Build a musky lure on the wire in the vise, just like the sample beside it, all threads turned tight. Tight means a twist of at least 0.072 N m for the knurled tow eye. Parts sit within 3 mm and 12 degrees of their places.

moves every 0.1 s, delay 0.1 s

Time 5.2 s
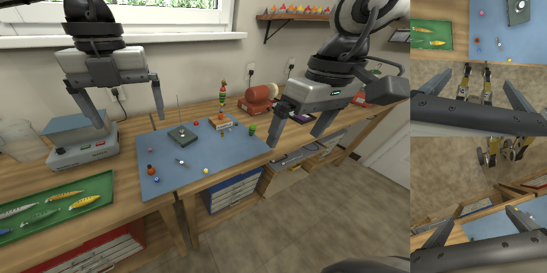C539 R548550308500600500403500474110e608491268 L460540312500600500596500527110e403501271

hold
R500497500 L500497500
R500490500e500491500 L500490500e500491500
R500482500e500482500 L500482500e500482500
R500477500e500477500 L500477500e500477500
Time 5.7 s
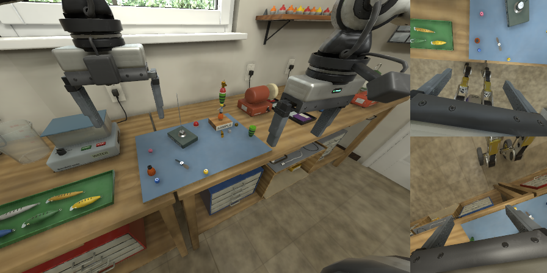C539 R548549308500600500403500474110e608491268 L460539312500600500596500527110e403501271

R500479500e500478500 L500479500e500478500
R500483500e500480501 L500483500e499481500
R500492500 L500491500e499489500
R500498500 L500498500
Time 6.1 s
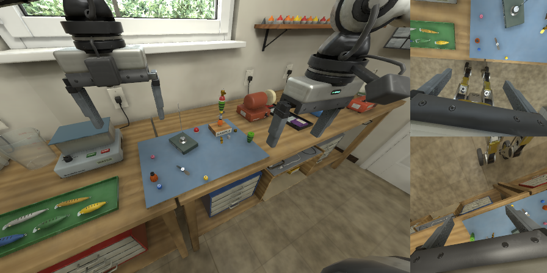C539 R548550308500600500403500474110e608492268 L460540312500600500596500527110e403502271

hold
hold
hold
hold
B501500507
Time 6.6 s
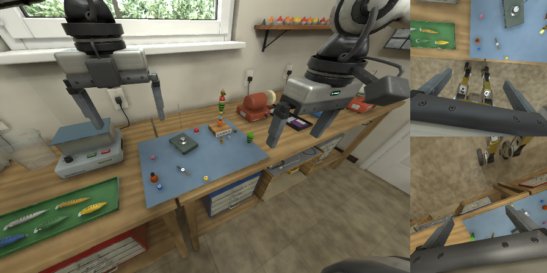C539 R548550308500600500403500474110e608492268 L460540312500600500596500527110e403501271

B502500521
R499500500 L499500500 B503500538
L498500500 B505500552
R498500500 B506500562
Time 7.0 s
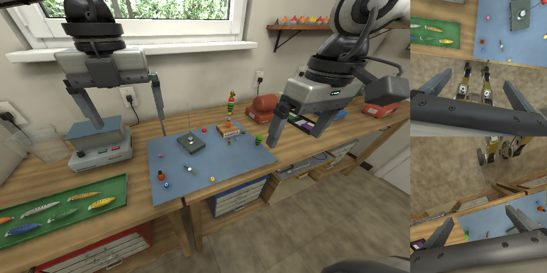C539 R548550308500600500403500474110e609492266 L460540312500600500596500527110e404501272

R499500501 L499500500 B507501567
B506501567
B506500561
B505500551
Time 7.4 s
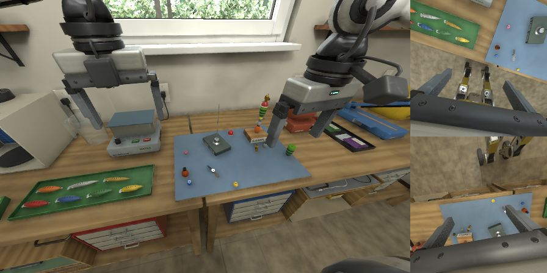C539 R548550308500600500403500474110e609491265 L460540312500600500596500527110e404501272

B504500537
B502500520
R501500499 L501500500
hold
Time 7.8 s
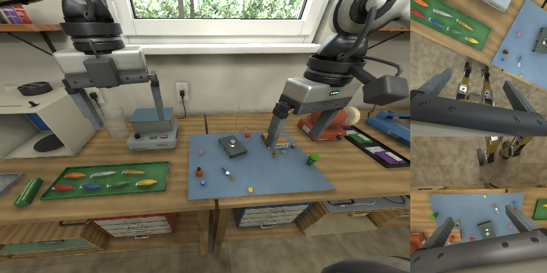C539 R548550308500600500403500474110e608491268 L460540312500600500596500527110e403501270

hold
hold
hold
L496500496
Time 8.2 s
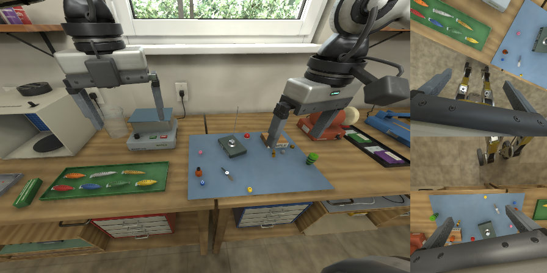C539 R548550308500600500403500474110e608491268 L460540312500600500596500527110e403501271

L491500491
L483500484
L475500477
L469500471
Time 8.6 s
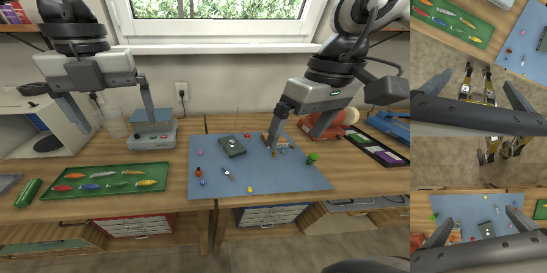C539 R548550308500600500403500474110e608491268 L454540307500600500596500527110e398502268

L465499467
L464499465e469508463
L464500465e472508460
L463500466e474511459
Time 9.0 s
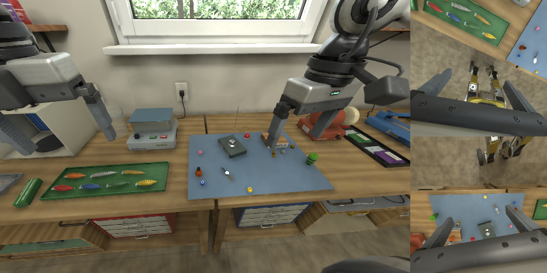C539 R548550308500600500403500474110e608492268 L439540293500600500596499527110e385505254

L464500466e477513458
L467500469
L472500474
L481500481
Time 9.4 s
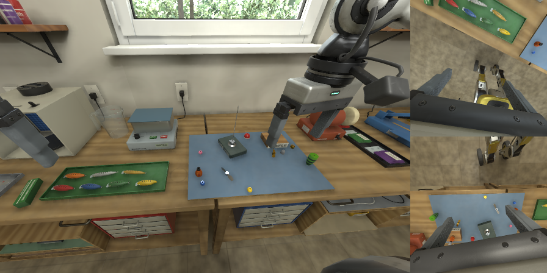C539 R548550308500600500403500474110e608492268 L424540279501600500596499527110e375510236

L488500488
L494500495
hold
hold
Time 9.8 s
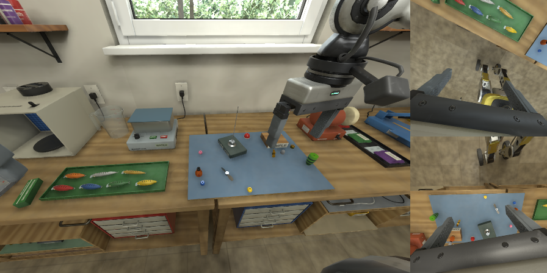C539 R548550308500600500403500474110e608491268 L420540275500600500596500527110e372514229

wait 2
R501500500500502500500
R503500501501504500500
R505500502501507501500
R506500503502510501500
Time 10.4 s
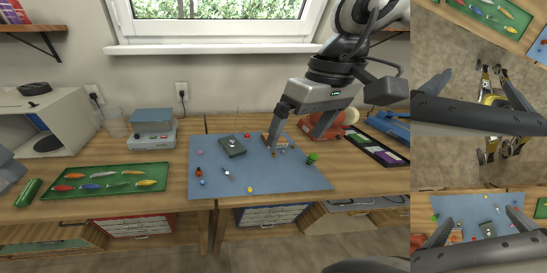C539 R549550308500600500403500477110e609492268 L420540275500600500596500527110e372514229

R508500504502513501500
R509501505502516502500
R511501506502519502500
R512502506503521502500
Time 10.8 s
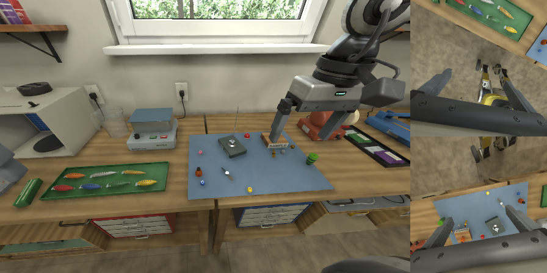C539 R552550309498600503400498495110e611495265 L420540275500600500596500527110e372514229

R512503505503523503500
R512503505502525504500e511518493
R512504506502527504500e511520495
R512505507502529505500e510520495
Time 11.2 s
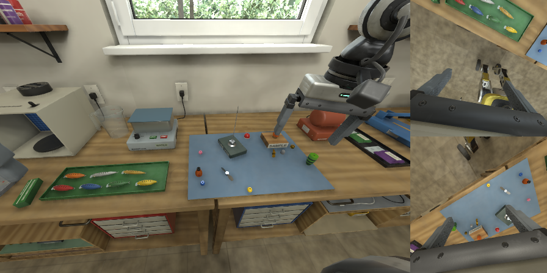C539 R557551312495600508405493529110e616500262 L420540275500600500596500527110e372514229

R510507507502530506500e510521495
R508508508502531507500e509523497
R506508508501532507500e507524501
R504509508500532507500e506524503
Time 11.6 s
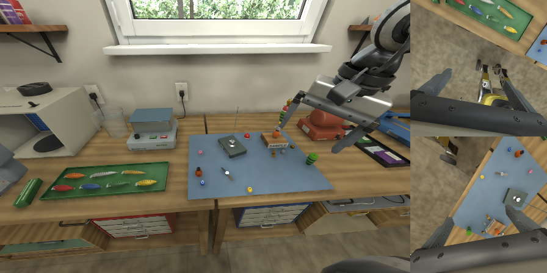C539 R561554315491599514427484567110e620510260 L420540275500600500596500527110e372514229

R501510509500532508500e504524505
R498510510500532508500e503525508
R495509510500532508500e502526511
R492508511500532509500e499523514
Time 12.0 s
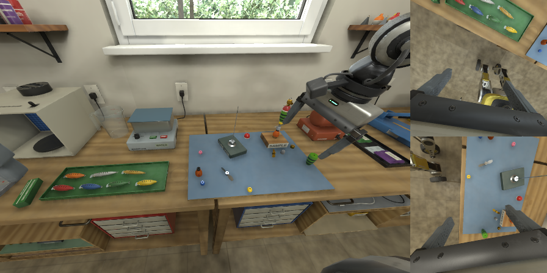C539 R562558319488597519469478592110e622521262 L420540275500600500596500527110e372514229

R489507511500531509500e497520517
R487506512499530508500
R484505512500529508500e493517521
R483503513501529508500e492512520 Le501498500
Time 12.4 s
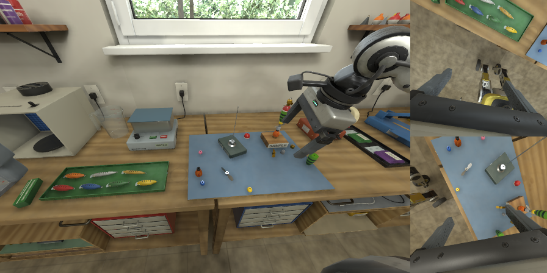C539 R557561324486596525516477596110e621530269 L420540275500600500596500527110e372514229

R481501512501528508500e492508522
R480498513502527508500e489506524
R480497512503526507500e488502523 Le500500499
R480495512504525507500e488499523
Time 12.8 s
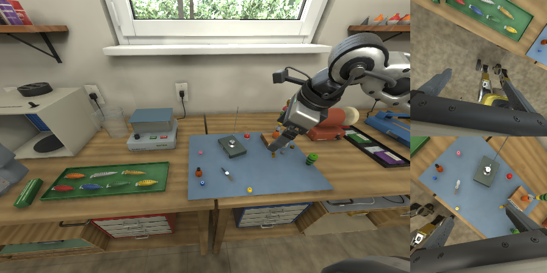C539 R550562329486594532556480581110e617535279 L420540275500600500596500527110e372514229

R481493511505523507500e486496522
R481492511505522507500e487494521
R482491510506522507500e486490519 Le500499499
R484490509507521507500e486489517
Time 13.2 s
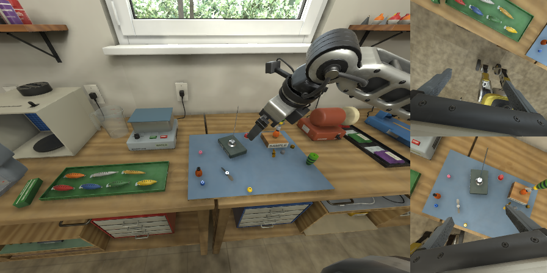C539 R541559334491590543582482555110e611533289 L420540275500600500596500527110e372513229

R485489508507519507500e487488515
R486489508507517507500e488486513
R488489507508516506500e487485512
R490488506508515506500e489487510
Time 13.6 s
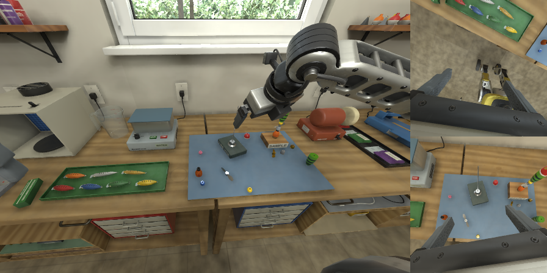C539 R535555338496584554595487528110e605528296 L420540275500600500596500527110e372513229

R492488506508513506500e490486507
R493490506507511506500e492486505
R493491505507510505500e492486505
R495492504506509505500e493490504
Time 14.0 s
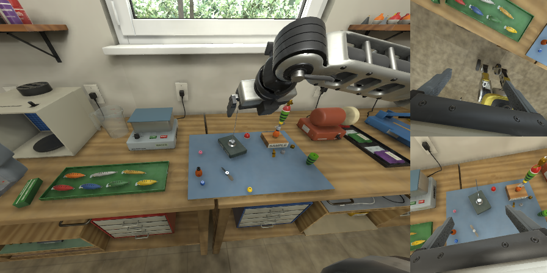C539 R531549341501577564600493507110e601522299 L420540275500600500596500527110e372513229

R496492503505507504500e495492503
R497494502504505503500e496493502
R498496501503503502500e497495501
R499497501502502501500e499496500
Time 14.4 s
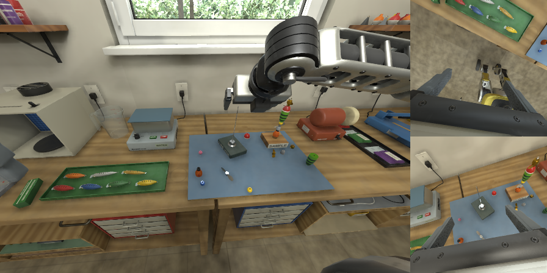C539 R529546342504572570600499495110e598518301 L420540275500600500596500527110e372513229

Re499498500
hold
hold
R496505499500500500460
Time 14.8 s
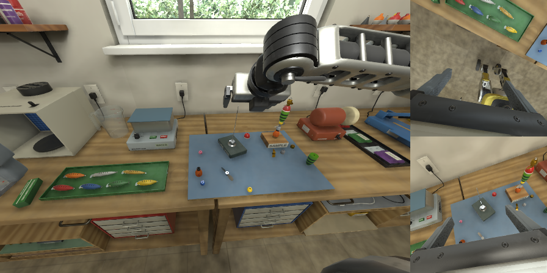C539 R529545343505570571600500493110e598516301 L420540275500600500596500527110e372513229

R492511497500500500460
R485520495500500500460
R479528493499500500460
R473535492500500500469
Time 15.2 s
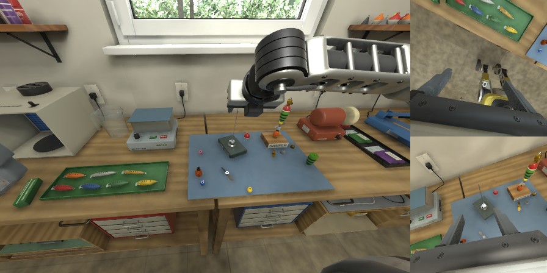C539 R525550341505570571600500493062e595517303 L420540275500600500596500527110e372513229

R470539491500500500500 L500500500
R469541490
R470541490e462514518
R470541490
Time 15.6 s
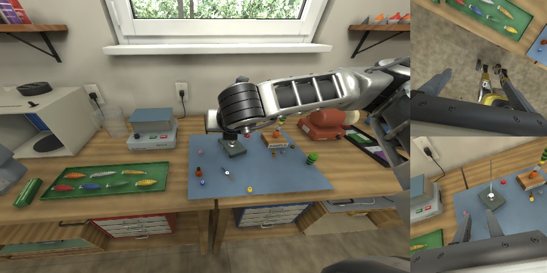C539 R513566338505571571600500493031e581523313 L420540275500600500596500527110e372513229

R469541491
R469541491
R471541492
R477539496
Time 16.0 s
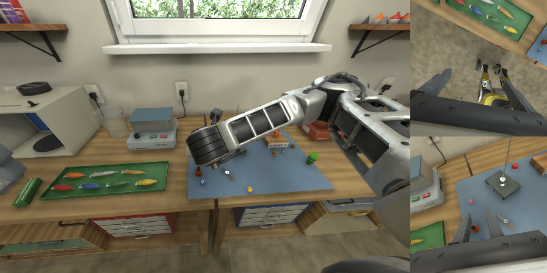C539 R500584334505571571600500493031e564531319 L420539275500600500596500527110e372513229

R485536501
R493527504
R497517504e498505500
R499507502
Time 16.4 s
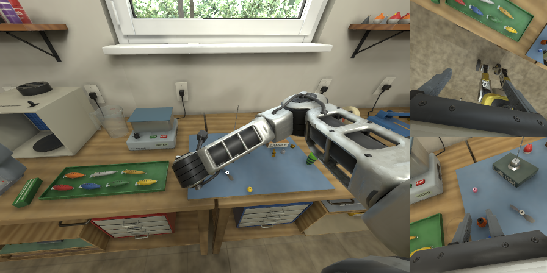C539 R493599334505571571600500493031e555541319 L420539275500600500596500527110e372513229

R500502501
hold
hold
R500504500
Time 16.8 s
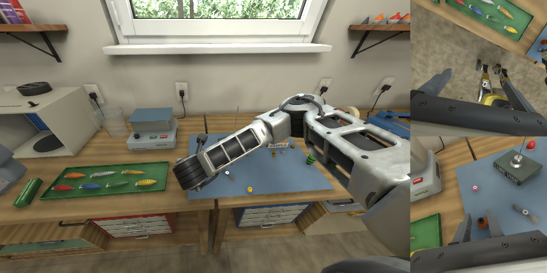C539 R492601335505571571600500493031e555541319 L420539275500600500596500527110e372513229

R500509499
R500512499
R500511500
R500507500
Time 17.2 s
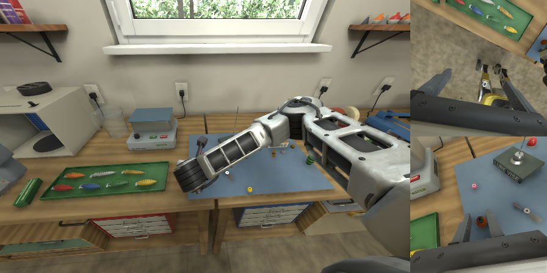C539 R492604335505571571600500493031e554543319 L420539275500600500596500527110e372513229

hold
hold
R500500500500500500476
hold
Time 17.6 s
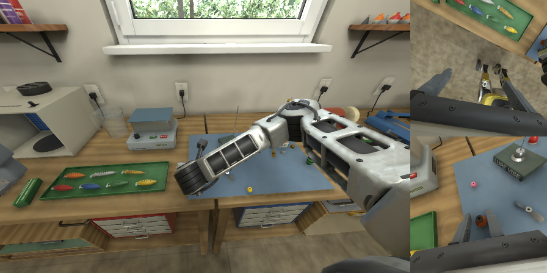C539 R492606335505571571600500493031e554544319 L420539275500600500596500527110e372513229

hold
hold
R499499500
R500494500
R501487501
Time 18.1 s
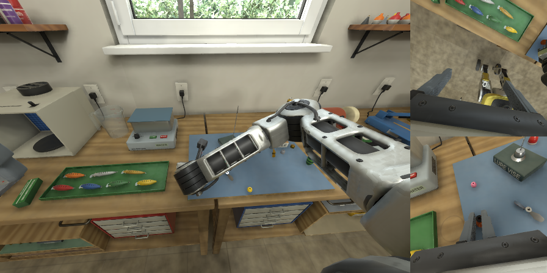C539 R492606334505571571600500493013e554544319 L420539275500600500596500527110e372513229

R504475504500499500500
R508466508500497500500
R514461515500495500500
R520460521500494500500e538470495 Le500500501
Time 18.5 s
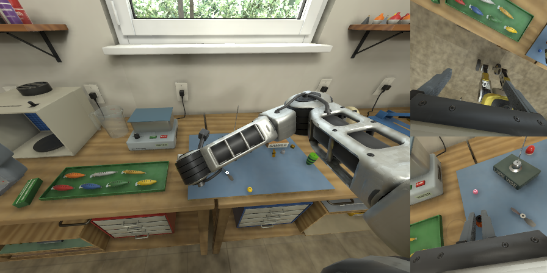C539 R494596336503571571600500496013e559538319 L420539275500600500596500527110e372513229

R522460523500493500500e542471490
R523460524500493500500e543475487
R523460524500493500500e540480484
R523460524500493500500e539480481
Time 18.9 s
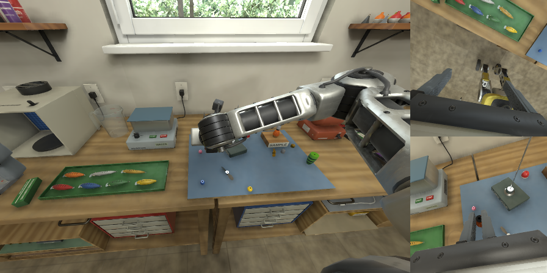C539 R503579345496571570600500505013e576527315 L420539275500600500596500527110e372513229

R523463523500493500500
R523460524500493500500
R523460524500493500500
R524462524501493500500
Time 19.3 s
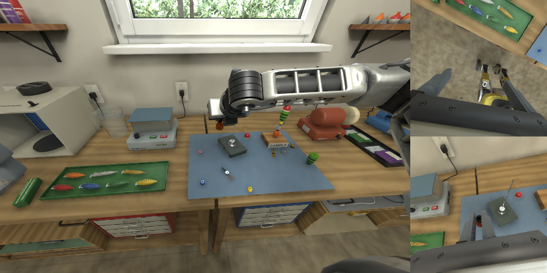C539 R513561355489571569599500516013e591520307 L420539275500600500596500527110e372513229

R525465526501493500500
R526470527500494500500
R526483526
R522497522e509502493
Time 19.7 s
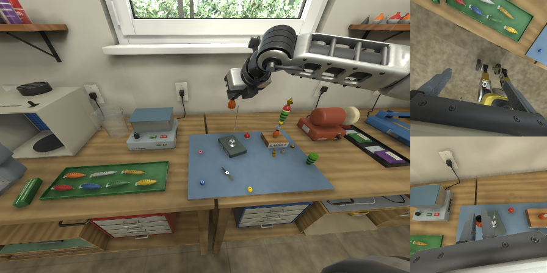C539 R524547366482571568597501526013e600518300 L420539275500600500596500527110e372513229

R514508514e505501496
R506511505
R502507501
R500503500
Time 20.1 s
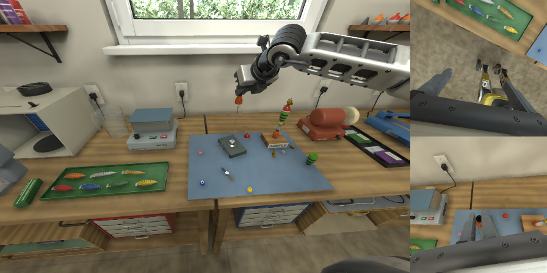C539 R531548373481571568596500526013e602520298 L420540275500600500596500527110e372513229

R499500500500499500500
hold
R500500500
hold
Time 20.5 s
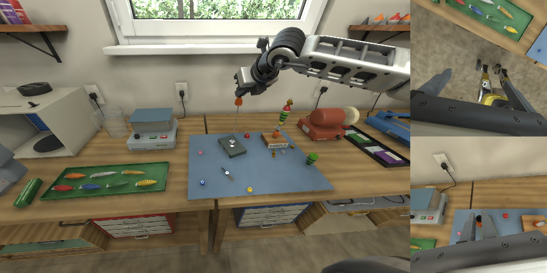C539 R531549373481571568596500527013e602520298 L420540275500600500596500527110e372513229

R501501500
R501502500
R500504500
R500506500
R500506500
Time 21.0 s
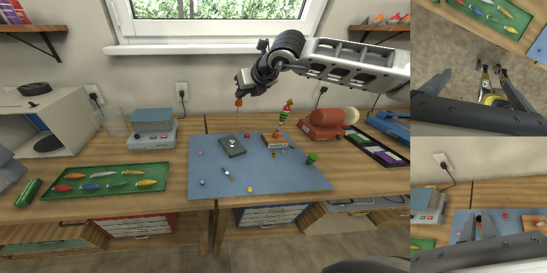C539 R531550373481571568596500527013e602520297 L420540275500600500596500527110e372513229

R500506500
R500504500
hold
hold
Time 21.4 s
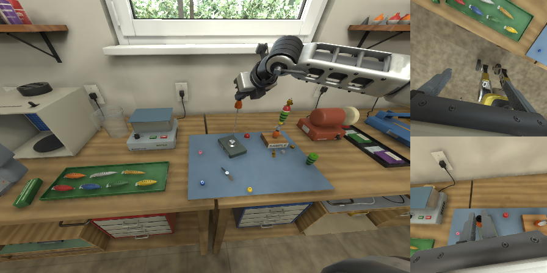C539 R531552373481571568596500527013e603521297 L420540275500600500596500527110e372513229

R500506500
R500515500
R500528500
R500539500
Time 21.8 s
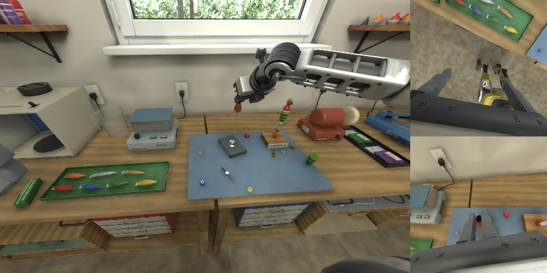C539 R531556373481571568596500527013e603522297 L420540275500600500596500527110e372513229

R500545500
R500547500
R500548500e498514503
R500547500e496511504
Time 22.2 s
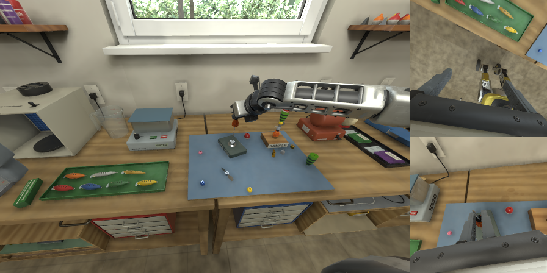C539 R531576373481571568596500527013e603529298 L420540275500600500596500527110e372513229

R500542500
R500535500
R500524499
R500515499
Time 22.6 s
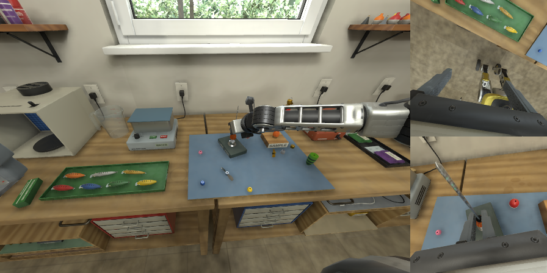C539 R531591373481571568596500527013e602534300 L420540275500600500596500527110e372513229

R500507500
hold
hold
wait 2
R500499500500500500517
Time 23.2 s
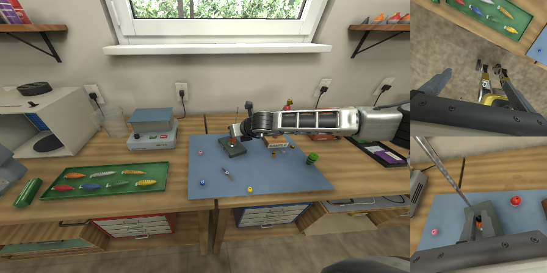C539 R531595373481571568596500527013e601535300 L420540275500600500596500527110e372513229

hold
hold
hold
R501500500
R502497495
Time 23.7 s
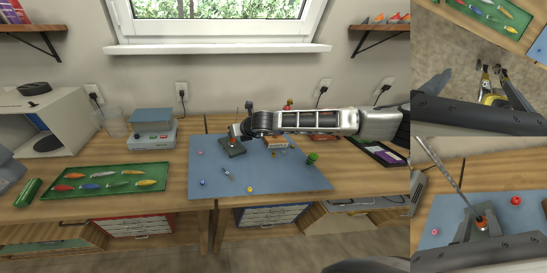C539 R531595373481571568596500527030e601535300 L420540275500600500596500527110e372513229

R504494489500501500500
R512490481500505500500
R521489476500510500500
R531493481500518500500
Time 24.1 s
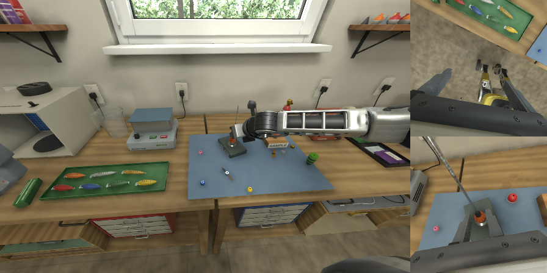C539 R533593368483571568597500524030e604535297 L420540275500600500596500527110e372513229

R539500490500525499505
R543505497500529499500e502499498
R544508499500531500500
R543508500500531500500
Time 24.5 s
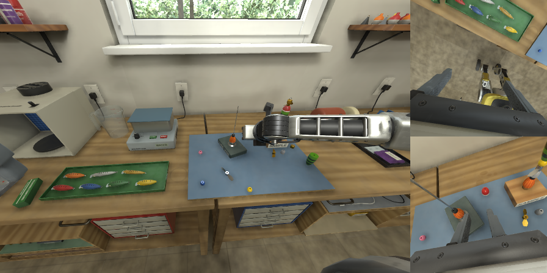C539 R549592362506571570600500491035e608535292 L420540275500600500596500527110e372513229

R543508499500531500500
R543508499500531500500
R542508498500531500500
R541509498499530499500
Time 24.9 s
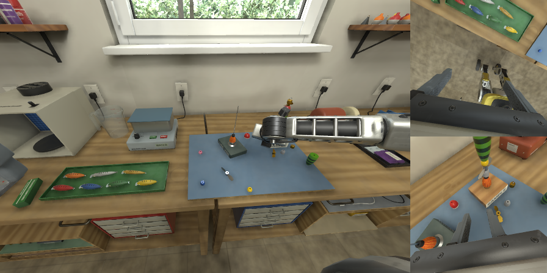C539 R568595362537571560585501447035e607536293 L420540275500600500596500527110e372513229

R540510498499529500500
R537515499500526500500e495503505
R532519500500520500500e495503505
R521518502500511499500
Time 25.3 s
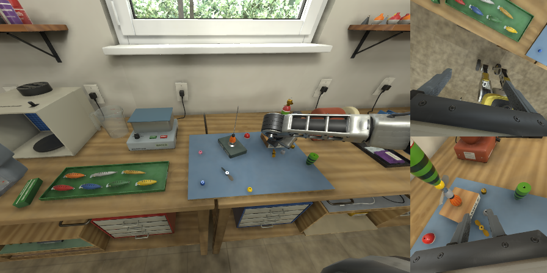C539 R585600361559571539555500417035e605538295 L420540275500600500596500527110e372513229

R511514502500504500500
R504508501500501500500
hold
hold
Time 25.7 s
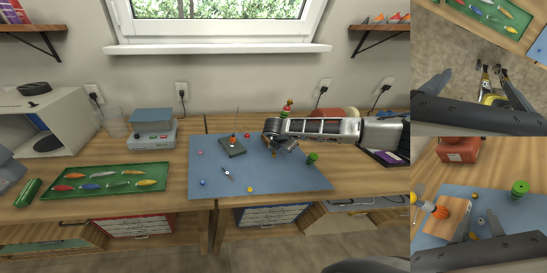C539 R591606361563571532546500411035e604540296 L420540275500600500596500527110e372513229

hold
R499503501
R500507501
R500512500
R500515499
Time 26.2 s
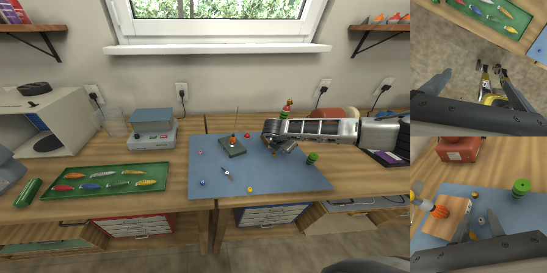C539 R591607362563571533546500411035e604540297 L420540275500600500596500527110e372513229

R500513500
R500509500
R500505500
hold
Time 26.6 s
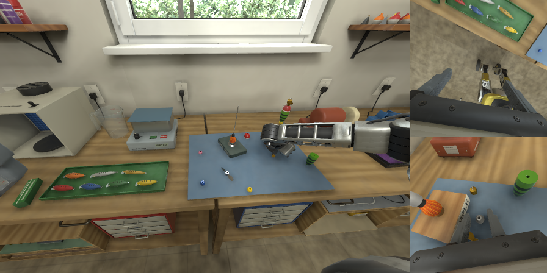C539 R591612362563571533546500411035e602542298 L420540275500600500596500527110e372513229

hold
R500500500500500500474
hold
hold
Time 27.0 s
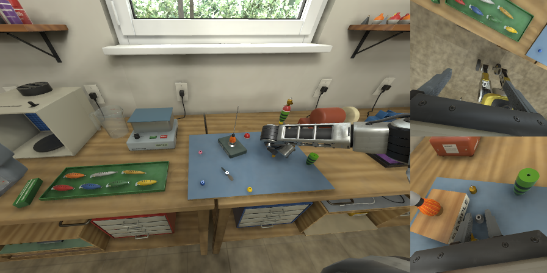C539 R591613362563571533546500411017e602542298 L420540275500600500596500527110e372513229

hold
R500499500
R500494500
R499486500
R493474501500498500500
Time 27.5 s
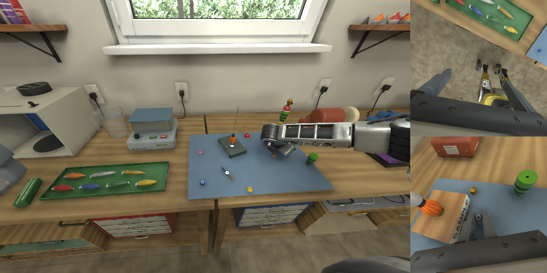C539 R591612361563571533546500411017e603542298 L420540275500600500596500527110e372513229

R486465503500495500500
R477460505500493500500
R470460505500491500500
R465461506500489500500e493486508
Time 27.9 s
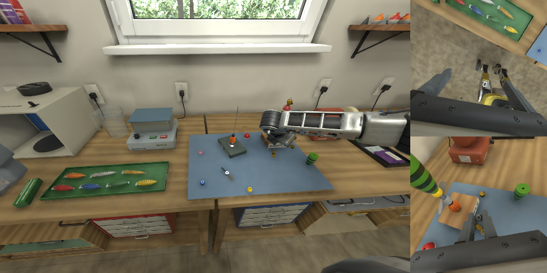C539 R583597363560571538553500415017e604538297 L420540275500600500596500527110e372513229

R464461507500489500500
R464461507500489500500
R464462507500489500500
R464462507500489500500
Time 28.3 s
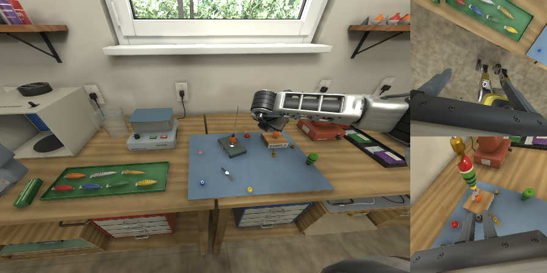C539 R568580366553571547567500425017e600533301 L420540275500600500596500527110e372513229

R464462506500489500500
R464461506500489500500
R464462506500489500500e481481511
R461465507500490500500
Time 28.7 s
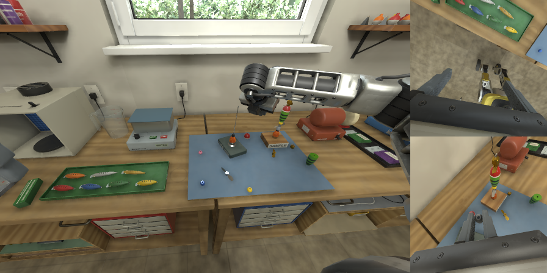C539 R554565368545571554577500436017e594527306 L420540275500600500596500527110e372513229

R460469507501491500500
R462482506500494500500
R467495505
R479506503
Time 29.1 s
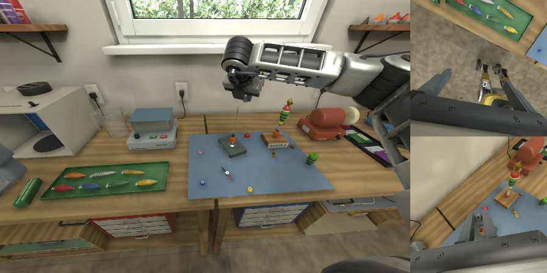C539 R536552372538571559584500446017e583521311 L420539275500600500596500527110e372513229

R491511501
R499509501
hold
R500500500
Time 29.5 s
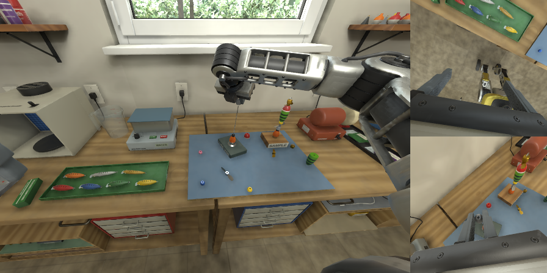C539 R532556372538571559584500446017e578522314 L420539275500600500596500527110e372513229

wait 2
R500501500
R500502500
R500504500
R501505500
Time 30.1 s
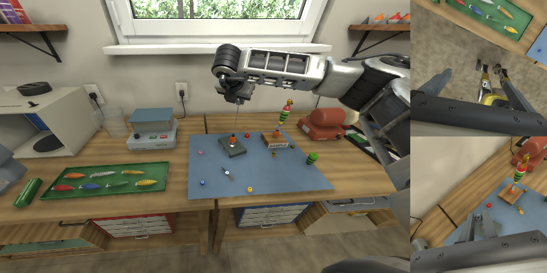C539 R532556372538571559584500446017e579522314 L420540275500600500596500527110e372513229

R501506500
R500506500
hold
hold
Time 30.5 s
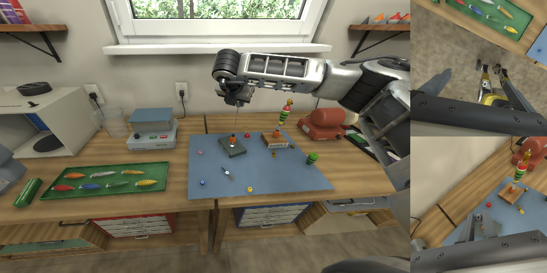C539 R532558372538571559584500446017e579523314 L420539275500600500596500527110e372513229

hold
R500505500
R500512500
R500522500
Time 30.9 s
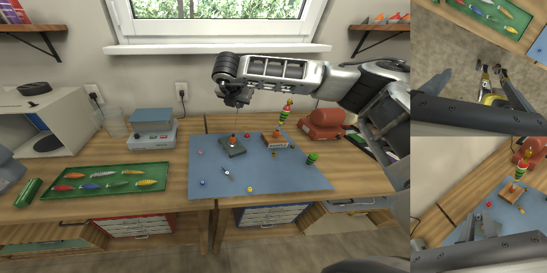C539 R532560372538571559584500446017e579523314 L420540275500600500596500527110e372513229

R500530500
R500537500
R500539500
R500540500
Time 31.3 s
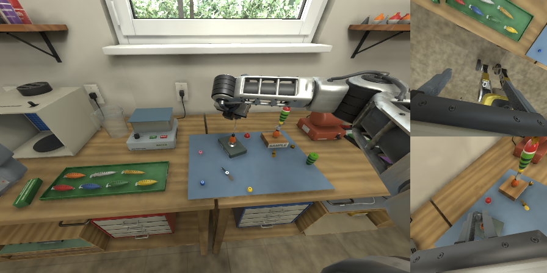C539 R532574372538571559584500446017e579529314 L420539275500600500596500527110e372513229

R500539500e497515501
R500533500e497510501
R500525500
R500517500
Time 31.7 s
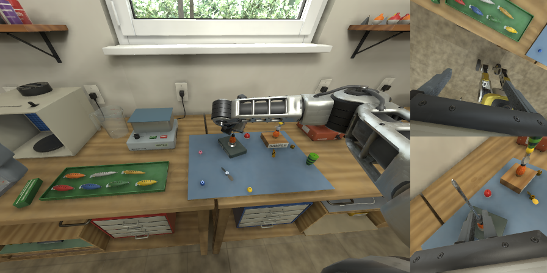C539 R532589372538571559584500446017e578535315 L420540275500600500596500527110e372513229

R500510500
R500505499
hold
R500500500
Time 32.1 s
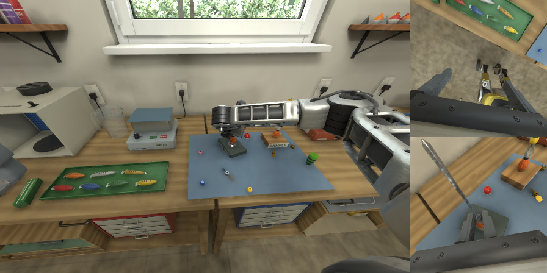C539 R532593372538571559584500446017e577538315 L420539275500600500596500527110e372513229

hold
R500500500500500500517
hold
hold
hold
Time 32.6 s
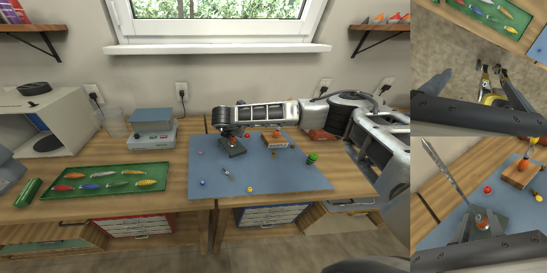C539 R532593372538571559584500446034e577538315 L420540275500600500596500527110e372513229

R500499499
R497497495
R494493489500499500500
R488491478499495501500
R485491467498490501496
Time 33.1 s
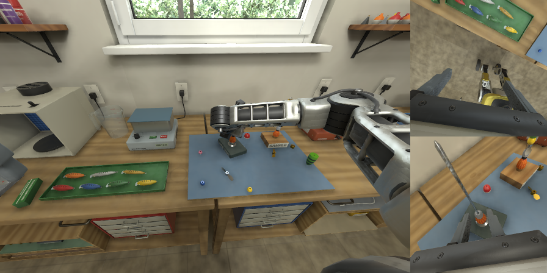C539 R530591369537571560585500448034e577537315 L420540275500600500596500527110e372513229

R485498461496482502500
R488507460493475502500
R492514462491470502500
R494516463491469502500
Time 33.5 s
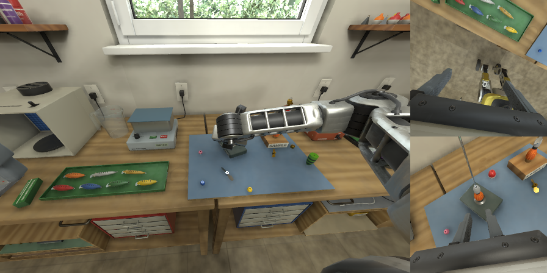C539 R524592353516576562597500475030e584536312 L420540275500600500596500527110e372513229

R495517463491469501500e531498480
R495518463492470499500e526499482
R494522470493473499500e518502486
R494526478493477499500
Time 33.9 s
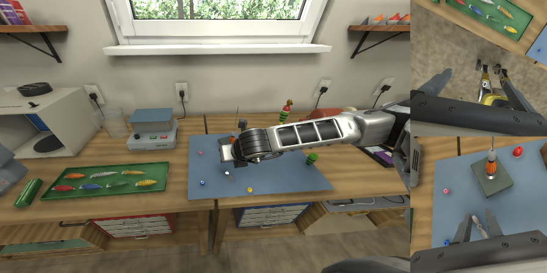C539 R522599337489584554598500520030e597536304 L420540275500600500596500527110e372513229

R495523490496486499500
R497517498498495499500
R499509502
R500503501500500500500
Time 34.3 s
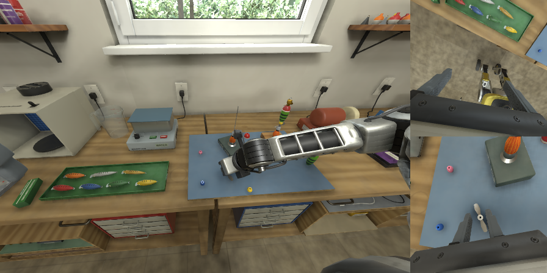C539 R520608333482587547593500537030e599539302 L420540275500600500596500527110e372513229

hold
hold
R500505500
R500511500
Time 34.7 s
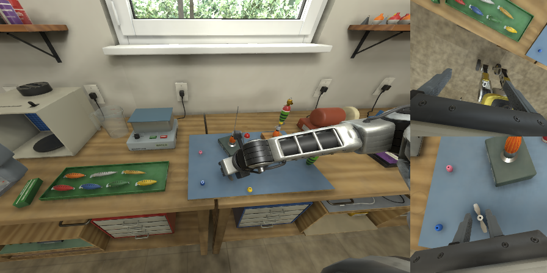C539 R520608333482587547593500537030e599539302 L420540275500600500596500527110e372513229

R500513500
R500512500
R500508500
hold
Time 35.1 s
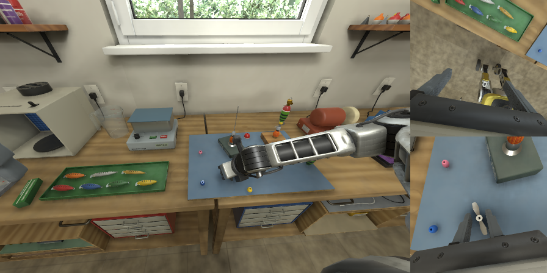C539 R520614333482587547593500537030e598542302 L420540275500600500596500527110e372513229

hold
R500499500500500500477
hold
R500500500
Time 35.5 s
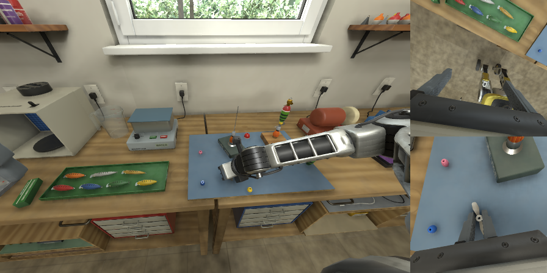C539 R520614333482587547593500537012e598542302 L420540275500600500596500527110e372513229

hold
R500499500
R500493500
R500485501
R501472504e504486498
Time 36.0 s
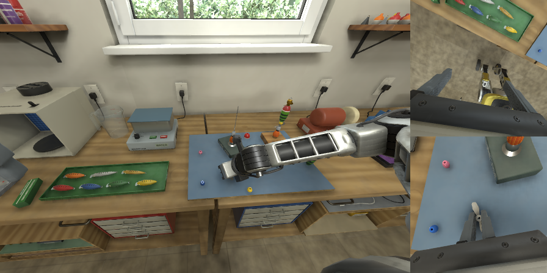C539 R520612333482587547593500537012e598542302 L420540275500600500596500527110e372513229

R502461508500501500500e507480497
R503453513500502500500e506477497
R505450517500503500500e505478496 Le500500500
R505448520500503500500e504479496
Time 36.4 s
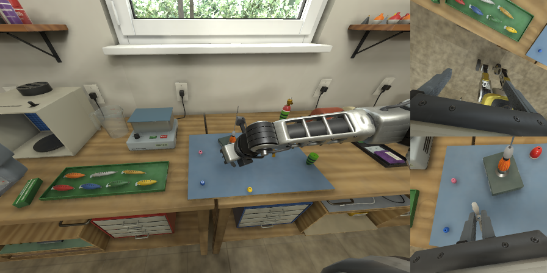C539 R521594338483586547594500535012e600534301 L420540275500600500596500527110e372513229

R506449520500503500500e502482497
R506449520500503500500e500482498
R506449521500503500500e499481499
R505450522500503500500
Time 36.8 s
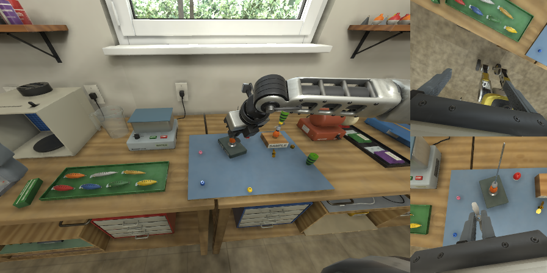C539 R524572346485586548595500531012e602526299 L420540275500600500596500527110e372513229

R506453526500503500500
R509464535
R511476543500501500500
R511490543
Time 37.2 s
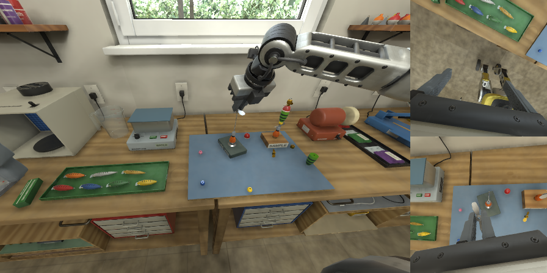C539 R527554359486587548596500527012e599520301 L420540275500600500596500527110e372513229

R510500537
R506508523
R503512510
R501509502
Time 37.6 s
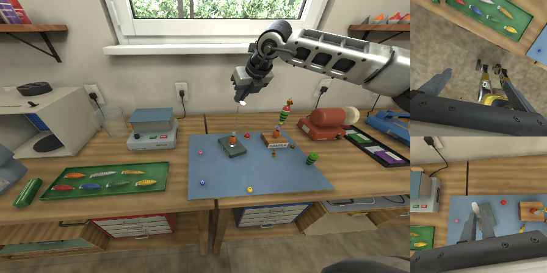C539 R531555372486587548596501527012e596520303 L420540275500600500596500527110e372513229

hold
hold
R500501500
hold
hold
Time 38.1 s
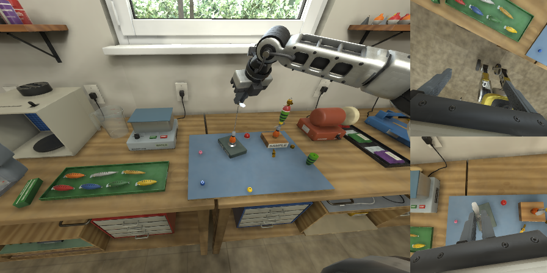C539 R531556372486587548596500527012e596521303 L420540275500600500596500527110e372513229

hold
R500501500
R500503500
R501505500
R501506500
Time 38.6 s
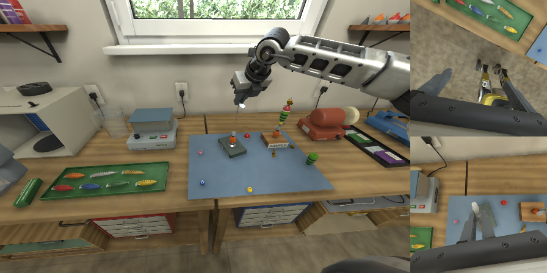C539 R531557372486587548596500527012e596521303 L420540275500600500596500527110e372513229

R500506500
R500505500
hold
hold
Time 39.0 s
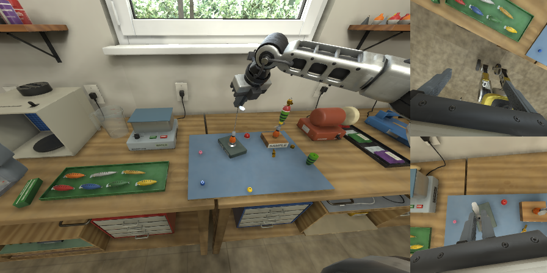C539 R531560372486587548596500527012e596522303 L420540275500600500596500527110e372513229

R500501500
R500506500
R500513500
R500524500e501504500
R500535500
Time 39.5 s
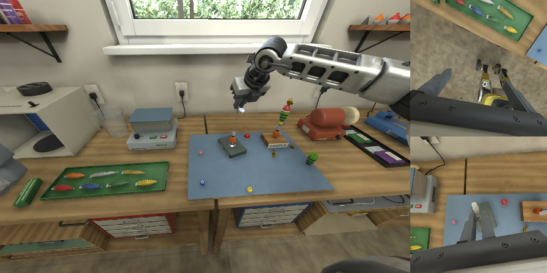C539 R531562372486587548596500527012e597523303 L420540275500600500596500527110e372513229

R500541500
R500543500
R500538500
R500531499
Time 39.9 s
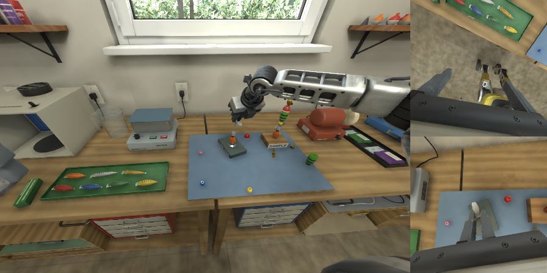C539 R531579372486587548596500527012e597528303 L420540275500600500596500527110e372513229

R500521500
R500512500
R500505500
hold
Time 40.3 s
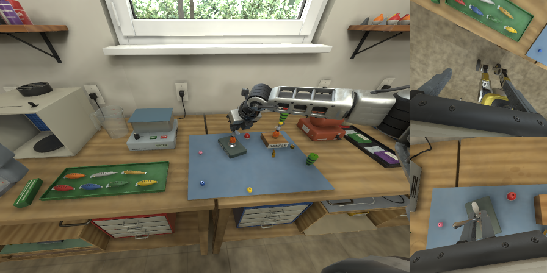C539 R531589372486587548596500527012e597532304 L420540275500600500596500527110e372513229

hold
R500500500500500499517
hold
hold
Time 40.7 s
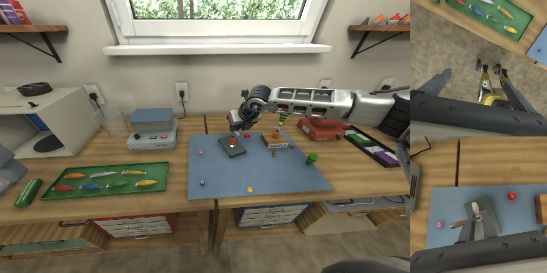C539 R531589372486587548596500527029e597532304 L420540275500600500596500527110e372513229

R500500500
R500499500
R500494498
R501487496
R502474492
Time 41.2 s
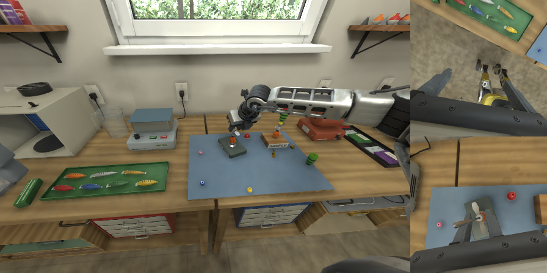C539 R531589372487587548596499527029e597532304 L420540275500600500596500527110e372513229

R503463488500500500506e509486492
R504454486e509482491
R505451484
R505449484
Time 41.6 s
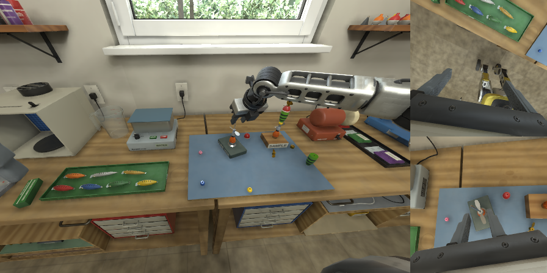C539 R532577368487587548596500527035e600526301 L420540275500600500596500527110e372513229

R504450483500498500500
R503454480501490501500
R503460477502481501500
R502470475503474501500
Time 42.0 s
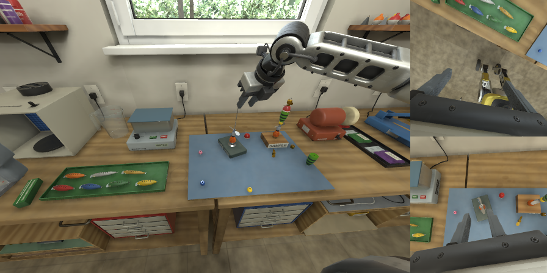C539 R534552360483586548594500533035e604521296 L420540275500600500596500527110e372513229

R500478475503469502500
R499485475503467503500
R500489476503467503500
R500492476503467504500
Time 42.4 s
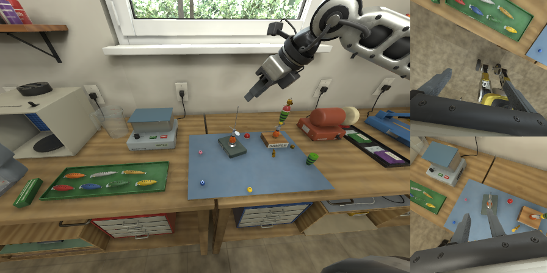C539 R534542349462583540572500569035e610523288 L420540275500600500596500527110e372513229

R500494475502467504500
R501497474501467504500
R501500473501467504500
R502503473501467504500
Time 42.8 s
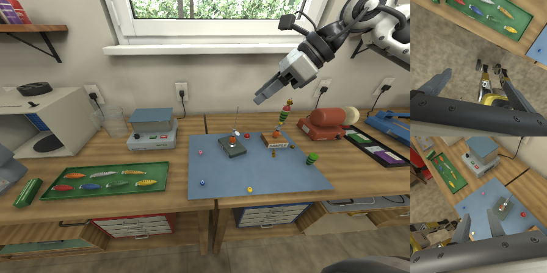C539 R534539338442579519531500595035e614526283 L420540275500600500596500527110e372513229

R502505473500467504500e501501498
R503508473500467504500e499499501
R504510473499467504500
R505515473499467504500
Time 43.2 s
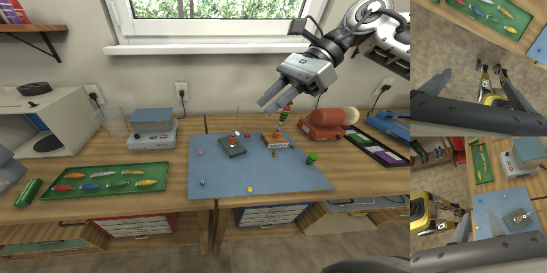C539 R535541326435575489483500598035e615526282 L420540275500600500596500527110e372513229

R505521474498468504500
R504532480498475503500
R503541487499484501500
R502545493500492500500
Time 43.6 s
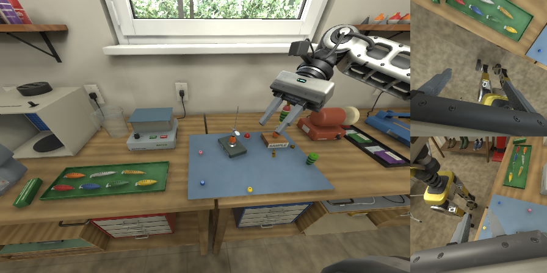C539 R537550316443571459442500582035e614529284 L420540275500600500596500527110e372513229

R501545498500497500500
R500544500
R500544500
R500544500
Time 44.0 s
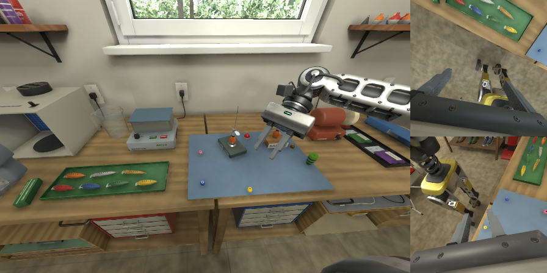C539 R537570314446571454436500577035e614532284 L420540275500600500596500527110e372513229

R501544501
R500544501e497505505
R500544500
R500542500
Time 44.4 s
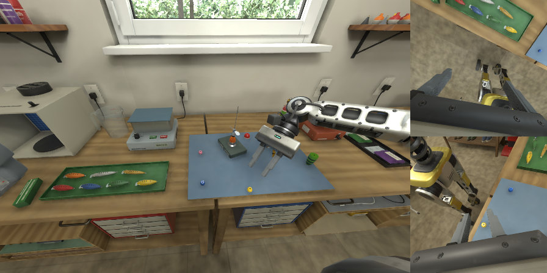C539 R537589314446570454436500577035e613536285 L420540275500600500596500527110e372513229

R501539500
R500529501
R500519500
R500509500
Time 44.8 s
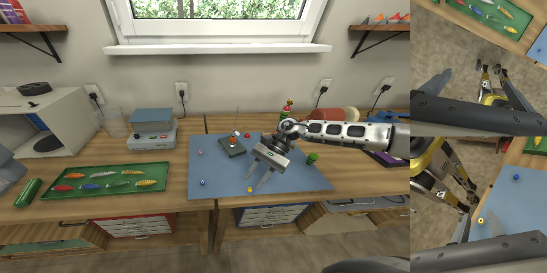C539 R537605314446571455436500577035e611540288 L420540275500600500596500527110e372513229

hold
hold
R499505499
R499511498
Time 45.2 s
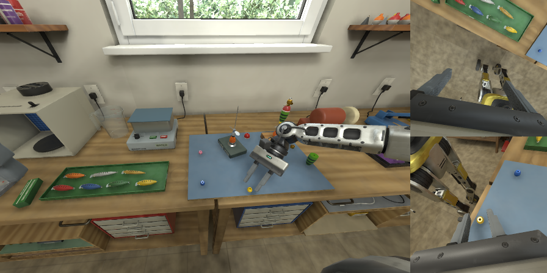C539 R537607314446571455436500577035e611540288 L420540275500600500596500527110e372513229

R499514498
R500513499
R500509500
R500503500
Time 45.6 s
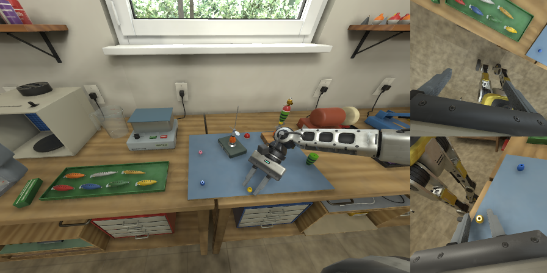C539 R537613313446571455436500577035e610542289 L420540275500600500596500527110e372513229

hold
R500500500500500500474
R500500500
hold
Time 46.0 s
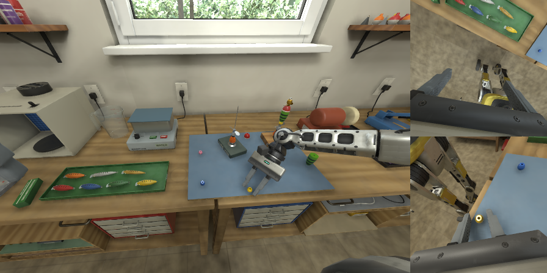C539 R537613313446571455436500577019e610542289 L420540275500600500596500527110e372513229

hold
R500499500
R500493500
R500485502500501500500
R499473508500504500500
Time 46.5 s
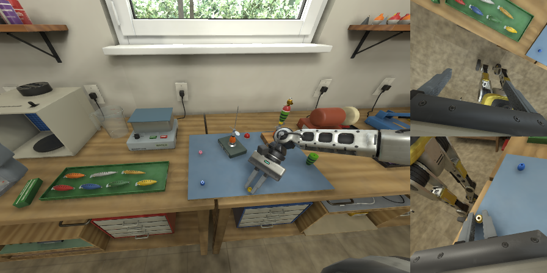C539 R537612313446571455436500577016e610542289 L420540275500600500596500527110e372513229

R497463514500507500500
R496460523500510500500
R495461530500513500500
R494462533500515500500e499489503
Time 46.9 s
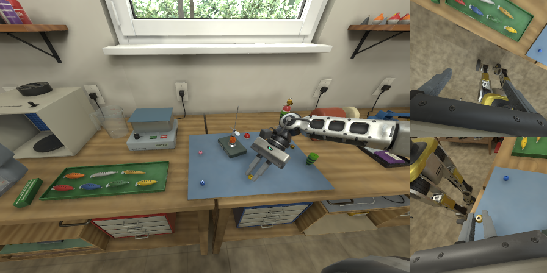C539 R536598319442571461444500583016e612538287 L420540275500600500596500527110e372513229

R494462534500515500500
R494462534500515501500
R495463534500515501500
R495463534500515500500
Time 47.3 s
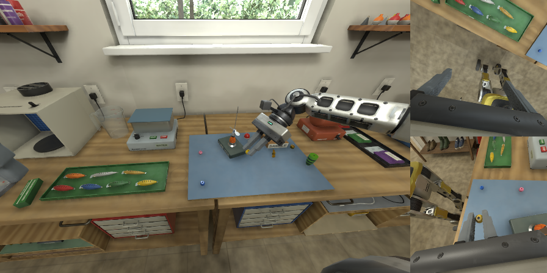C539 R534582334434571474464500593016e611535289 L420540275500600500596500527110e372513229

R495463534500515500500
R495463534500515500500
R495463535500515500500
R495465537501515500500
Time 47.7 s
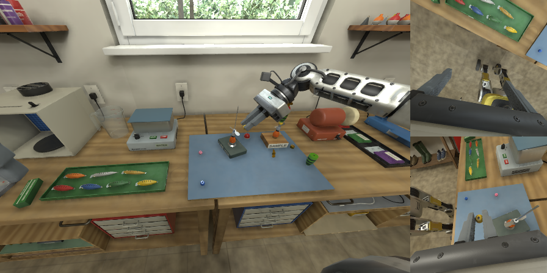C539 R532566348430571489485501599016e608531293 L420540275500600500596500527110e372513229

R495469539501513500500e483486517
R495481538500509500500e479489520
R495493534e477494520
R497506523
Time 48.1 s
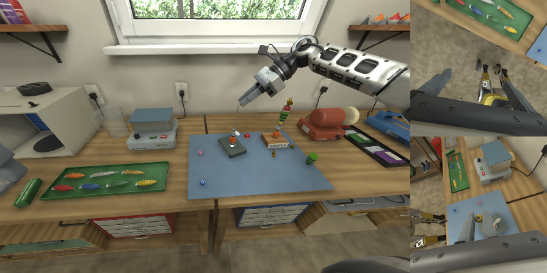C539 R530553365430571502503500600016e601526300 L420540275500600500596500527110e372513229

R499511511
hold
R500503500
hold
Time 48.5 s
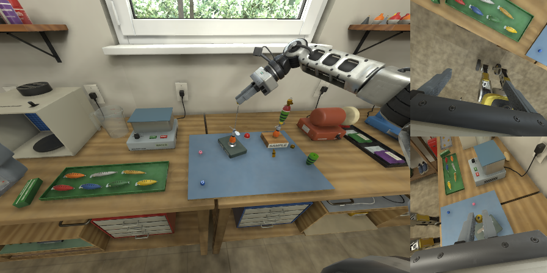C539 R529555371429571503504500600016e596527304 L420540275500600500596500527110e372513229

hold
hold
hold
R501502500
R501504500
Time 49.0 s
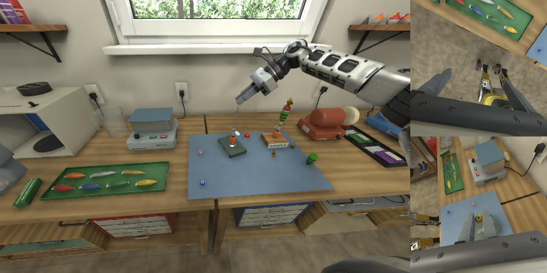C539 R529556371430571503504500600016e597527304 L420540275500600500596500527110e372513229

R500505500
R500505500
R500506500
R500505500
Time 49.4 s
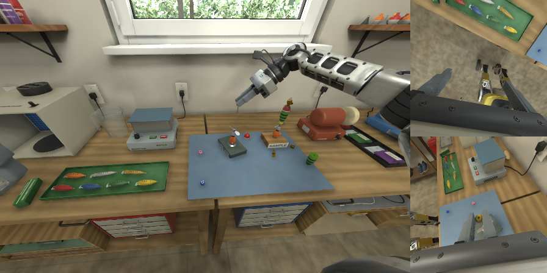C539 R530558371430571503504500600016e597528304 L420540275500600500596500527110e372513229

hold
R500501500
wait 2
R500505500
R500512500
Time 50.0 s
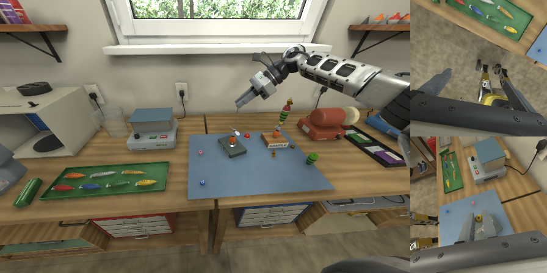C539 R529559371430571503504500600016e597528303 L420540275500600500596500527110e372513229

R500522500
R500531500
R500538500
R500539500
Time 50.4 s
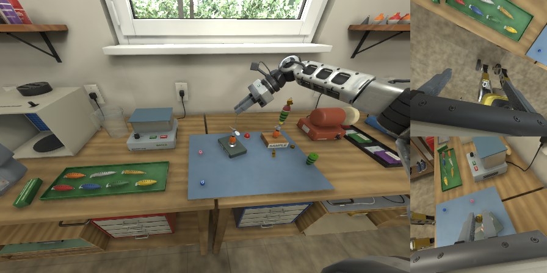C539 R529568371430571503504500600016e597531303 L420540275500600500596500527110e372513229

R500534500
R500527500
R500518500
R500511500
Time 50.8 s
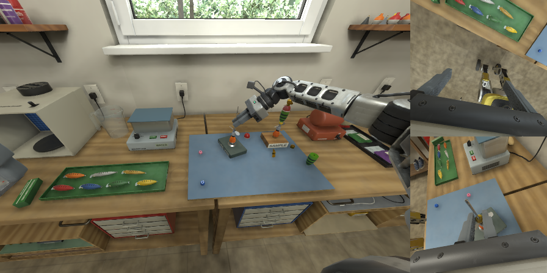C539 R529583371429571503504500600016e597537303 L420540275500600500596500527110e372513229

R500506500
R500502500
hold
hold
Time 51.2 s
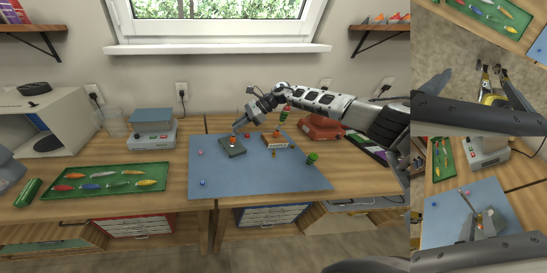C539 R529586371429571503504500600016e597538303 L420540275500600500596500527110e372513229

hold
R500500500500500500518
hold
hold
hold
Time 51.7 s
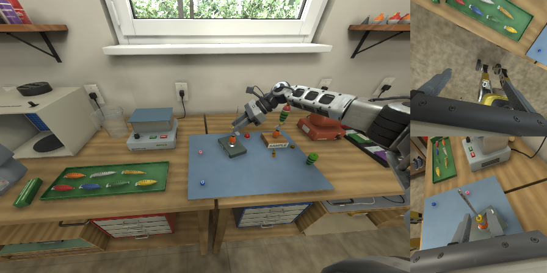C539 R529586371430571503504500600034e597538303 L420540275500600500596500527110e372513229

R501499500
R506497500
R513493499e506493496
R525488496501498499500
R536485491501495498514
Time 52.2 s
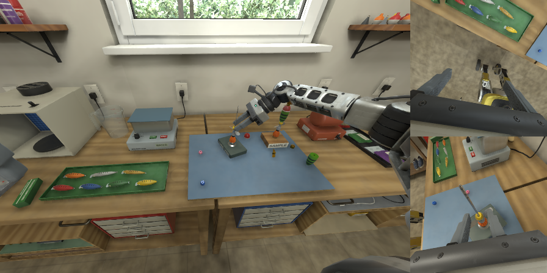C539 R532584371430571503504500600034e598537303 L420540275500600500596500527110e372513229

R543486483500490495500
R546489476500485493500
R546493470501481491500
R546495468502479491500
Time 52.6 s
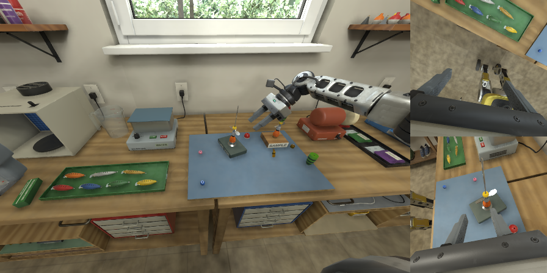C539 R549578364435575494490499600048e604534297 L420539275500600500596500527110e372513229

R547498470502477490500
R548501473503477490500
R549505477504477490500
R551508482505476490500
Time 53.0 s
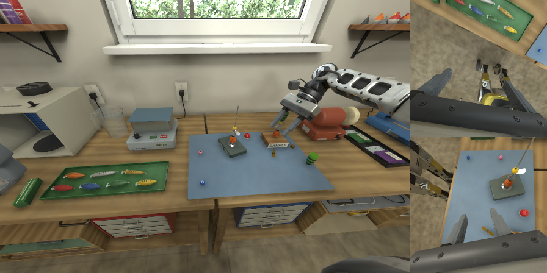C539 R569577351450584479459499591048e609532291 L420539275500600500596500527110e372513229

R551512489506476491500
R550517494507476491500
R549521499508476492500e502500497
R547522502508476493500e503500498
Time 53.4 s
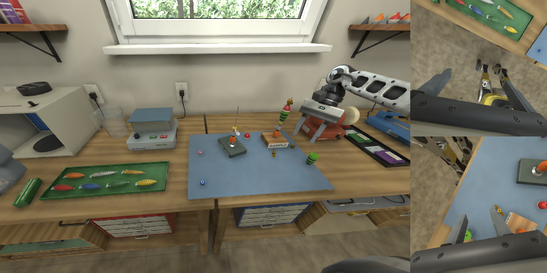C539 R591582345471592473430499572048e611532288 L420539275500600500596500527110e372513229

R540526500507479494500e503502495
R530530497506484496500e505505492
R516525495504491498500e505505492
R505517495502496499500e504503495
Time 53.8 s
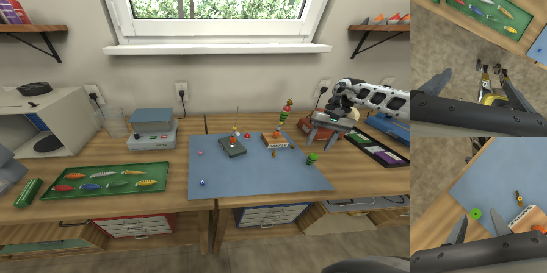C539 R607592345486596475413500550048e613533286 L420540275500600500596500527110e372513229

R499508498
hold
R499500500
hold
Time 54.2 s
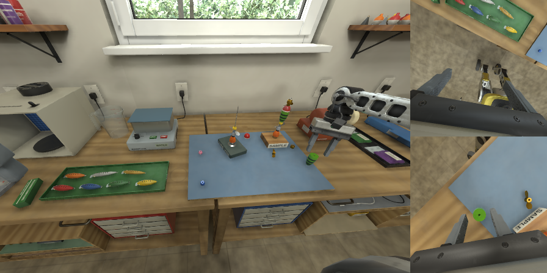C539 R609598343488597477410500544048e614534285 L420540275500600500596500527110e372513229

R500501500
R500505500
R500509499
R500515499
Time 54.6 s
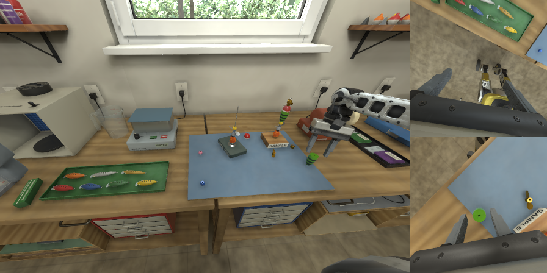C539 R609600343488597477410500545048e614534285 L420540275500600500596500527110e372513229

R500518500
R500517500
R500512500
R500507500
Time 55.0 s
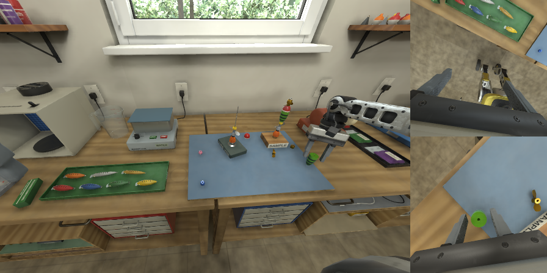C539 R609607343488597477410500545048e613536285 L420540275500600500596500527110e372513229

hold
hold
R500500500500500500473
hold
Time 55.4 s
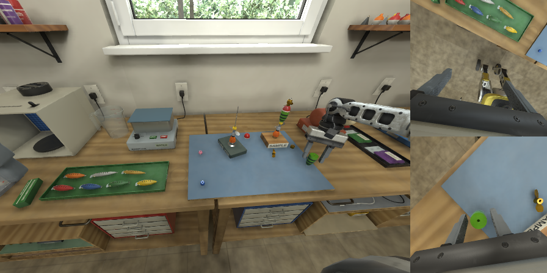C539 R609608343488597477410500545048e613536286 L420540275500600500596500527110e372513229

hold
hold
R500499500
R500493500
R499486500500501500500
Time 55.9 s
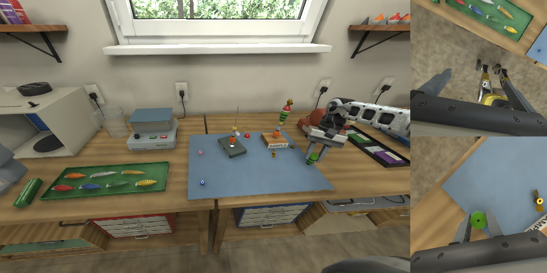C539 R609607343488597477410500544030e613536286 L420540275500600500596500527110e372513229

R492476502500503500500
R484467505500505500500
R474465509500509500500
R466468511500512500500
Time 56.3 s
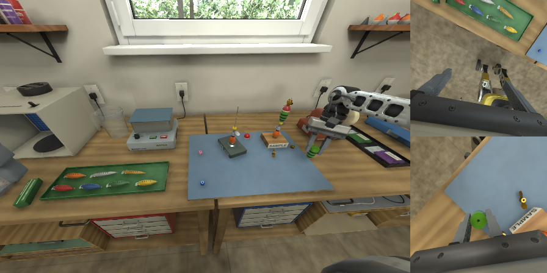C539 R605596345487597478413500550030e613534285 L420540275500600500596500527110e372513229

R461470513499513500500
R461471513499513500500
R461471513500513500500
R461471513500514500500e489489513 Le500500500
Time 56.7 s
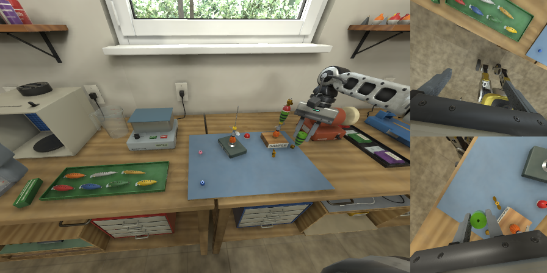C539 R590585350484597480423500564030e611532289 L420540275500600500596500527110e372513229

R461471513500514501500
R461471513500513500500
R461472513500513500500
R461471513500514500500
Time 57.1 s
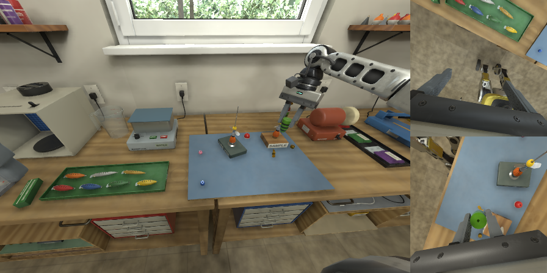C539 R572570356480597484439500579030e605528296 L420540275500600500596500527110e372513229

R462471513500514501500
R462471513500513501500
R461471513500513500500
R461472513500513500500
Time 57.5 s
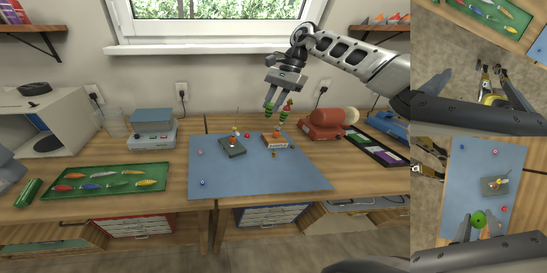C539 R555558362477597488456500590030e597523303 L420540275500600500596500527110e372513229

R459474514500513500500
R459477514500511500500
R462487513501507500500
R468497511
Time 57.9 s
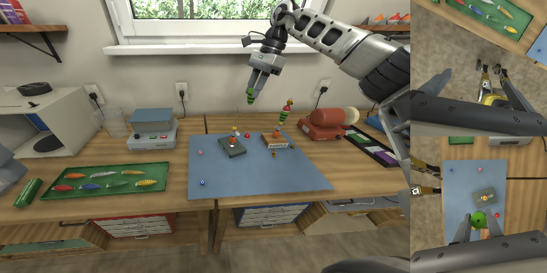C539 R538547368475597492472501596030e584517310 L420540275500600500596500527110e372513229

R480506507
R492511503
R499509501
R500503500
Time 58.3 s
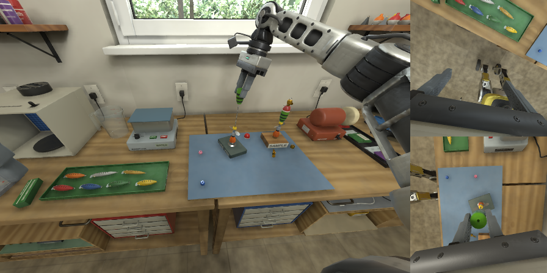C539 R530550371475597494473500596030e577517313 L420540275500600500596500527110e372513229

hold
hold
hold
R500501500
R500502500
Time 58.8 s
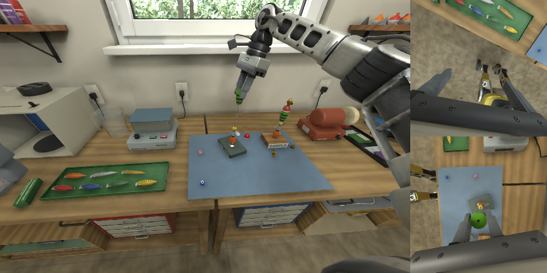C539 R530550371475597494473500596030e577517313 L420540275500600500596500527110e372513229

R500504500499500500500
R500506500
R500506500e502498498
R500506500e503499498
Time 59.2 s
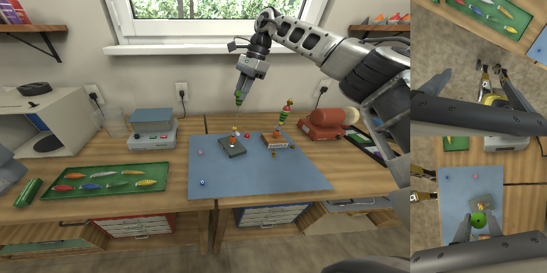C539 R530552371475597493473500596030e577518313 L420540275500600500596500527110e372513229

R500503499
hold
R500500500
hold
hold
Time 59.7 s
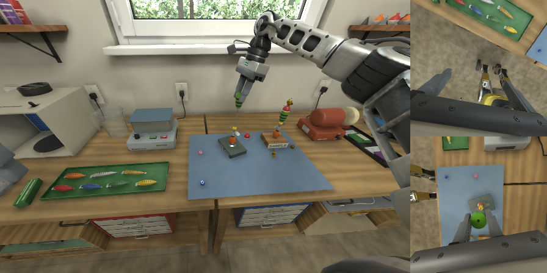C539 R530553371475597493473500596030e578518313 L420540275500600500596500527110e372513229

R500503500
R500507500
R500515500
R500524500
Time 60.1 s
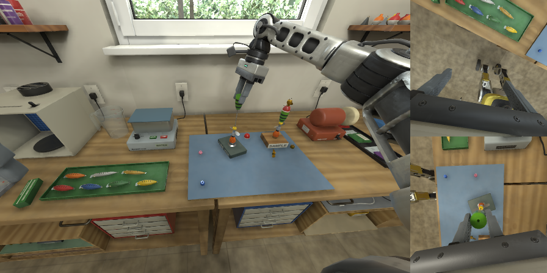C539 R530556371475597493473500596030e578519313 L420540275500600500596500527110e372513229

R500532500
R500535500
R500532500
R500526500
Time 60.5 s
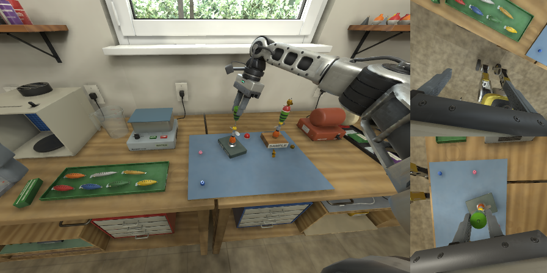C539 R530569370475597493473500596030e581524313 L420540275500600500596500527110e372513229

R500518500
R500512500
R500506500
R501502500
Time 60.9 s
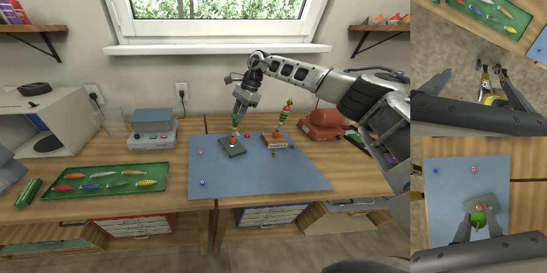C539 R530576370475597493473500596030e582528313 L420540275500600500596500527110e372513229

hold
R500500500
R500500500500500500517
hold
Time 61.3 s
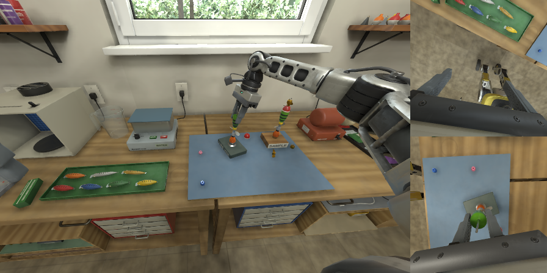C539 R530577371475597493473500596030e582528313 L420540275500600500596500527110e372513229

hold
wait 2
R503498501
R508496502
R516492505500504501500
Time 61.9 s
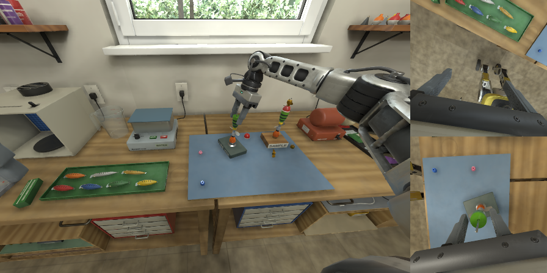C539 R531576371475597493473500596047e582528313 L420540275500600500596500527110e372513229

R524488509500509503500
R526489511499516506500
R521495512499524508500
R515502512500529509500
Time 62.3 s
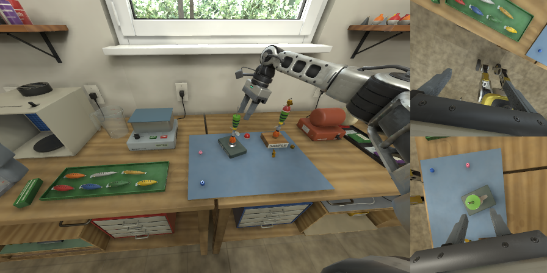C539 R540572374470595496486500599047e586527311 L420540275500600500596500527110e372513229

R510505511501530510500
R508508511502530510500
R508512511503531510500
R509516511504531510500e524507482
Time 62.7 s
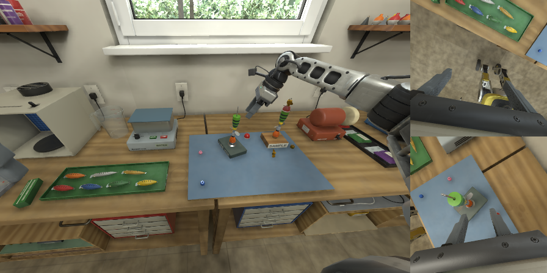C539 R545574379459590513530500595047e595531305 L420540275500600500596500527110e372513229

R510519511505530509500e521505482
R510523511506530508500
R510527512507530507500
R511529512508530506500
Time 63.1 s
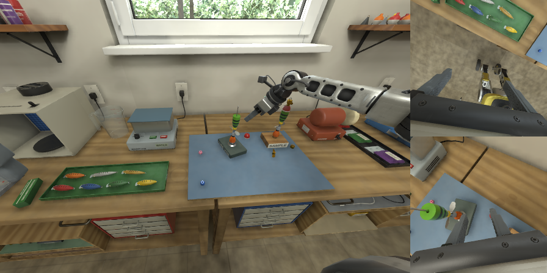C539 R549582384459582539569500573047e604533297 L420540275500600500596500527110e372513229

R512531512508529505500
R509532512508526505500
R507534512507521504500
R504529511504513502500
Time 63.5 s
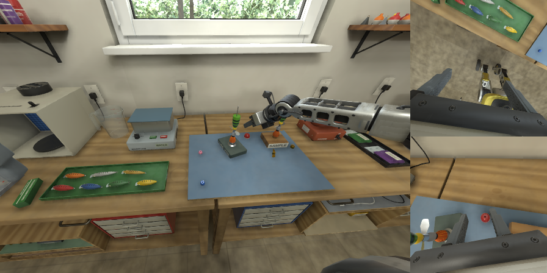C539 R554595389474574563592499538047e606537295 L420540275500600500596500527110e372513229

R501520508502506501500
R500510505
R500504501500501500500
R500500500
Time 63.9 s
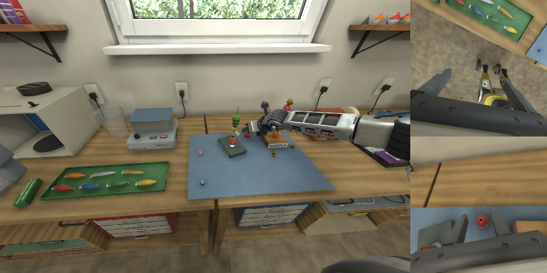C539 R554605392481571568596500527047e603542298 L420540275500600500596500527110e372513229

hold
hold
R500502501
R500506501
R500512500
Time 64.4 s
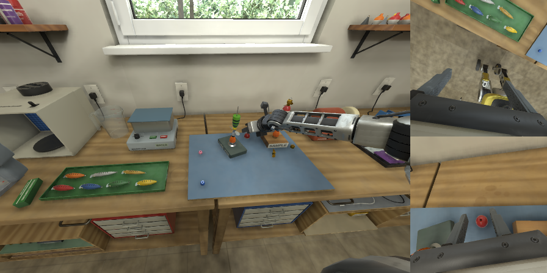C539 R554605392481571568596500526047e602542298 L420540275500600500596500527110e372513229

R500517500
R500517500
R500513500
R501507500
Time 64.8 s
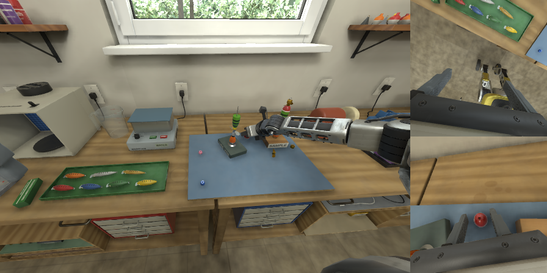C539 R554611392481571568596500527047e601544299 L420540275500600500596500527110e372513229

R500503500
hold
hold
R500499500500500500473
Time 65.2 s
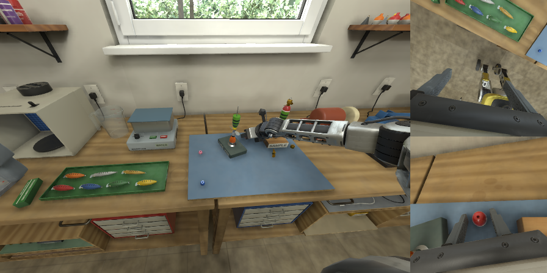C539 R554613392481571568596500527047e601545299 L420540275500600500596500527110e372513229

hold
hold
hold
hold
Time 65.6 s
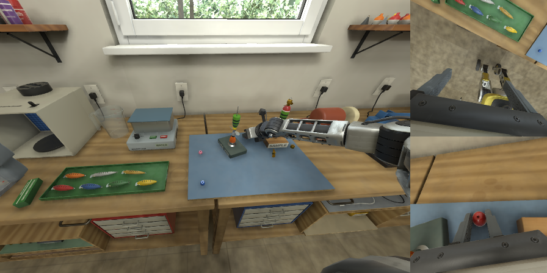C539 R554613392481571568596500527029e601545299 L420540275500600500596500527110e372513229

R500497500
R500491500e501492501
R499480499
R498468498
R495459495
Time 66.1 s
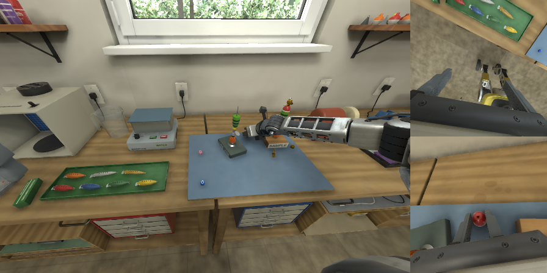C539 R554609392481570568596500527029e602542299 L420540275500600500596500527110e372513229

R492453493
R490451492
R489450491
R488450490
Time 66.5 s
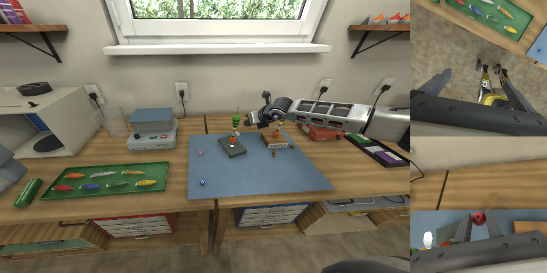C539 R551590389481571568596500527029e605537296 L420540275500600500596500527110e372513229

R487451490e501484499 Le500500500
R485453489
R483454486
R479457483
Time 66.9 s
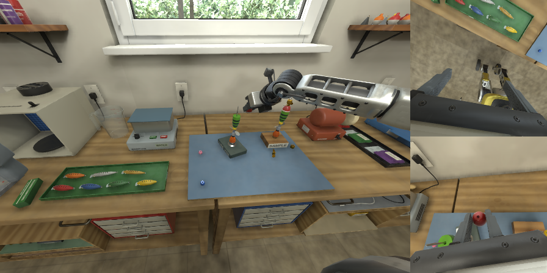C539 R546568385481571568596500526029e606530295 L420540275500600500596500527110e372513229

R475463480
R474476479
R476491480
R482504485
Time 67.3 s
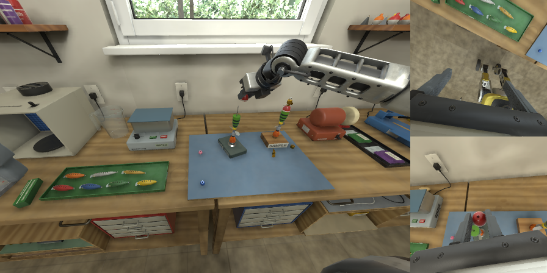C539 R536553377481571568596500526029e604526297 L420540275500600500596500527110e372513229

R490510492
R497510498
hold
hold
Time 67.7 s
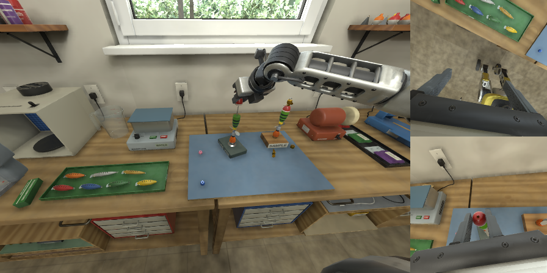C539 R531555372481571568596500526029e603527298 L420540275500600500596500527110e372513229

hold
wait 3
R501500500
hold
hold
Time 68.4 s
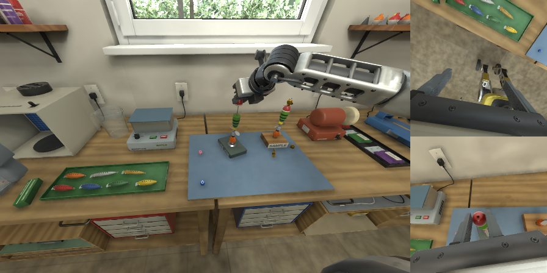C539 R531556373481571568596500526029e603527298 L420540275500600500596500527110e372513229

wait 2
R500501501
R500503501
R500505500
R500506500
R500506500
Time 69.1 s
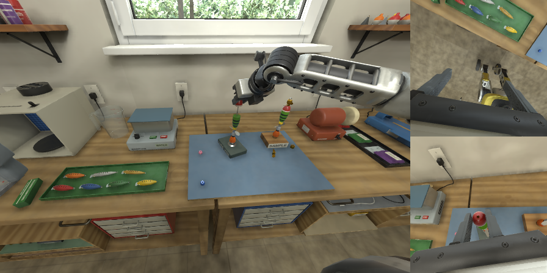C539 R531557373481571568596500527029e603527298 L420540275500600500596500527110e372513229

R500506500e501498499
R500507500
R500505500
R500506500
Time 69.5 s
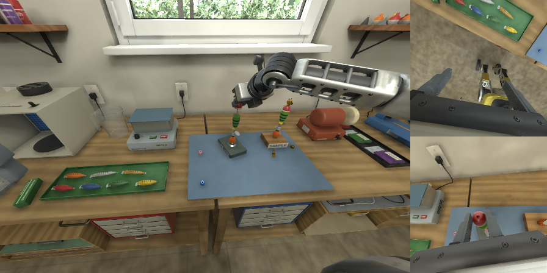C539 R531560373481571568596500526029e603527298 L420540275500600500596500527110e372513229

R500506500
R500506500
R500506500
R500505500
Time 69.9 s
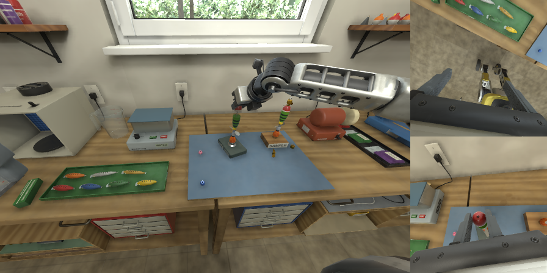C539 R531562373481571568596500526029e603528298 L420540275500600500596500527110e372513229

R500505500
R500506500
R500506500
R500506500
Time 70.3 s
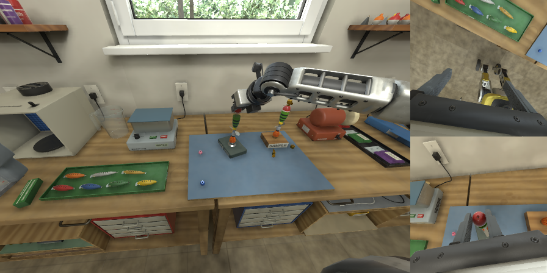C539 R531564373481571568596500526028e603529298 L420540275500600500596500527110e372513229

R500506500
R500506500
R500505500
R500505500
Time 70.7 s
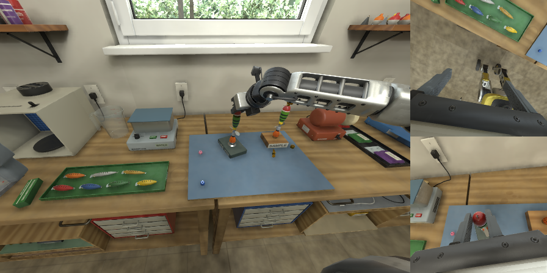C539 R531567373481571568596500526029e603530298 L420540275500600500596500527110e372513229

hold
hold
hold
R500500500500500500517
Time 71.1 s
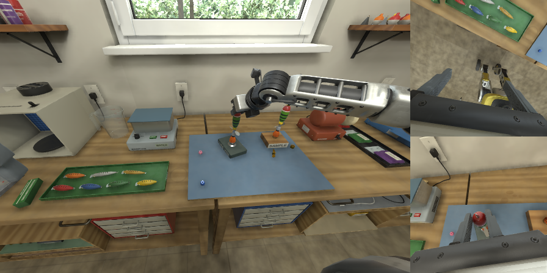C539 R531568373481571568596500527029e603530298 L420540275500600500596500527110e372513229

hold
hold
hold
R501499497
R502496492
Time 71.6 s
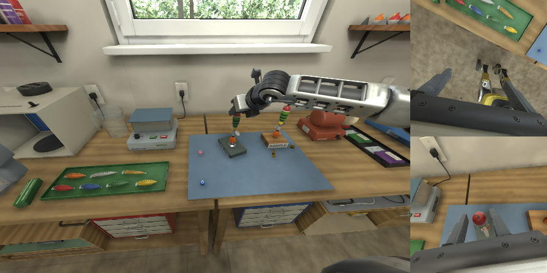C539 R531568373481571568596500527046e603530298 L420540275500600500596500527110e372513229

R507493484499501500500
R515492475499504499500
R524500475498508499500
R531513483496512499500
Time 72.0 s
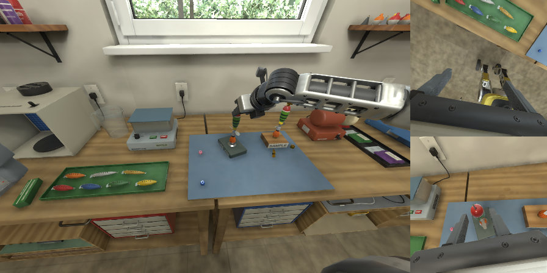C539 R533566368482571568597500525046e607530294 L420540275500600500596500527110e372513229

R534525492494515499484
R535529496494516499500
R535530497494516500500
R534531497494516500500
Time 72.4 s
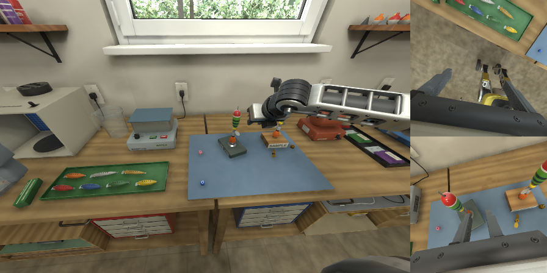C539 R548574361498576565600500504030e611532288 L420540275500600500596500527110e372513229

R535531497494517500500
R534530497494517501500
R534530497494517501500
R533530497494516501500
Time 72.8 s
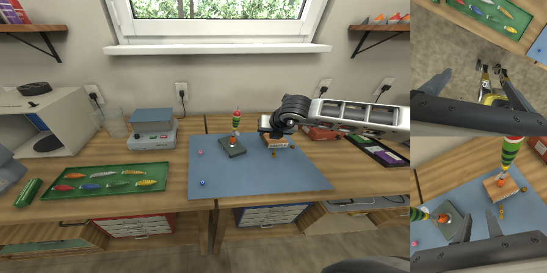C539 R563588359512582557598500479030e614534285 L420540275500600500596500527110e372513229

R531532498495514501500e502501498
R527534501496512502500
R520530504497509501500
R511523505
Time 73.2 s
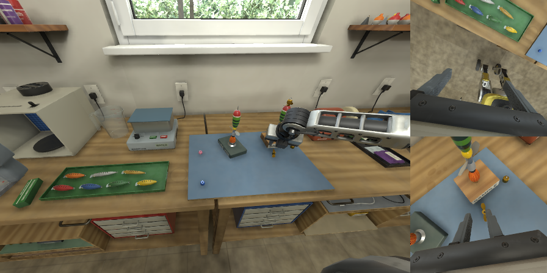C539 R575600358521586548592500461030e614535284 L420540275500600500596500527110e372513229

R504513504500501500500
R501505502
hold
hold
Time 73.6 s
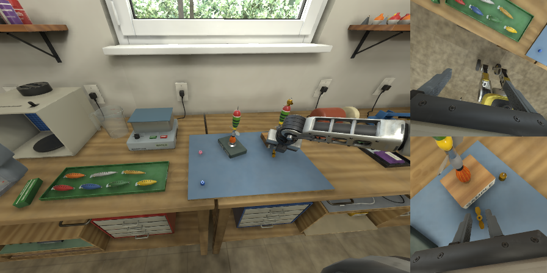C539 R579608360523587545589500455030e613537285 L420540275500600500596500527110e372513229

hold
hold
hold
R499500499
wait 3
R500505501
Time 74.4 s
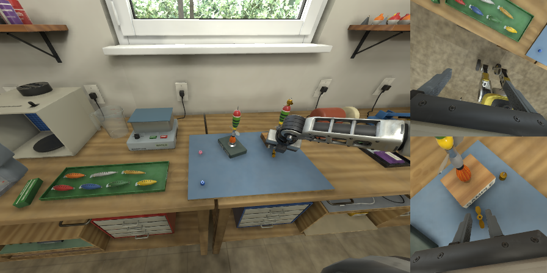C539 R579608360523586545589500455030e613537285 L420540275500600500596500527110e372513229

R500511501
R500514501
R500512501
R500507500
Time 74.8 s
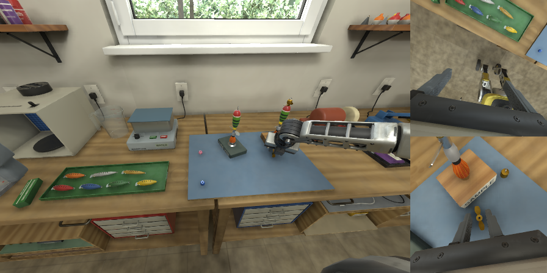C539 R579613360523587545589500455030e612538286 L420540275500600500596500527110e372513229

hold
hold
R500500500500500500477
hold
hold
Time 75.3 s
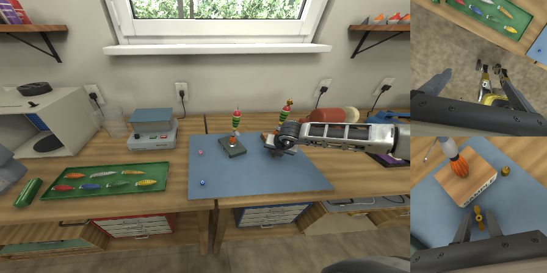C539 R579614360523587545589500455025e612538287 L420540275500600500596500527110e372513229

hold
R500499500
R500494500
R499486500
R493474499500497500500
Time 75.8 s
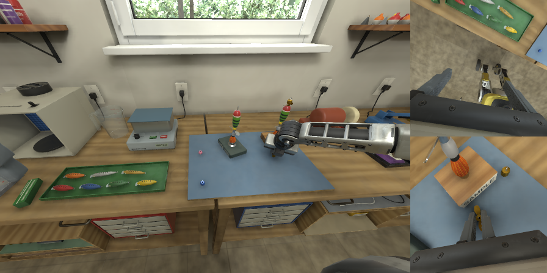C539 R579613360523587545589500455012e612538287 L420540275500600500596500527110e372513229

R487465498500494500500
R478461497500490500500
R472462495500487500500
R468463495500486500500
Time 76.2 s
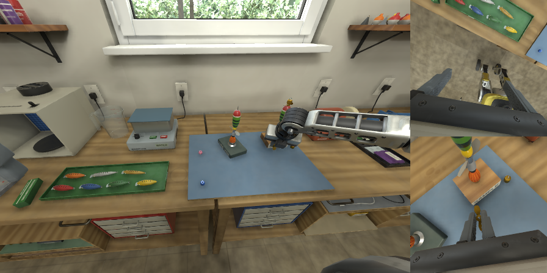C539 R574599360519586547593500463012e614535285 L420540275500600500596500527110e372513229

R467464495500485500500e497491506
R467464495499485500500e496490507
R467465495499486500500e494491508
R467465495500486500500e492490510
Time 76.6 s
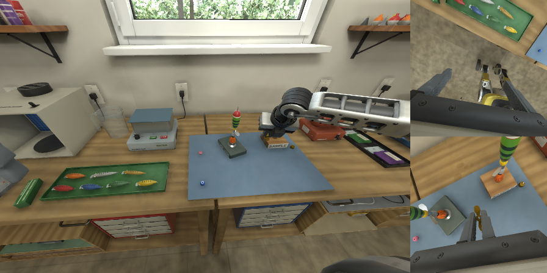C539 R560584357508587549599500484012e613533286 L420540275500600500596500527110e372514229

R467464495500485500500
R467463494500485500500
R468464495500485500500
R468466499500486501500
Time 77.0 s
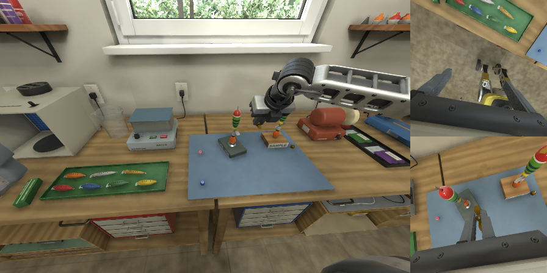C539 R547570356499587550600499503012e609527291 L420540275500600500596500527110e372513229

R470468505500487501500
R477475519500490500500
R484485532500494500500
R491495537
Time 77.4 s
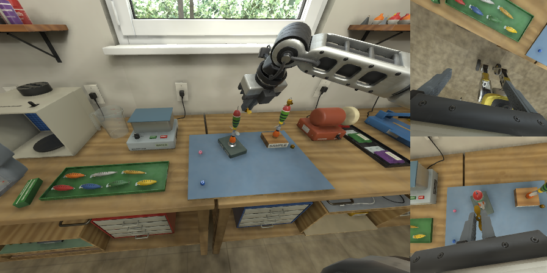C539 R533554358488587548597500525012e602523298 L420540275500600500596500527110e372513229

R496502534
R499508522
R500511510
R500508502
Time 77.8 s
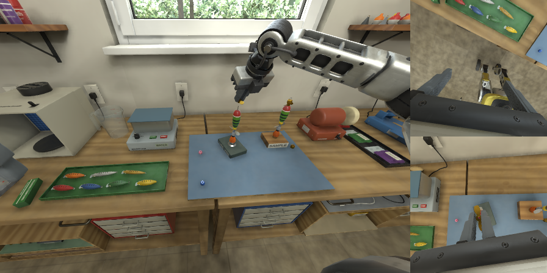C539 R531554371487587548596500527012e595523304 L420540275500600500596500527110e372513229

R500503500
hold
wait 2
R501501500
R501503500
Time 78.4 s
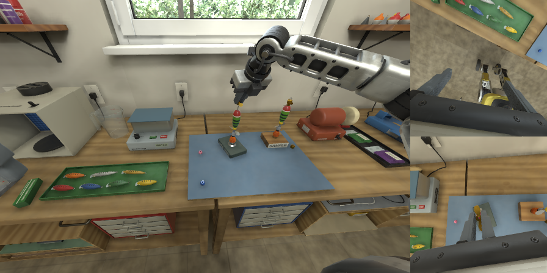C539 R531556372487587548596500526012e595524304 L420540275500600500596500527110e372513229

R500505500
R500506500
R500506500
R500505500
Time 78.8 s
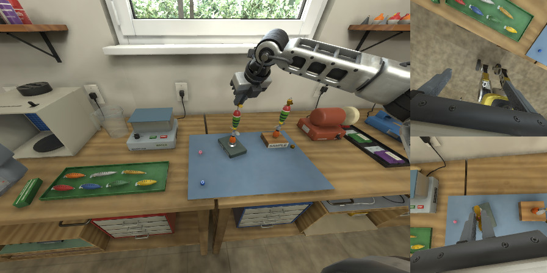C539 R531558372487587548596500526012e596524304 L420540275500600500596500527110e372513229

R500505500
R500506500
R500506500
R500506500
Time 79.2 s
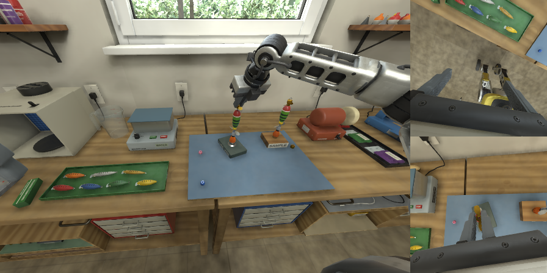C539 R531560372487587548596500526012e596525304 L420540275500600500596500527110e372513229

R500506500e501498499
R500504500
R500501500
hold
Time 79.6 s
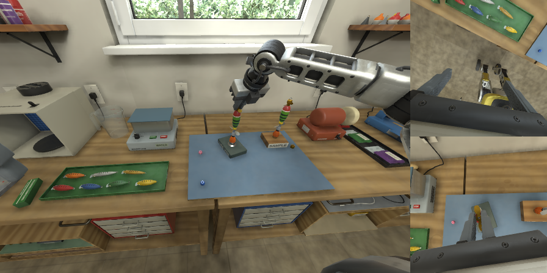C539 R531563372487587548596500526012e596525304 L420540275500600500596500527110e372513229

hold
hold
R500500500500500500517
hold
hold
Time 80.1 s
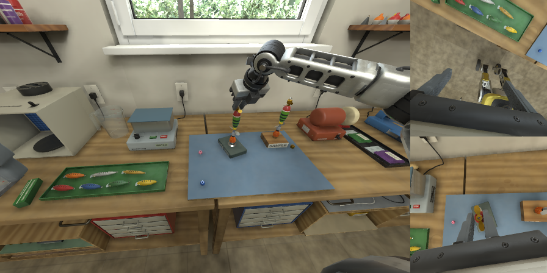C539 R531563372487587548596500526029e596525304 L420540275500600500596500527110e372513229

hold
R501497498
R502493494
R504484487
R506475480
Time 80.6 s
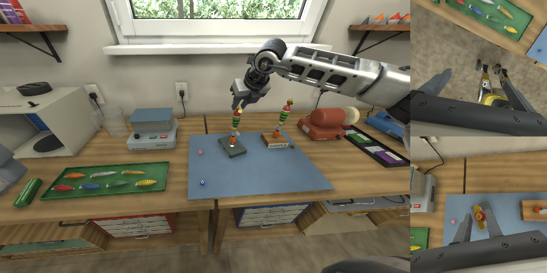C539 R531562371487587548596500526029e597525303 L420540275500600500596500527110e372513229

R511472476500499500506
R519476478499497500500
R529489486498495499500
R538504496497492499500
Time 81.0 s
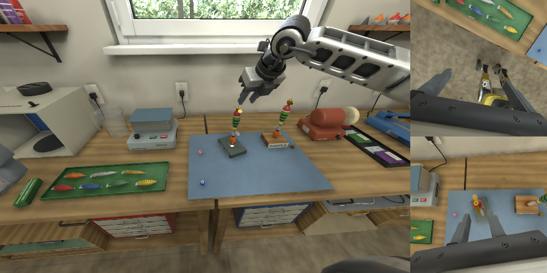C539 R535552363486586548596500528035e603522298 L420540275500600500596500527110e372513229

R544516503496491499500
R547521506497491499500
R546523507497490498500
R545525507497490498500
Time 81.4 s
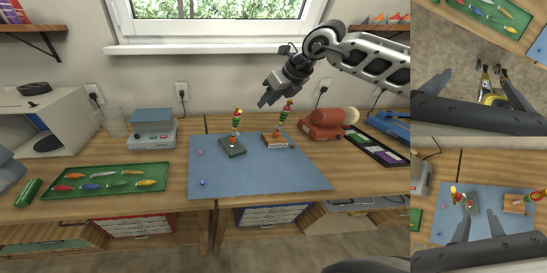C539 R554556362481589542592500540035e611527288 L420540275500600500596500527110e372513229

R544528507498491498500
R544530507498491498500
R542532506498491498500
R540534506498491498500
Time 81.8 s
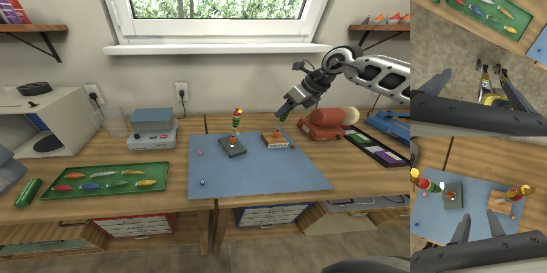C539 R573568364478591535585500552035e616530281 L420540275500600500596500527110e372513229

R539536506498492498500
R539537506498492498500
R538537505498492498500
R538537506498492498500
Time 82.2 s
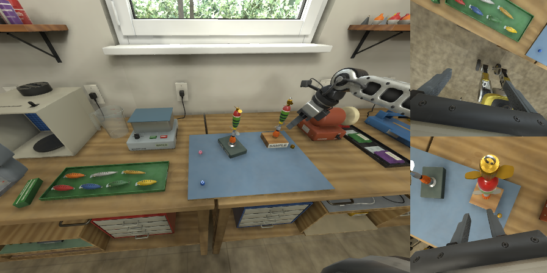C539 R588581366476592530579500561035e617533279 L420540275500600500596500527110e372513229

R532538506498493498500e493505513
R523539508499494498500e490505516
R513533508
R504523506
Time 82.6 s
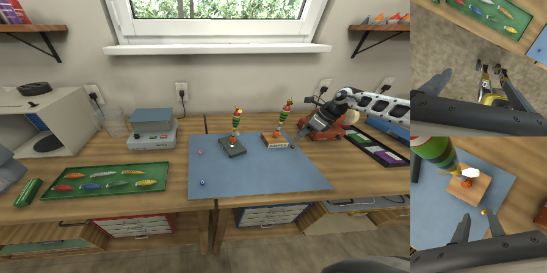C539 R604599369475594524571500570035e613535285 L420540275500600500596500527110e372513229

R499513503500499500500
hold
hold
hold
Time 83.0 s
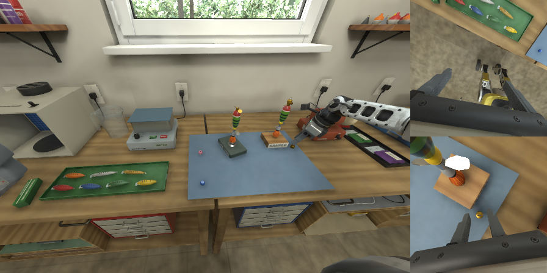C539 R605606371475594524570500572035e611537288 L420540275500600500596500527110e372513229

R500503500
R499508499
R499514499
R500517500
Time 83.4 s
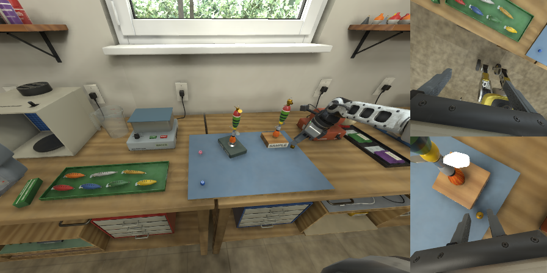C539 R605608371475594524570500572035e611537288 L420540275500600500596500527110e372513229

R500514500
R500510500
R500505500
hold
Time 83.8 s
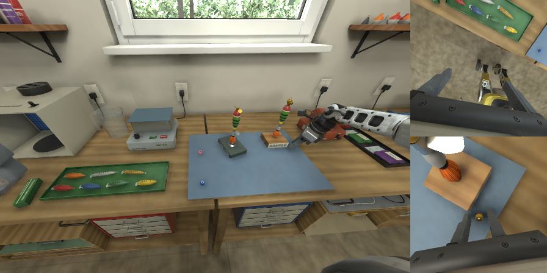C539 R605614371475594524570500572035e610539289 L420540275500600500596500527110e372513229

hold
R500500500500500500474
hold
hold
hold
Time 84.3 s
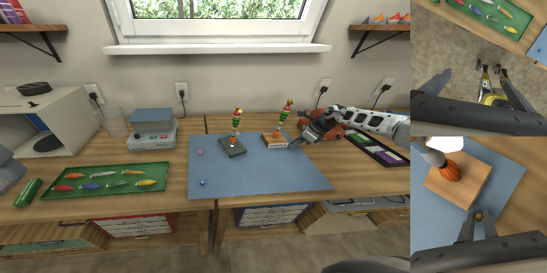C539 R605614371475594524570500572017e610540289 L420540275500600500596500527110e372513229

R500496500
R500490500
R500478500
R500464500
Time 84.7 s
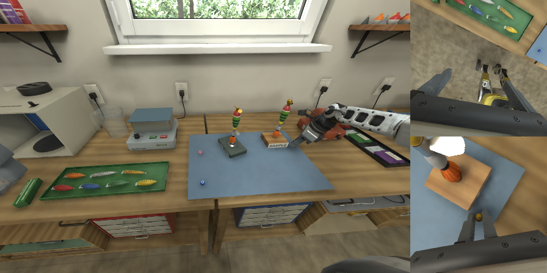C539 R605612371475594524570500572017e610539289 L420540275500600500596500527110e372513229

R496454498
R488450495
R476454491
R464463486
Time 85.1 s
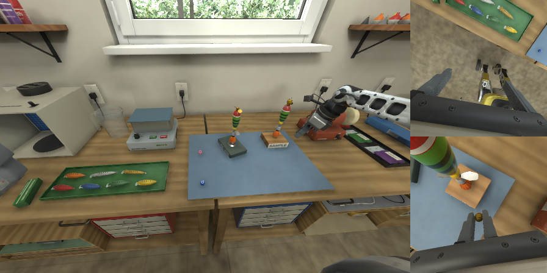C539 R602594370475594524570500572017e614534285 L420540275500600500596500527110e372513229

R457469483
R454471484
R453472488499500500500
R452472493
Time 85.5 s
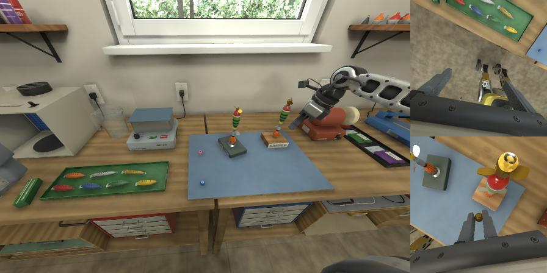C539 R585579364476594524570499571017e616532280 L420540275500600500596500527110e372513229

R451472499e488490518
R451472505
R452472510
R453473514
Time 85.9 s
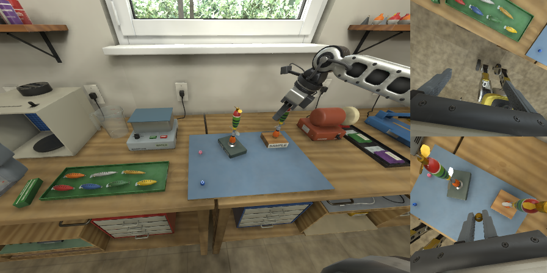C539 R565567363476594524570500571017e612528288 L420540275500600500596500527110e372513229

R453474516
R451475516
R453481512
R458491507
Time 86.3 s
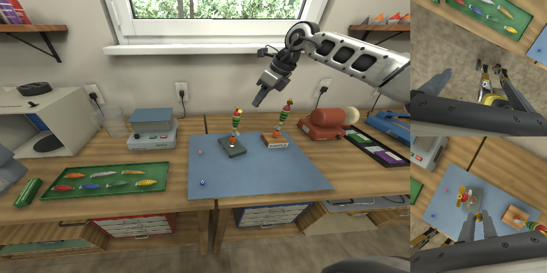C539 R544556370476594523570500571017e599523301 L420540275500600500596500527110e372513229

R469502503
R484509501
R495510500e500500500
R499506499
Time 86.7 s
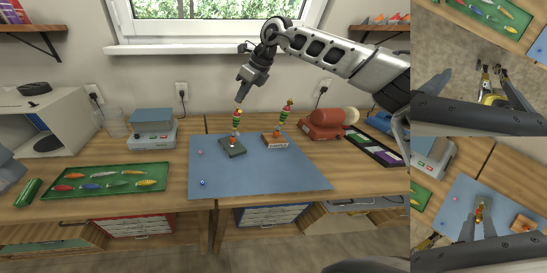C539 R531555372476594524570500571017e591522307 L420540275500600500596500527110e372513229

hold
hold
hold
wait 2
R501500500
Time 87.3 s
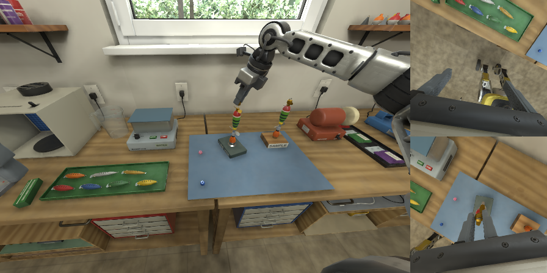C539 R530557372476594524570500571017e591521307 L420540275500600500596500527110e372513229

hold
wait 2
R500501500
R500502501
R500503501
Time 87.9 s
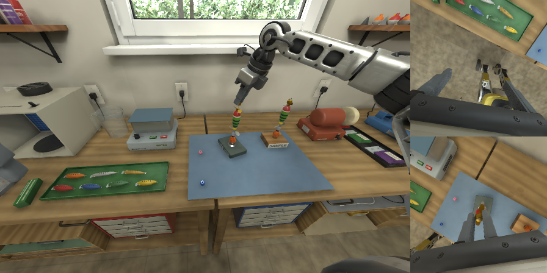C539 R530557372476594524570500571017e592521307 L420540275500600500596500527110e372513229

R500504500
R500505499
R501506500
R500506500
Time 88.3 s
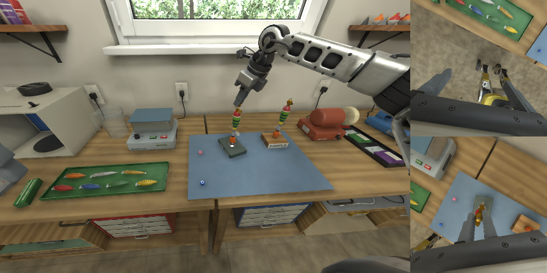C539 R531559372476594524570500571017e592522307 L420540275500600500596500527110e372513229

R500504500
hold
hold
R500502500500500500512
R500502500499499500500
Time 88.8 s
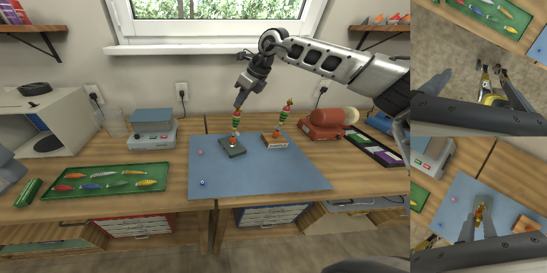C539 R531560372476594524570500571017e592523307 L420540275500600500596500527110e372513229

R500503500498496498500
R500501499497491496500
R500501499495481494500
R500500499495471492500
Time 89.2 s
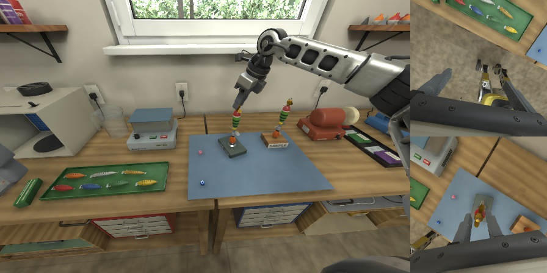C539 R531561371477595520565500576029e590523308 L420540275500600500596500527110e372513229

R500501499496463490500
R500501499497458490500
R500501499498457491500
R501501499500457492500
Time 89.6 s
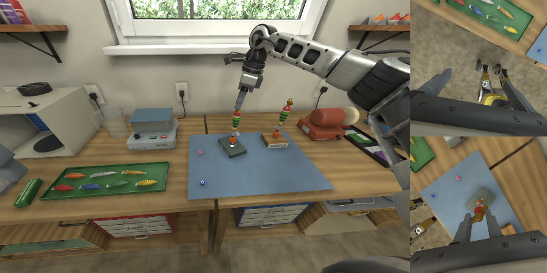C539 R531561371484599503519500598029e581521312 L420540275500600500596500527110e372513229

R502501500502456493500
R501500500503456494500
R500500500503456495500
R501500500503456496500
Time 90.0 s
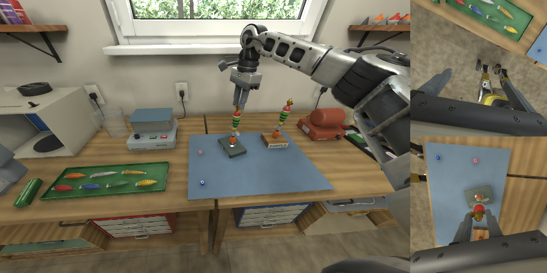C539 R531561371495600498456500590029e575521315 L420540275500600500596500527110e372513229

R501500500502456498500
R500500500501455499500
R500501501501455500500e500498500
R499501501501456500500
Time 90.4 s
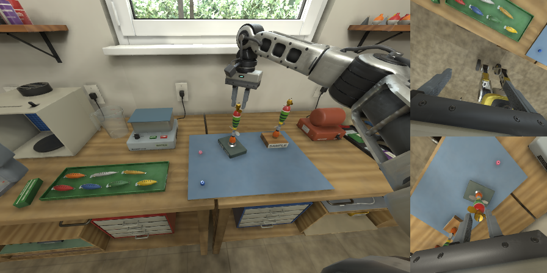C539 R531561371500600499410500545029e574521315 L420540275500600500596500527110e372513229

R500500500500460500500
R500500499500464500500
R500500500500474500500
R500500500500484500480
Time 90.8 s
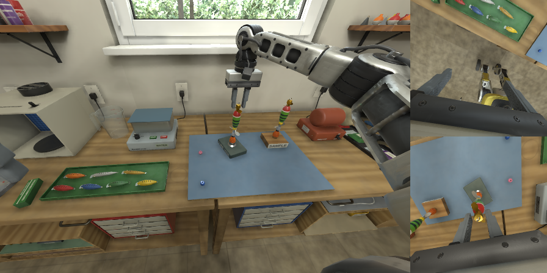C539 R531562371500600500401500486029e575521315 L420540275500600500596500527110e372513229

R500500500500493500500
R500500500500498500500
hold
hold
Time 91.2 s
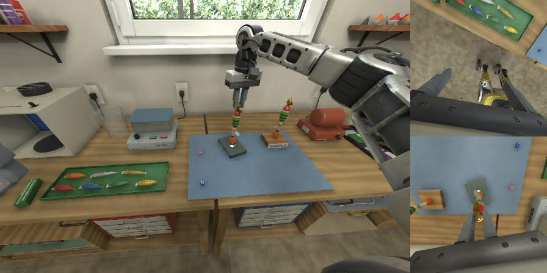C539 R531562371500600500404500472017e575521315 L420540275500600500596500527110e372513229

hold
R500500500500511500500
R500500500500524500500
R500500500500537501500
R500500500500547501500
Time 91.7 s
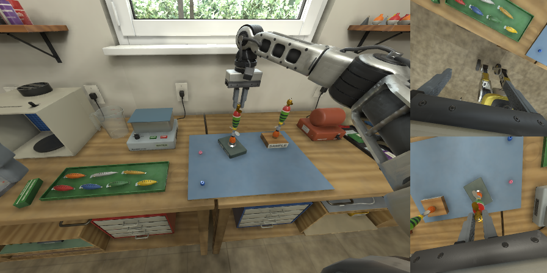C539 R531562371500600500400500495017e575521315 L420540275500600500596500527110e372513229

R500500500500552500500
R500500500500554500500
R500500500500554500500
R500500500500553500500e500495499
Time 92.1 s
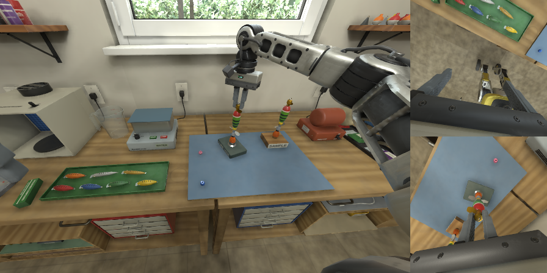C539 R531562371500600500425500566017e575521315 L420540275500600500596500527110e372513229

R499500500500553500500
R499500500500554500500
R499500500500554500500
R499500500500554500500
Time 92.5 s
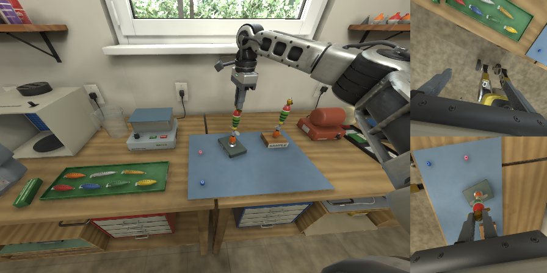C539 R531561371500600500494500600017e575519315 L420539275500600500596500527110e372513229

R499500500500553501500
R499500500500553501500
R499500500499554500500
R500500501499554500500
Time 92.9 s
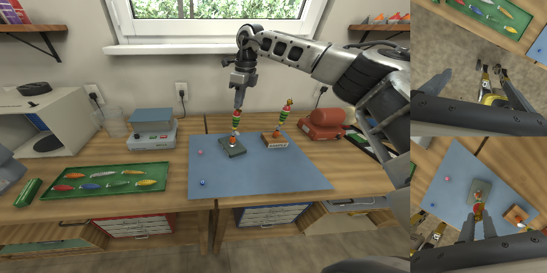C539 R531561371500600500567500574017e575519315 L420539275500600500596500527110e372513229

R499500501500553500500
R499500501500553500500
R499499501500554500500e501496498
R500499501500554500500
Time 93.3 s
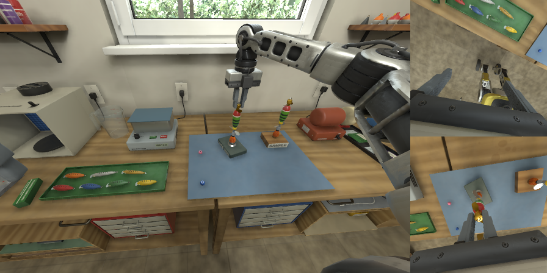C539 R531561371500600500600500505017e574519315 L420540275500600500596500527110e372513229

R500499501500553500500
R500499501500553500500
R500499501500554500500
R500499501500554500500
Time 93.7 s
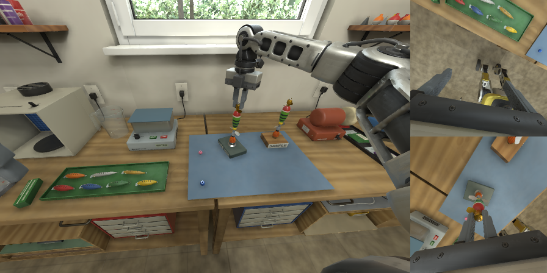C539 R531562371500600500574500433017e575518314 L420540275500600500596500527110e372513229

R500499501500554500500
R500499500500554500500e500495499
R500499500500554500500
R500499500500552500500
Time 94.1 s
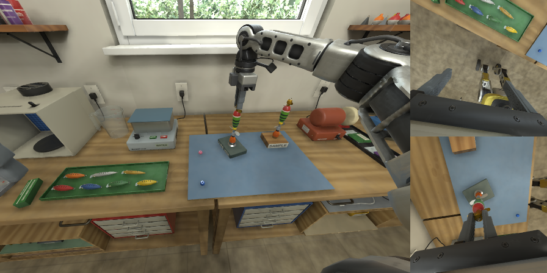C539 R531561371500600500513500401017e575517314 L420540275500600500596500527110e372513229

R500499500500542500500
R500499500500530500510
R500499500500517500500
R500500500
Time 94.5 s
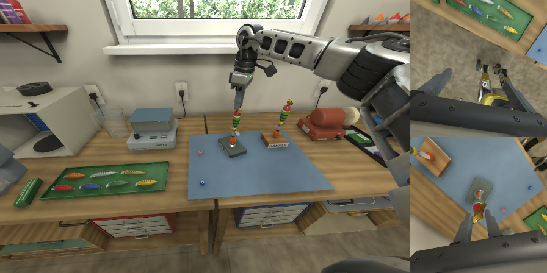C539 R531561371500600501450500413027e575516314 L420540275500600500596500527110e372513229

hold
R500501500500498500500
R500500500500489500500
R500500500500477500500
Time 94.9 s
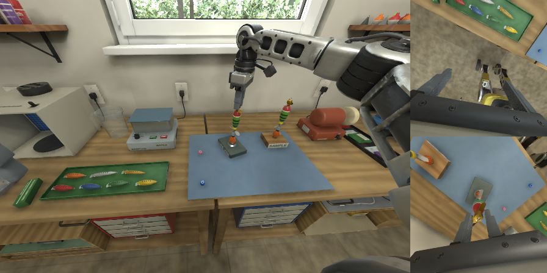C539 R531561371500600501450500413027e575516314 L420540275500600500596500527110e372513229

R500500500500464500500
R500500500500453500500
R500500500500448500500
R500500500500447500500
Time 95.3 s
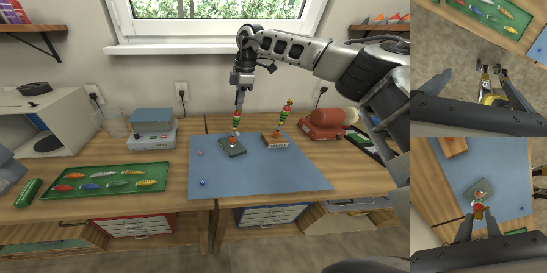C539 R531561371500600500496500400027e575517314 L420540275500600500596500527110e372513229

R500500500501447500500
R500500500501447500500
R500500500500448500500
R500500500500448500500e499498500
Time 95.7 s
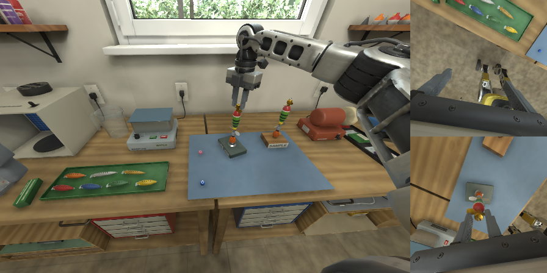C539 R531561371500600500574500433027e575518314 L420540275500600500596500527110e372513229

R500500500501447500500
R500500500501447500500
R500500500500447500500
R500500501500447500500
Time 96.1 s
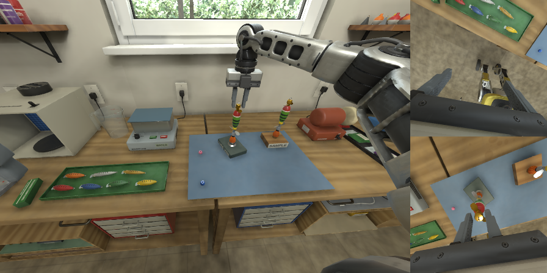C539 R531561371500600500600500505027e575518314 L420540275500600500596500527110e372513229

R500500500501447500500
R500500500501447500500
R500500500500448500500
R500501500500448500500
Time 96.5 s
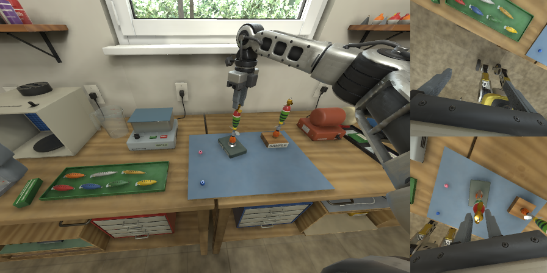C539 R531561371500600500567500574027e575519315 L420540275500600500596500527110e372513229

R500500500500447500500
R501500500501447500500
R500500500501447500500
R500500500500447500500
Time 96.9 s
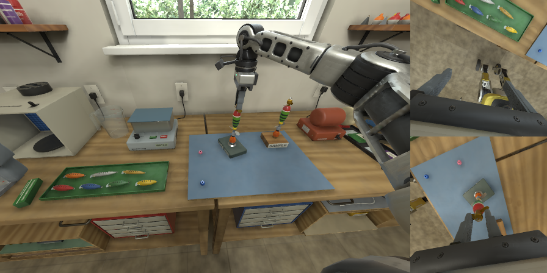C539 R531561371500600500496500600027e575520315 L420540275500600500596500527110e372513229

R500500500500447500500e499496500
R500500500500447500500
R500499500501448500500
R500500500501449500500
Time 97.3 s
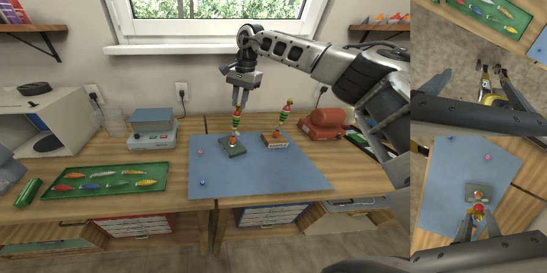C539 R531561371500600500427500568027e575519315 L420540275500600500596500527110e372513229

R500500500500458500500
R500500500500470500500
R500500500500484500500
hold
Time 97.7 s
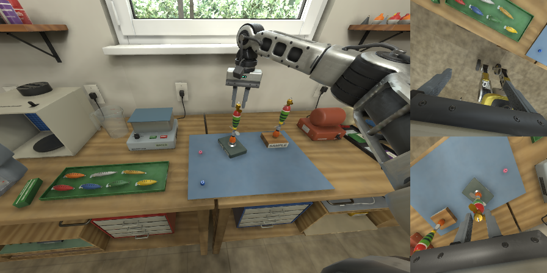C539 R531561371499600500402499520027e575520315 L420540275500600500596500527110e372513229

R500500500500499500500
R500500500500500500482
hold
hold
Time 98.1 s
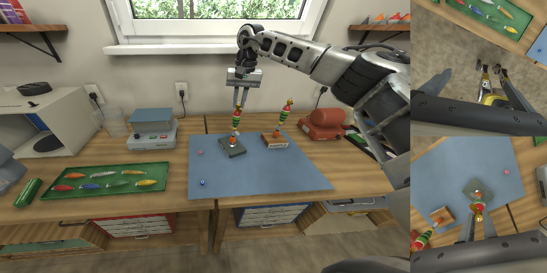C539 R531561371499600500402499518017e575520315 L420540275500600500596500527110e372513229

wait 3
R500500500500511500500
R500500500500523499500
R500500500500537500500
R500500500500547500500
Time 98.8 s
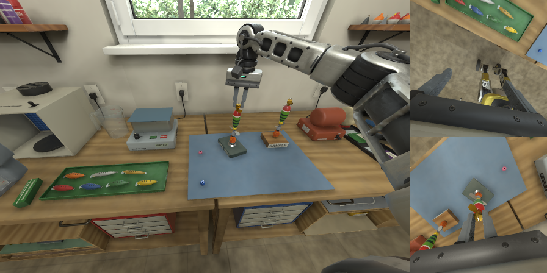C539 R531561371500600500406500534017e575520315 L420540275500600500596500527110e372513229

R500500500500552500500
R499500500499553500500
R499500500499553500500
R499500500500552500500
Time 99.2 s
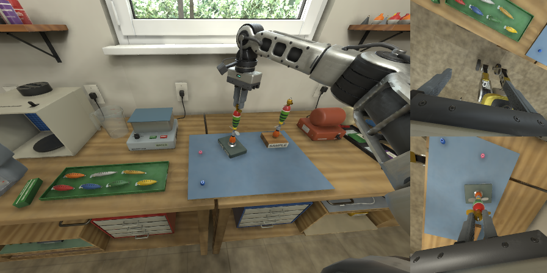C539 R531561371500600500453500588017e575520315 L420540275500600500596500527110e372513229

R499500500500552500500
R499500500500553500500
R499500500500553500500e500495499
R499500501500553500500
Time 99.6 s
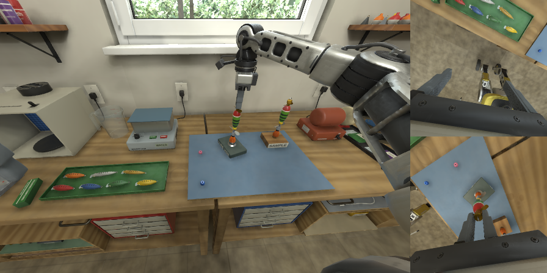C539 R531561371500600500528500596017e575520315 L420540275500600500596500527110e372513229

R499500501500553500500
R499500501500553500500
R499500501500553500500
R499500501500552500500
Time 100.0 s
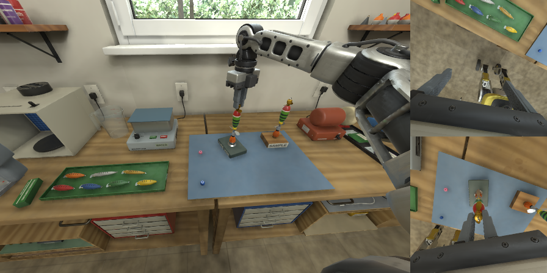C539 R531561371500600500588500548017e575518315 L420540275500600500596500527110e372513229

R500500501500552500500
R500500501500553500500
R500500501500553500500
R500500501500553500500
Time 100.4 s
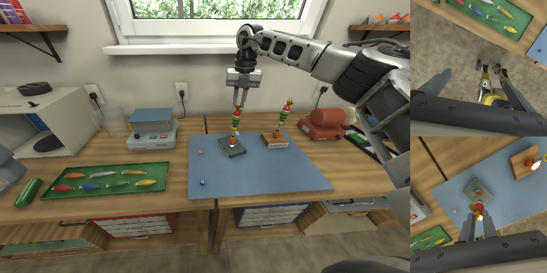C539 R531561371500600500598500483017e575518315 L420540275500600500596500527110e372513229

R500500501500553500500
R500500501500553500500e500495499
R500500501500553500500
R500500501500553500500
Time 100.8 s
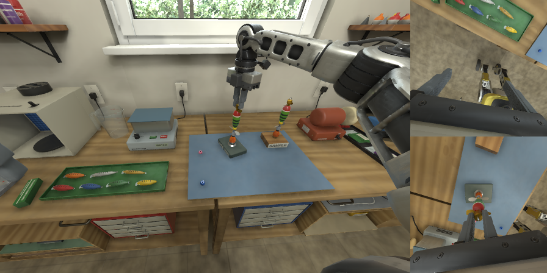C539 R531561371500600500549500413017e575517314 L420540275500600500596500527110e372513229

R500500500500553500500
R500500500500551500500
R500500500500542500500
R500500500500530500510
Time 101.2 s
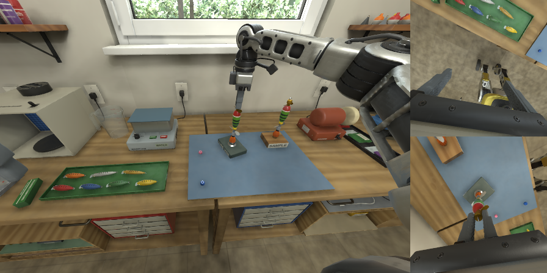C539 R531561371500600500474500403017e575516314 L420540275500600500596500527110e372513229

R500500500499517500500
hold
hold
hold
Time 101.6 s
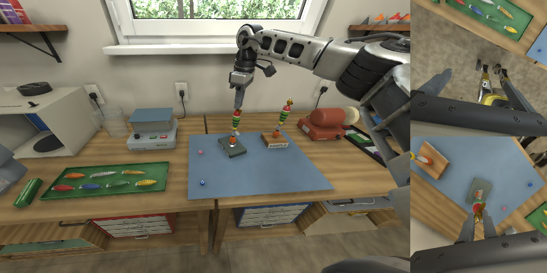C539 R531561371500600500447500415017e575516314 L420540275500600500596500527110e372513229

hold
R500500500500498500500
R500500500500489500500
R500500500500477500500
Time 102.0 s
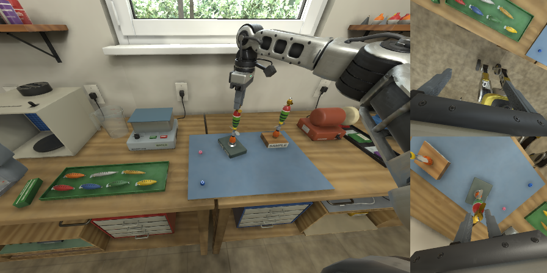C539 R531561371500600500448500414027e575516314 L420540275500600500596500527110e372513229

R500500500501464500500
R500500500501454500500
R500500500500449500500
R500500500500447500500
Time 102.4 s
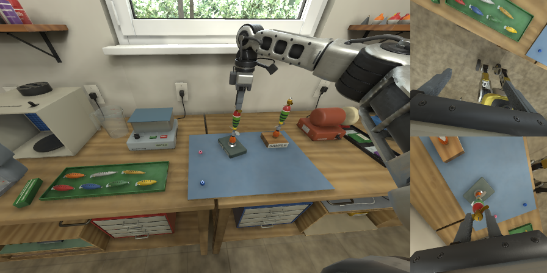C539 R531561371500600500495500400027e575517314 L420540275500600500596500527110e372513229

R500500500500447500500
R500500500500448500500
R500500500501448500500
R500500500501447500500e501498499
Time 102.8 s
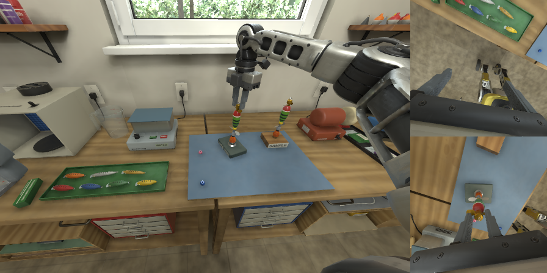C539 R531561371500600500567500425027e575518314 L420540275500600500596500527110e372513229

R500500500500447500500
R500499501500448500500
R500500500500448500500
R500500500501447500500
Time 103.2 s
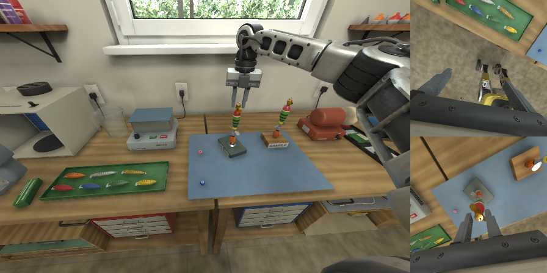C539 R531561371500600500600500494027e575518314 L420540275500600500596500527110e372513229

R500500500501447500500
R500500500500448500500
R500500500500448500500
R500501500500448500500
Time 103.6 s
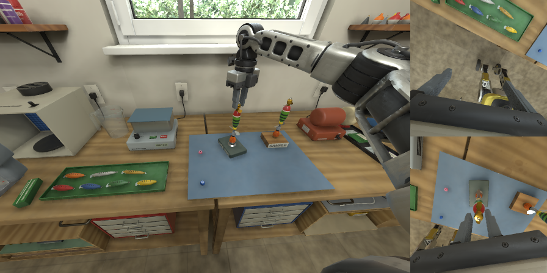C539 R531561371500600500576500565027e575519315 L420540275500600500596500527110e372513229

R500501500500447500500
R500500500500447500500
R500499500500448500500
R500500500500448500500
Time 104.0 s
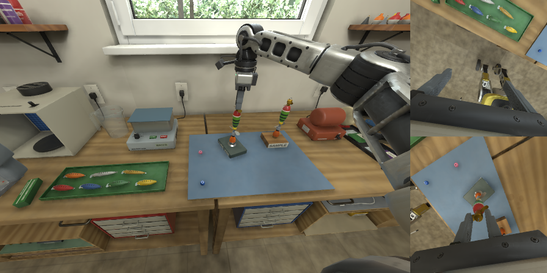C539 R531561371500600500508500600027e575520315 L420540275500600500596500527110e372513229

R500500500500447500500e501499499
R500500500500447500500
R500500500500448500500
R500500500500450500500
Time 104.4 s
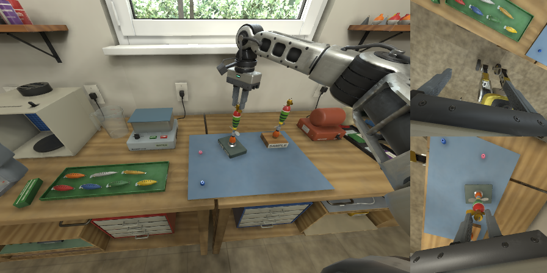C539 R531561371500600500436500576027e575520315 L420540275500600500596500527110e372513229

R500500500500458500500
R500500500500469500500
R500500500500484500500
R500500500500495500500
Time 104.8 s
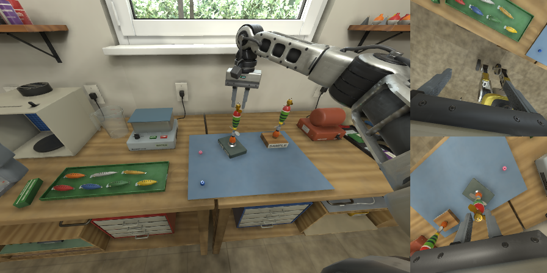C539 R531561371500600500403500525027e575520315 L420540275500600500596500527110e372513229

hold
R500500500500500500482
hold
hold
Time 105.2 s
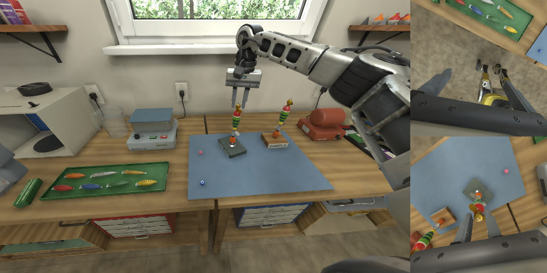C539 R531561371500600500402500520017e575521315 L420540275500600500596500527110e372513229

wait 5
R499500500
hold
hold
R499500500500511500500
R499500500500523500500
R499500500500537500500
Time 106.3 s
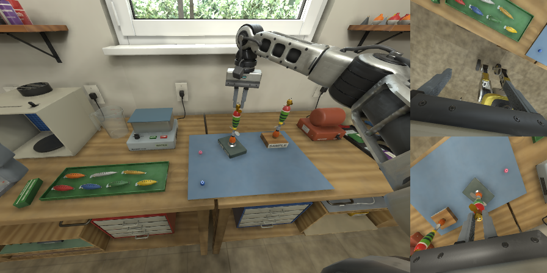C539 R531561371500600500404500527017e574521315 L420540275500600500596500527110e372513229

R499500500500547500500
R499500500500552500500e500496499
R499500500500552500500
R499500500500553500500
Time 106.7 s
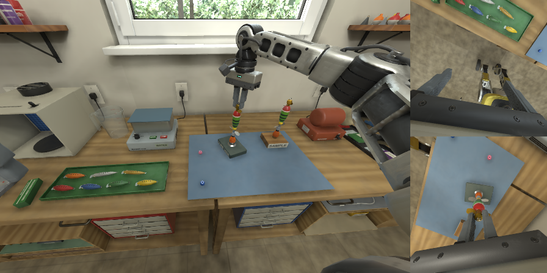C539 R531561371500600500438500578017e574520315 L420540275500600500596500527110e372513229

R499500500500553500500
R499500500500552500500
R499500500500552500500
R499500501500553500500
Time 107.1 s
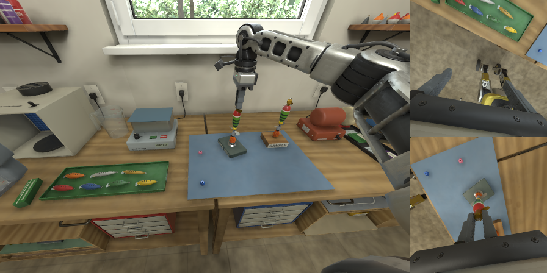C539 R531561371500600500511500599017e575519315 L420540275500600500596500527110e372513229

R499500501500553500500
R499500501500552500500
R499500501500552501500
R499500501500553501500e501495499
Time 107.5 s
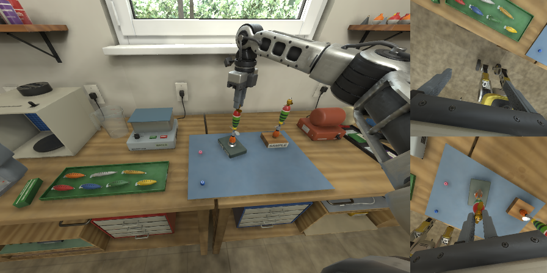C539 R531561371500600500577500563017e574519315 L420540275500600500596500527110e372513229

R499500501500553500500
R499500501500552500500
R499500501500552500500
R499500501500553500500
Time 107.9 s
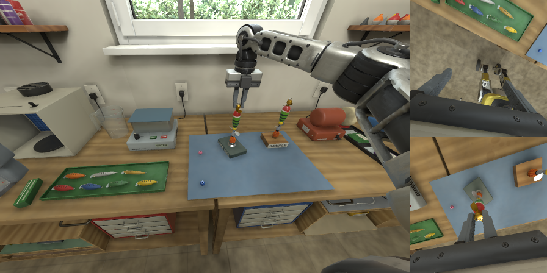C539 R531561371500600500600500491017e575518315 L420540275500600500596500527110e372513229

R499500501500553500500
R499500501500553500500
R499500501500552500500
R499500501500552500500
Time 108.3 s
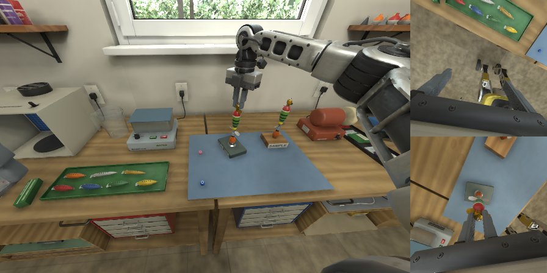C539 R531561371500600500571500430017e575518314 L420540275500600500596500527110e372513229

R499500500500553500500
R499500500500553500500
R499500500500551500500
R499500500500542500500
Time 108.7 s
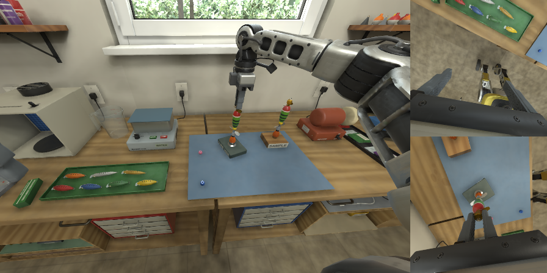C539 R531561371500600500492500400017e575517314 L420540275500600500596500527110e372513229

R499500500500530500510e499495499
R499499500500516500500
hold
hold
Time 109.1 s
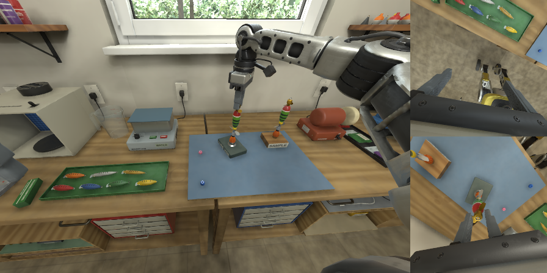C539 R531561371500600500448500414027e574515314 L420540275500600500596500527110e372513229

R501501500500498500500
R501501500500488500500
R500500500500476500500
R500500500500462500500
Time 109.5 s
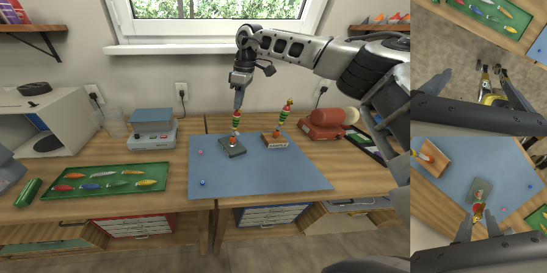C539 R531561371500600500454500411027e575516314 L420540275500600500596500527110e372513229

R500500500500450500500
R500500500500445500500
R500500501500444500500
R500500501500444500500
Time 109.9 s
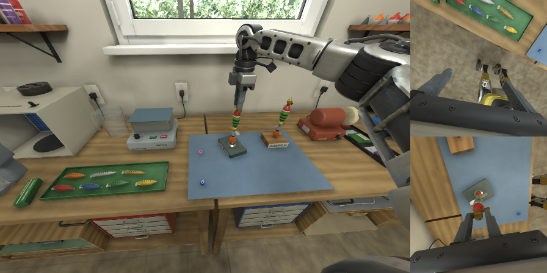C539 R531561371500600500519500402027e575517314 L420540275500600500596500527110e372513229

R500500500500443500500
R500500499500443500500
R500500500501444500500
R500500500501444500500
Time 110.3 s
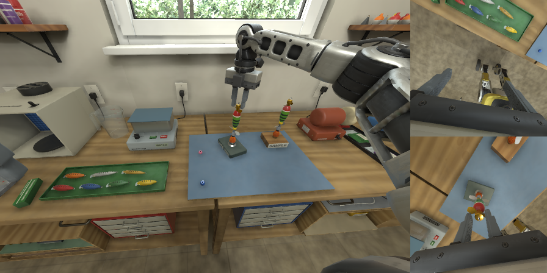C539 R531561371500600500586500449027e574518315 L420540275500600500596500527110e372513229

R500500500500444500500
R500500500500444500500
R500500500500443500500e500499500
R500500500500443500500
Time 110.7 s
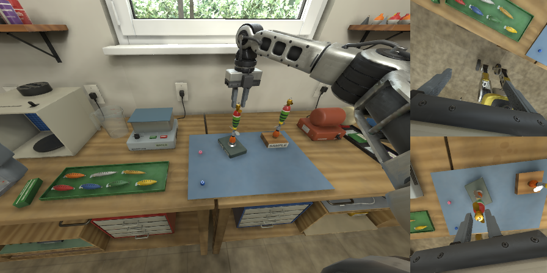C539 R531561371500600500596500528027e575519315 L420540275500600500596500527110e372513229

R500500500500444500500
R500501500500444500500
R500500500500444500500
R500499500501444500500
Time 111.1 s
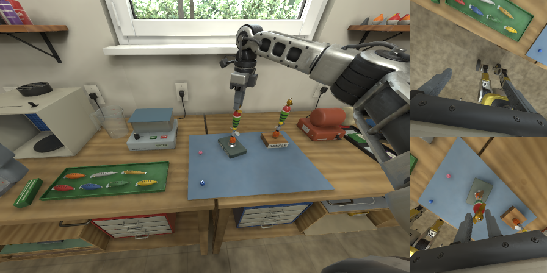C539 R531562371500600500543500590027e575519315 L420540275500600500596500527110e372513229

R500500500500444500500
R500500500500443500500
R500500500500443500500
R500500500500444500500
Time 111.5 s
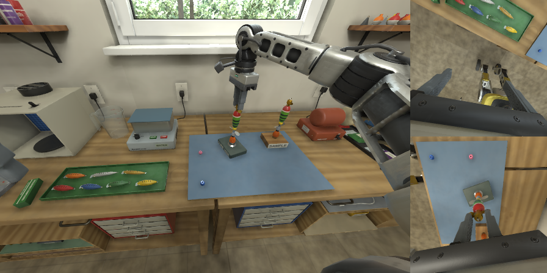C539 R531561371500600500462500593027e575520315 L420540275500600500596500527110e372513229

R500500500500446500500
R500500500500455500500
R500500500500467500500e500496499
R500500500500483500500
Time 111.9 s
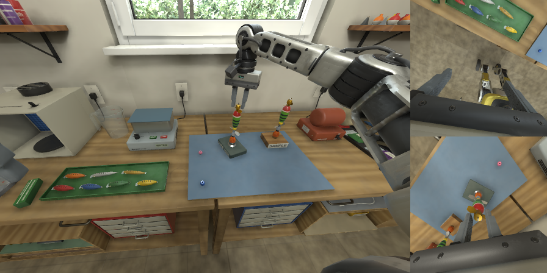C539 R531561371500600500411500546027e575521315 L420540275500600500596500527110e372513229

R500500500500494500500
hold
R500500500500500500482
hold
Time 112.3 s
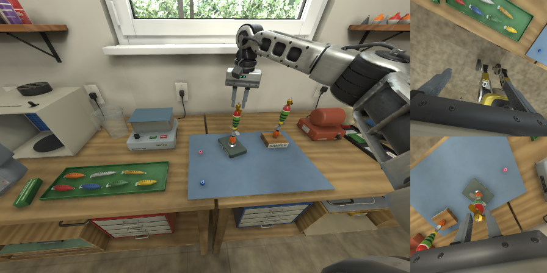C539 R531561371500600500403500525027e575519315 L420540275500600500596500527110e372513229

hold
hold
hold
hold
R499500500500512500500
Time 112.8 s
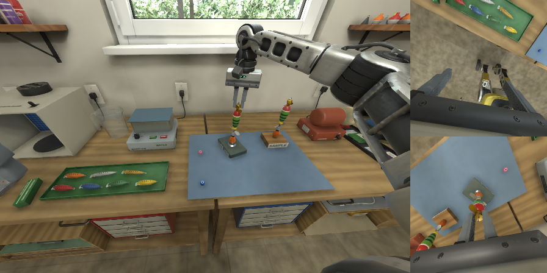C539 R531561371500600500403500525017e575520315 L420540275500600500596500527110e372513229

R499500500500525500500
R499500500500538500500
R499500500500549500500
R499500500500554500500
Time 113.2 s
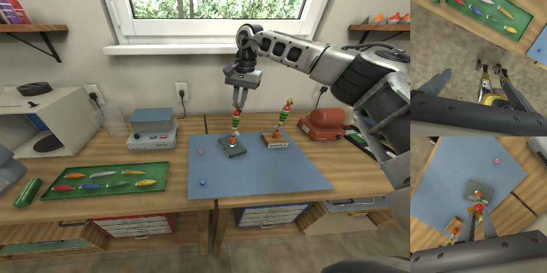C539 R531561371500600500423500563017e574519315 L420540275500600500596500527110e372513229

R499500500500555500500
R499500500500555501500
R499500500500555501500
R499500500500555500500
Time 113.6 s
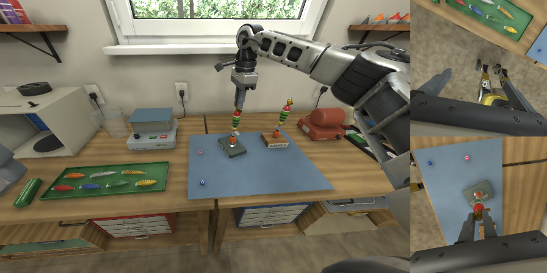C539 R531561371500600500493500600017e575519315 L420540275500600500596500527110e372513229

R499500500500555500500
R499500500500555500500
R499500500500556500500
R499500500500556500500e499496500
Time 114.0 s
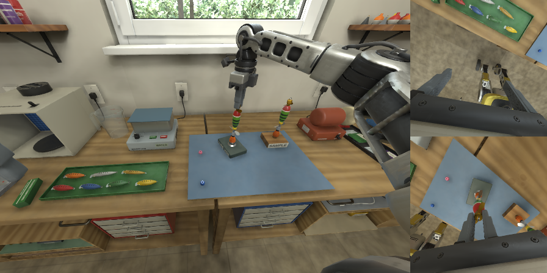C539 R531561371500600500568500574017e575519315 L420540275500600500596500527110e372513229

R499500501500555501500
R499500501500555501500
R499499500500555500500
R499499500500555500500
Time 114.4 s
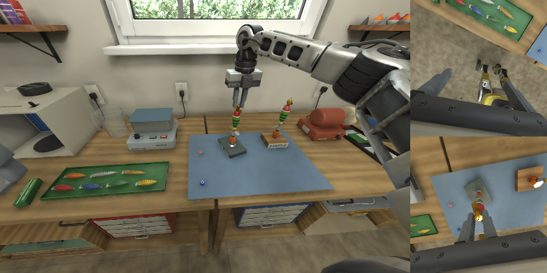C539 R531561371500600500599500511017e575518315 L420540275500600500596500527110e372513229

R499499500500555500500
R499499500500555501500
R499499500500556501500
R499500501500556500500e499495499
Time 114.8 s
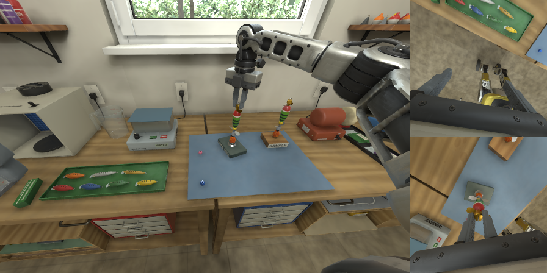C539 R531561371500600500577500436017e575518314 L420540275500600500596500527110e372513229

R500500501499556500500
R500500501500556500500
R500500501500554500500
R500500500500544500500
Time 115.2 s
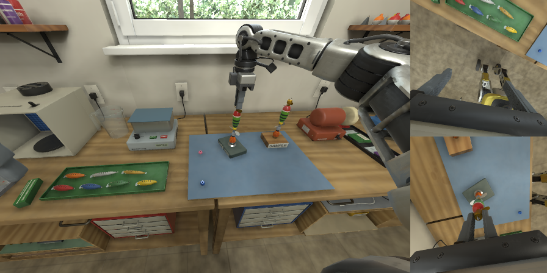C539 R531561371500600500495500400017e575517314 L420540275500600500596500527110e372513229

R500500500500532500500
R500500500500518500500
hold
hold
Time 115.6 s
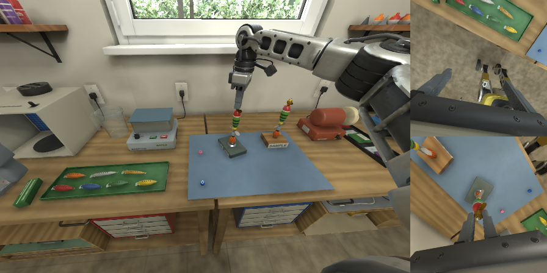C539 R531561371500600500457500410017e575516314 L420540275500600500596500527110e372513229

R500500500500500500528
R500499500
R500494500
R501487499
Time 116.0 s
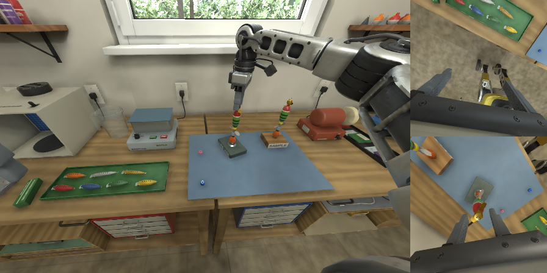C539 R531561371500600500457500410045e575516314 L420540275500600500596500527110e372513229

R504477497
R508471493
R518475484
R529485475
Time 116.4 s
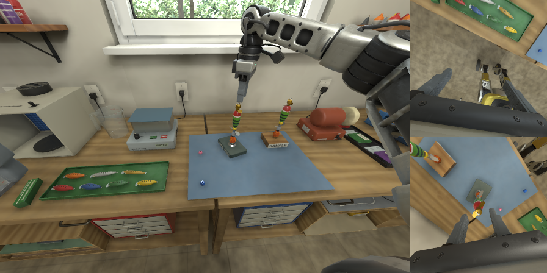C539 R534551369500600501457500410045e575513313 L420540275500600500596500527110e372513229

R537493469
R539496467
R536498469
R531499473
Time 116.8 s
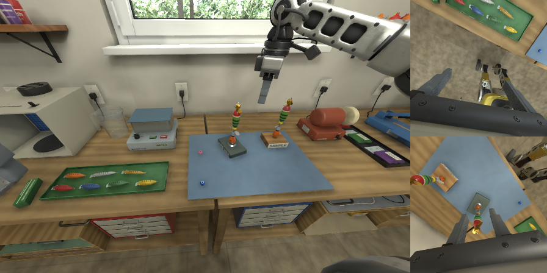C539 R549548356500600501457501410045e592513304 L420540275500600500596500527110e372513229

R523500480
R514500488
R506500495
hold
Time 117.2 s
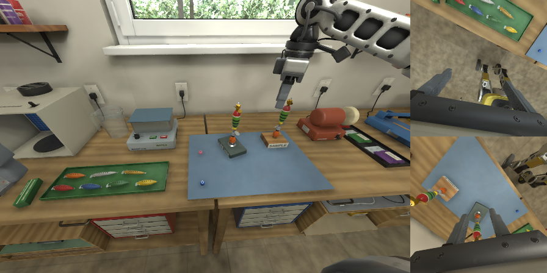C539 R557548348500600501457501410045e602516296 L420540275500600500596500527110e372513229

R500500500
hold
hold
hold
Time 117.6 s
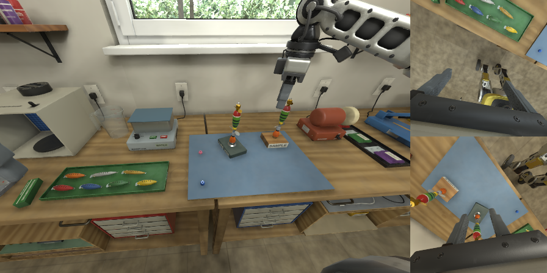C539 R557548348500600500457500410045e602516296 L420540275500600500596500527110e372513229

hold
hold
hold
hold
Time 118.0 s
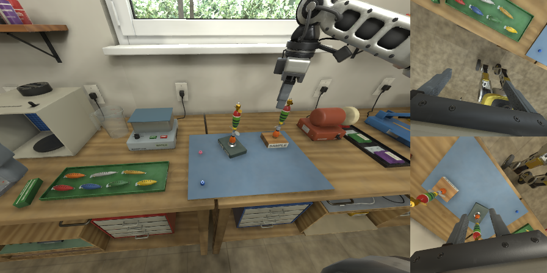C539 R557548348500600500457500410045e602516296 L420540275500600500596500527110e372513229

done
